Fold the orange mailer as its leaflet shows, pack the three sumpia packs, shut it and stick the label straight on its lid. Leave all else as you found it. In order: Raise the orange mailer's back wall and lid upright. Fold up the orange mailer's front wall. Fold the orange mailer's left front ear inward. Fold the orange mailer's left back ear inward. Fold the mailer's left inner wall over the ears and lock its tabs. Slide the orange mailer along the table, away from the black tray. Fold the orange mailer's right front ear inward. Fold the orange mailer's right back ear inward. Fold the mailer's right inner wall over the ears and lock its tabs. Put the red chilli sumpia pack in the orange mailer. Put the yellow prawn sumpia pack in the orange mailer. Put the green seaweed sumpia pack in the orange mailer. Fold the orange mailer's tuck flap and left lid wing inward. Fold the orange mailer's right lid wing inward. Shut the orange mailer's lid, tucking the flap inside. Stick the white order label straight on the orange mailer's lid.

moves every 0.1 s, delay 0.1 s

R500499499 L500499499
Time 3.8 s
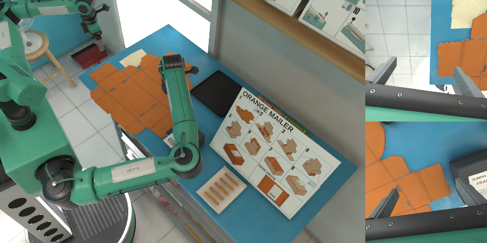C556 R492774460500600499552499415110e503732369 L400775549499600499552499415110e308733553

B496503505
B485511518
B472519532
B465524539
B466523538
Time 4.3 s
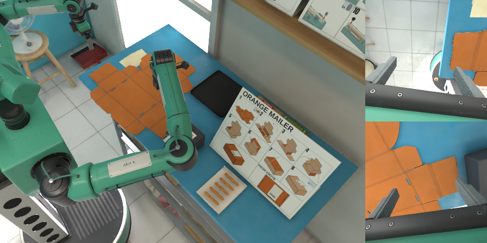C556 R475774471500600499559499419110e494731381 L376775552499600499559499419110e284733549

L501499499 B475518529
B489508513
hold
hold
R498499498
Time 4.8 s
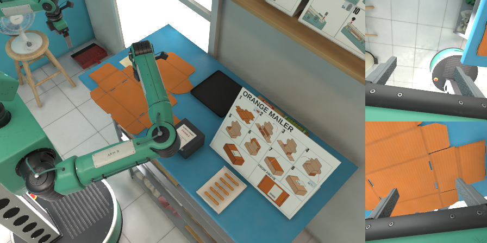C556 R465775477499600499563500422110e486732388 L362775553499600499563500422110e270733546

hold
hold
hold
hold
hold
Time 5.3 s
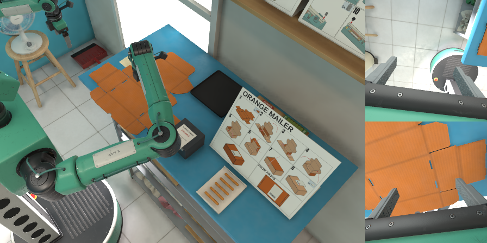C556 R464774478500600499563499422110e486732388 L361775553500600499563499422110e269733546

hold
hold
L500499499
L503499500501500499500
L506499501502500497500
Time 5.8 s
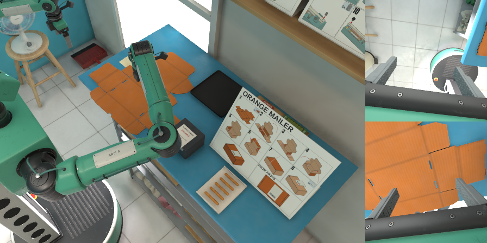C556 R464774477500600499563499422110e486732388 L361775554500600499563499422110e269733546

L509499502503501495500
L513499504504501494500
L518498506505502492500
L522497508507502490500
L526496509508503488500e503496501
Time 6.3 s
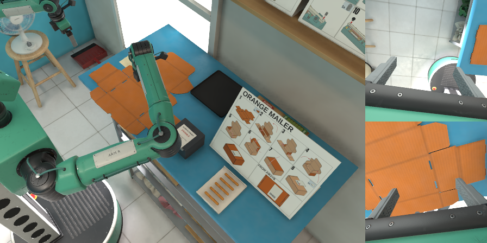C556 R464774478500600499563499422110e486732388 L369774557513599507561498421110e270733546

L529494510509504486500e503494500
L533491510510505484500e503494500
L536488510512506483500
L538484510513507481500
L540480508514508480500e505499502
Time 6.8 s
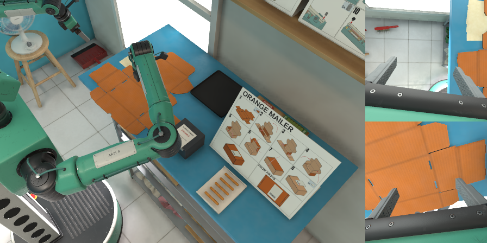C556 R464774477500600499563499422110e486732388 L387770563541589522552497415110e272731546

L542475505514510479500e504495501
L543470501515512478500e505494501
L543466496516514477500e505498502
L542462490518516477500e505497502
L540457485520518476500e507496502
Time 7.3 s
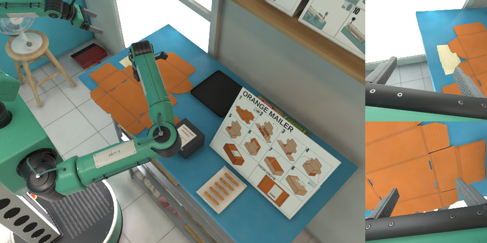C556 R464774477500600499563499422110e486732388 L409755563576559529532505405110e274729547

L540450480525521476500e509493502
L539444474533525477500
L537442468540527479500
L533445461545527480500e521492506
L528453452547527482500
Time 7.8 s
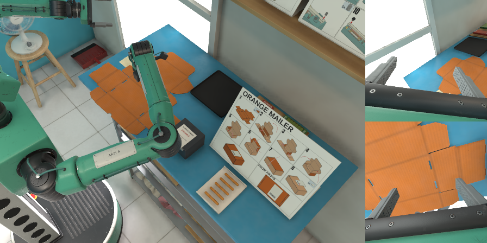C556 R464774478500600499563499422110e486732388 L429729550599511509501555416110e281725549

L521464443548529484500
L515476439548530486500
L509490437547530487500e525495505
L503504437547531489500e527499506
L498518441546531491500e527500506
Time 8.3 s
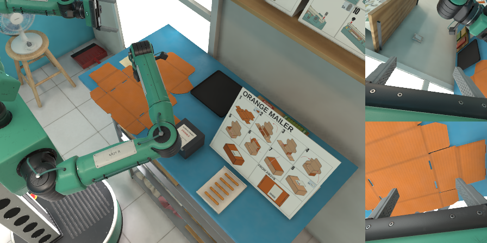C556 R464774477500600499563499422110e486732388 L436719519591500458495599489110e293721551

L493528448545531493500e527498505
L489537458543530494500e527499504
L487544469542530496500e527499503
L486547480540529499500e527500503
L485548491538527501500e526500502
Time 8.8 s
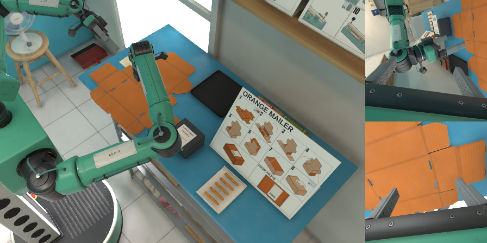C556 R464774477500600499563499422110e486732388 L430739500559539429519579559110e305720553

L485547501537526502500e524501502
L485544509535524503500e524501501
L487539516533522505500e523501501
L488534522530519506500e522501500
L490529526528518506500e521502500
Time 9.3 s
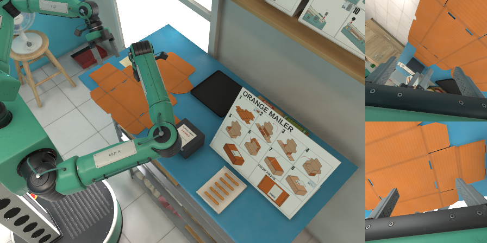C556 R464774477500600499563499422110e486732388 L423762506528580448547536581110e316721553

L491524527526516507500e520502500
L493518527524513507500e518503500
L494513526521511507500e516501499
L495509524519509506500e515502499
L495505522517508506500e513502499
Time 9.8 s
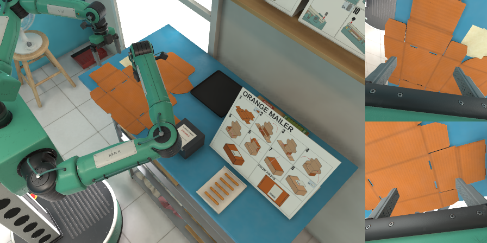C556 R464774477500600499563499422110e486732388 L419771521509598480564510576110e324722553

L496503519514506505500e513502499
L497502515511505505500e511501499
L498500512509504504500e509503500
L498500508506502502500
L499499504504501501500
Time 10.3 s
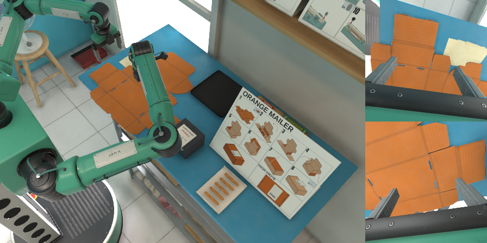C556 R464774477500600499563499422110e486732388 L418773529501600498570501572110e328723553

L499499501
hold
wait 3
L499499498
L499498498
hold
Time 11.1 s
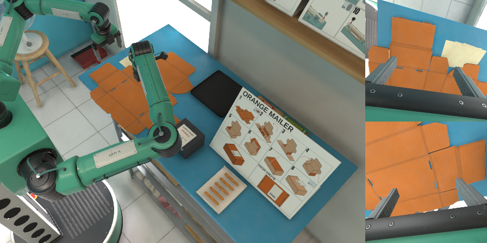C556 R464774477500600499563499422110e486732388 L418773529500600500570500571110e328723553

hold
hold
R506504511504499496500 L513505506499483500460
R512509523507498493500 L527511513497465500460
R516512529508497491500 L534515517496457500460
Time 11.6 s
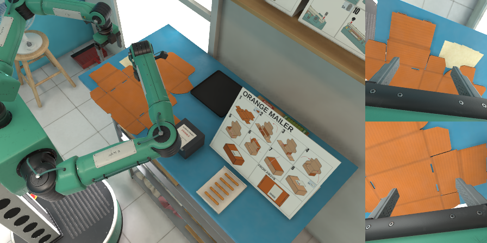C556 R466776482505600504564500423110e486732390 L423775532500600498551502586078e332723552

R516512530508497491500 L534515518497457500500
R514511529509497491500 L533513517497457499500
R514510528509497491500 L533513517497457499500e528504493
R515510529509497490500 L534513517497457499500e529502491
R515510529509497490500 L534514517497456500500e529507491
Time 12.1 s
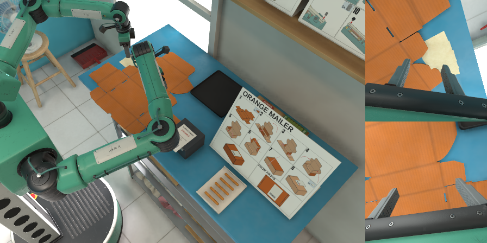C556 R474783498520596519568500427110e484735397 L441783541503600493476508597060e346725549

R515510529509497491500 L534514518497456500500e531509490
R513509527509497491500 L532513517498459499500
R509506517506498494500 L520507510499474499500
hold
hold
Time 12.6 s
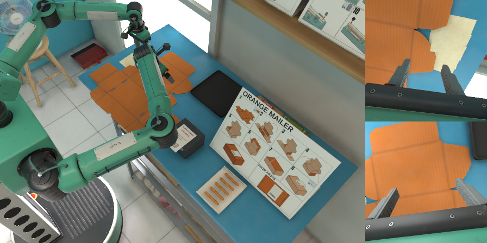C556 R480787509530591530571500430110e483738401 L454788548507599492429511570060e357728545

hold
hold
L500500499
L500500499
R499498498 L500500499
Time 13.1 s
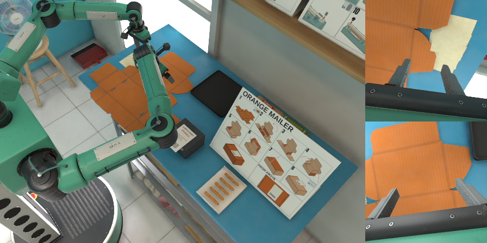C556 R480787509530591530571500430110e483738401 L454788548507599492429511570060e356728545

hold
hold
hold
R502514501 L501514501
R504528503 L503528502
R505535504500499500500 L503534503
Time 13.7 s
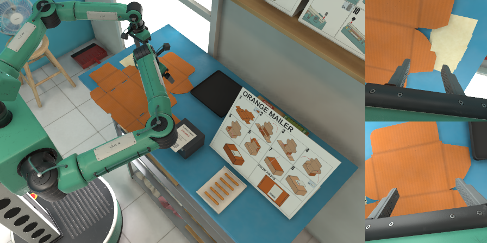C556 R480790509530591530571500430110e483741401 L454792548507599493429511570060e358731545

R504530503 L503528502
R502524500 L501521500
R500516499 L500513499
R500510499 L499509499
hold
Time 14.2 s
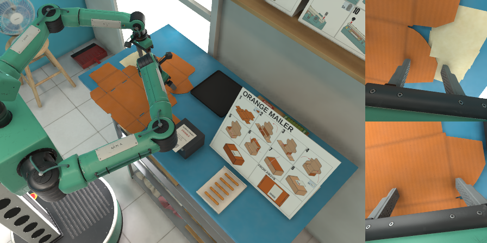C556 R482801510531590531572500430110e483745402 L455802549507599493429510570059e359735546

hold
L502505497
L505502494
L508501492
L508501492
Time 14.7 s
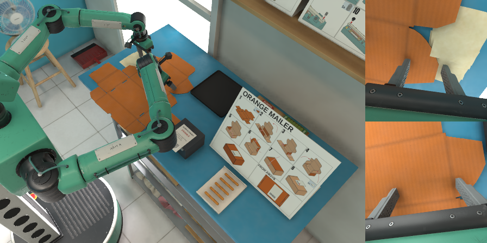C556 R482801510531590531572500430110e483746402 L456802548507600494429509570060e361735544

L505500494
L504498495
R499510499 L503496495
L503493495
L504489494
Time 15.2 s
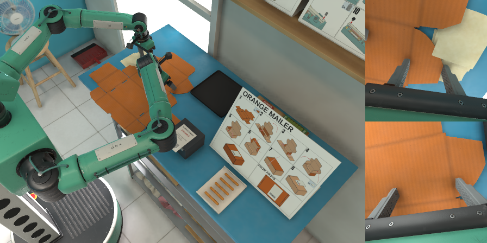C556 R482801510531590531571500430110e483745402 L457801547506600494429509570061e362735544

L505486493
L506484492499500499500
L508484490
L510484489
L511485487
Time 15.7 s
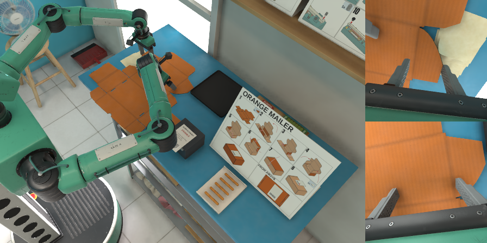C556 R482801510531590531571500430110e483745402 L459794546506600494429509570062e363732542

L511489487
L507492491
L498493501497500497500
L488496511495500495500
L484507516494500494500
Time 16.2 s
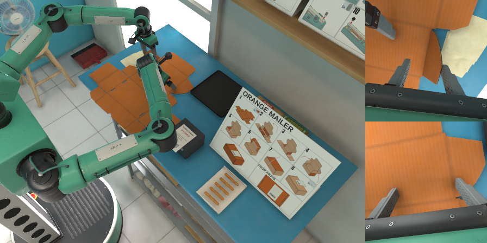C556 R482801510531590531571500430110e483745402 L461790544509599491429513570060e362731543

L485519514493500493500
L492525507493500493500
L498523502494500493500e489518508
L505513495495500495500e498510502
L508501492496500496500
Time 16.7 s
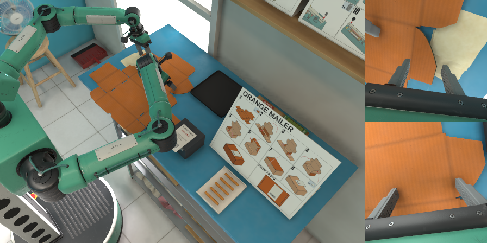C556 R482801510531590531571500430110e483746402 L456799548521596480432529567060e353739549

L509490491
L507486493498500500500
L508485495495502503500
L509489497492503505500
L507495498494503504500
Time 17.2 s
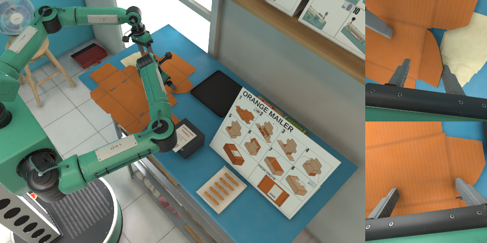C556 R482801510531590531571500430110e483746402 L460794545520594473433533566060e359738546

hold
hold
L500499499
hold
hold
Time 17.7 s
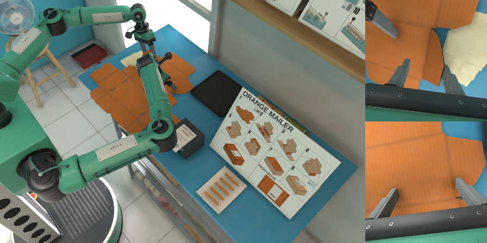C556 R482801510531590531571500430110e483745402 L462794545517594469433534566060e361739545

hold
L501499499
hold
L500499499
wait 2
L500499500500500500460
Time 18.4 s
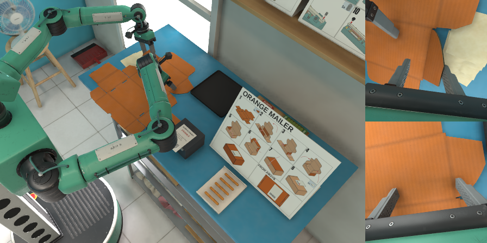C556 R482801510531590531571500430110e483745402 L462793545517594469433534566060e361739545

L500499500500500500460
L500500499500500500460
L501501498500500500463
hold
hold
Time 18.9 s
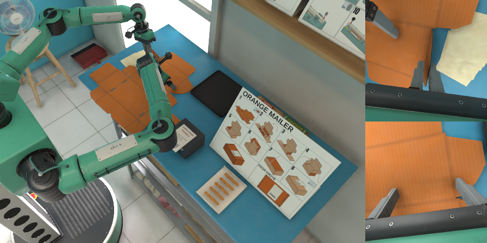C556 R482801510531590531571500430110e483746402 L462793545517594469433534566002e361739545

R499502499
R499488499
R490481493501500500500 L502499500
R475482484503500498500 L502499503
R464490476504499496500 L504499506500499501500
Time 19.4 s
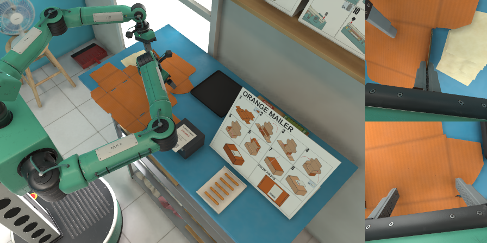C556 R480797509531590531571500430110e484742399 L462793545517593469433535566002e361739545

R460494474505499495500 L508499510
R461496475505499496500 L511500513500499500500
R461496476505499496500 L512500514
R461496476504500496500 L510500512
R460496475504500496500 L507500508501499500500
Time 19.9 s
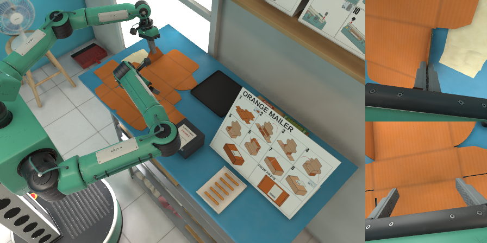C556 R460794496537584540573500431110e486740394 L468793552517593468433535565002e370741540

R468503480503499496500 L504500505
R484515490502499498500
R496524498
R501524499
R500515499
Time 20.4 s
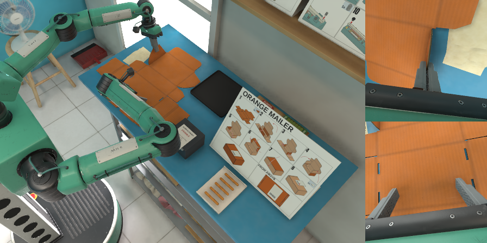C556 R449800490540581543573500432110e486743395 L469793554518593469432535565002e372741539

R499509499
hold
hold
L497490498504500493500
L494480496507500485500
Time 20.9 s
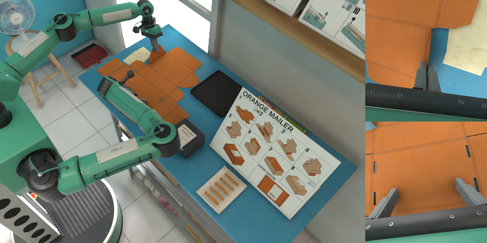C556 R449801490542580544573500432109e486743396 L469793554518593469433535565002e369740541

L488471494509502476500
L484468492508504470500
L479464487508508464500
L472460480509514458500
L466461474510519456500
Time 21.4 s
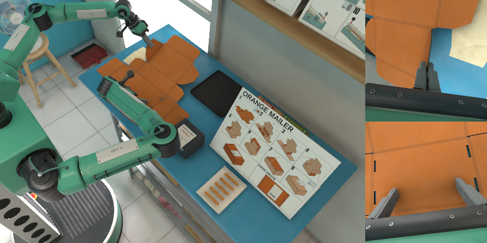C556 R449801490541580544574500432110e486743395 L462779549563576481461551576002e330741556

L465469470510522459500
L466478469511524463500
L468486469512525468500
L469493469513526471500
L470498469514527474500
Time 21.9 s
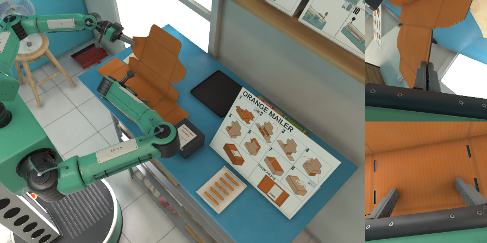C556 R449801490541580544574500432110e486743395 L445767536588527462527536589002e303765556

L469506467516529476500
L470513466517530479500
L474520468515527484500e505527493
L481525474512521490500
L488527481507515495500
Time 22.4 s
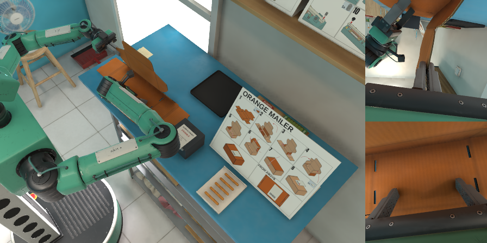C556 R449801490541580544574500432110e486743395 L430771522571511430570491570003e300782552

L493526485504509498500
L496527489502505500500
L499527492
L501522495501502504500
hold
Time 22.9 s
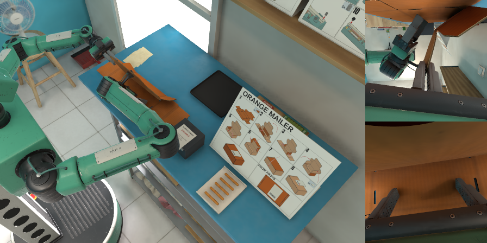C556 R449801490541579544573500432110e486744395 L426777518565510425575480563006e299786550

L503515498500502505500
hold
hold
L502512497
hold
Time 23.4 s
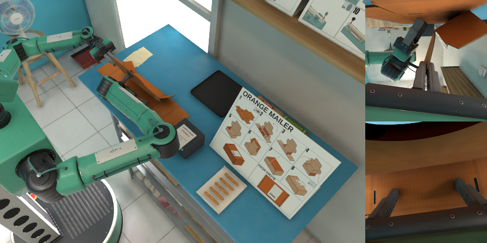C556 R449801490541580544573500432110e486744395 L426779518565510424576480562004e300787550

hold
hold
hold
hold
hold
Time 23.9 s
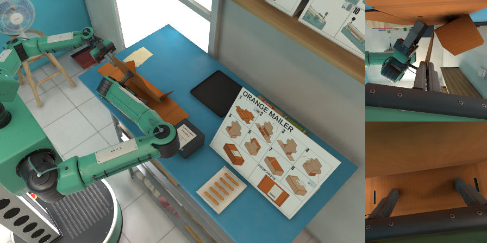C556 R449801490541580544573500432110e486743395 L426780518565510424576480562003e300787550

hold
hold
hold
hold
hold
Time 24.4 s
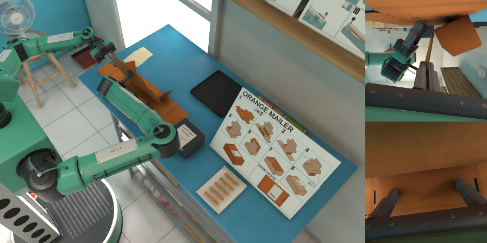C556 R449801490541580544573500432110e486743395 L426780518565510424576480562003e299787550

hold
hold
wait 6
L501502496501501503500
L502490497504499499500
L503479498509497494500
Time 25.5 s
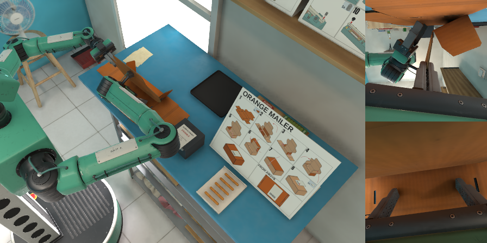C556 R449801490541580544573500432110e486743395 L426778518566511425575477563002e299787550

L504475499514496488500
L503479499516496485500
L503487498510497490500
hold
hold
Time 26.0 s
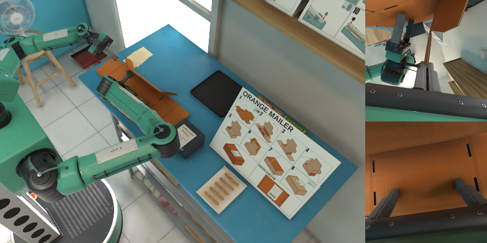C556 R449800490541580544574500432110e486743395 L427771519572511432565454561002e298785551

L503498498502500499500
L507496503505498494500
L511494507507495490500
L511495508505494491500
L511495508500495497500
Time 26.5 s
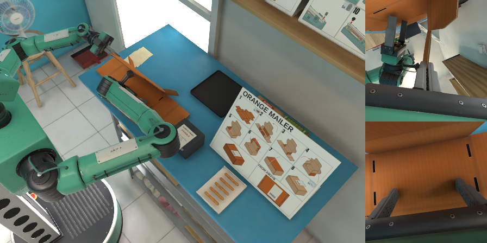C556 R449800490541580544573500432110e486743395 L430770522576508435557444560002e299788550

L515492512487495510500e511490505
L519487517475496522500e517479510
L521488519470496527500
R500510499499500502500 L520490518473496526500
L514493512482497517500
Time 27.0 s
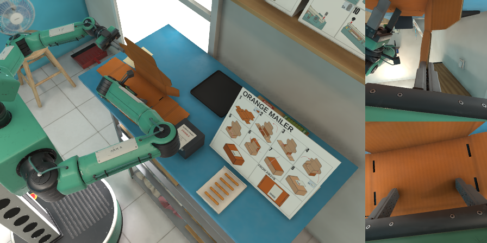C556 R449800490542580544573500431110e486743395 L438767531577510436564494576002e307780553

hold
hold
hold
hold
hold
R500498499 L499498501500501501540
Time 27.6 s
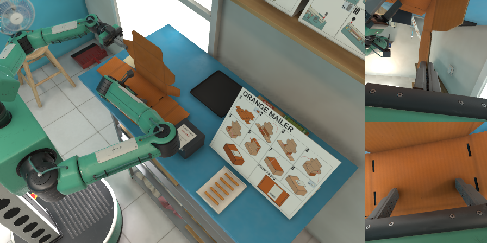C556 R449800490542580544572500431110e486743395 L440766532577510437563502577002e308779554

R501488499498500503500 L495499505499501502540
R508485499495500505500 L482501508501500503536
R513490497491500509500 L468504507505500505500
R516496496489500511500 L464511492510502509500
R517498496489500511500 L467519475514503514500
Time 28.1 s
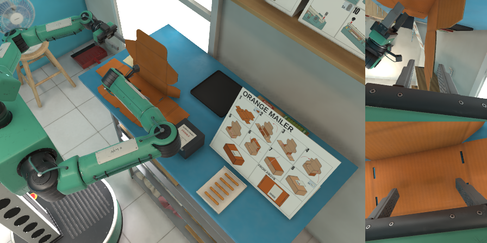C556 R454796490532589533573500431110e486740393 L429768534575521437564502577043e298774554

R518498496489500511500 L469524463517503518500
R518498496489500511500 L470525458519504519500
R517498497489500511500 L473526455520504520500
R516499498489500510500 L478525454521502521500
R516502499490500507500 L484523453524501522500
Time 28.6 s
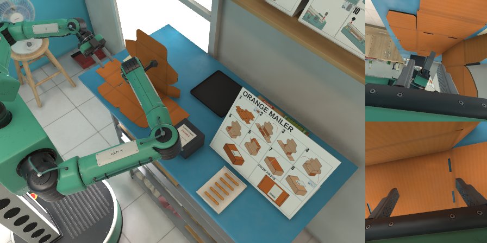C556 R463796488513598514573500431110e486741392 L415781513557564448568499573043e293763555

R516505500492500505500 L490520453526500523500e552479509
R514507502495500503500 L496519454527499524500e572476508
R510509502497500501500 L503518455527498523500e589474502
R505510501498500500500 L513519461525498520500
R502509500 L521519467522498517500
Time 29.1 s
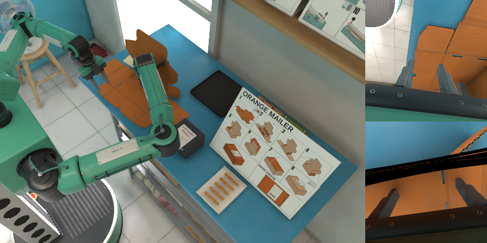C556 R469800490508600505573498431110e485743396 L414792490525596487569492572043e331751556

R500509499 L520520477515498513500
R499508499 L515519484510498509500
R499509499 L508519493505499504500
R499512499 L503518498
R499512499 L500512501
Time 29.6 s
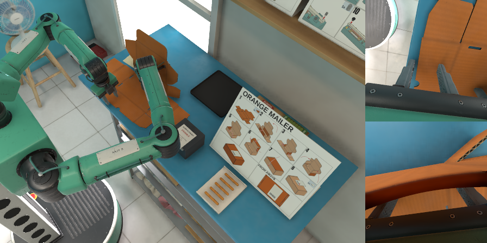C556 R469802490507600507573499431110e486745395 L421802483511599505568489572043e353750550

hold
hold
L500503503
L501501505
L504501508
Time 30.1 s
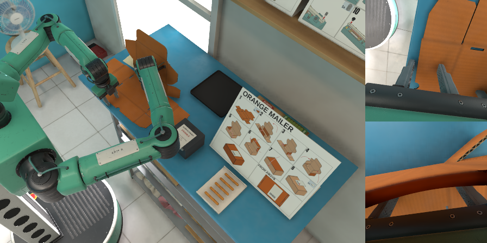C556 R469802490507600507573499431110e486745395 L421802484510599504568490572044e353751550

L506500510
L505500508
L504500505
hold
L503498502
hold
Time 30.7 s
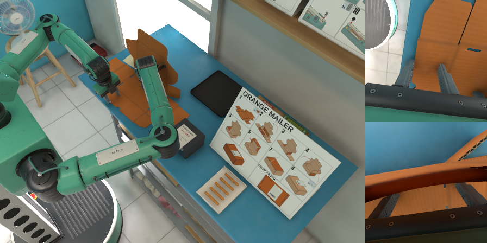C556 R469802490507600507572499431110e486745395 L422802486510599503569491572045e352751550

L503497502
L503496502
L503496502
L503496502
hold
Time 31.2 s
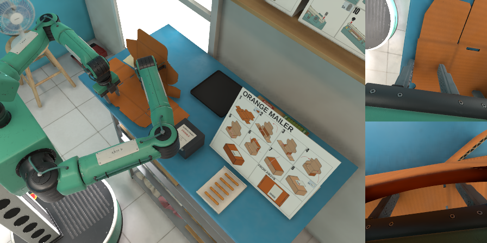C556 R469802490507600507572499431110e486745395 L422801486510599504569491572045e352750550

L499497498
L496498495
L496498495
hold
hold
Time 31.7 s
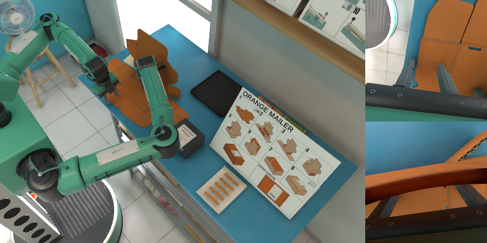C556 R469802490507600507572499431110e486745395 L421800485511599504569490572043e352750550

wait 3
L499500500
hold
hold
L500500500
hold
L500501500
L500504501
L500506503500501500500
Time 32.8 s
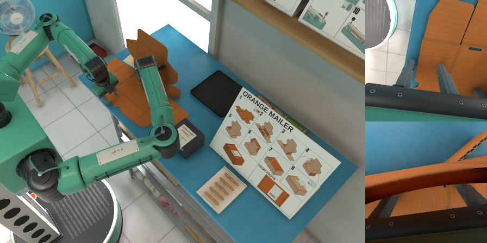C556 R469802490507600507572499431110e486745395 L421801485511599504568489572043e352750550

L503504506
L506501508500501500500
L505499506
L503498504
L503495503502500498500
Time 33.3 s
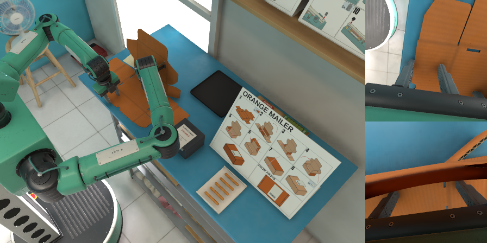C556 R469802490507599507572499431110e486745395 L422802486510599503570491571045e351751550

L503493503
L504489503503500496500
L504487503503500495500
L506484505504500493500e495488502
Re499503503 L507483506503500492500
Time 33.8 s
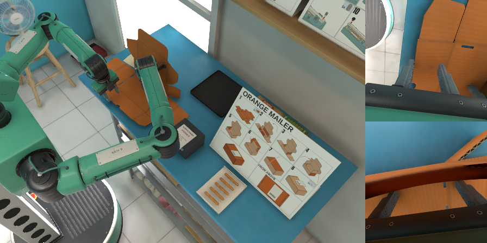C556 R469802490507599507572499430110e486745395 L422797487516599507569484570045e351747551

L509482508501501490500
L508483508499502490500
L505490506499501493500
hold
hold
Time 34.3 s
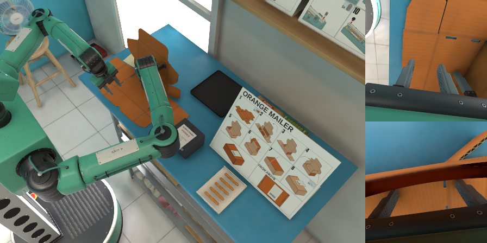C556 R469802490507600507572499430110e486744395 L426791491528596506568476569043e346745553

hold
L489508490499500508500
L480516482498500515500
L484520484498500514500
L493519493498500508500
L498520499
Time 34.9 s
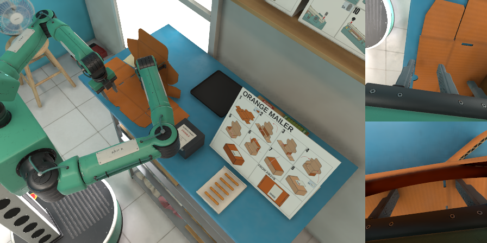C556 R469802490507600507572499430110e486744395 L420797485513599504571488570043e351748551

L500519501
L501512501
hold
hold
L503503502
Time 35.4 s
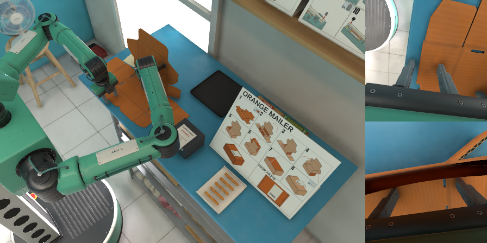C556 R469802490507599507572499430110e486744395 L420802486511599503571490570043e351750551

L506501505
L509501508
L510501509
L507501507
L506500505
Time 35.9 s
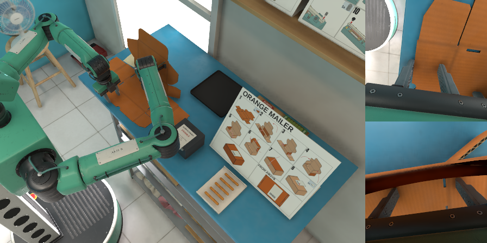C556 R469802490508599507572499430110e486744395 L422802487509600502571492570046e351750551

hold
L505499504
L505498503
L504497503
L503497503
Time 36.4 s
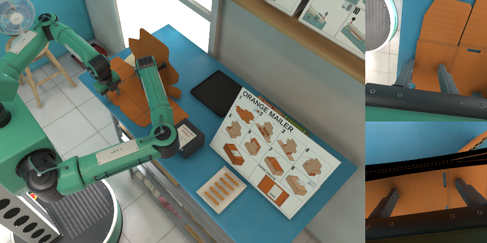C556 R469802490508599507572499430110e486744395 L422802488510600502571492570045e351750551

L503496503
hold
L499497498
L495498495
L493498492
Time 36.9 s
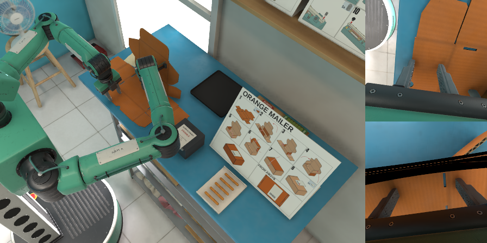C556 R469802490507600507571499430110e486744395 L423801488511599503571490570043e351750551

L494499494
hold
hold
hold
L500504501500501500500
L501507503
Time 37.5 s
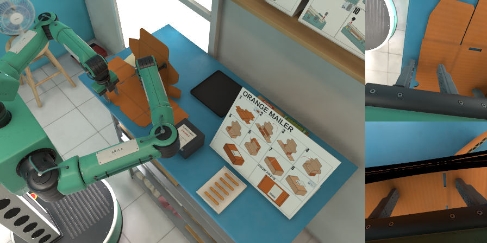C556 R469802490507599507571499430110e486744395 L421800487511599503571490570043e350750551

L504505506500501500500
L507500508
L507500506
L505498504
L504495503502500498500
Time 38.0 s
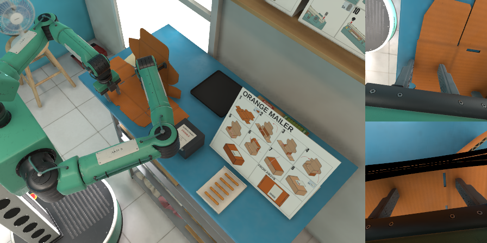C556 R469802490508599507571500430110e486744395 L423802489510599502572491569045e350751551

L503492503503500497500
L501491501503500497500
L501488501503500496500
L503485502503500494500
L504484504502501493500
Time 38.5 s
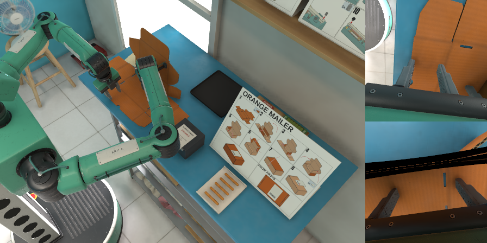C556 R469802490507600507571499430110e486744395 L424797490516599507571484568043e349747551

L506483506500501491500
L507484506498502491500
L504490504498501494500
hold
hold
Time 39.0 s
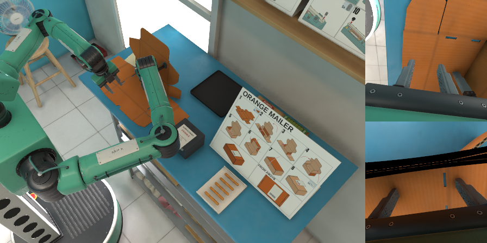C556 R469802490507599507571499430110e486744395 L426791492528596505570476567043e344747553

hold
hold
L490508490499500508500
L480516482498500515500
L483520484499500513500e514502495
L492520492499500508500
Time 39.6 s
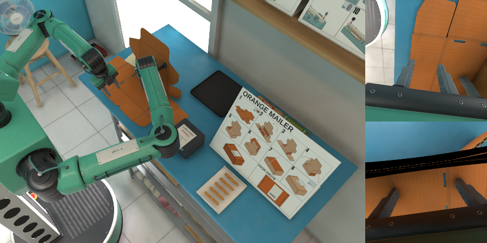C556 R469802490507599507571499430110e486744395 L421795488516599504572486568043e349747551

L498519499
L501518501
L501512501
hold
hold
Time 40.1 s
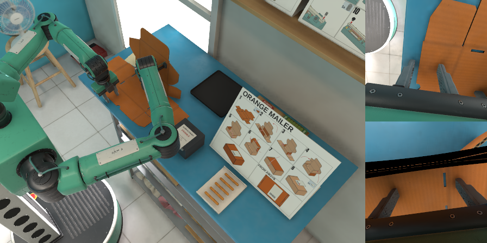C556 R469802490508599507572499430110e486745395 L420802487511599503573490568043e350750551

L503503502
L506501505
L509501508
L510501510
L508501507
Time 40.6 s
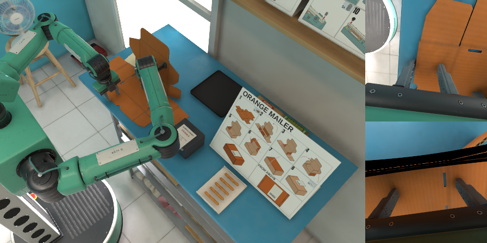C556 R469802490507599507572499430110e486745395 L422802489510599502573491568046e350750551

L507500506
hold
L503499503
L503498502
L503497502
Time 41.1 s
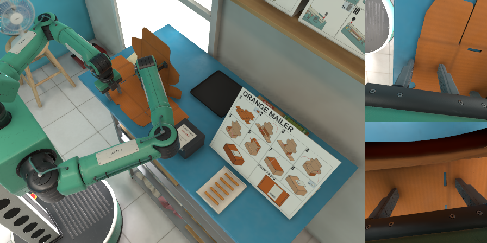C556 R469802490508599507571499430110e486745395 L423802490510600502573491567045e350750551

L503497502
L502497502
L500497500
L499497499
L495498495
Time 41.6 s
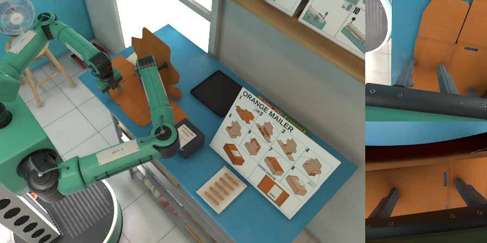C556 R469802490507600507571499430110e486745395 L424801490511599503573490568043e350750551

L492499492
L494499493
L497499497
hold
hold
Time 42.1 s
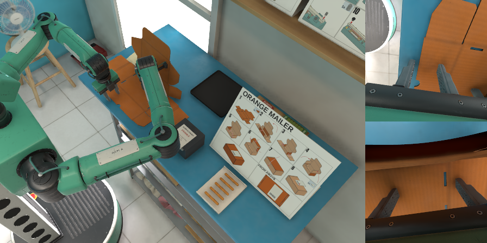C556 R469802490507600507571499430110e486745395 L422800488511599503573490568043e350749551

L501503503500501500500
L502506506500503500500
L505505508
L508502509
L507500507
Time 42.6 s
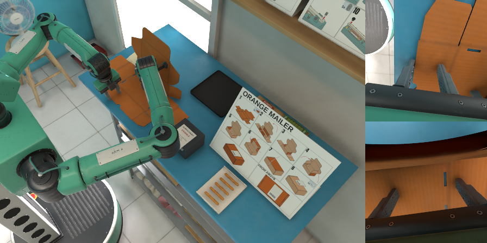C556 R469802490508599507571499430110e486745395 L423802491511599502575491566046e349751552

L506498505
L504495503502499498500
L504493503503499497500
L501491500502500496500
L501488500502501496500
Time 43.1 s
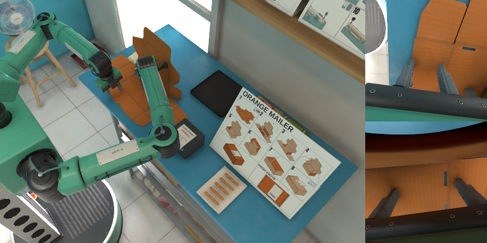C556 R469802490507600507571499430110e486745395 L425800492514599504574487566043e349749552

L502485502503501494500
L504485504502500493500
L506484505500501492500
L507484505498502491500
L504490504498501494500
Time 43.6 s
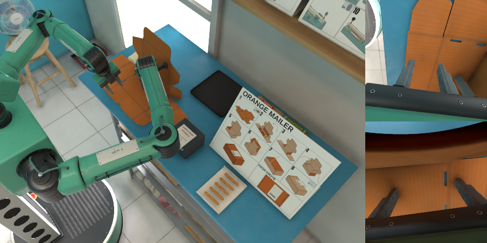C556 R469802490507600507571499430110e486745395 L427792494526596505573477564043e344747553

L501496502
hold
hold
L489508491499500508500
L480516484499500515500e515498495
L483520486499501513500
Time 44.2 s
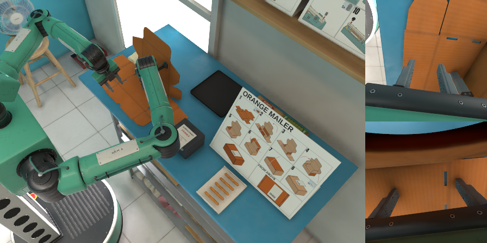C556 R469802490507600507571499430110e486745395 L424793493521598503574482564043e346747552

L492520493499500508500
L498520499
L501518501500500501500
L501511501
hold
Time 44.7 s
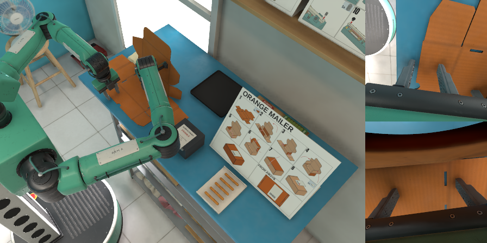C556 R469802490507600507571499430110e486745395 L421802490511599502576490564043e348750552

hold
L498496497501500499500
L495489494502499498500
R497512495 L493487488504498495500
R494512493498497499500 L491491484506497493500
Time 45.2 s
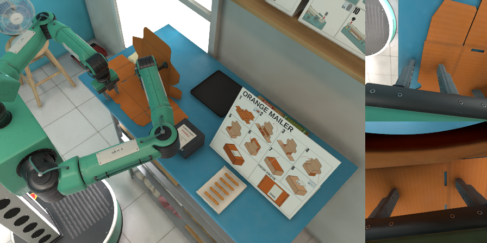C556 R469802490507600507571499430110e486745395 L420799489512599504575488565043e348748552

R490512489497495499500 L489495481507497492500
R487512485497494499500 L488496481508496492500
R485512483497493500500 L488496481508496492500
R484512482497493499500 L489497481507496492500
R485512483497494499500 L490500483507497492500
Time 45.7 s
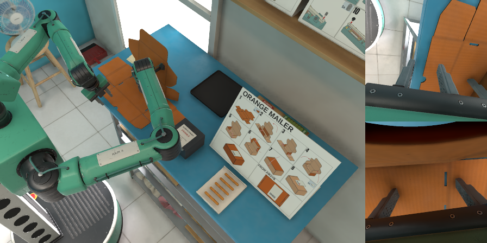C556 R465802486507599507576499435110e487744392 L414797479526595518568468566043e355745549

R487512485498495499500 L492505487508498492500
R491512489497496499500 L496512492509498492500
L499516497508499493500e515504492
L500512500505500496500
R497512496
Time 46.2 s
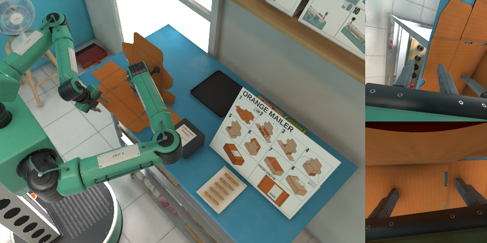C556 R461802482507599508579499439110e488744389 L412802475538587532560451563043e363745545

hold
hold
R501504498497507499500 L502500507500502500500
R504497501497514499500 L504501513500503500500
R505496503499512499500 L506501514500503500500
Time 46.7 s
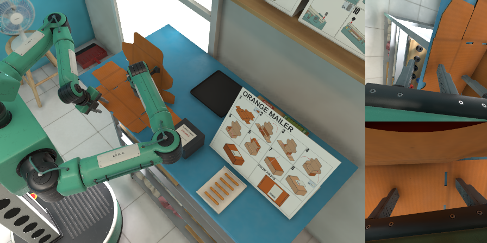C556 R462802482507600506575499434110e487744391 L412803477539587532561450561043e360746546

L507500510
R500502499 L505499505
R499507498 L504499503
R499510499 L502498501
R499512499499500500500 L501497501
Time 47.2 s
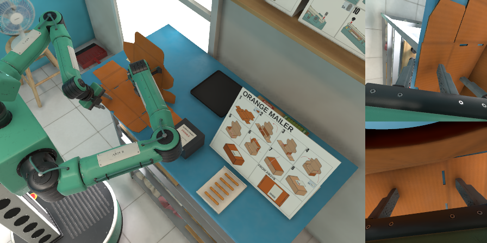C556 R463802483508600506570499428109e487744391 L415803481539587531562450560043e357745548

R499513499 L500494500499500500500
L500491501498500501500
L501490501498500502500
L502489502497500503500
L504488504495500504500
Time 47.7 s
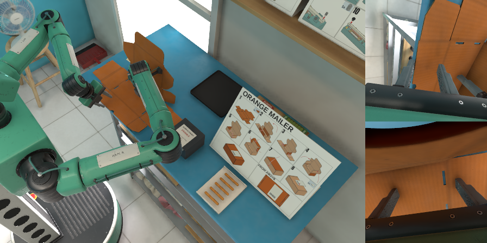C556 R463802483507600506570499428109e487744391 L416799481537588529563453561044e355743549

L505486505493501505500
L506485507491501504500
L507486507490502502500
L506491506493501500500
hold
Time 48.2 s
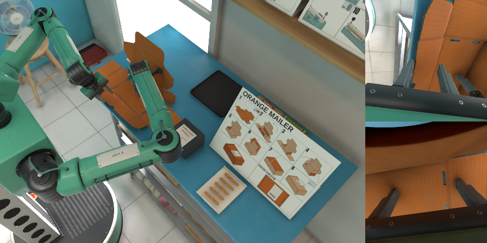C556 R463802483507600506569499428109e487744391 L417792483531594514568468566044e348743552

hold
hold
R500512499 L506497507496501502500
R501512500 L511493512490502504500
R503512502 L517490518488503500500
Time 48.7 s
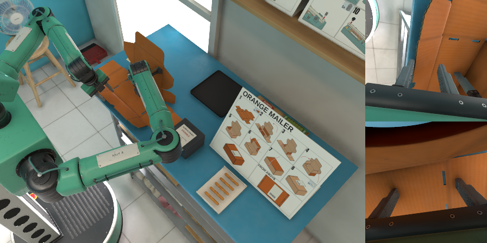C556 R463802483508600506569499428109e487744391 L419791484529595509570473566045e345744553

R506512504 L521489521488503495500
R509513507 L525489525488503492500
R510513508 L528490527489502491500e480511505
R511513508 L531494526490502492500
R510512507 L533497523491502493500
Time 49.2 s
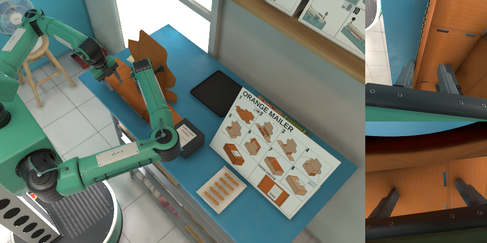C556 R466802486506600505570500428110e486745393 L430786496537592487571481567044e335749556

R508512505 L530502520494501494500
R506512503 L525507518498500494500
L519512515501500494500
R503512500 L515516513503501493500
L511518510504500494500
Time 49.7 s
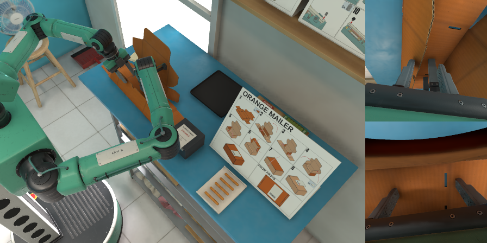C556 R468802488506600505570499429110e486745395 L443789505545587479571479567044e335755555

L508519507504500496500
L506518505503500497500
L505520505
L504519504502499500500
hold
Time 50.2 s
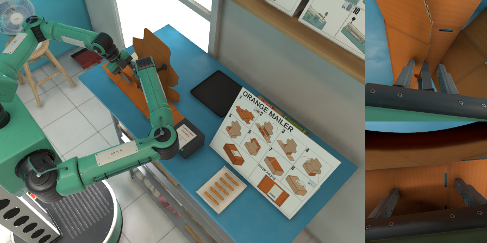C556 R468802488507600506570499429110e486745395 L445792507551584481570472566043e334758555

L503517503
hold
hold
hold
hold
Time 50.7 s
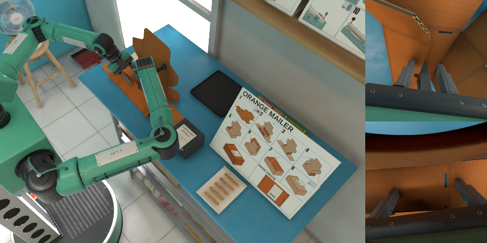C556 R468802488507600506570499429110e486745395 L446793507551584482570472566043e335758555

hold
L501511501502500500500
hold
hold
hold
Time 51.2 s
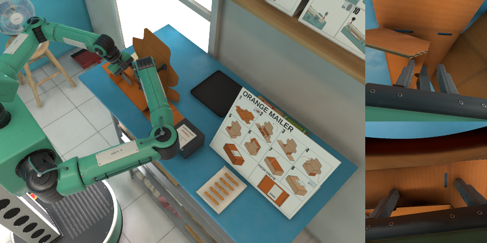C556 R468802488506600506570499429110e486745395 L446795508552584483569471566043e335759555

hold
hold
hold
hold
hold
hold
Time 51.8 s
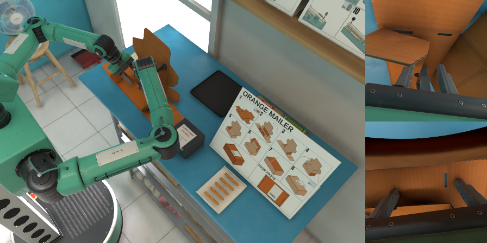C556 R468802488506600506570499429110e486745395 L446795508552584483569470566043e334759555

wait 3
L499505499
L496496497497500503500
L492486493494501505500
L486480488491501505500
L478478484488501504500e487494503
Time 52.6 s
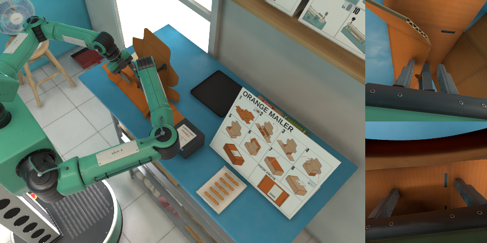C556 R468802488506600505570499429110e486745395 L443790505548585476571479567043e334757556

Re499501503 L464475482483501502500e469498505
L451473481480502499500e452504505
L443478483480502495500e436509503
L440487484481502492500
L440497486482501490500
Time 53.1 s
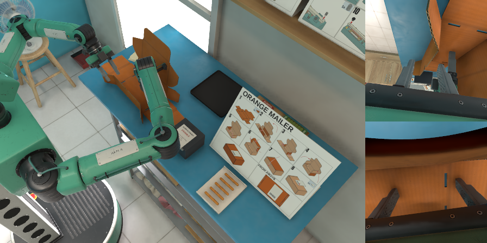C556 R468802488506600506570499429110e486744394 L419779497550570450572498569043e307759557

L446503489485501489500
L466504493491501492500
L488502496
hold
hold
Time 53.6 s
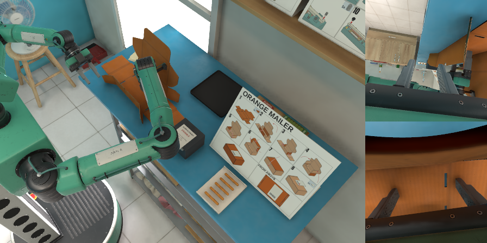C556 R468802488506600506570499429110e486744394 L404779494557556440573499569043e285762553

hold
hold
L492513500495500496500
L486528500490500492500
L488540502489500490500
L497541503491500491500
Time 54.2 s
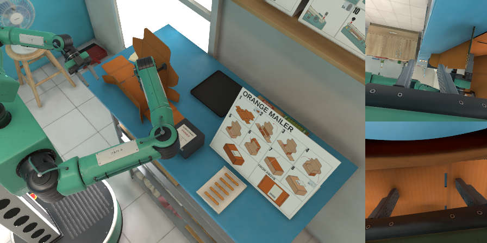C556 R468802488506600506570499429110e486744394 L400786494561547436573500569043e276765549

L502529503494500494500
L502512501
hold
hold
hold
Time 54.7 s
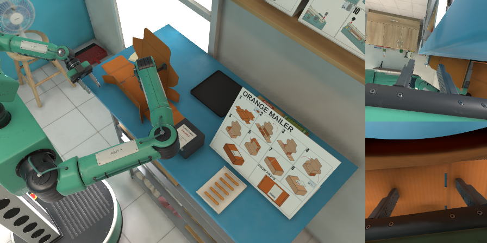C556 R468802488506600506570499429110e486744394 L400796495564537433573500569043e274769548

hold
hold
L501500499
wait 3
L508500519500504500510
L514500537500508500500e520509506
L517500540500507500500e521507507
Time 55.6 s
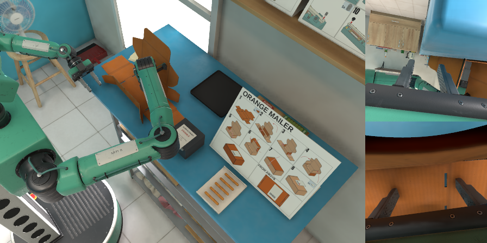C556 R468802488506600506570499429110e486744394 L403796502560537429576500565053e278771549

L516500530
L518500520
L522500515
L526500509
L529501504
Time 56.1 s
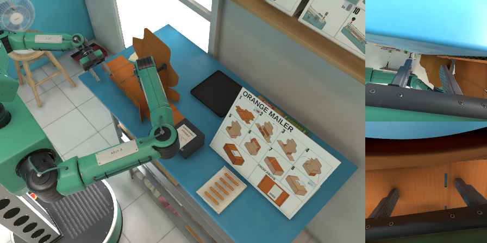C556 R468802488506600506570499429110e486744394 L413796513558537428578500562053e289775552

L529500497
L527500491
L524500485
L520500481
L514500479
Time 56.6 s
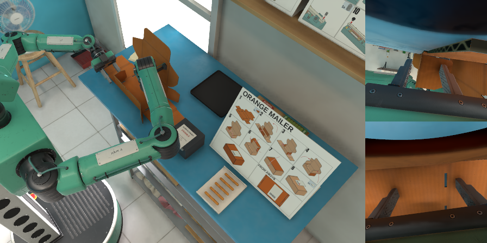C556 R468802488506600505570499429110e486744394 L426796508558537428578500563053e302778553

L507501481
L502501489
L501500495
hold
hold
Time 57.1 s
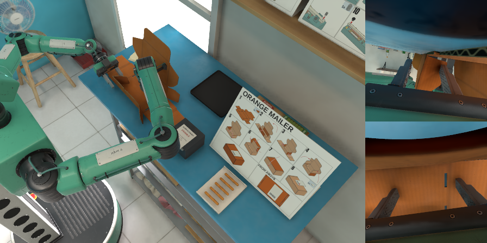C556 R468802488506600506570499429110e486744394 L428797503558537428578500563054e304779553

L501500499500500500460
L502500498500500500460
L502500498500500500460
L501500498500500501478
hold
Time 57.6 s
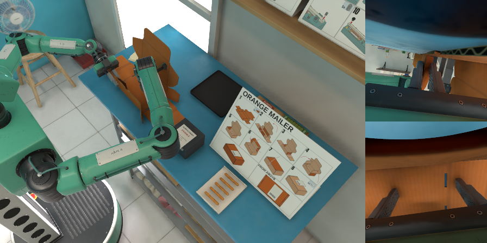C556 R468802488506600506570499429110e486744394 L428797503558538428578500563008e304779554

L501501500500500500500
hold
hold
L501500500
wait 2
L501500500500500500540
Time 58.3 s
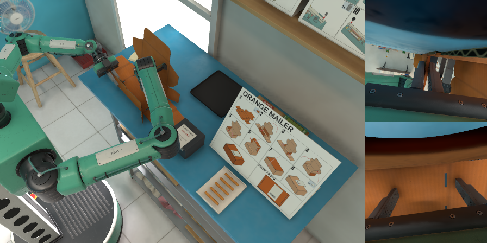C556 R468802488506600506570499429110e486744394 L428797503558537428578500563008e304779553

L501500502500500500540
L502500507500500500540
L503500512500500500523
L504500514
L502500514
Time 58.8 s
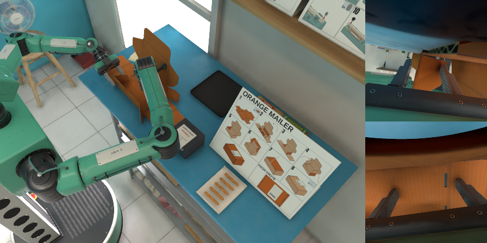C556 R468802488506600506570499429110e486744394 L429797507558537428578500563054e305779553

L496499517e496495501
L489498521
L484495525
L484493525
L490495516
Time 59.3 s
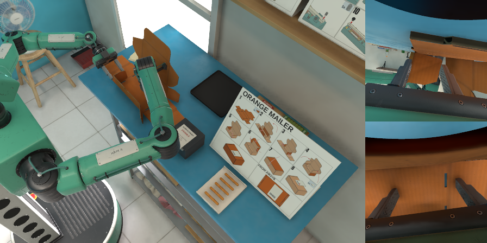C556 R468802488507600506570499429110e486744394 L423795518559537428578500563054e299777553

L497498506
hold
hold
L515499525500492500500
L531498551500485500500
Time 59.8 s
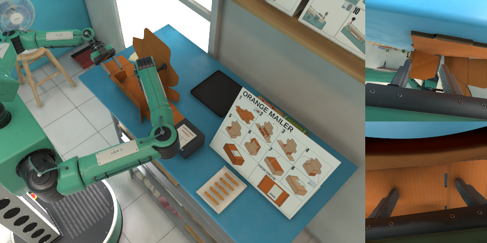C556 R468802488507600506570499429110e486744394 L424794523561537430575500566054e299776553

L540498562500482500500
L543499559500482500500e527499503
L548500554500482500500e535498503
L553502545500484500500
L552504519500490500500
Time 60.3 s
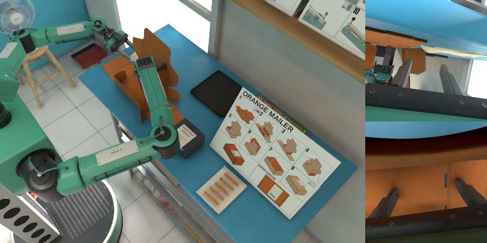C556 R468802488507600506570499429110e486744394 L448794552579537451553500585054e315777555

L544505495
L519503484501502500500
L492502486501506500500
R502512499 L477502488501508500500
L475502487500508500500
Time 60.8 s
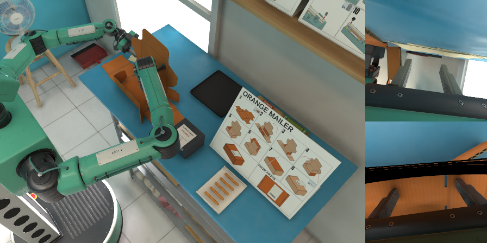C556 R468802488507600506570499429110e486744394 L453796548577537448556500583054e321778554

L478501485500507500500
L482501481500506501500
L487501475500505501500
L491500472
L498500471
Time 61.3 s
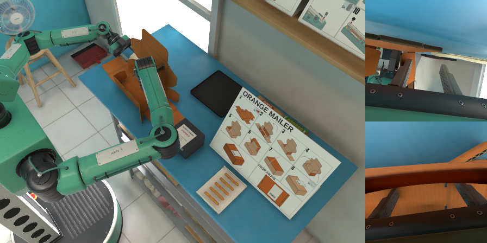C556 R468802488507600506570499429110e486744394 L444796538572538442563500578054e314779554

L504500472
L510500474500500500500e507499500
L514500477e512499500
L517500482e516499500
L517501489
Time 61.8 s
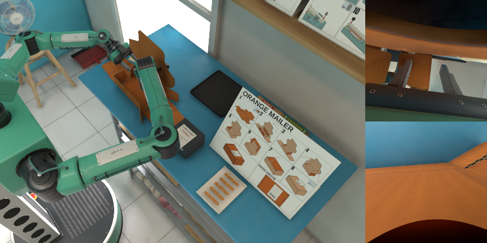C556 R468802488507600506570499429110e486744394 L449797525572538442563500578054e317778554

L511501495
L505500498
hold
hold
L502500499500508500460
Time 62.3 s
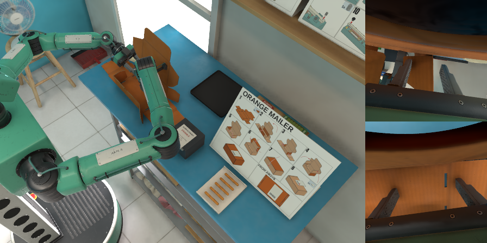C556 R468802488507600506570499429110e486744394 L452797524572537441563500578054e320779554

L503500497500514500460
L503501497500511500469
hold
L500500498500501500500
hold
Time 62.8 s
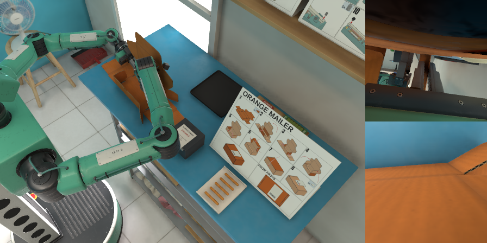C556 R468802488507600506570499429110e486744394 L453797524563537432573500568009e326780553

hold
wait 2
L500500499500499500540
L499500499500498500540
L495500498500498500540
L491500496500498500520
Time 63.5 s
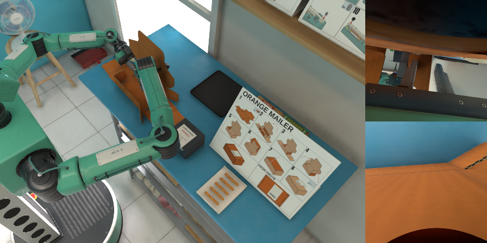C556 R468802488507600506570499429110e486744394 L452797523565537433572500570052e324780553

L488500496
L487500499
L485499508500503500500
L482498516500506500500
L480495521500507501500
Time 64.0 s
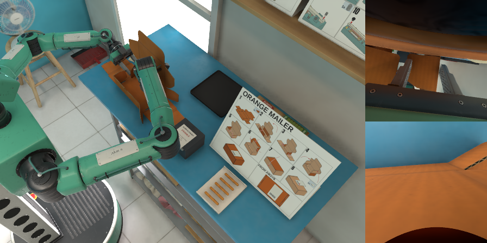C556 R468802488507600506570499429110e486744394 L444796526563537432574500568054e317780554

L479494520500507501500
L486495513
L495498505
hold
L501500499
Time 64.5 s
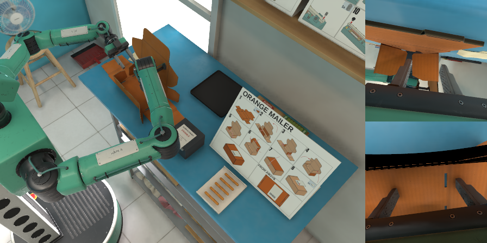C556 R468802488507600506570499429110e486744394 L438794532558537428578500563054e315779554

L498499498503502501506
L481495498514512507500
L464490499526522514500
L462490504532529514500
L470494509532533510500e525465504
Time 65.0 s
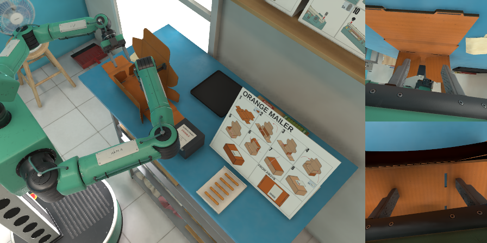C556 R468802488507600506570499429110e486744394 L426792532533565431592496540060e318768556

L477496513531537507500e531468502
L481497515530538504500
L485501515529539499500
L488504514527539494500
L490509512524541489500
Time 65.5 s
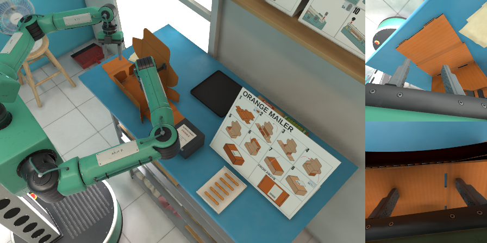C556 R468802488507600506570499429110e486745394 L417792539497594466595493470060e328756557

L492512509520540486500
L495516507516534486500
L497517505512526489500
L499519503507516494500
L500519501503507497500e494503500
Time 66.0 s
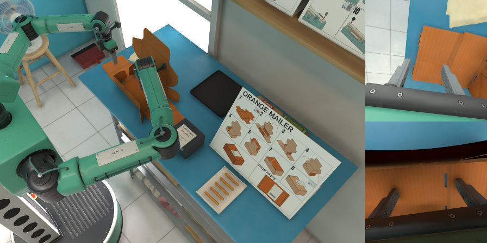C556 R468802488507600506570499429110e486745394 L414800543506599491564490423060e320758557

L501512499e497501500
L500504499e499500500
Le501502500
hold
hold
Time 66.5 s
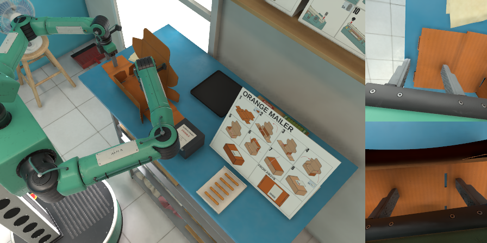C556 R468802488507600506570499429110e486745394 L414802543507600493562490422060e319758558

L504502495
L507501491
L509501488
L509501488
L506499492
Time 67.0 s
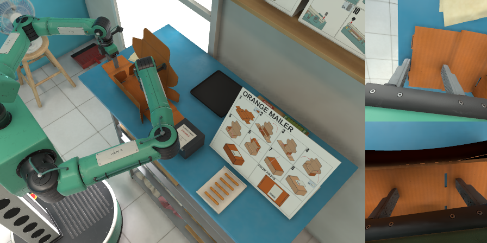C556 R468802488507600506570499429110e486745394 L416802540506600493562491422062e322758557

L504497494
L504495494
L504492494
L505488493
L506485492
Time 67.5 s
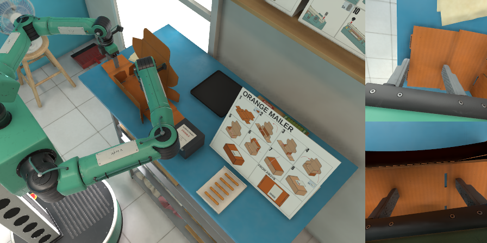C556 R468802488507600506570499429110e486745394 L416799540506600494563491422062e323757557

L507484491
L509483489
L511484487
L512485485
L513488484
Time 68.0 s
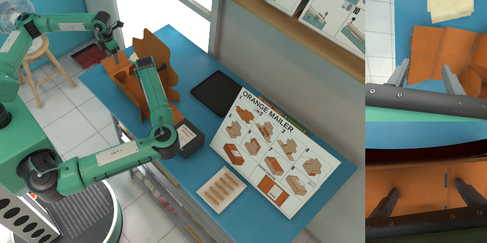C556 R468802488507600506570499429110e486745394 L419790537506600494563492422062e327753557

L512491485
L503495497495500497500
L492500510493500495500
L485513519492500494500
L484524518492500493500
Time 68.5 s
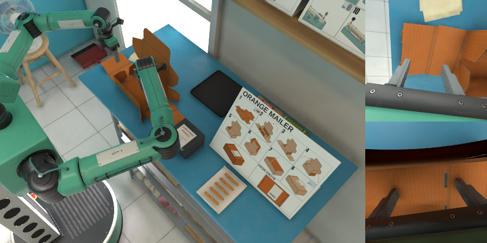C556 R468802488507600506570499429110e486745394 L418789538510599487562483423060e323755557

L491530511492500493500
L497528504493500494500
L505515495494500495500
L508501490495500496500
L509489489e507496500
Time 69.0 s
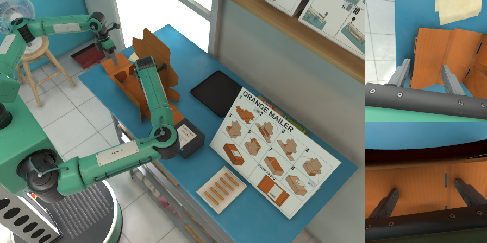C556 R468802488507600506570499429110e486745394 L417799539520595475559468426060e315762557

L507484491500500500500e509490501
L509481489503500503500e518489500
L510482488505500505500e522489500
L508487491504500503500e517491499
hold
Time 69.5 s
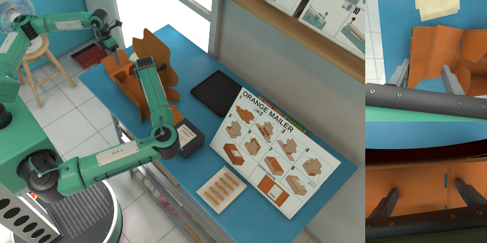C556 R468802488507600506570499429110e486745394 L421791535516597480560474425060e322757557

hold
L500502499
hold
hold
L501500499500500500460
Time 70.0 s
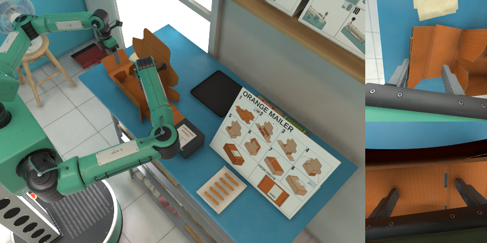C556 R468802488507600506570499429110e486744394 L421791535517596480560474425060e322757557

L501500499500500500460
L501500499500500500460
L501500499500500500465
hold
hold
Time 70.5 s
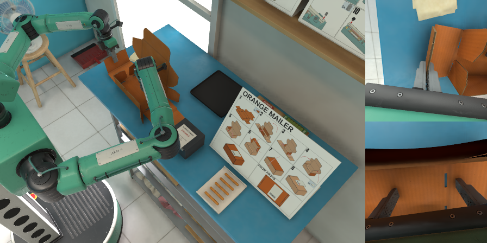C556 R468802488507600506570499429110e486744394 L421791534517596479560473425002e322757557

L500499500502500502500
L502494498507500506500
L505487495513500511500
L509480491517500514500
L511474488516500514500e543466491
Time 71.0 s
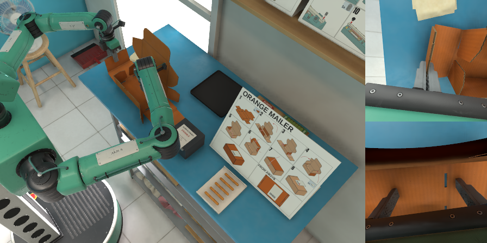C556 R468802488507600506570499429110e486744394 L423786532504600495563494422002e333751556

L513471485512500510500e535457489
L514471482507500506500e529454487
L516474479506500504500e528455484
L518477477505500504500e529461482
L519482475505500504500e531465479
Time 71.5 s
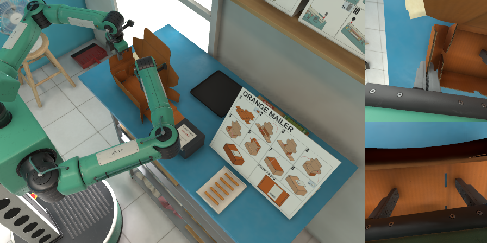C556 R468802488506600507570500429110e486744394 L431774522492599509562512423002e349730549

L518488477505500503500e528472480
L512489484
hold
hold
hold
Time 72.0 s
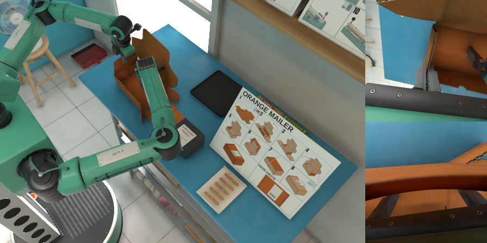C556 R468801489505600508570502429110e486745393 L436772516489598513562517423002e356722544

L498496502497500497540
L494491506494500495540
L484477519491500492540
L475470531489500491525
L468480540487501490500
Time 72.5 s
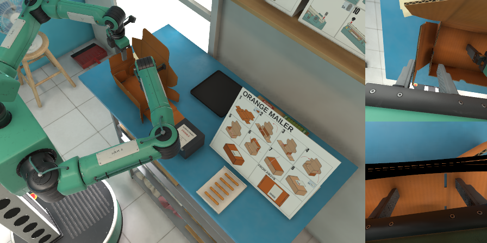C556 R468802488507600506570499429109e486744394 L430764523499600502563502422050e343724549

L465497544485501488500e437522520
L466515543483500486500
L470525538480500484500
L479538527477500482500
L488547516475500480500
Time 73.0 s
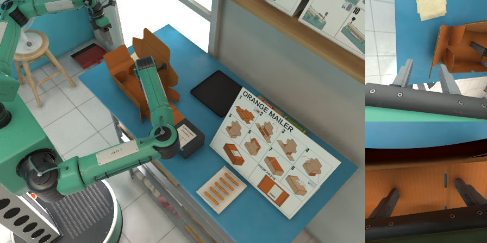C556 R468802488507600506570499429109e486744394 L414772543525592469557460428050e310741557

L500547500474498478500e460541499
L510540488473494476500
L521527475473490475500
L526516468475488476500
L519507477484492485500
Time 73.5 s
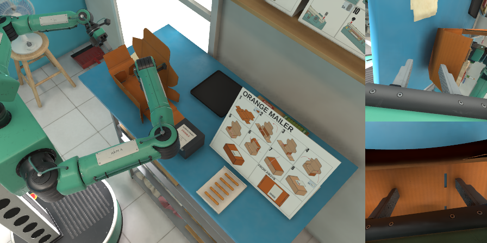C556 R468802488507600506570499429109e486744394 L420790536562551440536414464050e294761555

L508502489
hold
L501499498500500500500
L502500497
L507500491498498498500
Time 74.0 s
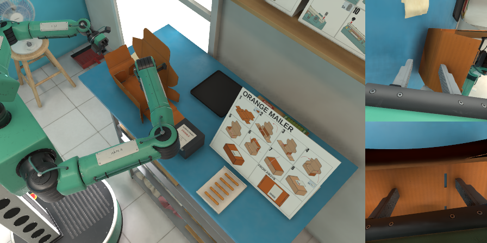C556 R468802488507600506570499429109e486744394 L422790534566544439532410470050e294764555

L513501484496497496500
L517498479497498496500
L518495478498499498500
L517491479500500500500e517496503
L515489480503502503500e520490504
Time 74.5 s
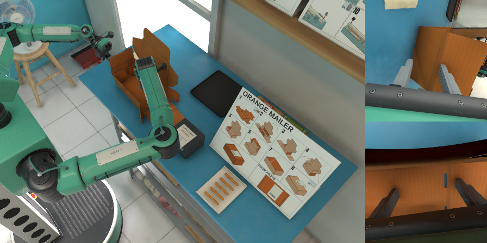C556 R468802488507600506570499429109e486744394 L429789525570538440529408475050e298765556

L515489481506504506500e526485505
L514491483509506509500e531482505
L512494486511507512500e534478504
L509498488513507513500e533475503
L507502491514508513500
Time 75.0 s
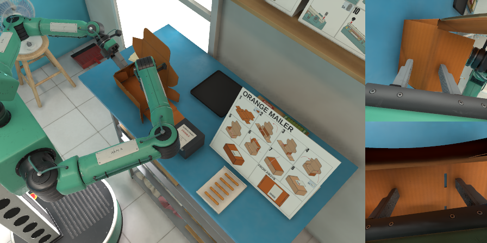C556 R468802488507600506570499429109e486744394 L436785517555559441540419457050e313755558

L505505494515508513500
L505505496517505511500
L505507497519501509500
L505508498521499507500
L505509500521498505500
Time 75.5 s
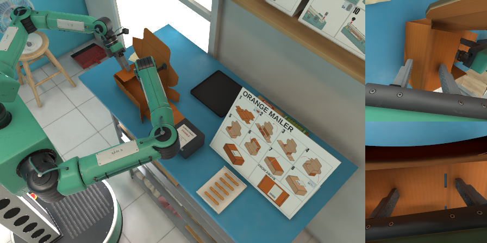C556 R468802488507600506570499429109e486745394 L438787515540583460549444433050e326744557

L506509501521497503500
L506508502520497502500
L504504501513498501500
hold
hold
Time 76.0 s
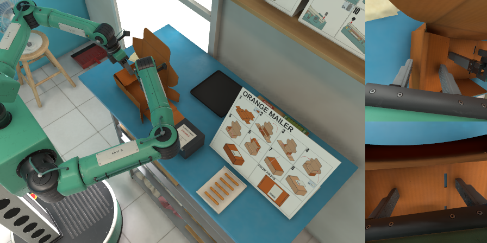C556 R468802488507600506570499429109e486745394 L440790516538591484553464423050e331737555

L500501500
L501501500501500501500
L502504501507499501500
L504507501515497501500
L505508502519496501500e520483493
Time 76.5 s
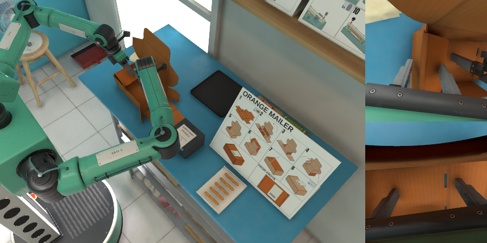C556 R468802488507600506570499429109e486745394 L440791516538592494554473421050e334734554

L506508502519495500500e521482492
L505508503517495499500
L504509503517495498500
L503507504515495497500
L502505504512496497500
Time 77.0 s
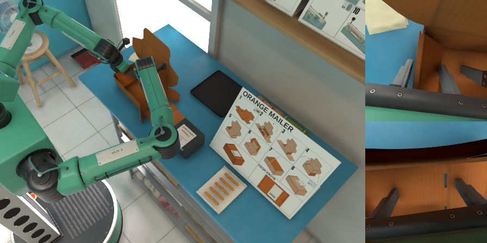C556 R468802488507600506570499429109e486744394 L443795518539588526561496421050e343728550

L499504506507498498500
L496503507503499499500
L496503506
L498501503
hold
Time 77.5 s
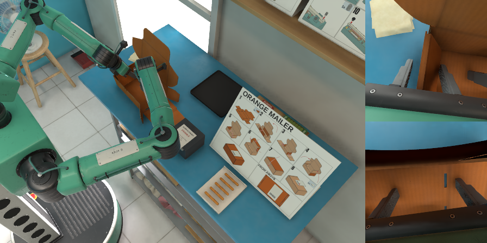C556 R468802488507600506570499429109e486744394 L442796520541586532562499422051e343728551

hold
hold
hold
hold
L499501502500500501460
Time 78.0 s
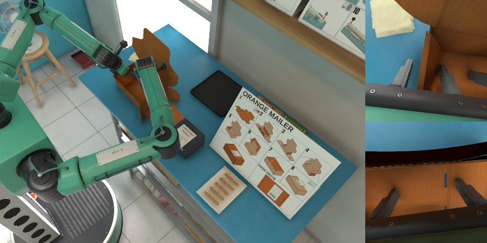C556 R468802488507600506570499429109e486744394 L442797520541586532563499422051e343728551

L498503503500500501460
L498504503500500500460
L497503504501499500476
hold
hold
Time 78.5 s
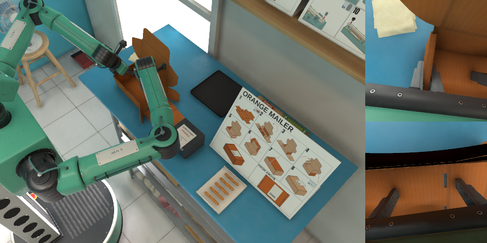C556 R468802488507600506570499429109e486744394 L441797521541586532563499422009e342729551

L501506500500500501497
L500508500
L500513500
L500517500501500501507
L500521500
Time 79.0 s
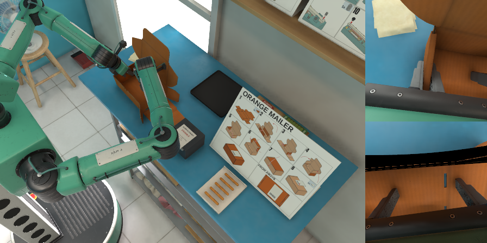C556 R468802488507600506570499429109e486744395 L441798521541585533563500422013e342729551

L500520501499500502507
L500521501499500502507
L500521502500500502500
L500520502501500502507
hold
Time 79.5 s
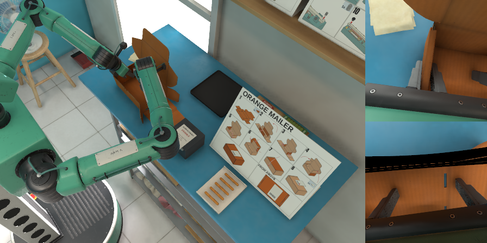C556 R468802488507599507570499429109e486744395 L441800520541586531562498422016e342731551

L500519503
hold
L500517503502500500490
L501513503
L502508502502501498494
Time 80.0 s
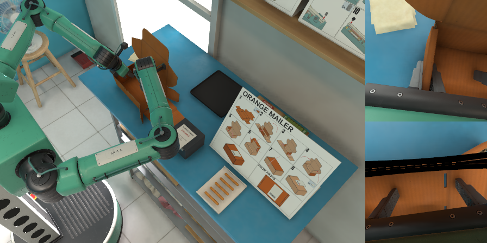C556 R468802488507600506570499429109e486744395 L440800521538587531563500422011e343730551

L502505501502501498495
L502502501502501498495
L502501501502501498495
hold
hold
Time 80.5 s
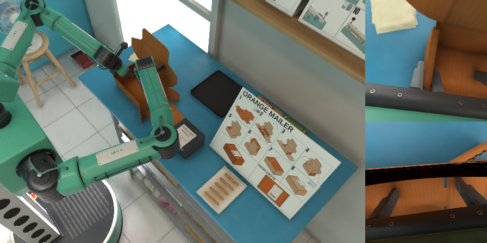C556 R468802488507600506570499429109e486744394 L440800521538587531563500423009e343730551

hold
hold
L503504501502501497507
L503506501
L503510501
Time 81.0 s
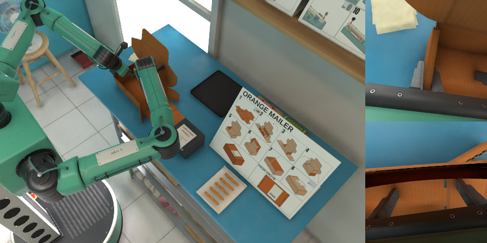C556 R468802488507600506570499429109e486744394 L440800521538587531563500423009e343730551

L503514501
L503516501
L503517501
hold
L502517501
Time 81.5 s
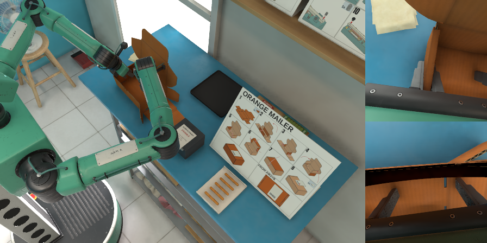C556 R468802488507600507570499429109e486744395 L440800521538587531563500423009e343730551

hold
hold
L502517501502501498509
hold
L503517501
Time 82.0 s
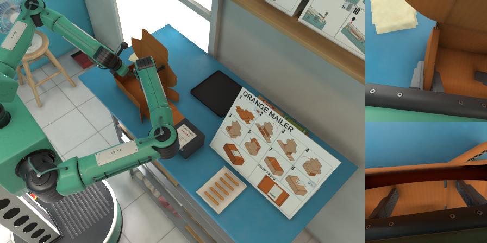C556 R468802488507600506570499429109e486744395 L440800521538587531563500423010e343731551

hold
hold
hold
hold
hold
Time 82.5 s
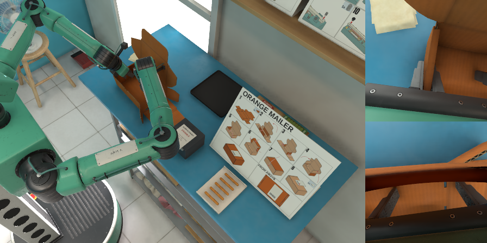C556 R468802488507600506570499429109e486744395 L440800521538587531563500422010e343731551

hold
hold
hold
L502517501
hold
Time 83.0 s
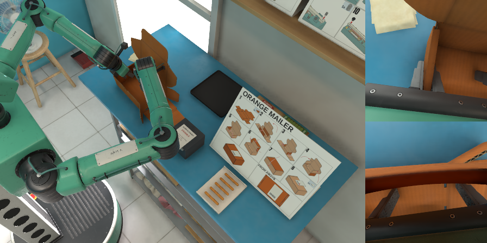C556 R468802488507600506570499429109e486744395 L440800521538587531563500422010e343731551

hold
L503517501502501497509
hold
hold
hold
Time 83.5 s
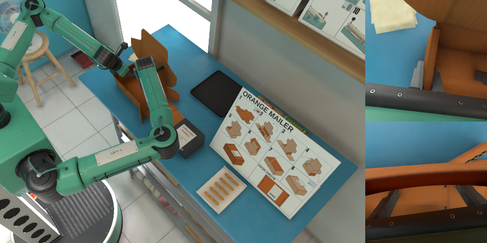C556 R468802488507600506570499429109e486744395 L440800521538587531563500422010e343731551

hold
hold
hold
hold
hold
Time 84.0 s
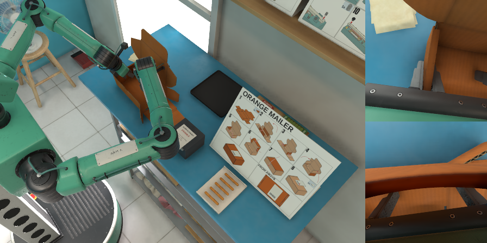C556 R468802488507600506570499429109e486744395 L440800521538587531563500422010e343731551

hold
hold
hold
L502517501
hold
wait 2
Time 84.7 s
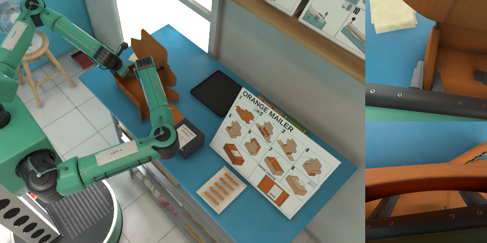C556 R468802488507600506570499429109e486744395 L440800521538587531563500422010e343731551

hold
hold
hold
hold
hold
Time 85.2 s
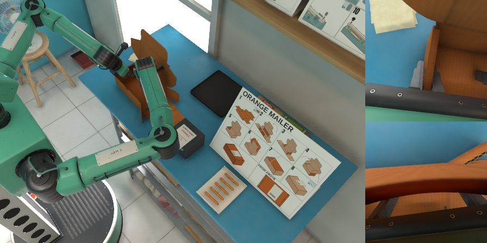C556 R468802488507600506570499429109e486744395 L440800521538587531563500422010e343731551

hold
hold
hold
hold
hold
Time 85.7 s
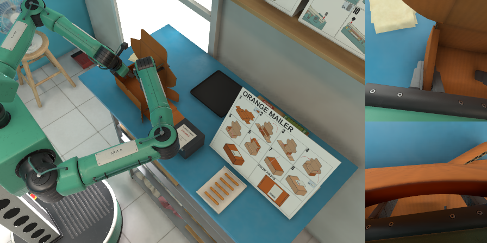C556 R468802488507600506570499429109e486744395 L440800521538588530563500422010e343731551

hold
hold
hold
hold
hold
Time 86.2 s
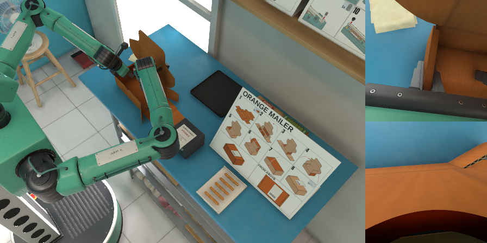C556 R468802488507600506570499429109e486744395 L440800521538588530563500422010e343731551

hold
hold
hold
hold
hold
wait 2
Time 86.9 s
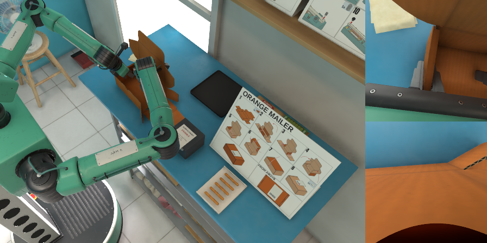C556 R468802488507600506570499429109e486744395 L440800521538588530563500422010e343731551

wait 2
R500505498 L502511502503501497490
R500497497 L502506502
R499490497 L502502502
R499485497 L502499501e500498500
R498488498 L501498501
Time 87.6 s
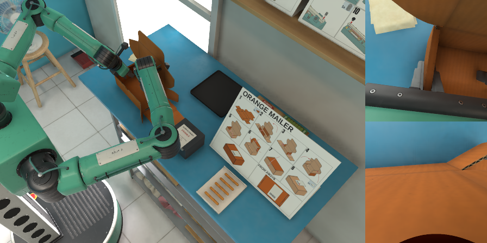C556 R468800488508600505570498428110e486742394 L441800521538587531562500422009e343730551

hold
hold
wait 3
R498501500
hold
hold
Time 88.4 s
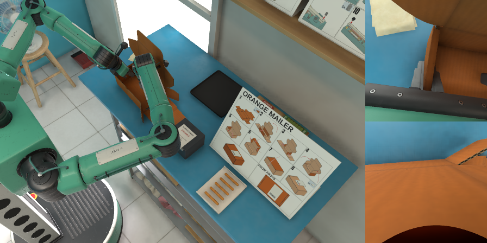C556 R468798488508600505570498429110e486741395 L441800521540586532562500422009e342729551

hold
R500499499
R500498499
R500495499e500497501 L500502499e503500500
R499492499e500493502 Le503498500
R499490499e500491502 Le504497501
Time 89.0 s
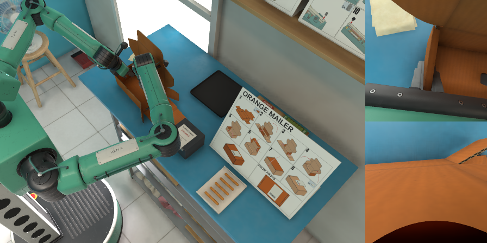C556 R468796488508600505570498429110e486739394 L441800521540586532562500422009e343728551

R499488499e500490502 Le504497501
R500486500e499487502 Le504495501
R500484499e499485502 L500502499500500499500e505495500
R500482499e500483502 Le505494501
R499480499e500482501 Le506494501
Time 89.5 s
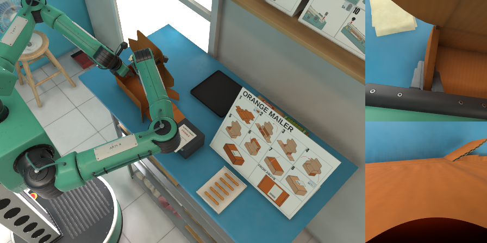C556 R468789488508600504570497429110e486732394 L441800521540586532562500422009e344725552

R499479499e500481502 Le506493500
R500478499e499480502 Le506493500
R500477499e499479502 L500503500e506494500
R500477500e499479502 Le507493500
R499476500e499478502 Le507493499
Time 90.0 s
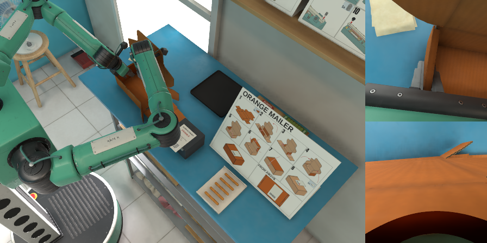C556 R468778488508600505570497429110e486720394 L441800521540586532563500422009e346719552

R500477499e499480501 Le506494500
R500477499e500481501 Le506495499
R500478499e500480502 L500502499e506495499
R499479500e499479502 Le506494499
R499481499e499482502 Le506495499
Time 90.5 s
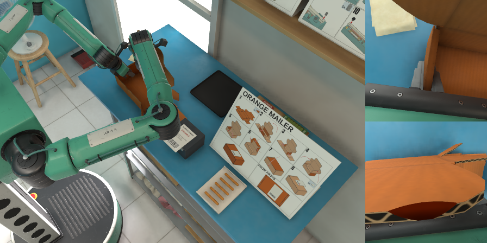C556 R468766488508600505570497429110e486709394 L441800521540586532563500422009e348715551

R500482499e500484502 L500502500e505496499
R500484499e500484501 Le505496498
R500486499e500486502 Le506497499
R499489499e500491501
R499490500e499492503 L500501499
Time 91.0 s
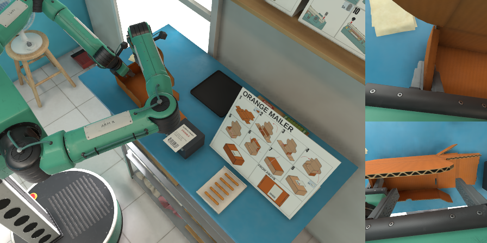C556 R468758488508600505570497429110e486701394 L441800521540586532563500422009e350711551

R499493499e499495503
R500495499e499496503
R500497499e500499500
hold
hold
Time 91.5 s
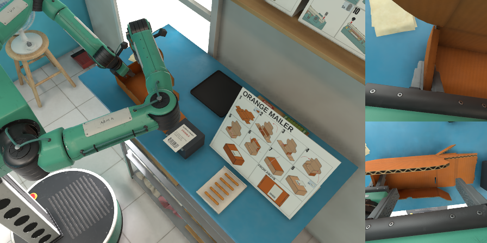C556 R468755488508600505570498429110e486699394 L441800521540586532562500422009e350710551

R486508490497514508460 L497501503
R474517481494527516460 L494501507
R468521478493533520460 L488501515
R468520479494534521478 L482501521
R466519481495534521500 L476501528
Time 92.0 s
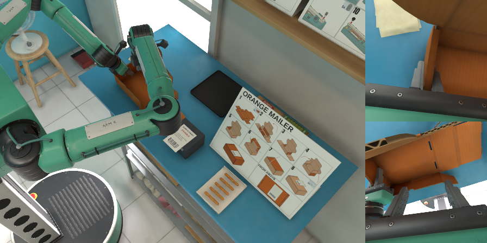C556 R458762481487599498539503408054e488708390 L438800526540586532563500422009e344710553

R466518484497533521500 L473501532
R465516488500532522500e506529470 L472501535
R465515491503532522500e505529465 L472501535
R465514494506532522500e503532461 L473501532
R466513496509532522500e500534459 L476501528
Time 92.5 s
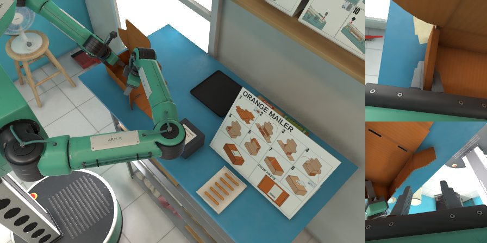C556 R440771474453587516478506403054e490722374 L424800542540586531563500422009e325708557

R466512498510532522500e498533457 L481501522
R467512499511531522500 L487501517
R471515500510528520500 L493501509
R478519500509523517500
R487525501508514512500 L500504500
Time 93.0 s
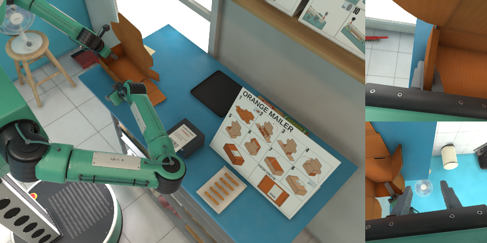C556 R424779474445561557429502429054e488739355 L417800550540586531563500422009e318707558

R495532501507506507500 L500507500
R499536502506502505500 L500508500
R501535502505501504500
R501522501
hold
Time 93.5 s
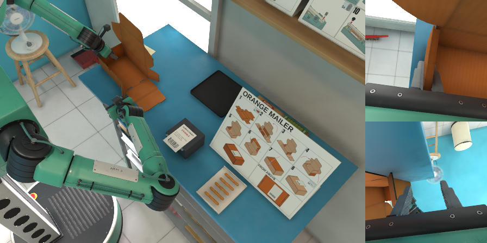C556 R422796475444548568423500437054e482752351 L417800550538587530562500422009e319707558

R500499501500500500500
hold
hold
hold
hold
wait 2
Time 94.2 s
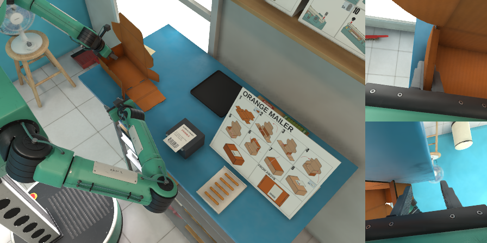C556 R422796475444547568423500437054e482752351 L417800550538587530562500422009e319707558

R500498500
hold
R499499500
hold
R504500503
R513500507499501499500e503496506
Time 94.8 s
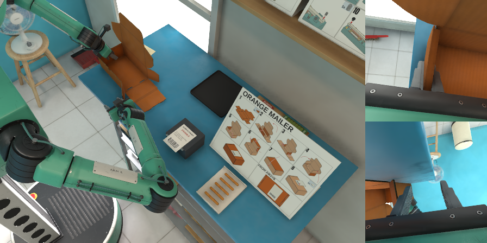C556 R422796476444547568423500437054e482752351 L417800550538587530562500422009e319707558

R520500510498501498500
R524499510
R524499511499500499500
R521500514
R516500520501500500500
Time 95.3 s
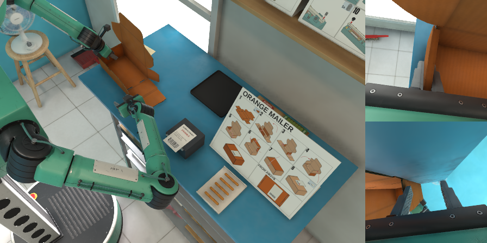C556 R434796481446550567422500437054e483752355 L417800550538587530562500422009e318707558

R512501526502500502500
R506500528503501503500
R500500528505501504500
R494500526506500504500
R488500524506500504500
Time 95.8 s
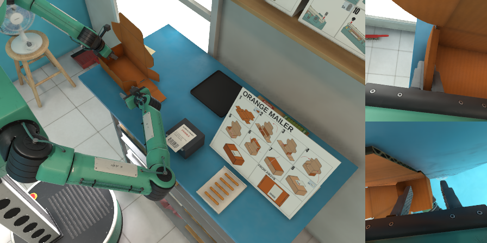C556 R436796495443542571422500437054e479760365 L417800550538587530563500422009e319707558

R484499520504500503500 L500506500
R482500513
R486500507
R492500502
hold
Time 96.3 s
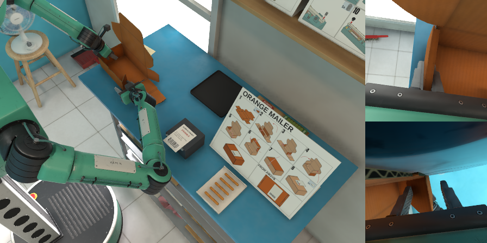C556 R430797501442538572422500437054e476763371 L417800550538587530562500422009e318707558

hold
hold
R498500501500500500460
R498500502500500500460
R498499502500500500460
R499499500500500500478
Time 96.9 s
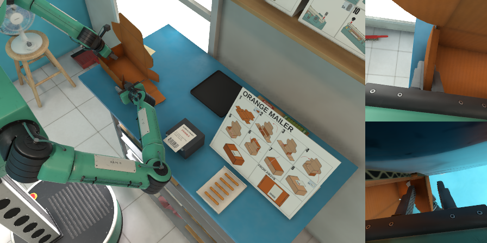C556 R429797502442538572422500437021e476763371 L417800550539587530562500421009e318707558

hold
hold
hold
hold
R499500500500500500497
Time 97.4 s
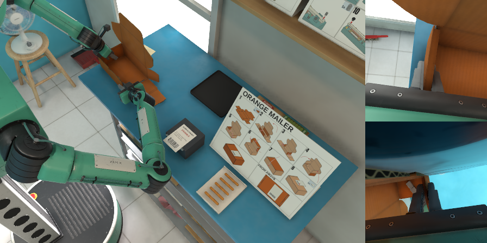C556 R429797502442538572422500437009e476763371 L417800550538587530562500422009e318707558

hold
hold
hold
hold
R500500499500499500540
R501500499500499500540
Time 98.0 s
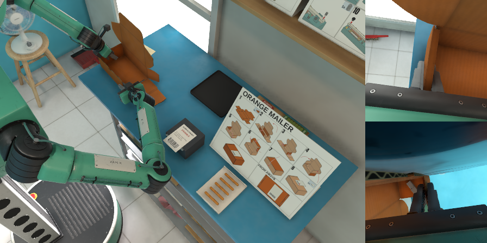C556 R429797502442538573422500438014e476763371 L417800550538587530562500422009e318707558

R507499499500499501540
R512499499
R515499500500500500500
R515499499
R516498492498500498500
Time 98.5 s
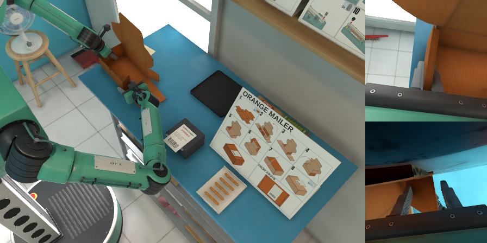C556 R435796502442537572422500437054e476764370 L417800550538587530562500422009e318707558

R518498484496500496500
R521494479494500494500
R521493478493500494500e516472487
R514494486495500496500e511479493
Re504492499
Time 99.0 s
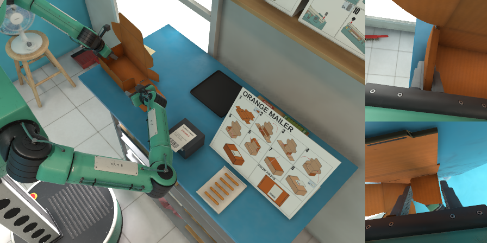C556 R445794493445548568422500437054e482753363 L417800550538587530562500422009e318707558

R500500500499500500500
hold
hold
R527499508500507500500
R556498517500515499500
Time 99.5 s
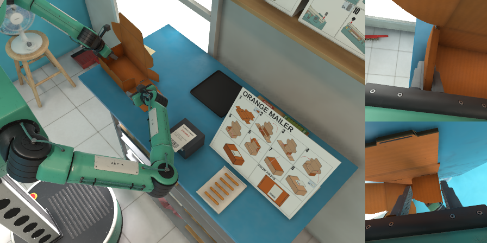C556 R449794494448549570420500440054e482753364 L417800550539587530562500422009e318707558

R569497523499518499500
R567498527499518500500
R563500535500517500500
R553503541501515500500
R528504546502510500500
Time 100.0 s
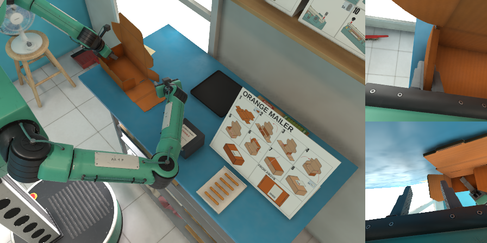C556 R482795510470550582406499466054e482751374 L417800550538587530562500422009e318707558

R503504543503504500500
R487503521501498500500
R484502494499494499500
R485500478498492499500
R484500476498492499500
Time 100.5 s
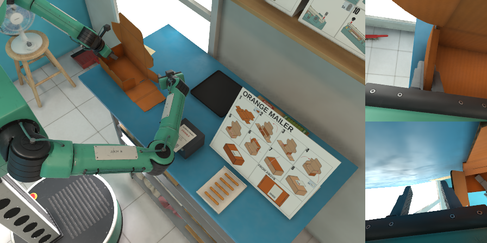C556 R479796516468549581407500463054e479753381 L417800550538587530562500422009e318707558

R481500481499493499500
R477501486500493500500
R473501491502495501500
R471500496503498502500
R471500502505500503500
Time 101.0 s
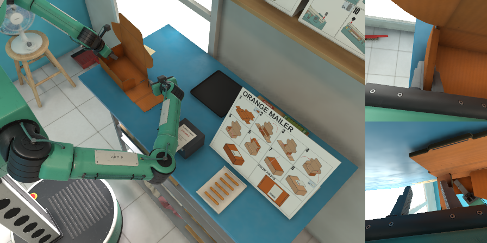C556 R467796510460548578411500455054e480755375 L417800550538587530562500421009e318707558

R472499508506500503500
R475500514506499503500
R479499518506499503500e488514515
R486500519504500502500
R493500518
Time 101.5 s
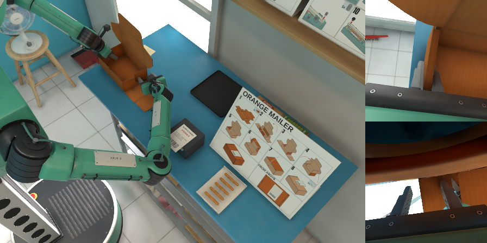C556 R456796517458538582411500454055e475762379 L417800550538587530563500422009e318707558

R497501511
R499500504
hold
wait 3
R501500500
hold
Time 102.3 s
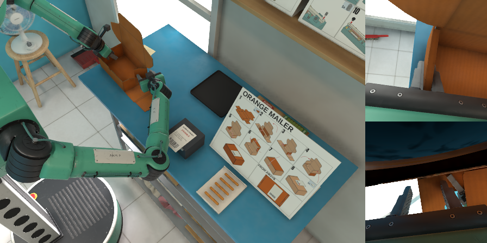C556 R455797520458538582411500454055e474762382 L417800550538587530563500422009e318707558

hold
hold
R499500501500492500460
R498500502500486500460
R498499502500489501460
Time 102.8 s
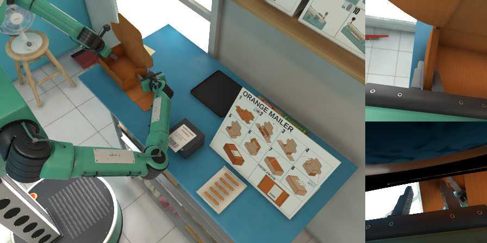C556 R455797520450538578416500446030e472763386 L417800550538587530563500422009e318707558

R498499501500496500479
R498499500500499500500
L500506501503499497500
hold
R498500500
hold
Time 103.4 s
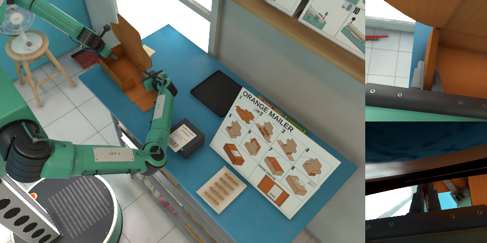C556 R456797520446538576418500442008e472763387 L417800550538587530562500421009e318707558

hold
R498500500500501500540
R498500499500502500540
R496500495500503500538
R495499491
R494499487
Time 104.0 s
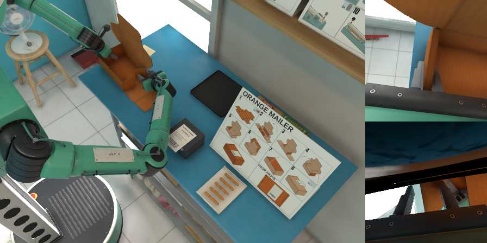C556 R454797519449538577417500445054e473763384 L417800550538587530562500422009e319707558

R497499485
R504499483498498498500
R512497480495495496500
R516494476493493495500
R516493474493493495500
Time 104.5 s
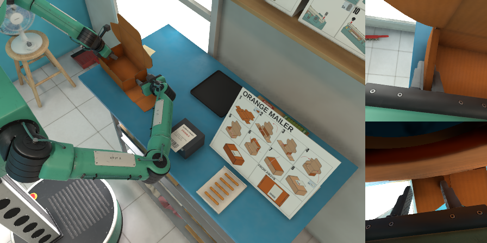C556 R456796511447543573419500441054e477759378 L417800550538587531562500422009e319707558

R511494482495495496500
hold
R500500499
hold
R498499496499498499506
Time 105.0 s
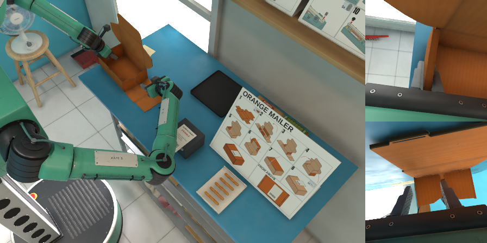C556 R460795505445549567423500437054e479755375 L417800550538587530562500422009e319707558

R494494479494488492500
R491490462488477484500
R496489460486469478500
R503493467487466475500
R508496475489463473500
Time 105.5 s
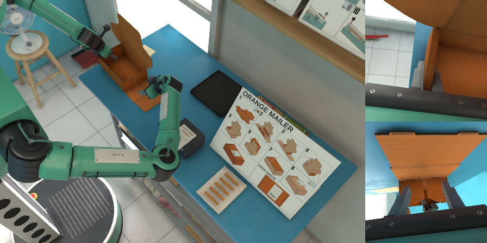C556 R458791491441571539449504414060e485741378 L417800550538587531562500422009e319707558

R510498479492462472500e504462531
R510500482496461472500e502467525
R511504485501461474500
R509509488506461476500
R507512491510462478500
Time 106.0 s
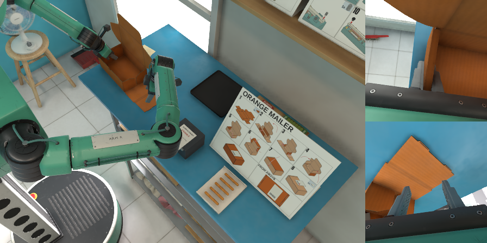C556 R464792481470596502518508402060e487727387 L417800550538587531562500422009e319707558

R505515493511466482500
R504517495508474486500
R503519497505485492500
R500518499502494497500
R500512499
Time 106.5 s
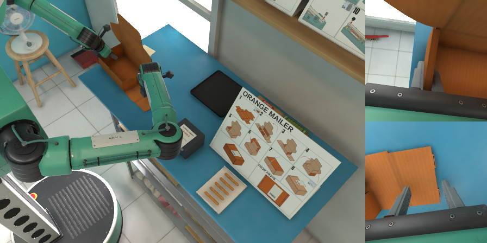C556 R466801478493599508562510422060e487728384 L417800550538587531562500422009e319707558

hold
R500504500500500500500
hold
hold
R498502502501500501500
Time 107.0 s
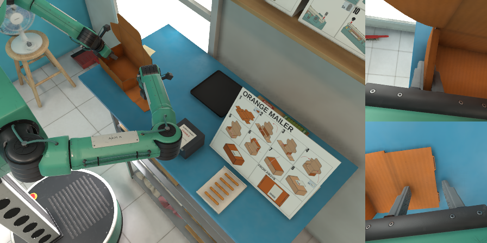C556 R466802478494600507563509422060e487728385 L417800550538587531562500422009e319707558

R496500505
R493499509
R492499510
R494498507
R495497504
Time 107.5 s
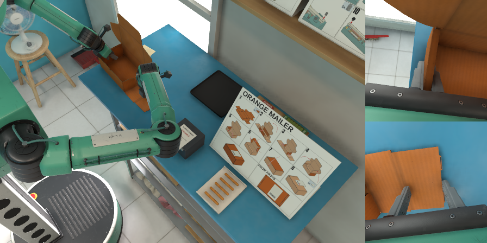C556 R464802481494600507562509422062e486728388 L417800550538587531562500422009e319707558

hold
R495496503
R496496503
R496495503
R495495503
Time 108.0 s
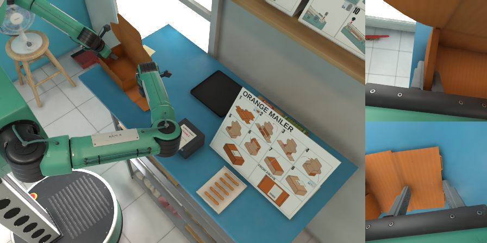C556 R464801481494600507562509422062e487728388 L417800550538587531563500422009e318707558

R495494503
R494490504
R494486505
R492483507
R491483509
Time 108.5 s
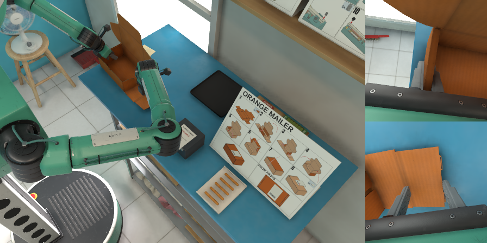C556 R464796482494600507562509422062e487725389 L417800550538587531563500422009e318707558

R489483511
R488484512
R487487514
R489489511
R499490499503500503500
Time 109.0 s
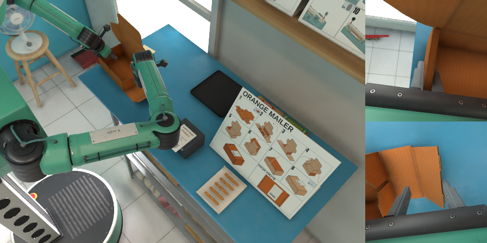C556 R459789487494600507563509423060e486722394 L417800550538587531563500422009e319707558

R510495486506500505500
R517509479507500506500
R517524480507500506500
R510531488507500506500
R503527496507500506500
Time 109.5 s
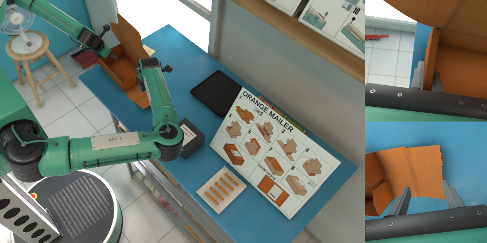C556 R465793480486597517561522424060e489728378 L417800550538587531562500422009e318707558

R496515504506500505500
R492501509505501503500
R491489510
R493483508e500492510
R491481510497499498500e499487519
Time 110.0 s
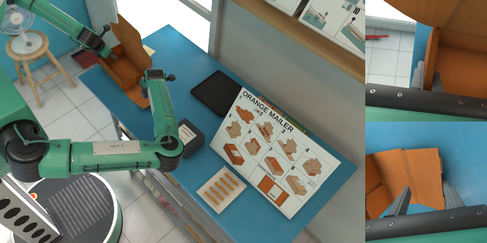C556 R463796483480595525559532426060e488731378 L417800550538587531562500422009e318707558

R490482511495499496500e498484524
R492488508496500497500
hold
R499499500
hold
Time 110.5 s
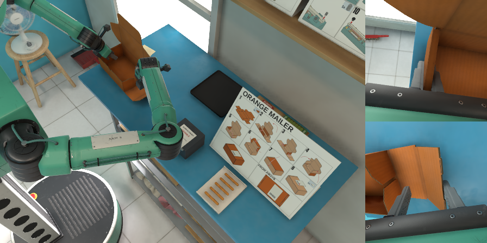C556 R460790486484597520560526425060e488726384 L417800550538587530562500422009e319707558

hold
hold
R500500500500500500460
R500500500500500500460
R499500500500500500460
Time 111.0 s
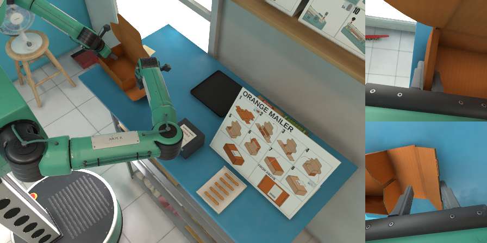C556 R460790486484597520560526425029e488726384 L417800550538587531562500422009e319707558

R499500500500500500471
hold
hold
R500496500496500496500
R498491503489500491500
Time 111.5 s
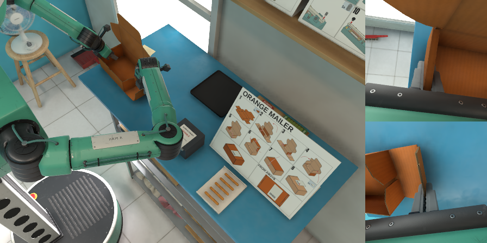C556 R459790487484597519561525424002e488726386 L417800550539587530562499422009e318707558

R494483508484499487500
R491477511483499486500
R488472514486500488500
R486472515491500492500
R483473518495500495500
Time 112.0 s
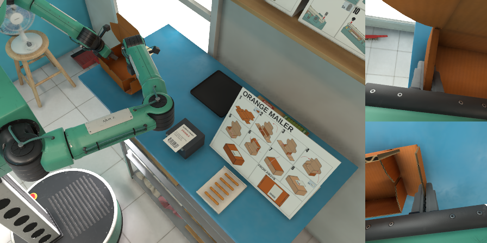C556 R454779493504600494562493422002e480713408 L417800550539587530562498422009e318707558

R481476522496499496500
R480482524496499496500
R480487524496499497500
R484492519498500498500
R491496508499500499500
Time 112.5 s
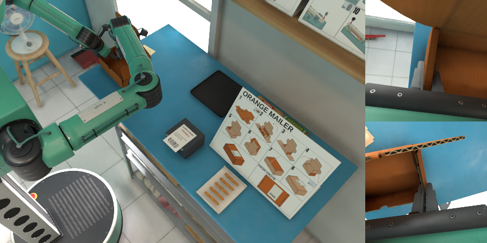C556 R445771505510599486562483423002e469708424 L417800550541587528562496422009e317707558

hold
R500498499501499500500
hold
hold
R501497497503500502540
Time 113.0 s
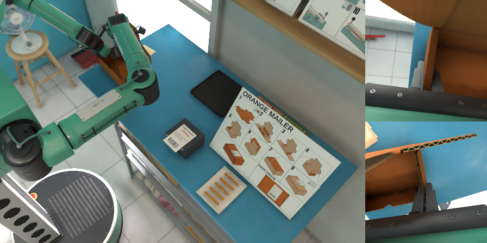C556 R444771505511598486562483423002e469708425 L417800550541587528562496422009e317707558

R505493492506500505540
R516479480509499507540
R527469468511499509527
R534477459513500511500
R536496455515500512500
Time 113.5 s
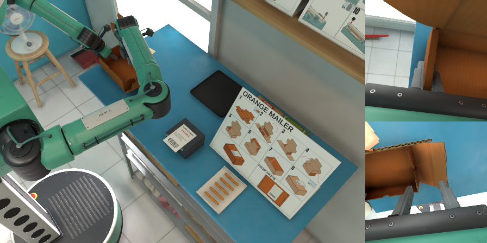C556 R454761494498600503563504423050e483707403 L417800550538587531563500422009e319707558

R535515456517500514500
R531525461519500517500
R522538472522500519500
R513547484525500521500
R500548499528502522500
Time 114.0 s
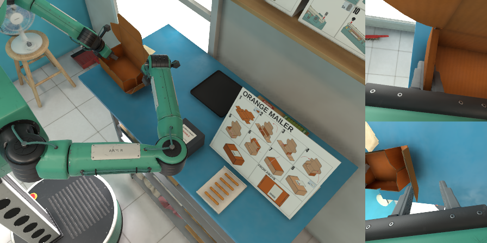C556 R467776477468587539555550433050e490729363 L417800550538587531563500422009e319707558

R491541511530506522500
R480527524530510521500e479557480
R474517531528512519500 L499506502
R481507524518509512500
hold
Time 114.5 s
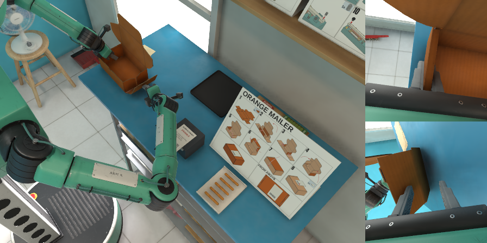C556 R459790487455545577523589461050e480756352 L417800550538587531563500422009e318707558

hold
hold
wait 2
R497499501
hold
hold
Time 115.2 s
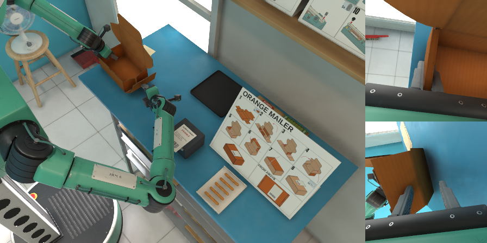C556 R459789487455544578522590462050e480756352 L417800550538587531563500422009e319707558

R499500501
hold
R498500502
R493500508502502502500
R487500515505503503500
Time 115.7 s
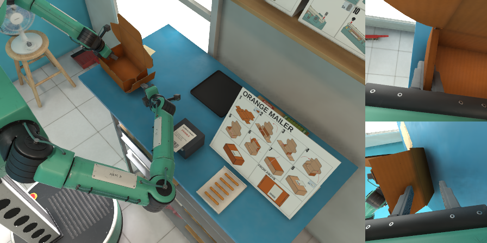C556 R458790489455543579521590463050e480757353 L417800550538587531563500422009e319707558

R483499519505502502500
R482495521503501501500
R483491520499500500500
R483488519496499498500
R484488518493496496500
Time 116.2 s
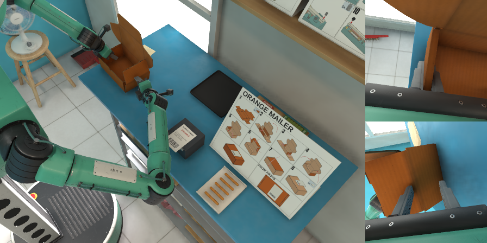C556 R449787499456540580519591465050e480758362 L417800550538587531563500422009e318707558

R486491517490494494500
R488495514486493491500
R490498511484492489500
R492501508484491488500e506467537
R494504506485492488500
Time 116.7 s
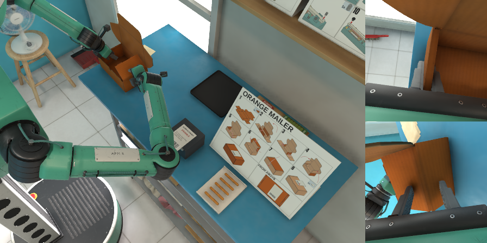C556 R444784505455564562538577448050e484743380 L417800550538587531563500422009e319707558

R497506505486495486500
R498507504487499483500
R500508504489501481500
R501507504491502481500
R502508505492502480500
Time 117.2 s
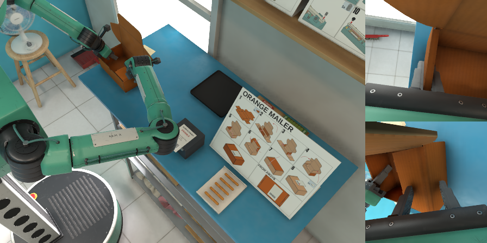C556 R444787508475586545558550436050e484729395 L417800550538587531563500422009e319707558

R503507504494502481500
R502504503497502487500
hold
hold
hold
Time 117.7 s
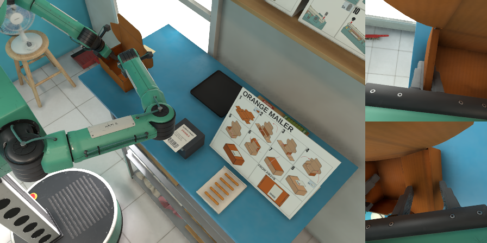C556 R445789509493591541565535432050e482724401 L417800550538587531563500422009e319707558

R501504501497502492500
R502508503495503485500
R502508505495504482500
R504508504496505481500
R504508503498505482500
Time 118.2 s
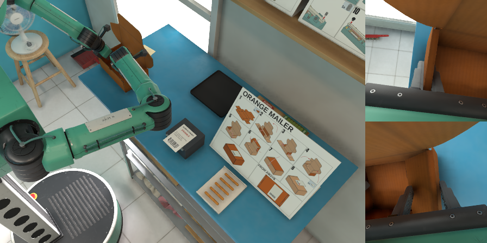C556 R446792511517592534567515427050e478720411 L417800550538587531563500422009e319707558

R505507503499505483500
R505506501500505486500
R505505499501504488500
R505504496
R505503494500501497500
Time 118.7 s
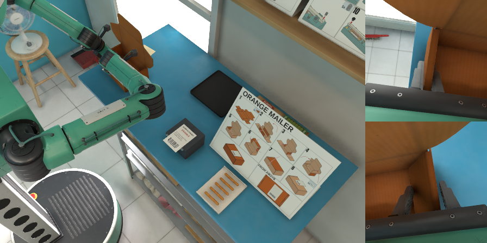C556 R448795511540586533563500423050e473718418 L417800550538587531563500422009e319707558

R504501495
R502500497
hold
hold
R501501498500500500460
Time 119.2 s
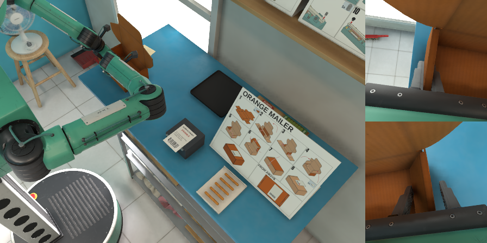C556 R449796510540586532563500422050e474718417 L417800550538587531563500422009e319707558

R502503497500500500460
R502504497500500500460
R503504497499500499475
R501505498
R499506500
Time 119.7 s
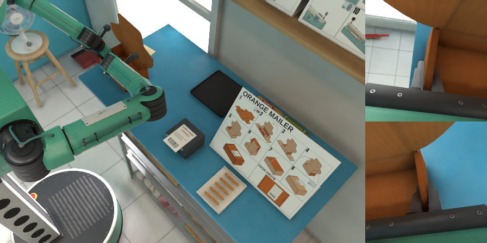C556 R450796509540585533563500422009e475719416 L417800550537588531563500422009e319707558

R499507500
hold
hold
R499512500500500501507
R498517500
R498522500
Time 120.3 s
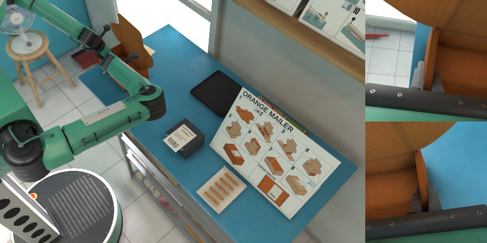C556 R450798509540586532563500422010e474720417 L417800550538587531563500422009e319707558

R499518501
R499516501
R500516501
hold
hold
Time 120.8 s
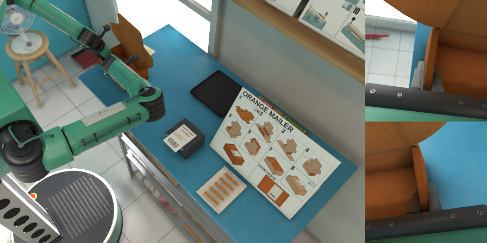C556 R450800509539587531563499422010e474721417 L417800550538587531563500422009e319707558

R500515501502500498509
hold
hold
R501515501
hold
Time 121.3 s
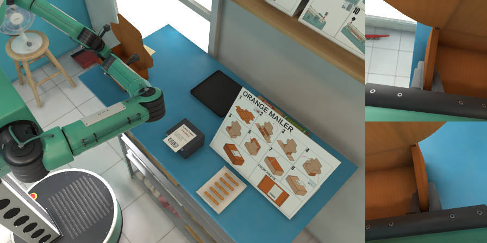C556 R450800509538587530563500422010e474721417 L417800550538587531563500422009e319707558

hold
R501515501
hold
R501516501
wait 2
R501512502503500497540 L501503500502501497540
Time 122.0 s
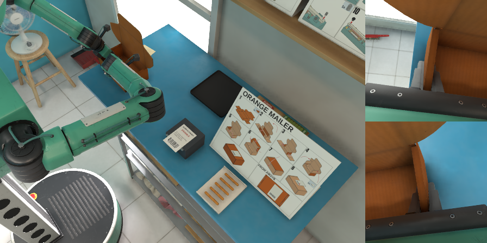C556 R450800509538587530563500422010e474721417 L417800550538587531563500422009e319707558

R501509501503500497540 L501501500502501497540
R501505501503500497540 L501499500502501497540
R501502501502500497527 L499496500502500498540
R501499501 L496486498502500498524e493494500
R500494499 L493475494e488488500
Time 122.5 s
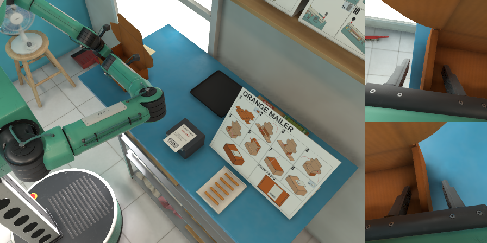C556 R450800509538587531563500422060e474720417 L417799550539587532563500422076e317706558

R494477493 L491468492e487486499
R487458487 L490468490e487486499
R485452481501502500500 L489470491500500500500
R489456475500505502500 L488472490499500501500
R495465467498510505500 L484477489497500504500
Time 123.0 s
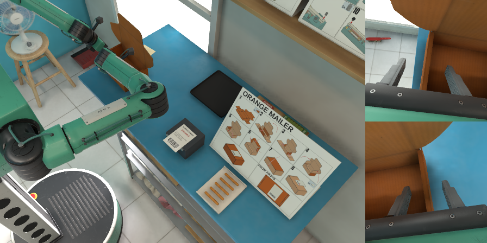C556 R445783504540586532561501421060e477710413 L412784547540586532563500422076e308699557

R501470459498514507500 L481482487496500506500
R504477451497518508500 L476488485494500508500
R506480446497521509500 L472491483492500510500
R507482445496521510500 L470492483492500510500e487492497
R508482444496522511500 L469493482491500511500
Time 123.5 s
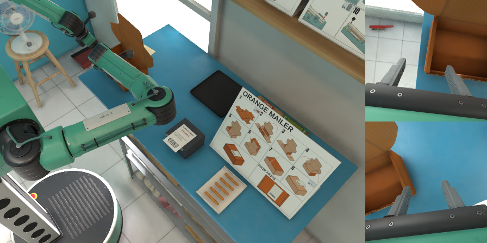C556 R446770481535592517536504407060e485704397 L400776540528593523563500422076e300695556

R507482444497522511500 L469494482491500511500
R507482444497522510500 L469493482491500511500
R507482445496521510500 L469493482491500511500
R506483449496520510500 L471493483492500511500
R503489466498514507500 L481495489495500508500
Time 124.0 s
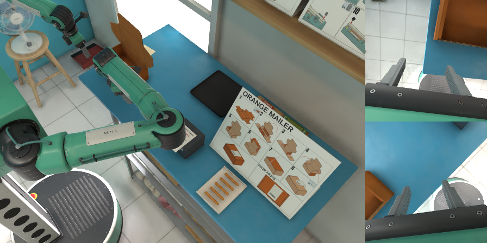C556 R450760453521598501498502400060e491703373 L384772531510599507562499422076e292694554

R501496486
hold
R500500500499500500500 L500501500
hold
hold
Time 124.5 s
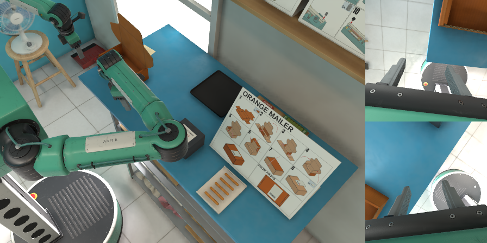C556 R451758447517598498490500401060e492703370 L381772530505600504562500422076e292694554

R500499497 L499499498
R500499496 L498499498
hold
R500500498
hold
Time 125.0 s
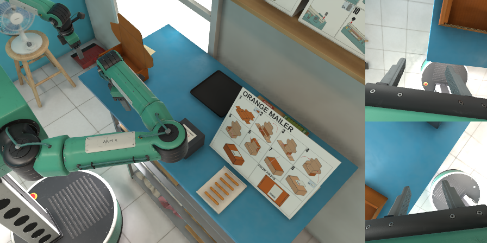C556 R451758447517598498490500401060e492703369 L380772529505600505562500422076e291694554

hold
hold
B502496497
B506488492
B512479486
B516471480
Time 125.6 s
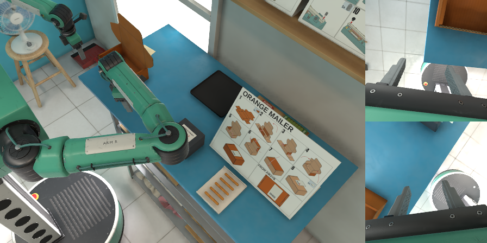C556 R456758443518598497487500401060e496703364 L387772527506600504561500421076e300694553

L503499497 B520463474
B523456469
B527450465
B529445462
B531440458
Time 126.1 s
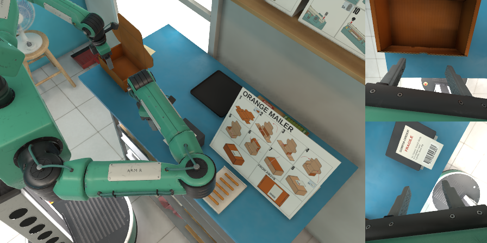C556 R485758418517598496476500403060e515703335 L426772509506600504551500414076e342694546

B532438457
B533437456
B533437456
B532438456
B531440458
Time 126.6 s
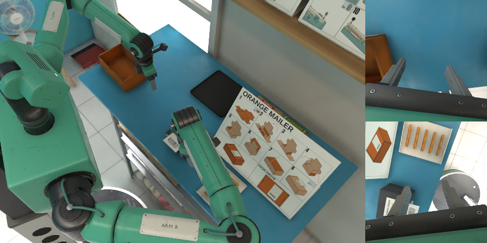C556 R519758378516598493461500408060e536703292 L476772478506600503537500407076e398694527

B529443461
B527449464
B524455468
B520463473
B517469479
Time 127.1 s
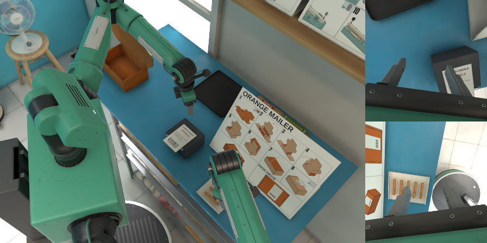C556 R542759343515599491450500413060e547703256 L511771447506600502525501403076e440694507

B512478485
B508486491
hold
hold
hold
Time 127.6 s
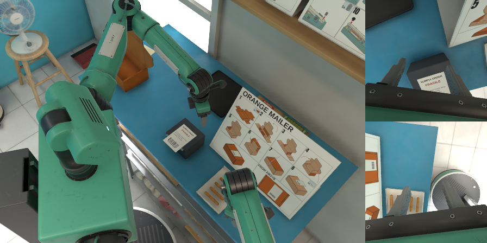C556 R547758334515598491447500415060e550703247 L519771439507600502522500402076e450694501

hold
hold
hold
hold
hold
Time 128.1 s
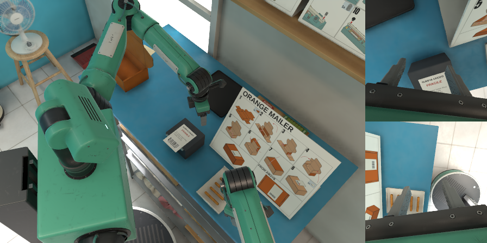C556 R547758335515598491447500415060e550703247 L519772440507600502522500402076e450694501

hold
Le502506500
Le500514502
Le500519502
Le498520503
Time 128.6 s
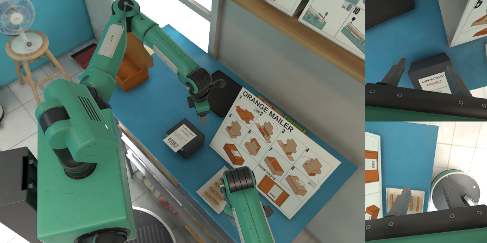C556 R546758335515598491447500415060e550703247 L519772440507600502522500402076e449699502

Le499519502
Le500519501
Le500518501
Le501518501
Re500500500 Le500518500
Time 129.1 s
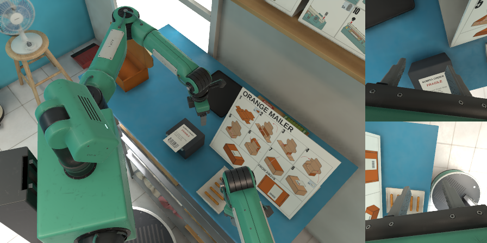C556 R546758335515598491447500415060e550703247 L519771440507600502522500402076e448708502

hold
hold
hold
L501499502500498500500
L510499518498486503500
L520499536496473506500
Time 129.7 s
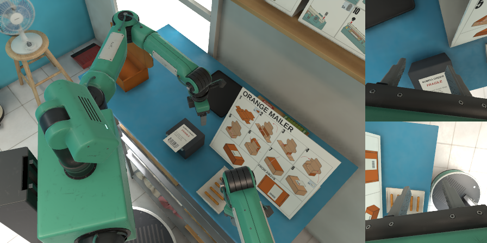C556 R546758335515598491447500415060e550702247 L519772441506600502525500403076e447711503

L526499545495467507500
L528499546495467507500
L530499545496472506500
L533501542497480504500
L538502541499489503500
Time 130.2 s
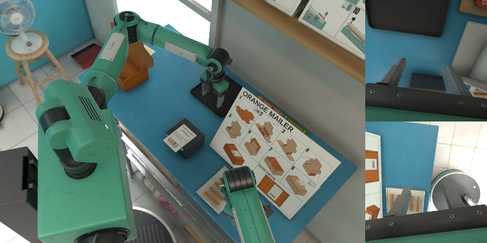C556 R546758335515598491447500415060e550702247 L534772464495600494571499430076e452712502

L543504538
L547505532500502500500
L548507523500505500500
L548508508501506500500e549502478
L549509494502506499500
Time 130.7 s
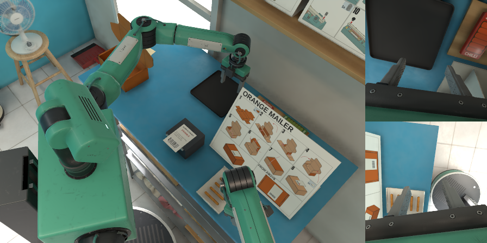C556 R546758335515598491447500415060e550702247 L558775481492599491573500432076e472714494

L549510479502505499500
L549512469501504499500
L549512463501503499500
L546512463501503499500
L528507475
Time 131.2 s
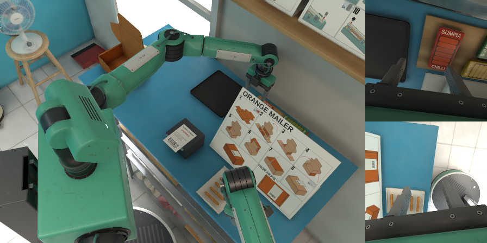C556 R546758335515598491447500415060e550702247 L584782469491599492568500427076e497717476

L510502489
hold
hold
hold
hold
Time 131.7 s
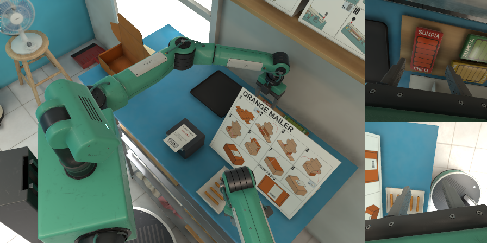C556 R546758335515598491447500415060e550702247 L588783465492599493568500426076e500718473

L500499498
L500499499
L500499499
hold
hold
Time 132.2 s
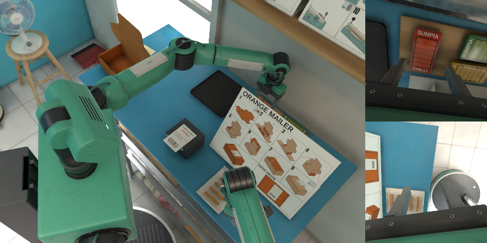C556 R546758335515598491447500415060e550702247 L589783464492599493567500426076e500718473

hold
L497516500500502500500
L495532501500503500500
L495536501500503500500
L497527500
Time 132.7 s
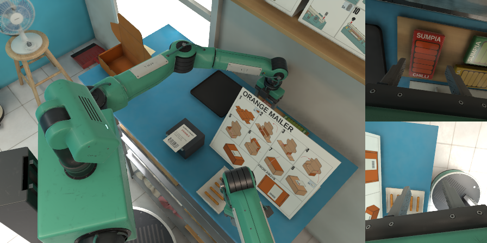C556 R546758335515598491447500415060e550702247 L588794465492599493565500424076e500722472

L498522499
L498518499
L498511500
L499503500
hold
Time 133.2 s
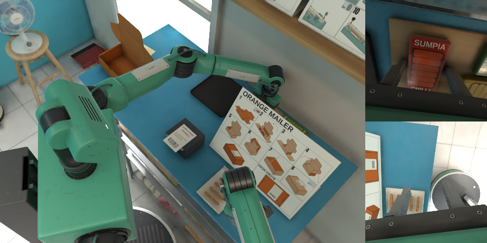C556 R546758334515598491447500415060e550702247 L588801465492599494565500424076e501726471

hold
L499499500500500500481
L499496500
L499495500
L497492501
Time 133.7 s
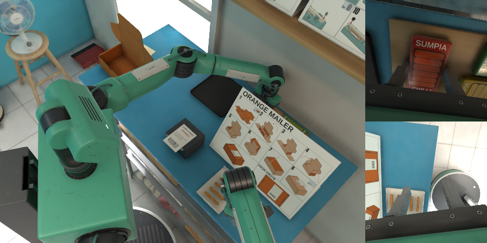C556 R547759335515598491447500415060e550702247 L588800465492599494565500424061e501726471

L489474507
L478456516500499500495
L466453526500498500500
L455461532499497500500
L448470532499496500500
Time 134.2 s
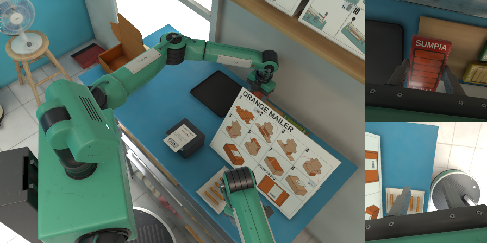C556 R546758335515598491447500415060e550702247 L575783475493600493567500425061e486717485

L445475526500494500500
L442479515500490501500e446489528
L439483505499486501500e445491524
L435488494499482501500e441493521
L432491486499479500500
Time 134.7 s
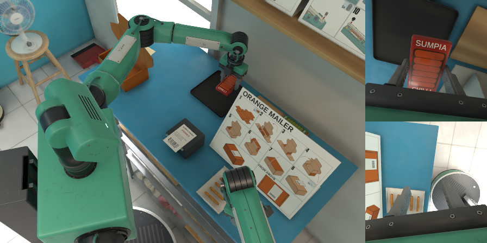C556 R546758335515598491447500415060e550702247 L545773482494600492581500441061e456712501

L432493482499477500500
L432492481499477501500
L431494480499477501500
L432495482499477501500
L433495489499477501500
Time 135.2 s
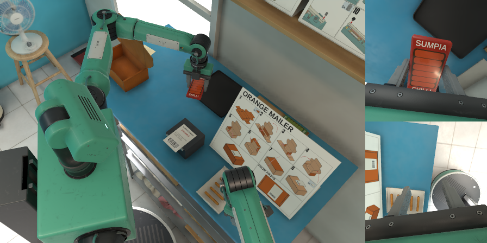C556 R546758335515598491447500415060e550702247 L509770473498599490598500478061e421710504

L435496497499477500500
L436498507500476500500
Re501501501 L437500516500475501500e429495477
L440501527499475501500
L442502534499475500500
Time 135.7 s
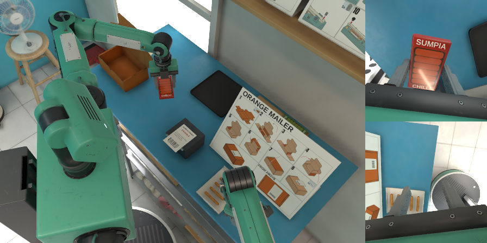C556 R546758335515598491447500415060e550702247 L477770479503599490598500521061e384707494

L442504540500475500500
L443503541501475500500
L445504543501477501500e460497467
L447504546500481501500e467499471
L453505551500487500500e478501479
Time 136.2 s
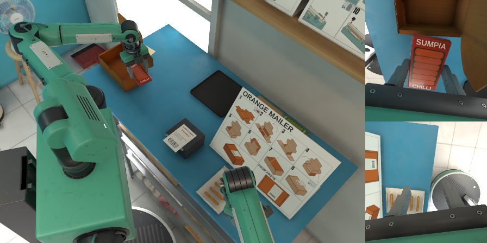C556 R546758335515598491447500415060e550703247 L449772501506599491581500559061e358705476

L458506553500492500500e489499489
L467513548e499502499
L475518539e505502505
L486530524e505505506
L495537511e507507508
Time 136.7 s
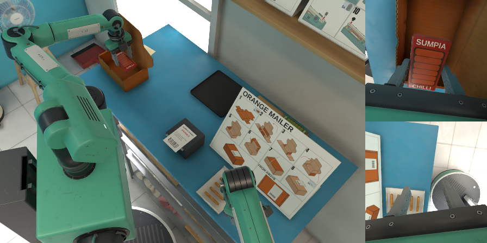C556 R546758335515598491447500415060e550703247 L433781524507599491576501564061e356706474

L500541502e508507509
L501540500501500500500
L501531499
L500522499
L500511499
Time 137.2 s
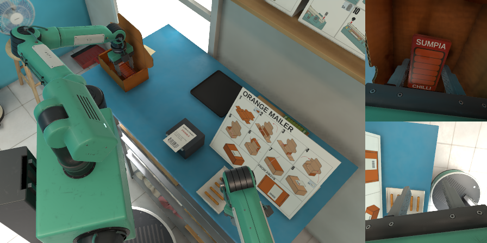C556 R546758335515598491447500415060e550703247 L433800525507599492576500564061e360708478

L500503498
hold
hold
L500501499500500500511
hold
hold
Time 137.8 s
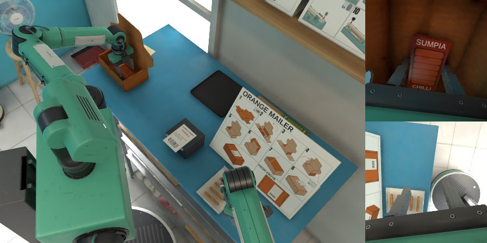C556 R546758335515598491447500415060e550703247 L433801525507599492576500564072e361708479

hold
L498483498e494500496
Re500499500 L497455498e489496489
L500438493e487491487
L505441484e491491490
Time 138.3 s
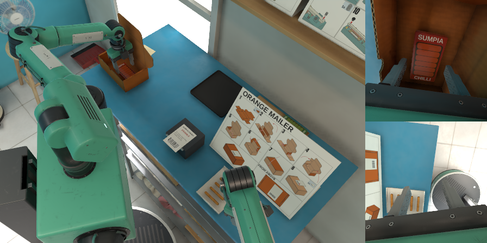C556 R546758335515598491447500415060e550702247 L433786524507599492576500564072e357707475

L515455471e493494493
L525472456e497497497
L536484446498500498500e504498504
L543492443495500496500e509503510
L550494445492500493500e517506517
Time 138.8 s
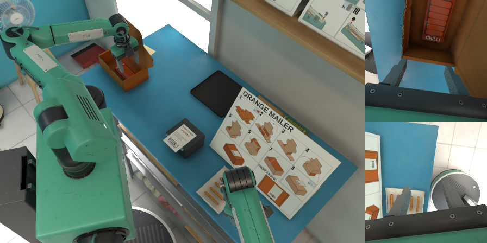C556 R546758335515598491447500415060e550702247 L448772502509599490576500565072e357705475

L555496448489500490500e523510521
L559496450486499488500e527510524
L560496451486499488500e532510525
L561495452486499488500e534508526
L562495455487499488500e539506527
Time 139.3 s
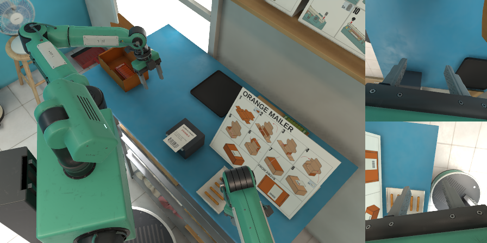C556 R546758335515598491447500415060e550702247 L477771477527591469575500566072e370710487

L563496463488499489500e547503528
L564498472490500491500e554502528
L566499483492499493500
L566501494495499495500
L568502503497499497500
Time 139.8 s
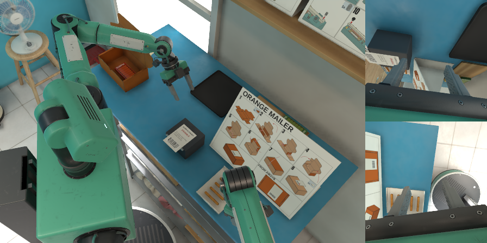C556 R546758335515598491447500415060e550702247 L511771465539581456575500567072e398710500

L570503510
L571504514500499499500
L571504515
L568505511e570499500
L566507504500498499500e569498496
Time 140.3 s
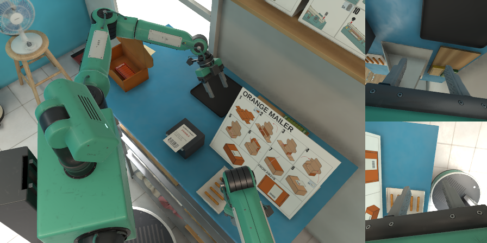C556 R546758335515598491447500415060e550702247 L547773472540580455574501567072e434709504

L562508494e565500491
L559510483e562504487
Re500500501 L557512471e562507483
L553515461
L551516453501499500500
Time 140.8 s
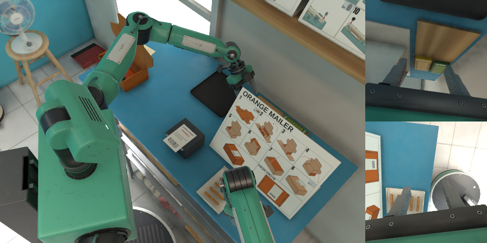C556 R546758335515598491447500415060e550702247 L577780462541580455573501568072e465711497

L549516450
L538513458
L519507477
L504501494
hold
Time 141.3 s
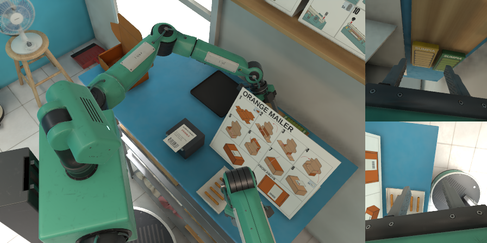C556 R547758335515598491447500415060e550702247 L593785446541580456573500569072e482714488

hold
hold
L502512496500500500496
L502523495
L501528494
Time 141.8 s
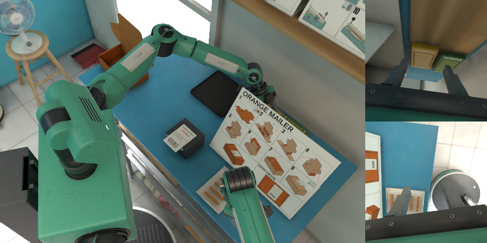C556 R546758335515598491447500415060e549702247 L593790445541580456573500568068e484717487

L501523495
L501518495
L500512496
L498505496
L498500494e504498497
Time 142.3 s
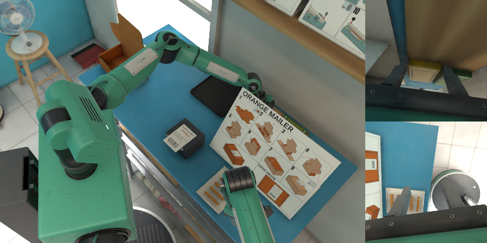C556 R546758335515598491447500415060e550702247 L594799443541580456573500569068e485722485

L503499490
L510499486
L513500484
L512498486
L506498490
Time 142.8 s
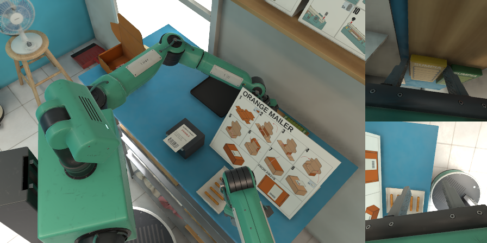C556 R547758335515598491447500415060e550702247 L598799437541580456573501568068e491721481

hold
L499499499
hold
L499499500500500499487
hold
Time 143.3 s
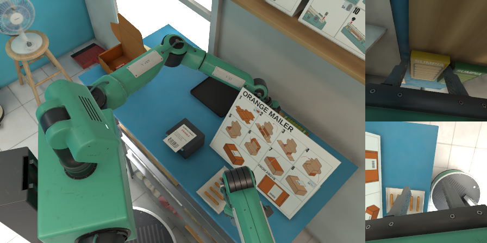C556 R546758335515598491447500415060e550702247 L599799436541580456573500569061e491721481

L499499500500500500500
hold
L498496502500500500493
L490479512500500500504
L480460525
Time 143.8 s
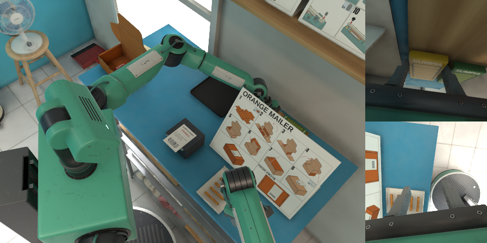C556 R547759335515598491447500415060e550702247 L598796438541580456573500569061e489720483

L467458538
L458468545
L454477548e453490526
L453479547e451489523
L450481542
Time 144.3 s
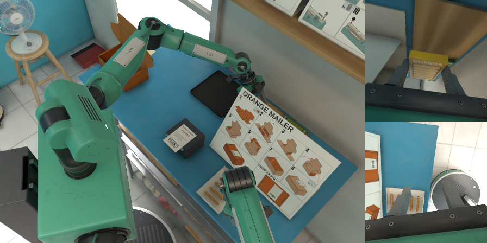C556 R546758335515598491447500415060e550702247 L578780461542580456573500569061e465711497

L447483534
L444485523500501500500
L440487513
L436489501
L433491492500501501500e439497503
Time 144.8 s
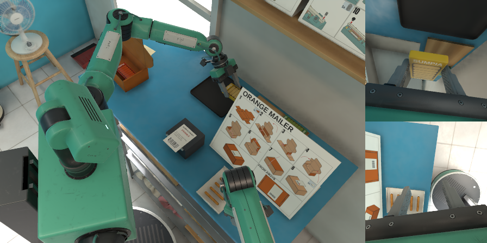C556 R546758335515598491447500415060e549702247 L548773472542580456573499568061e434710504

L430493485
L431494483
L430496484500501500500
L431495487500502500500e434503483
L433496495e435505479
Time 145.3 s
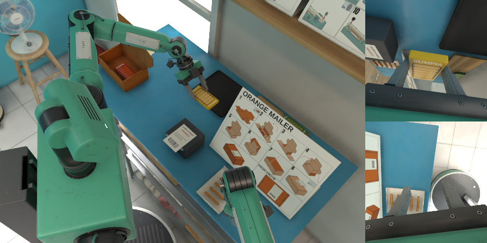C556 R546758335515598491447500415060e550702247 L513771465541580456574499567061e399710500

L435497504e436506474
L437499515499501501500e441503471
L438499524e446503468
L441500534500502501500e454504469
L442501541e461505470
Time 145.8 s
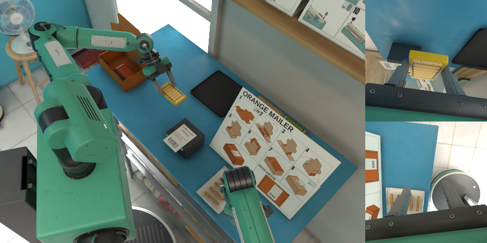C556 R546758335515598491447500415060e550702247 L481770475540580455575500566061e368712485

L444502543e469505473
Re500502501 L443503544
L443502544500501500500e479502479
L444502546e487497486
Re501502501 L448502549500501501500e494497494
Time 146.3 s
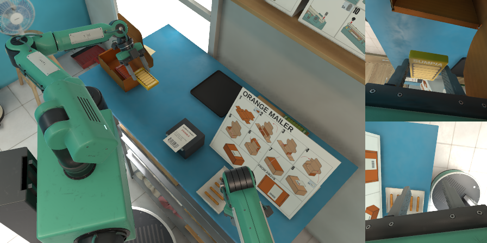C556 R546758335515598491447500415060e550702247 L452771498540579454576500565061e354714472

L451505551
L458506553
L464510551
L475521539e514506514
L484530525e513511512
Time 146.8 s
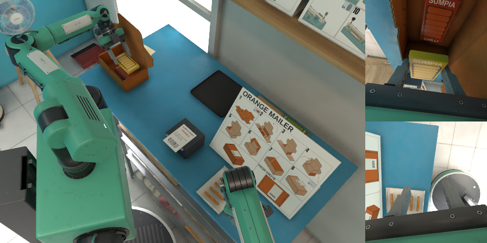C556 R546758335515598491447500415060e550703247 L432777523539579453576500565061e357715475

L493536512
L498537504
L499532500
L499523499
L499513499
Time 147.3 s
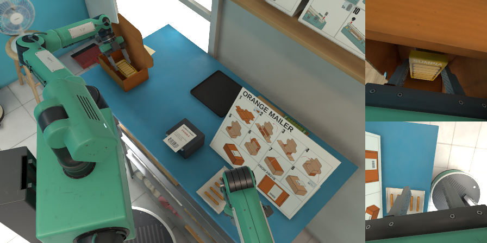C556 R546758335515598491447500415060e550703247 L431794527539580454576500565061e362719479

hold
hold
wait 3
L499498500
hold
hold
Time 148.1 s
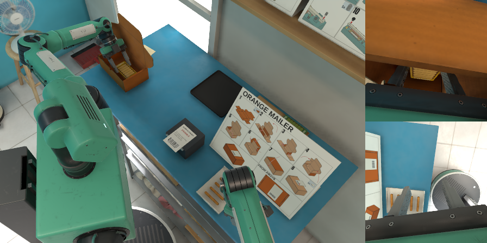C556 R546758335515598491447500415060e550703247 L431796527539580454576500565061e362719479

hold
L500499499500500500515
hold
hold
hold
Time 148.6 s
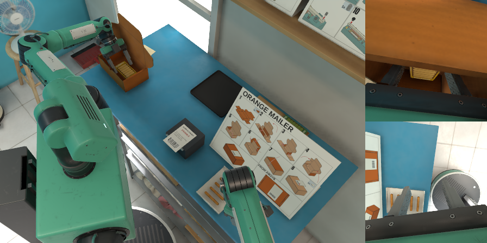C556 R546758335515598491447500415060e550703247 L431796527539580454576501565076e362719479

L499483498
L499457497e491492493
L503444488e486490488
L511451475
L522467461
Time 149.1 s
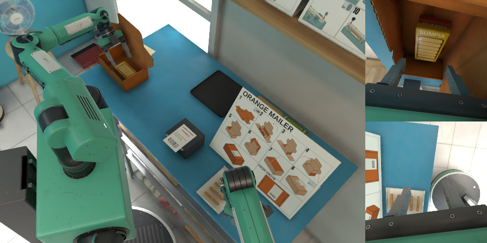C556 R546758335515598491447500415060e550703247 L433777523539580454576500565076e357715475

L532481449
L539490445e494500493
L545493446500500499500e499502499
L551494450e508500509
L555496451e517499518
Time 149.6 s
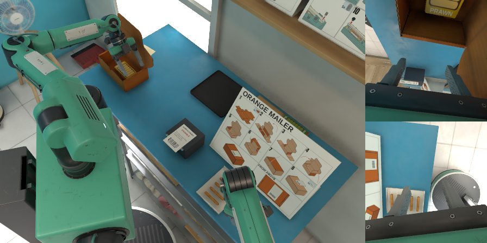C556 R546759335515598491447500415060e550703247 L454772496538580455576500565076e355713473

L556495454499499499500e522498522
L557496453e528499526
L556496455500499499500e534498529
L557497456e543496533
L558497464e549497534
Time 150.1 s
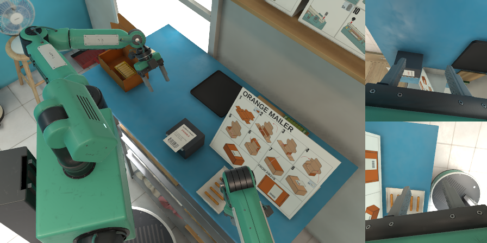C556 R546758335515598491447500415060e550703247 L483770473539580455576500566076e371712487

L560497472500499499500
L562499484
L563500495
L566501504500499500500
L567502513
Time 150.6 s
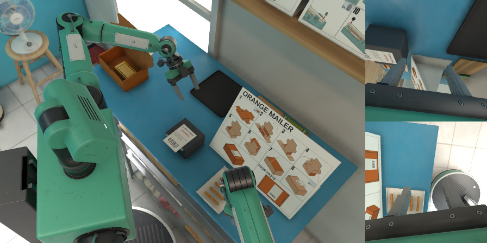C556 R546758335515598491447500415060e550703247 L516770467539580455575501566076e403710501

L569503518500499499500
L569503521e570498508
L568504520e570497503
L568504518501499499500e570498497
L567505511501498500500e569501492
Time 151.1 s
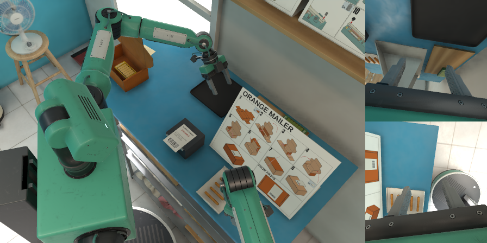C556 R546758335515598491447500415060e550703247 L551773477540580455575501567076e438709504

L565506503501497500500e566502488
L563508492501497499500
L560510481501497499500
L557512470501497499500
L555513462501496499500
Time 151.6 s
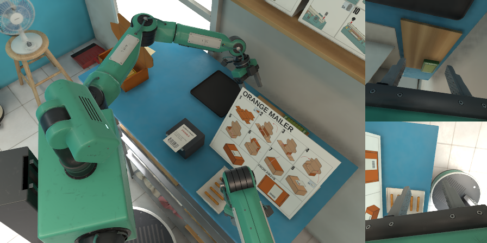C556 R546758335515598491447500415060e550703247 L583779471541580457572501570076e470712495

L555514456501495499500
L554515454500495500500
L542511464
L520505481501498499500
L505500496
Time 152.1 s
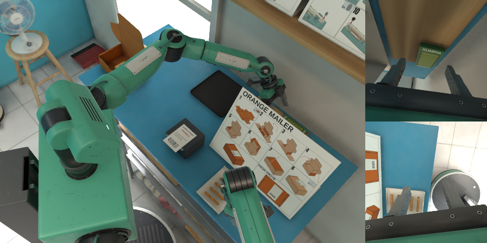C556 R547759335515598491447500415060e550703247 L606785452544580459567501574076e491716481

L498498501
hold
hold
L510511494500498500500
L519521489500497500500e522514478
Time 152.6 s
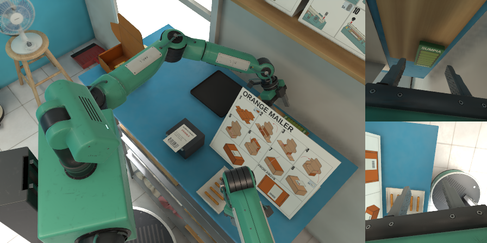C556 R546758335515598491447500415060e550703247 L607786452545580460566500575076e493717480

L520526486500497500500e527515474
L516522488e521515477
L509517491
L504513494
L501507497
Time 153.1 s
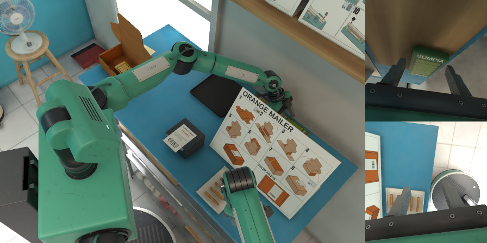C556 R546758335515598491447500415060e550703247 L615798447546580461564500577076e501723471

L499504498
hold
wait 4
L498498500
hold
hold
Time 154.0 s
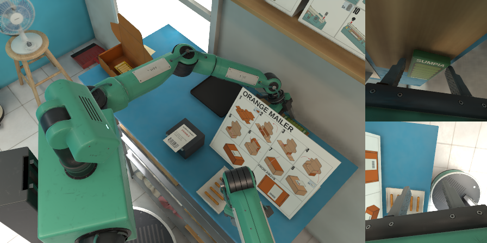C556 R546758335515598491447500415060e550703247 L615799447546580461564500577076e501724471

hold
L499499499500500500479
hold
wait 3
L498499499500500500493
L491488504500501500504
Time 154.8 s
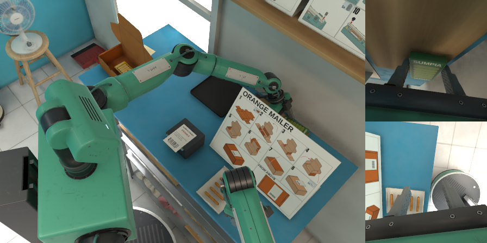C556 R546758335515598491447500415060e550703247 L615799447546580461564500577061e501724471

L479469513
L466458525500502500500
L456465533500503500500
L450474538500504500500
L448479541499505500500
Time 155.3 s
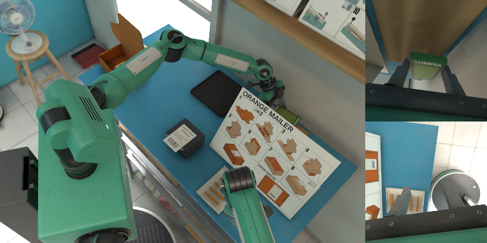C556 R546758335515598491447500415060e550703247 L600785458545580461567499575061e483714488

L446481540499505500500
Re500501500 L445482536500505500500e452492523
L443482529500504500500e451489521
L442484520500504500500e449493517
L440488509e446496515
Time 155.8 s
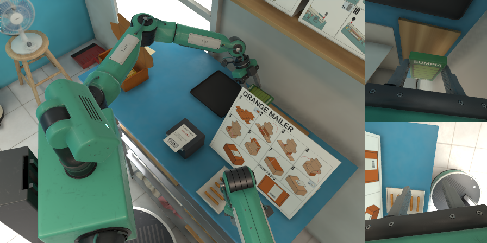C556 R546758335515598491447500415060e550703247 L572776477542580457572500569061e455710501

L437490499500502501500
L435492489
L434493483
L433494479499502500500
L432494477
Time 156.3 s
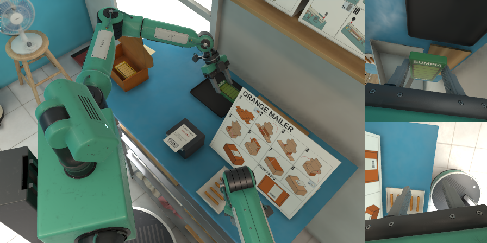C556 R546758335515598491447500415060e550703247 L539772474541580456574499568061e422709504

L432495479
L433495481
L434495487500501501500e437504481
L435497496e438505477
L438498508e440505473
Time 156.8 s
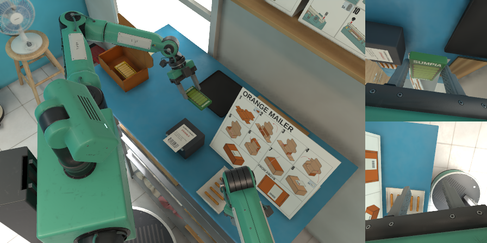C556 R546758335515598491447500415060e550703247 L505770466540580456575500567061e388711496

L441499518e445505470
L441500528500501500500e450505468
L443501537e457503469
L444501542500501501500e465503472
L444502544500501501500e472504475
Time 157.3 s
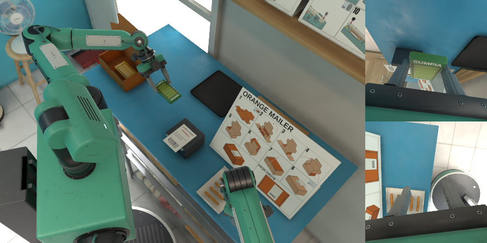C556 R546758335515598491447500415060e550703247 L475770479540580455575500566061e362713480

L444502544e477502478
L445501544500501500500e481502481
L446501546e488502487
L448502548e495502494
L452504551e501500501
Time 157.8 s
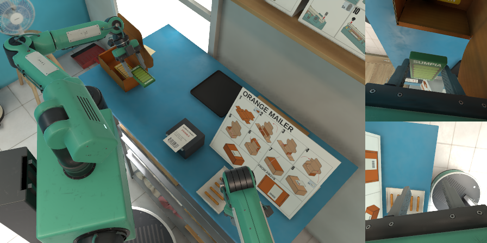C556 R546758335515598491447500415060e550703247 L448771503539580454576500565061e353715471

L458505553501501501500e509500510
L466510549e514502515
L474518539
L483526526
L492533513
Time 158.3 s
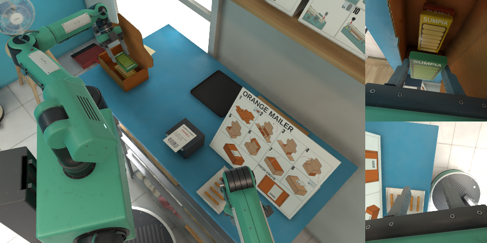C556 R546758335515598491447500415060e550703247 L430778527539580454577500564061e359716477

L498533504
L499527500e507508506
L499516499e504508503
L499507500
hold
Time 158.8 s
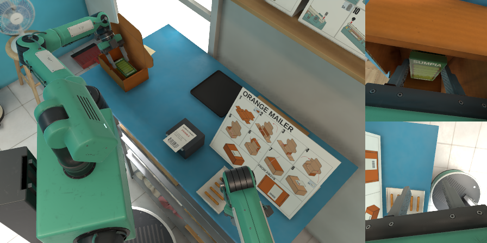C556 R546758335515598491447500415060e550703247 L429792529538580454577500564061e361719479

hold
L500498498500500500500
L500498498500500500513
L499499499
hold
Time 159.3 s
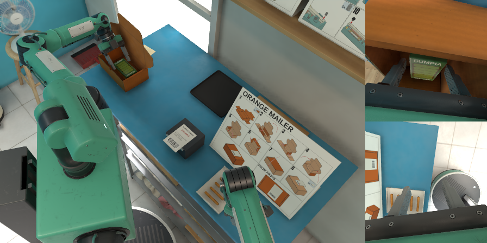C556 R546758335515598491447500415060e550703247 L429792529538580454577500564074e361719479

hold
L500485498
L499462495
L502448487500501500500
L508450475500503500500e487490488
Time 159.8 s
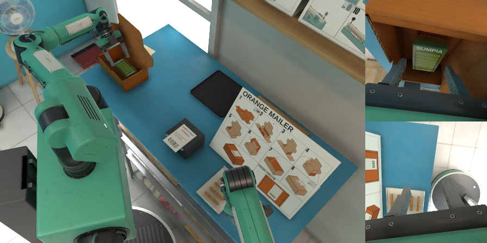C556 R546758335515598491447500415060e550703247 L429779527538580454577500564074e358715476

L516460463500505500500e487494487
L522468453500507499500e490495490
L524473448499508499500e491494491
L525473445499508500500e494497493
L525473445499508500500
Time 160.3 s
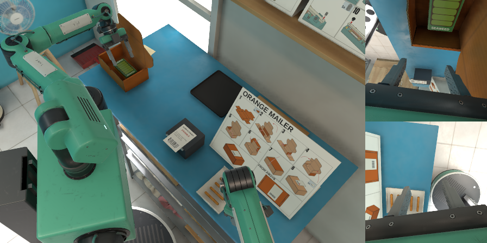C556 R546758335515598491447500415060e550703247 L440763504532580450584500555074e352712470

L525473445499508499500
L519481457499506499500
L510489477
L502497493499501500500
hold
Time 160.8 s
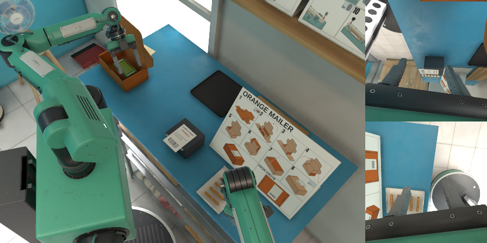C556 R546758335515598491447500415060e550703247 L448755487528580447588500547074e352710470

hold
hold
L500498498
L501499498
hold
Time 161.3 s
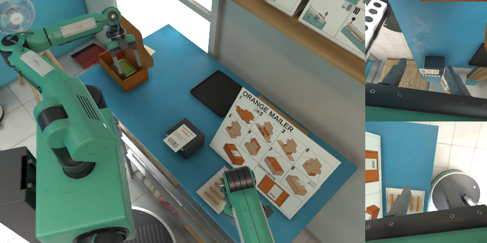C556 R546758335515598491447500415060e550703247 L448755487528580447588500547074e352710470

hold
hold
hold
B498503501
B495509503
B490517506
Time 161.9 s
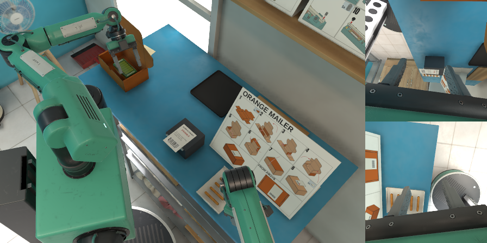C556 R546759336515599491448500415060e549703249 L447755488528580447588501547074e350710471

L497500501 B486524508
B482531511
B479536513
B475541515
B472547517
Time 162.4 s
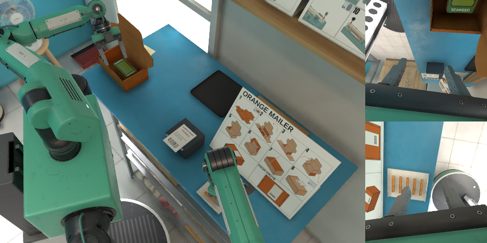C556 R532759355515598492451500413060e539703268 L427755503530580448586501551074e331710481

B470551519
B467555520
B464559521
B463562522
B462563523
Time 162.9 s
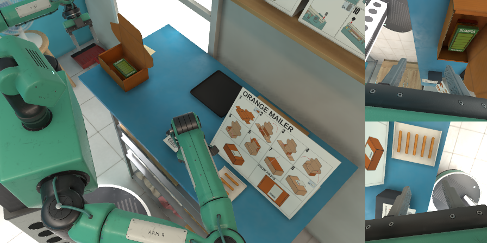C556 R506758387516598493458500409060e520703301 L390755527534580450582500557074e297710498

B462563523
B461564524
B462563523
B463562523
B465559521
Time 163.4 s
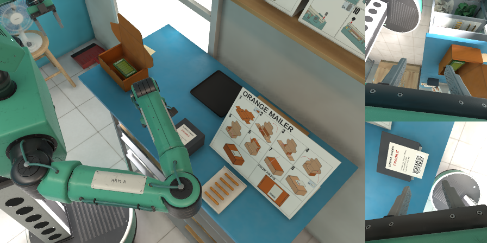C556 R474758421516598494466500406060e495703336 L347755551538580453577500564074e257710514

B466556520
B468553519
B472548518
B474544516
B477538514
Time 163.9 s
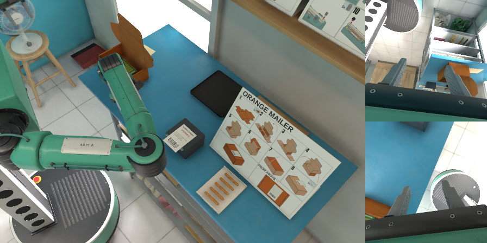C556 R447758446517598495472500404060e473703362 L311755567541580456572500569074e224710524

B481532512
B485526510
B489519506
B493512504
hold
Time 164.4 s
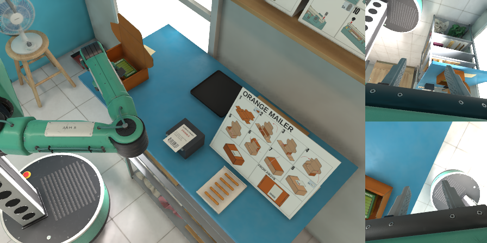C556 R433758457517598495475500403060e463703374 L294755574543580457570500571074e208710529

hold
hold
hold
hold
hold
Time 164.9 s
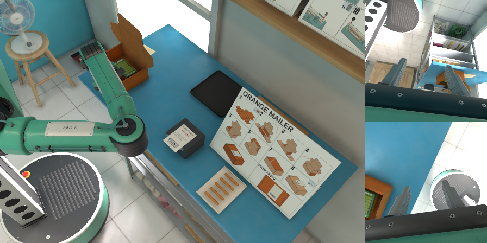C556 R434758457517598496475500403060e463703375 L294755574543580457570501571074e208710528

hold
hold
R497495513506504498500 L524497496499498499486
R494489529511508496500 L548496495498495497500
R493487538514509495500 L560496495498495497500
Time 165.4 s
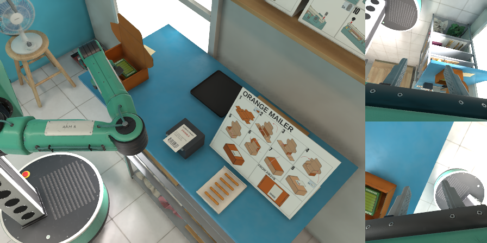C556 R432756463520598502470508405060e463702379 L304754573545579458568500573060e210710533

R494487537514509495500 L560496495498494497500e518502533
R494486535515509495500 L561494493498494496500e522504535
R494486534515509495500 L559493493498494496500e524503535
R493486535515510495500 L560493493499494496500
R493487535514510495500 L559495494499494496500
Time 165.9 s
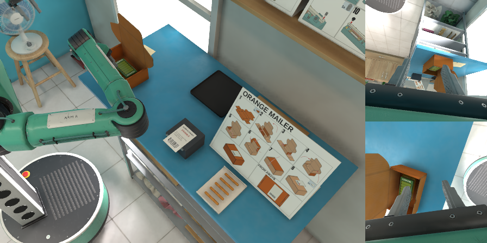C556 R429750483531593522456534417060e462701392 L335753570553575460560500580060e222710551

R494486536515509495500 L560495494498494496500
R494485536515509495500 L560495494498494496500
R494486534514509495500 L560494494498494496500
R494486533514509495500 L559494493498494496500
R495485534514509494500 L560494493498494496500
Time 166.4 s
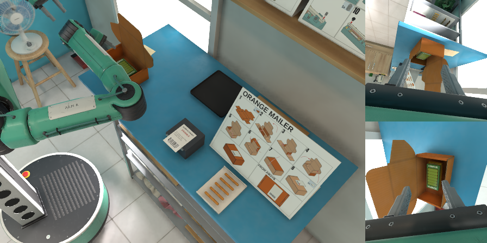C556 R427743502544582538448557437060e459700407 L366751568561570463552500586060e241708570

R497485533513508494500 L559495495498494496500
R500484533512506494500 L559495498498495495500
R504484532511504495500 L558495501498496495500
R507483531509503494500 L558495505498496495500
R510483530508502494500e495497513 L556497509498497495500e550500518
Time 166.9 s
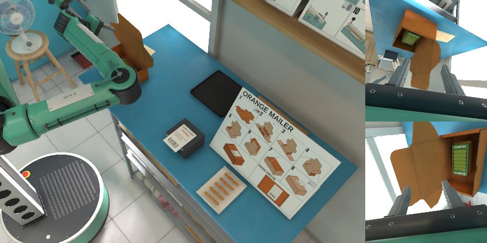C556 R428735520556568547449573455060e454698420 L396749568569564465545500589060e266708583

R512483530507501494500e492492515 L555498515497498494500e550501516
R513483530506500494500e491492516 L554499519497499493500e550503513
R514483530505500493500 L550504520497500493500
R514483530505500494500 L544509519497500494500
R514482530506500494500 L534519515498500495500
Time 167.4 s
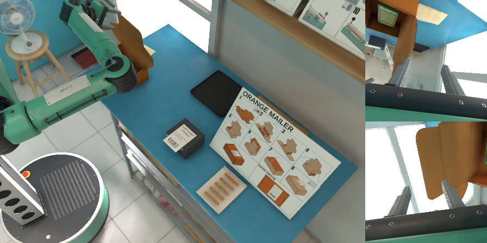C556 R435727537563556553457583464060e450695428 L423752577575554462544502590060e289711588

R514484529506499494500 L523528509499500496500
R515490527505499494500 L510540502
R516496523503500496500 L501545499
R510499513502500498500 L498530498
L499511498
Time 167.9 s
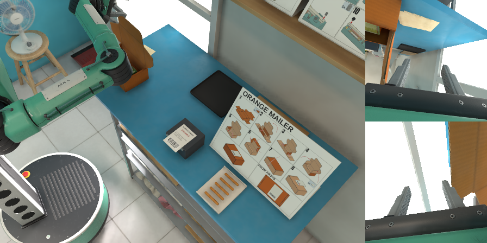C556 R443723550568548556464588469060e446694435 L428770580577551461544501590060e296721588

hold
L499498497500500500500
hold
hold
hold
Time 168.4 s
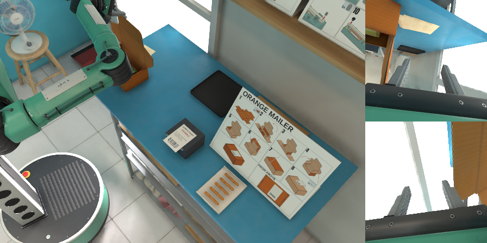C556 R443723550567547557464588470060e446694434 L428770580577551461544501590060e296721588

R500499499 L499499499
R499499499
R499499499
hold
hold
R500503498
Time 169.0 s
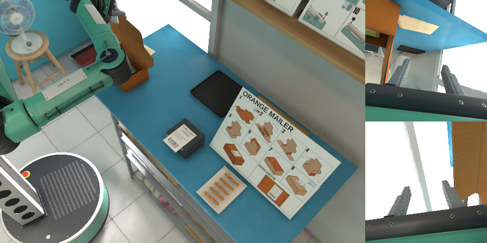C556 R443723550567547557464588470060e446695435 L428770580577551461544501590060e296721588

R501507498
R501510498
R500510498
R499507498
R499504498
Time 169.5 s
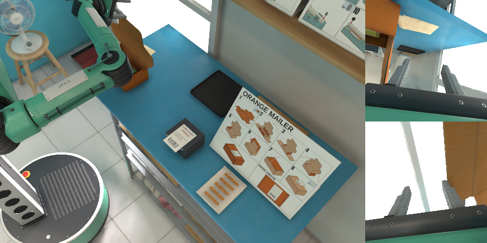C556 R443727550567547557464588470059e446697435 L428770580577551461544501590060e296721588

hold
hold
hold
L491499491499502501500
R500503499 L483499482499504501500e490496500
L484499479499509501500
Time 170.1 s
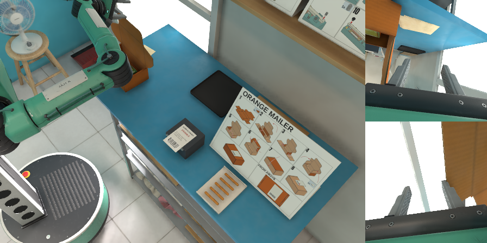C556 R443728550567547557464588470058e446697435 L426770577576551460546502589060e293720588

L491498480500514500500
L497498479500519500500
L499499476499521500500
L502499472499519500500
L505499472500515500500
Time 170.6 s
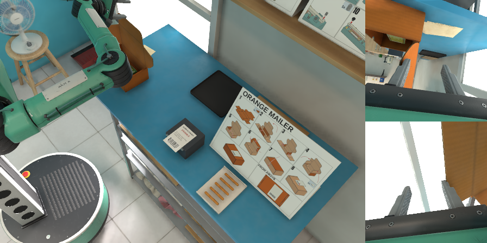C556 R443728550568547557464588470058e446697435 L422770567561550439569503572060e299723587

L506499473500509500500
L507499474
L509499476
L511498479e514498500
L516498485
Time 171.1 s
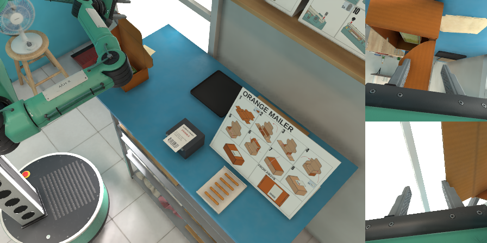C556 R443728550568547557464588470058e446697435 L426770554554550432577503564060e306723587

L519499490
L514500495
hold
hold
hold
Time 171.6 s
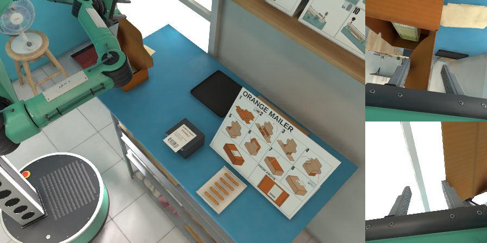C556 R443728550568547557464588470058e446697435 L432770551554550432577504564060e311724587

hold
L500499499
L501499498500500500460
L502498496500500499460
L504498494500500499460
L506499494500500500461
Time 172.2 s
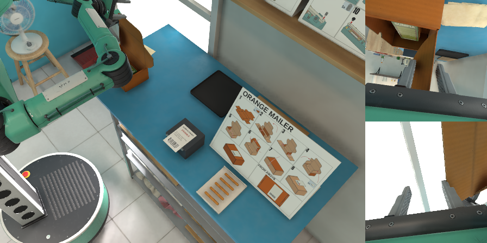C556 R443728550568547557464589470058e446697435 L432770550554550432577503564020e311724587

L506499496
R499502498 L504499496
R496502497
R491503493
R487505489
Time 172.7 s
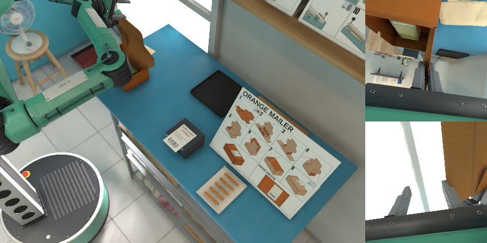C556 R442728549568547557465589470058e447697434 L433770550554550432577503563007e312724586

R483508486
R482512485
R482516486
R485520488
R487523489 L502499496500499500500
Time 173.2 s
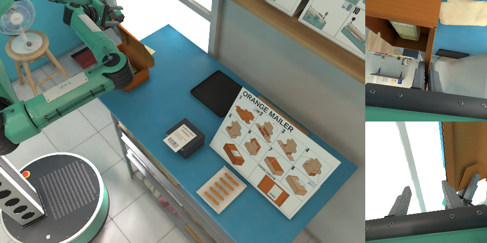C556 R434733542568547557465588470059e448699433 L433770550554550432577503563007e313724586

R489526491
R492526494
R497527498
R501526502
R505523504
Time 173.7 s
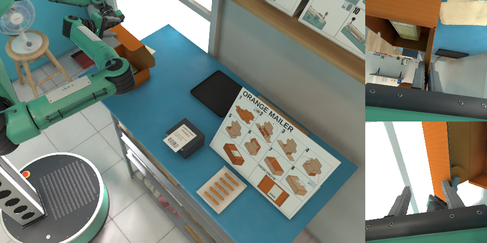C556 R431746540568547557464588469060e448706434 L434770549554550432577503564007e313724586

R507519505
R506513504
R503506502
hold
hold
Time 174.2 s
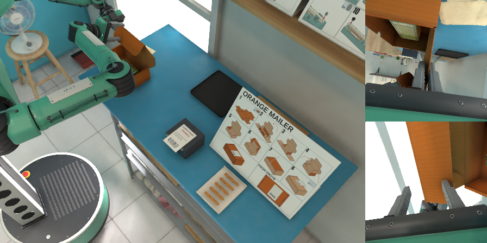C556 R434752542567547557464588469060e447710434 L434770549554550433577503564007e313724586

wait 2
R498495498
R494484494
R495471493501500501500
R507458496502499504500
R523457497503498511500
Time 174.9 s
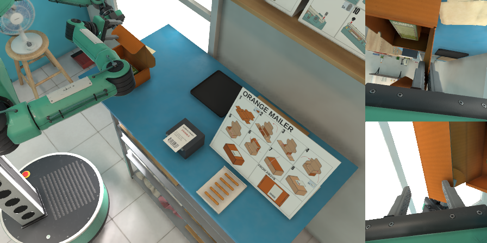C556 R432744541567548557463588470060e449704432 L434770549554550433577503564007e313724586

R538474489506497522500
R548493479508495532500
R553506472510494538500
R554509470511494541500
R555510469512494543500
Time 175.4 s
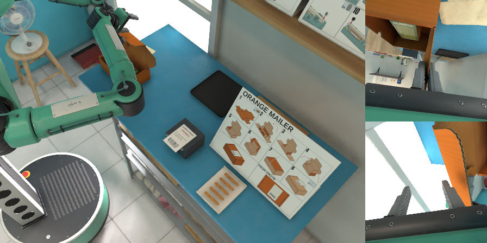C556 R454737533533566568426563475060e461713402 L434770549554550432577503564007e313724586

R554509470512494542500
R553510470512494540500
R547517473511495535500
R533532480508496526500
R517537488505497516500
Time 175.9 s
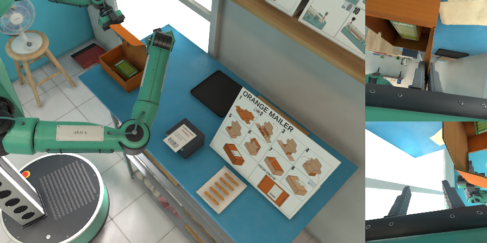C556 R481745518482555581404506474060e460733387 L434770549554550432577503564007e312724586

R505522495502498507500
hold
hold
hold
R501518499499498500500
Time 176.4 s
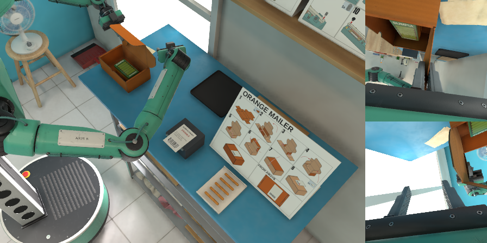C556 R484753517474551582404497472060e458738387 L434770549554550433577503564007e312724586

R502536500499496501500
R499542497
R493533493
R487520487500498499500
R483508485500496500500
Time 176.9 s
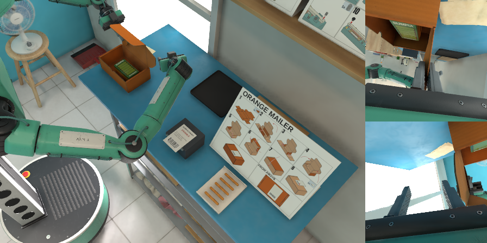C556 R483769515471551581405496468060e456746386 L434770549554550432577503564007e313724586

R481501488501491500500
R481500493501485500500
R478499498500481500500
R475499502500479501500
R472499505500481501500
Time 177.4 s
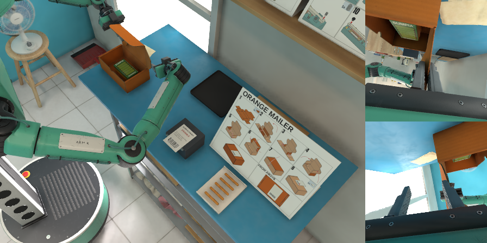C556 R473770511453551572415496447060e455747390 L434770549553550432577503563007e313724586

R472499508500485501500
R473498509500491500500
R476498509
R478499511
R481499513
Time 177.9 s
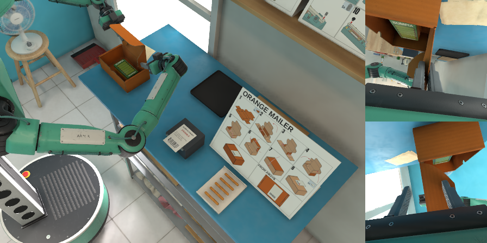C556 R460770516440550563426496433060e454747396 L434770549554550432577503563007e313724586

R486499517
R493499518
R497499512
R499499504
hold
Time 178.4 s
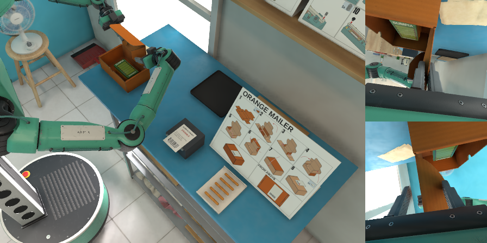C556 R456770523440550562426496433060e453747402 L434770549554550432577503564007e312724586

hold
R495499501500502500460
R490498504500504500460
R491498505501503500460
R495498505501501500471
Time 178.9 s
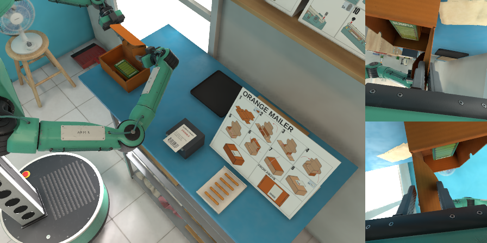C556 R453770524442550564424496435019e452748401 L434770549554550432577503564007e313724586

R497499504
R497499502
R495499499504501496500 L500499496503498496500
R492499497508501491500 L498499493508498491500
R489500494513501485500 L494500490513498485500
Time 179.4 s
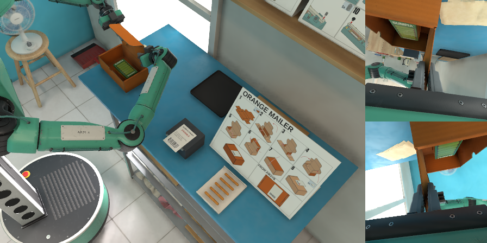C556 R453770525444550566424501435007e452749399 L433770549555550433578499563007e310724587

R487501493516501481500 L492502489516498481500
R486503492519501479500 L491504488518499478500
R487505492520500478500 L491505488519499477500
R488506492520500478500 L492506489518499477500
R489506493518500480500 L493507490517499478500
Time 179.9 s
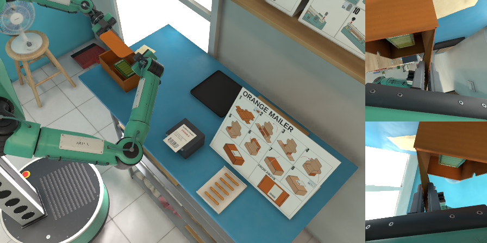C556 R448772521462545581433546442007e450758384 L428772545572546448569454556007e297727587

R490506494516500483500 L495507491514499481500
R492505496513500487500 L496506493511499485500
R494503498509500492500 L499503495506498490500
R496500500
L501499498500499498500
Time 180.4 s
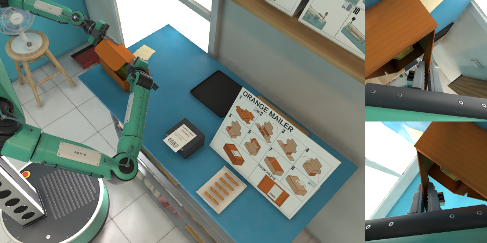C556 R445775519472536589448572455007e446764378 L425775542582536456555428544007e292733585

hold
hold
R498498501500500503540 L502498498498499500540
R500497500498500504540 L502498499496499502540
R504497495497500506529 L497498504495499504529
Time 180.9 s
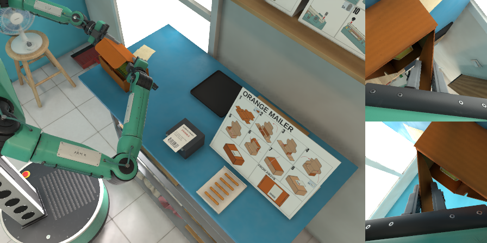C556 R445774519471536589446570453041e447763378 L426774542582536455555430545041e292733585

R509497489495500507500 L491497509494499506500e496492501
R515495481493500509500 L485494517493499509500
R519489475491501510497 L480492523492500510500
R519480467489502508500 L478495533491501510500
R515468464485503505500 L482502540489503511500
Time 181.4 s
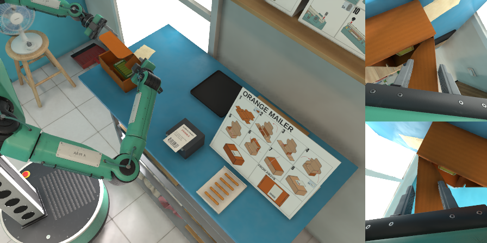C556 R452770509466544583436554446046e450756373 L418773553576542451565446554048e286728585

R503457473476506502500 L500515541484506514500
R491451487468509501500 L520527535480509518500
R483456502466509500500 L532532527479510518500
R480466511468508499503 L534531520481509517500
R474475523471505500500 L535524503484507514500e575517485
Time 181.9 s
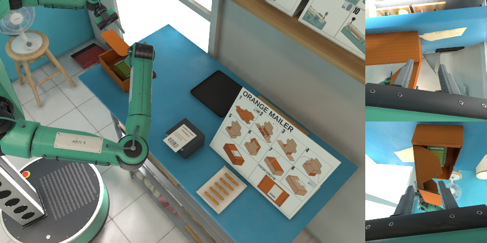C556 R449749504475579555426521436046e461726383 L427785571555540427583486554048e311738583

R468485535474503501500 L537514481490505510500
R464494545476501502500 L538507461495502506500
R462498551477500502500 L538503446
R462501553478499502500 L527500455
R463501553479499502500 L512498477
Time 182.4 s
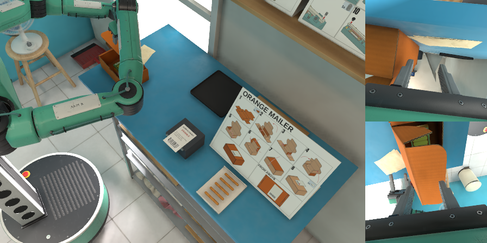C556 R431746528472595516425489435049e451710427 L445790553547537420586500551048e332743577

R472500539485500501500 L502498495
R486499518 L499499499
R499499501
R503499495501500500500
hold
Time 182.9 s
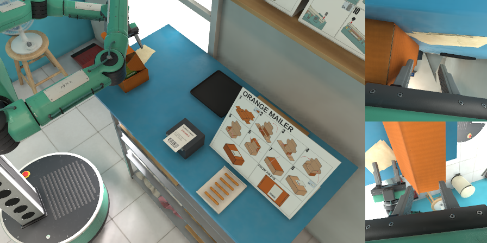C556 R425746538471596503425479437049e440706444 L446790552548538421586500551048e332743577

hold
hold
R499499499
L499499499
R500499498
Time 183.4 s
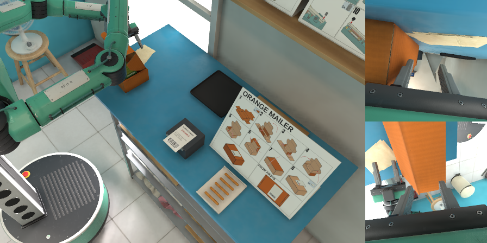C556 R424746539471596503425479437049e440706444 L446790552548538421586500552048e332743577

R499499499
hold
hold
R500510500500502500500 L498498496500502500500
R499520500500503500500 L497498494500503500500
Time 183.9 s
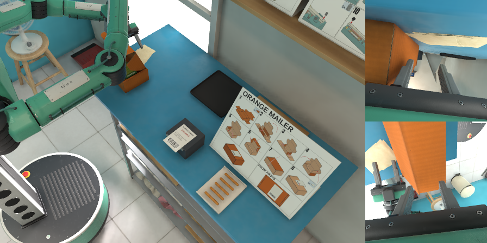C556 R424747539471596503425479437049e440707444 L445790552547538420586500551048e332743577

R496525497 L497499495
R493522494501501499500
R491521492505500494500
R490520491509500489500
R492520492511500487500
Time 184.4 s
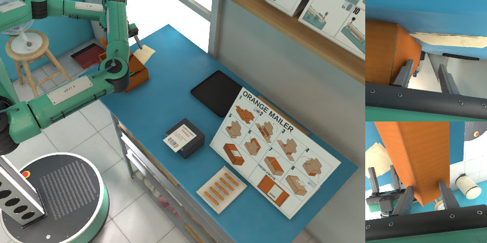C556 R421760537479597509422489438049e444713439 L445790551546537419587500549048e332743577

R494521493510500488500
R496521496507500492500
R498521497505500494500
R500519499504500495497
R500517498504500495500
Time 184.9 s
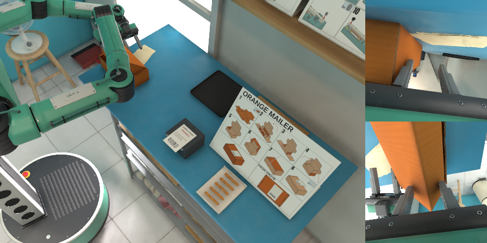C556 R419770535494597521422509438048e448717433 L445790551546537419587500549048e332743577

R499515497506500492500
R498515496509500488500
R497514496512500486500
R496511496512500486496
R497506496508500490509
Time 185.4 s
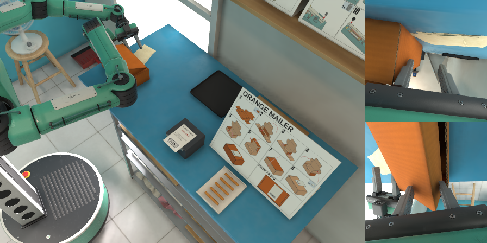C556 R417777534513592538427535442048e450718429 L445790552546537419587500549047e332743576

R499502498
hold
hold
hold
hold
R498502497494500507500
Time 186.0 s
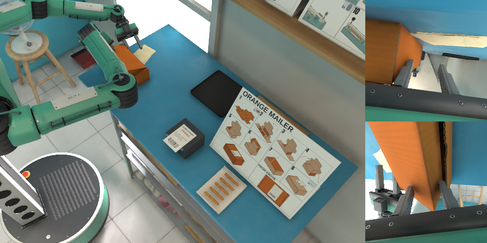C556 R416777533516590540428538442048e450718429 L445790551546537419587500549048e332743577

R496504496488500515500
R496506496485500518500
R496507496485500519500
R498508497486500518500
R498508498487500516500
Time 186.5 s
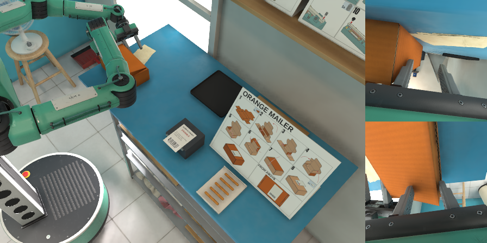C556 R415780532492598520422506438048e447722432 L445790551546537419587500549048e332743577

R499507498490500512500
R499506499494500508500
R499506498497500504500
R499504499
hold
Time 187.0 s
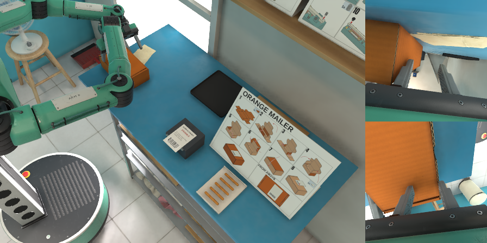C556 R415783532477597508423486438047e445725435 L445790551546538419587500549048e332743577

hold
R505481491501500498493 L492499513
R512464481501500495500 L483499528
R524463466502500490500 L478498536e494495504
R533477453503499486500 L478497533501500500500e496494504
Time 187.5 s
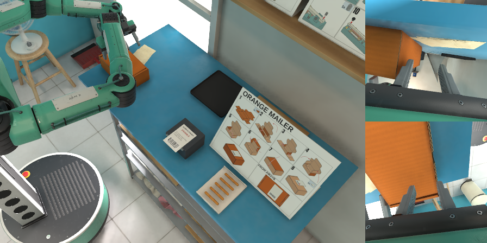C556 R420773525484598509422493438040e450718428 L439790561546537419587500549048e329742578

R541486444503499483500 L480494527503500502500e492491505
R542491442503500482500 L482491517506499504500e487487508
R543492441503500481500 L482485507511497507500
R542492440503500482500 L481479496516496511500
R540492440503500483500 L482473487519496513500
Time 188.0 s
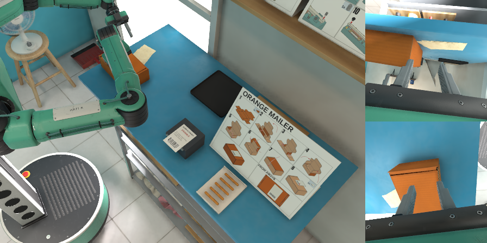C556 R441768496516597516425522438040e461708398 L430784569544554428585501552048e318731584

R539493439504500484500 L483471483520496514500
R538496439504500486500e502492433 L484471482521495514500e494477506
R537497438503500488500 L483470482522495514500e493457505
R534497438503500489500 L482471482521495514500
R532498437504500490500 L482469485520495513500
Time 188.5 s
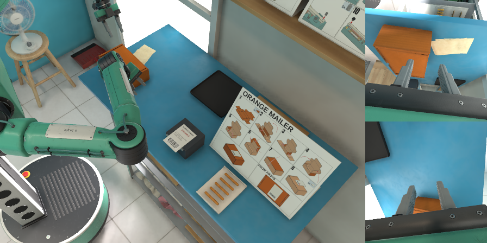C556 R461766464539589522433544440040e461705361 L421770560531585457580500560048e311709588

R530500436505500491500 L488481489513497509500
R529502436505501493500e471505425
R529502436504501494500e465503426
R528502437504500494500e459503431
R526503437504500494500e454504436
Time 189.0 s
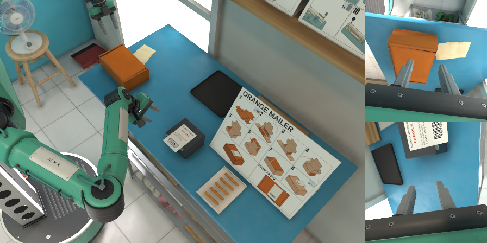C556 R476767431550581530440557445040e444708322 L418765558525591468579500562048e312704588

R524506438505500494500e452504445
R520517451507500492500
R514527464508501491500
R505521482506500494500
hold
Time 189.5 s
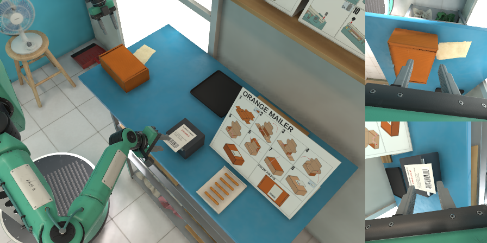C556 R485776408560571538447570452040e425710302 L418765558525591468579500562048e312704588

R499500501
hold
R499501501
R500508503501500498500
R501516507503500497500
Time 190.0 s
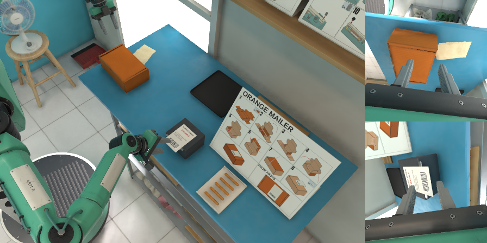C556 R485777409561569539448571453040e425711302 L418765558525591468579500562048e312704588

R503517510503500497500
R506512510 L499499500
R508506511
R509503510
R506501507
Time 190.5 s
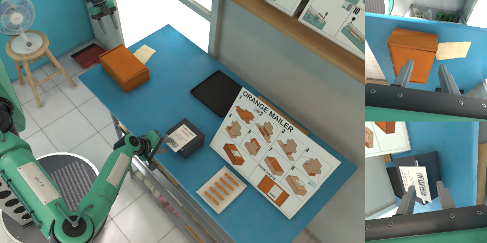C556 R489783414562567541450574455040e431713308 L418765558525591468579500562048e312704588

hold
hold
hold
R499499500500500499460
R500499500
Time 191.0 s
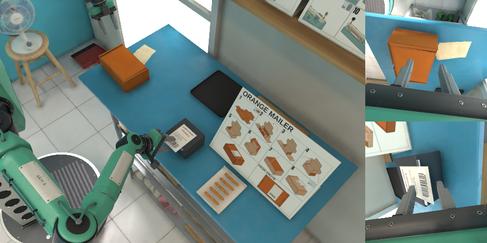C556 R490784415563567541451574455028e432713309 L418765558525591468579500562048e312704588

hold
R502497501501500500500
hold
hold
hold
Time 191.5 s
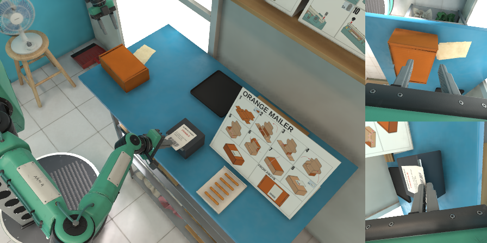C556 R489782414563566542451575456003e431713308 L418765558525591468579500562048e313704588

hold
R501499502
R501489501
R503475503497500502500
R504460504495500505500
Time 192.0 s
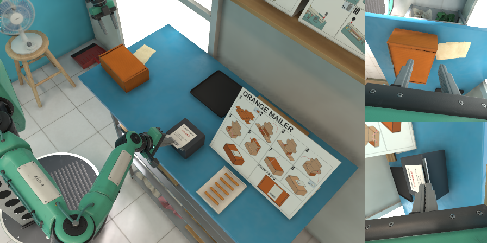C556 R491778416562567541450574455000e431712308 L418766558525591468579500562048e312704588

R503447510494500505500
R499448519494500506500e518484518 Le502500499
R490461532496500505500
R479476546498501502500
R468490556500501499500
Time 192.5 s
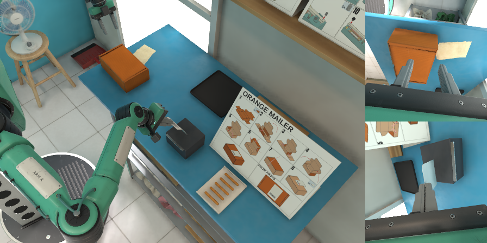C556 R488757428556575535444566450000e441706318 L418765558525591468579500562048e312704588

R463496559502501498500
R461499560503501498500e535498562
R461499561502501497500
R462499561502501497500
R462499560502501498500
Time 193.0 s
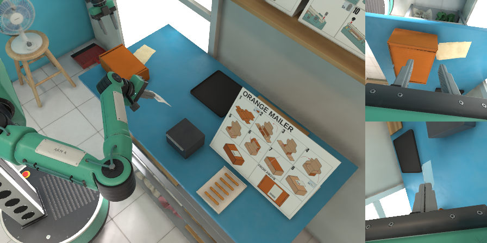C556 R469756460560571536446570453000e458705350 L418765558525591468579500562048e312704588

R461499560502500498500e516502581
R461498560503500498500e509502581
R461498561503501498500e503504581
R462500559502501498500e496507579
R462499559502500497500e489505578
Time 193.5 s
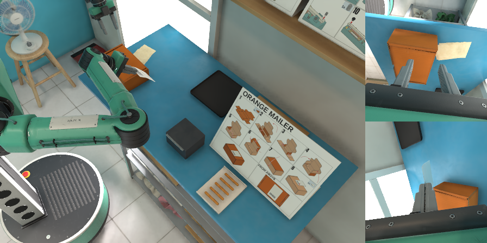C556 R449756492563568537448573456000e462707392 L418765558525591468579500562048e312703588

R462499559502500497500e484504575
R464503555502501498500
R469510550502501498500
R479512535502500499500
R490506515
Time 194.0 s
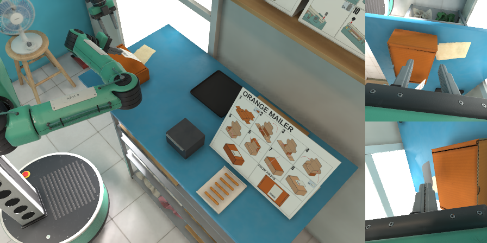C556 R433759520566564538450576459000e453711425 L418765558525591468579500562048e312703588

R498501501
R501499497
hold
R500502499 L499499499500500500464
R500508499
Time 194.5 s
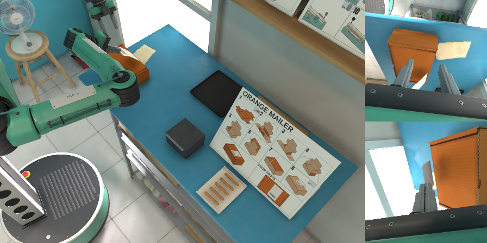C556 R432760520566564539450576459000e452711426 L418765558525591468579500562047e312703588

R501512499
R500511498
R497510496
R495509495
R493510494501500499500 L507500490502499501500
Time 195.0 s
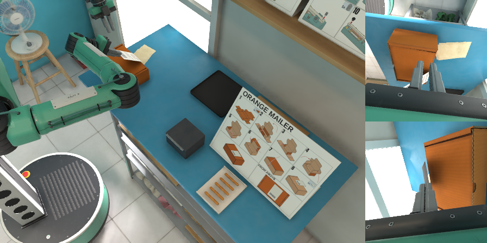C556 R432766520566564539450576459000e452715426 L418765558525591468579500562012e312703588

R492511493502500498500 L520502475504499502500
R493513492503500497500e498504503 L531503462506500503500
R494514492503501496500e497495507 L535503458507500504500
R493513493504500495500e494490512 L534503459508499504500
R492513495504500495500e494490512 L532503459507499504500
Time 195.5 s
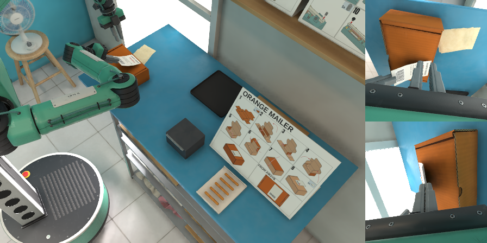C556 R428773517570558542455581463000e450714429 L432767541520596478578498562012e334700582

R494513495504500496500e493490512 L529507462506499503500
R495513496503500496500e492488514 L525514468506499503500
R497512496503500497500e493490512 L516524477
R498509497502500498500e496499507 L506533488502500500500e513513493
R499504498501500498500 L500532497e507517497
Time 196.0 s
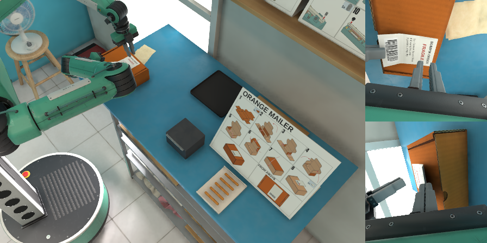C556 R426780515574550545461586468000e447710435 L443777528516598486577497563012e352701573

L499526498
L499516498500500500500
hold
L499505499
hold
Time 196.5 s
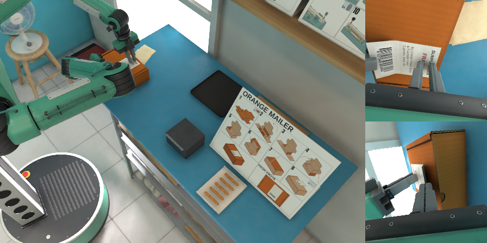C556 R426780515574550545462587468000e447711435 L443784527516598486577496563012e353705573

hold
R499498499
R499497499501500500512
R499496499
R497496497
R494495495e498493503
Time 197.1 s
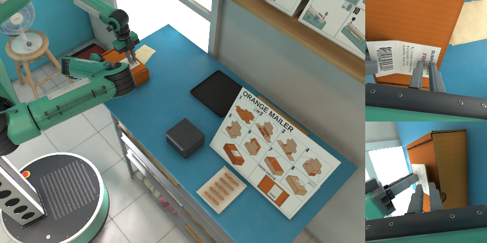C556 R426780515574550545461587468012e447710435 L443784527516598486577496563012e353705573

R493496493e497489505
R491496492e496487506 Le501502499
R488496489e497490505
R485495486499500501500 Le502506499
R482490481497500504500 L499501499
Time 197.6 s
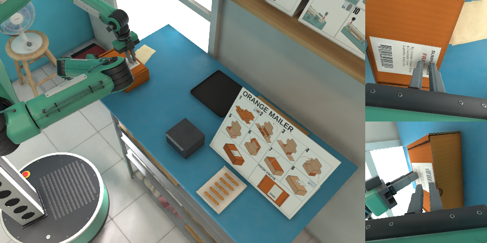C556 R421777511574550545461587468012e445705437 L443784527516598486577496563012e353704573

R479484474495499508500 L498493498
R487475468494498511500 L493488494
R504476465495495515500e526476449 L481488483
R520477463496493518500 L477498479
R531478462497492519500 L484510485
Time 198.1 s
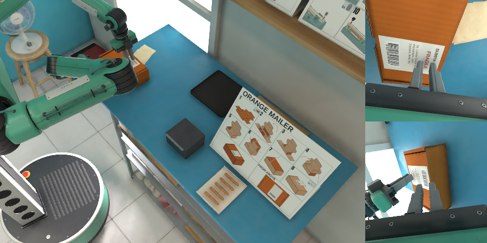C556 R417769497561566544448575459012e455696418 L438781523516598486577496563012e350702574

R536480462497492520500e525492398 L494515494
R537481463497492519500 L499511499
R536480463497492519500 L499501499
R535479464497491519500 L499492499
R529481471498493517500 L493487494
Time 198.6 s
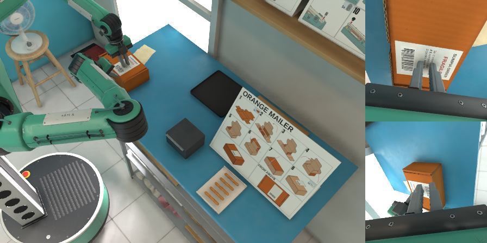C556 R435759478528584546433551447012e461692367 L435784521516598486577496563012e350703575

R514489484 L480488484
L474499481
L482513488
L493518496
L499511498
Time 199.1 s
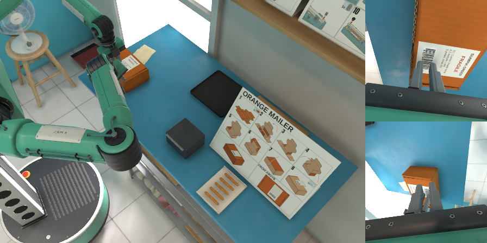C556 R440755472516587546430543443012e459692359 L428784515516598486577496563012e348704576

L499505499
hold
R500499500
R500499500500499500540 L499495500500500500540
R499499500500499500540 L498475501500500500540e495486502
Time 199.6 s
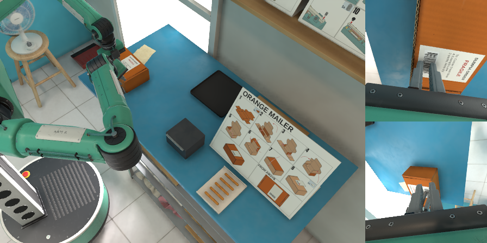C556 R441755472515587546430542443020e459692359 L428784515515598487577496563013e348703576

R499499499500500500540 L493458507499500499540e485479506
L484457518498500499525e472483512
L476468530497500499500e461491516
L470478539497500499500e452497518
L468483543497500498500e447502517
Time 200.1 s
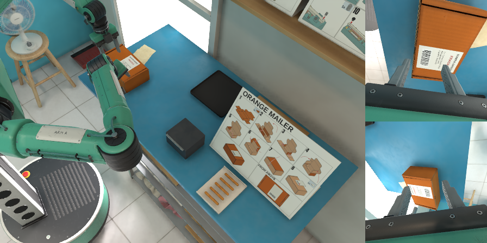C556 R441755472515587546430542443060e459692359 L419767526517597483577497563060e331696583

L467484544496500498500e445503514
L466484543496501499500e447502510
R499499499 L466483543496500499500
L467483543497500499500
L467484543497500498500
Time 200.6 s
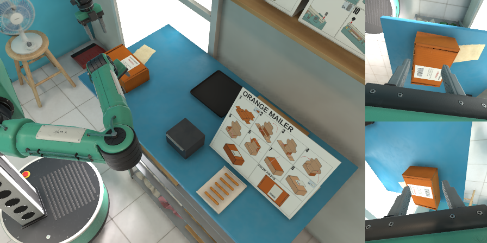C556 R441755472515587546430542443060e459692359 L402759549520595476577499563060e302698588

L473486535497500499500
L485493518
hold
hold
L501499498
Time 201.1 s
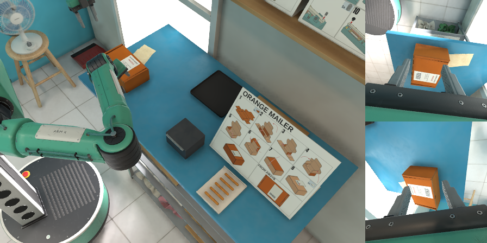C556 R441755472515588546430542443060e459692359 L395755559521594473577500563060e292700588

hold
hold
L500499498
hold
L500499498
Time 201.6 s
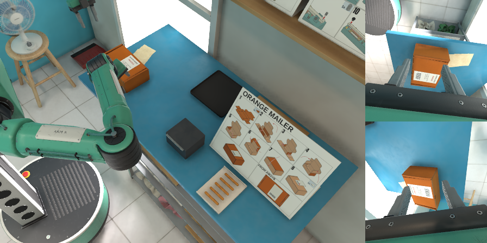C556 R441755472515588546430542443060e459692359 L396755559521594474577500563060e292700588

hold
hold
R498499493508495507500
R497498487516490513500
R498496481520488516500 L500498497
R498495481520488517500
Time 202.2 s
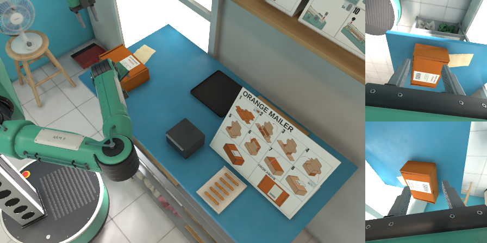C556 R440755469501581558430542442060e455700343 L396755559521594474577500563060e292700588

R498495483520488517500
R498495485519489515500
R499496490512493509500
R499497495505497503500e496505493
R498499499e501497501
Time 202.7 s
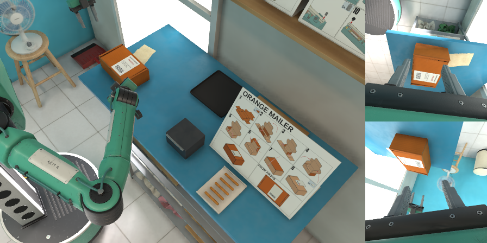C556 R439752462473559576430542443060e448710327 L396755558521594474577500563060e292700588

Re501499502 Le502498500
R499499500
hold
L503501498500500500510
L524507495501500500500
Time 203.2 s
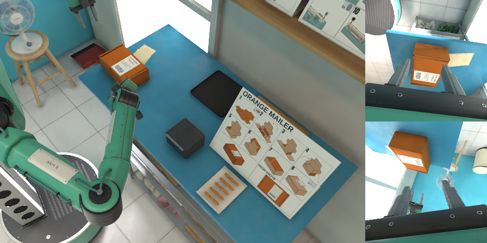C556 R439752462472558576430542442060e448709327 L396755558521594474577500563060e293699588

L548514491
L562518487502500501500
L564518486502500502500e570500492
L563517486502500501500e570501487
L561517487502499500500e568503482
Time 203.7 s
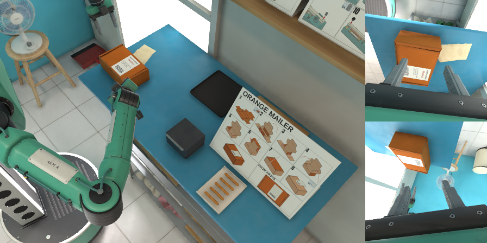C556 R440753462472558576430542442060e448709327 L422763554519595476578501563070e324699585

L560519488502499500500
L558520489502500501500
L548524490
L537531491
L524537494501499499500
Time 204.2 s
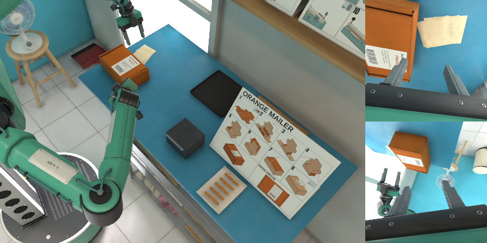C556 R440753462472558576430542442060e448709327 L451775548517596478577501563070e353706573

L513538495
L502532492501500499500
L493521487
L486510482
L482504480
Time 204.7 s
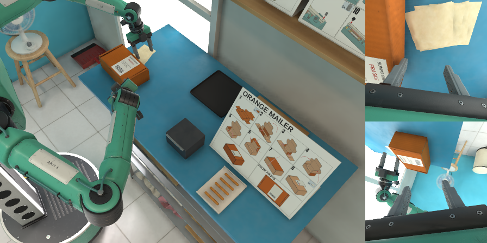C556 R439752462472558576430542442060e448709327 L455791542517596479577500563070e356712571

L480503479
L479503479e492494505
L479504478
L481504482
L493502501500498500500
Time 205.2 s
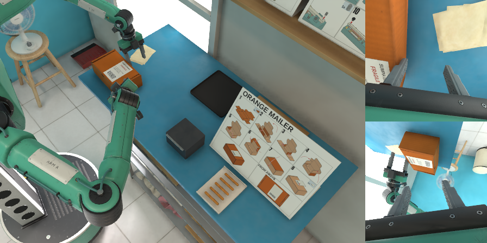C556 R439752462472558576430542442060e448709327 L445791532517596479577500564070e352709574

L506501523501494500500
L511502542501489500500
L508503551502485500500
L504504556502483501500
L502504552502484501500
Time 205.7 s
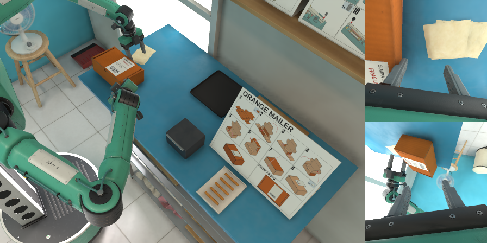C556 R439753462472558576430542442060e448709327 L448792547519597483565501576070e350710575

L501502535501489500500
hold
hold
hold
L501505499504500505500
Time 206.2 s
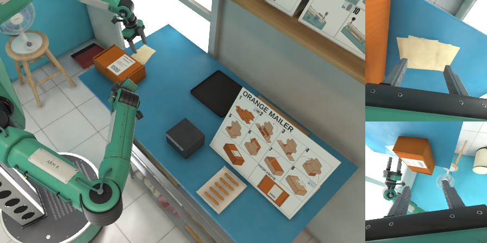C556 R439752462472558576430542442060e448709327 L449793559520597486555500583070e349711575

L503512499507500509500
L505514497508500511500
L504514497507500511500
L502511497505500507500
R498499500 L500509499502500503500
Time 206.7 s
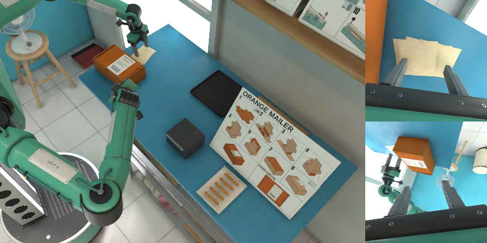C556 R439753462472558576430542442060e448709327 L451799558505600497555500583070e361712567

L499508501501500501500
L499507501
hold
hold
hold
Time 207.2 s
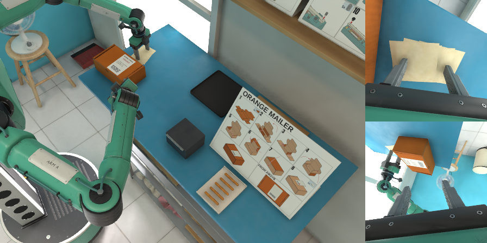C556 R439753462472558576430542442060e448709327 L451803558503600498555500583070e362714566

hold
hold
hold
L498500500
L498500501
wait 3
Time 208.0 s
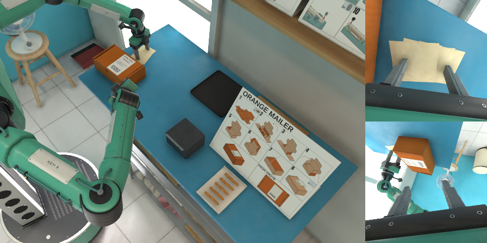C556 R439753462472558576430542442060e448709327 L451803558503600498555500583070e362714566

L499501500
L499503499
L498503499500501500500
L497502498500503500500
L495502497500506500500
L493502495501508500500
L492502494501509499500
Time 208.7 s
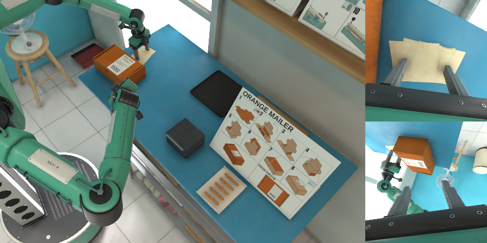C556 R439753462472558576430542442060e448709327 L450803557502600498560501580070e362714567

L492502494500510499500
L493503495500509500500
L493503496500508500500e501499500
L494503497501507500500
L495502498501505500500
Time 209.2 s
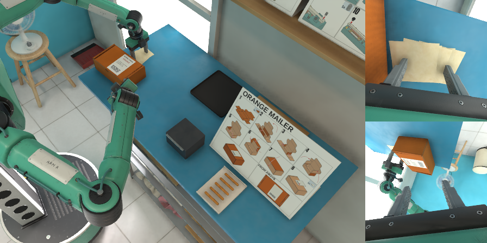C556 R439753462472558576430542442060e448709327 L447803554502600497572500570070e360712568

hold
hold
hold
L498495500500500499500
L498486501499500499500
L499471504497500497500
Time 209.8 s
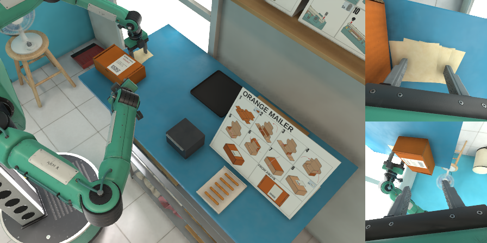C556 R439753462472558576430542442060e448709327 L447802554502600497574500568070e359711569

L498460507495499495500
L495454511494498493500
L490455514493498493500
L485456517492498492500
L481457519491498492500
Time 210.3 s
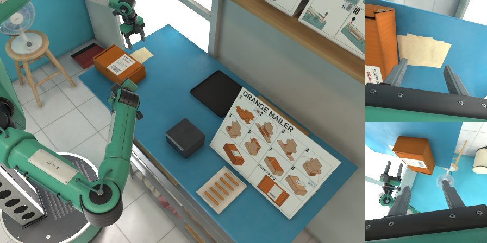C556 R439752462472558576430542442060e448709327 L444781559512598488572500569070e345703577

L478458520491498492500
L479461519492499492500e465491513
L486475512495499495500e480493507
Le495501502
L500499499
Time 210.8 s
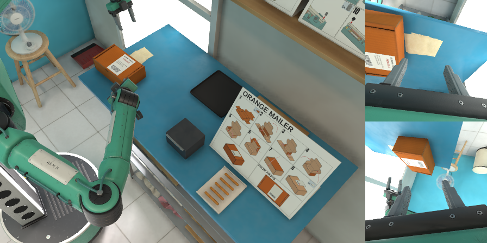C556 R439752462472558576430542442060e448709327 L436763567525594476570500571070e330700583

hold
hold
hold
L498498499
hold
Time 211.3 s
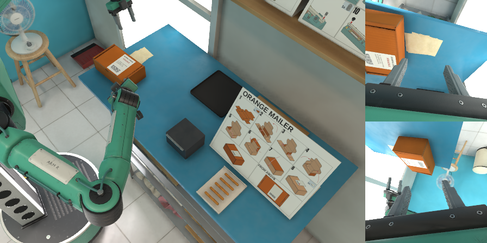C556 R439752462472558576430542442060e448709327 L436764567524594476570500571070e330700583

hold
hold
hold
hold
hold
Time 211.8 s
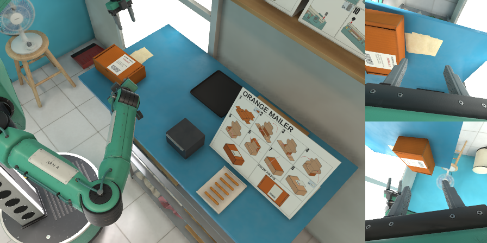C556 R439752462472558576430542442060e448709327 L436764567524594476570500571070e330700583

hold
hold
hold
hold
hold
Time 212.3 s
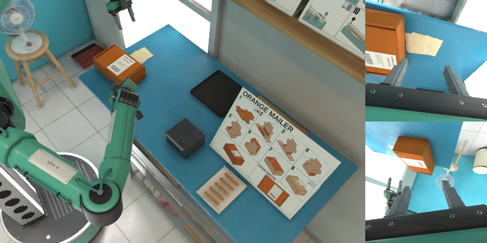C556 R439752462472558576430542442060e448709327 L436764567524594476570500571070e330700583

done
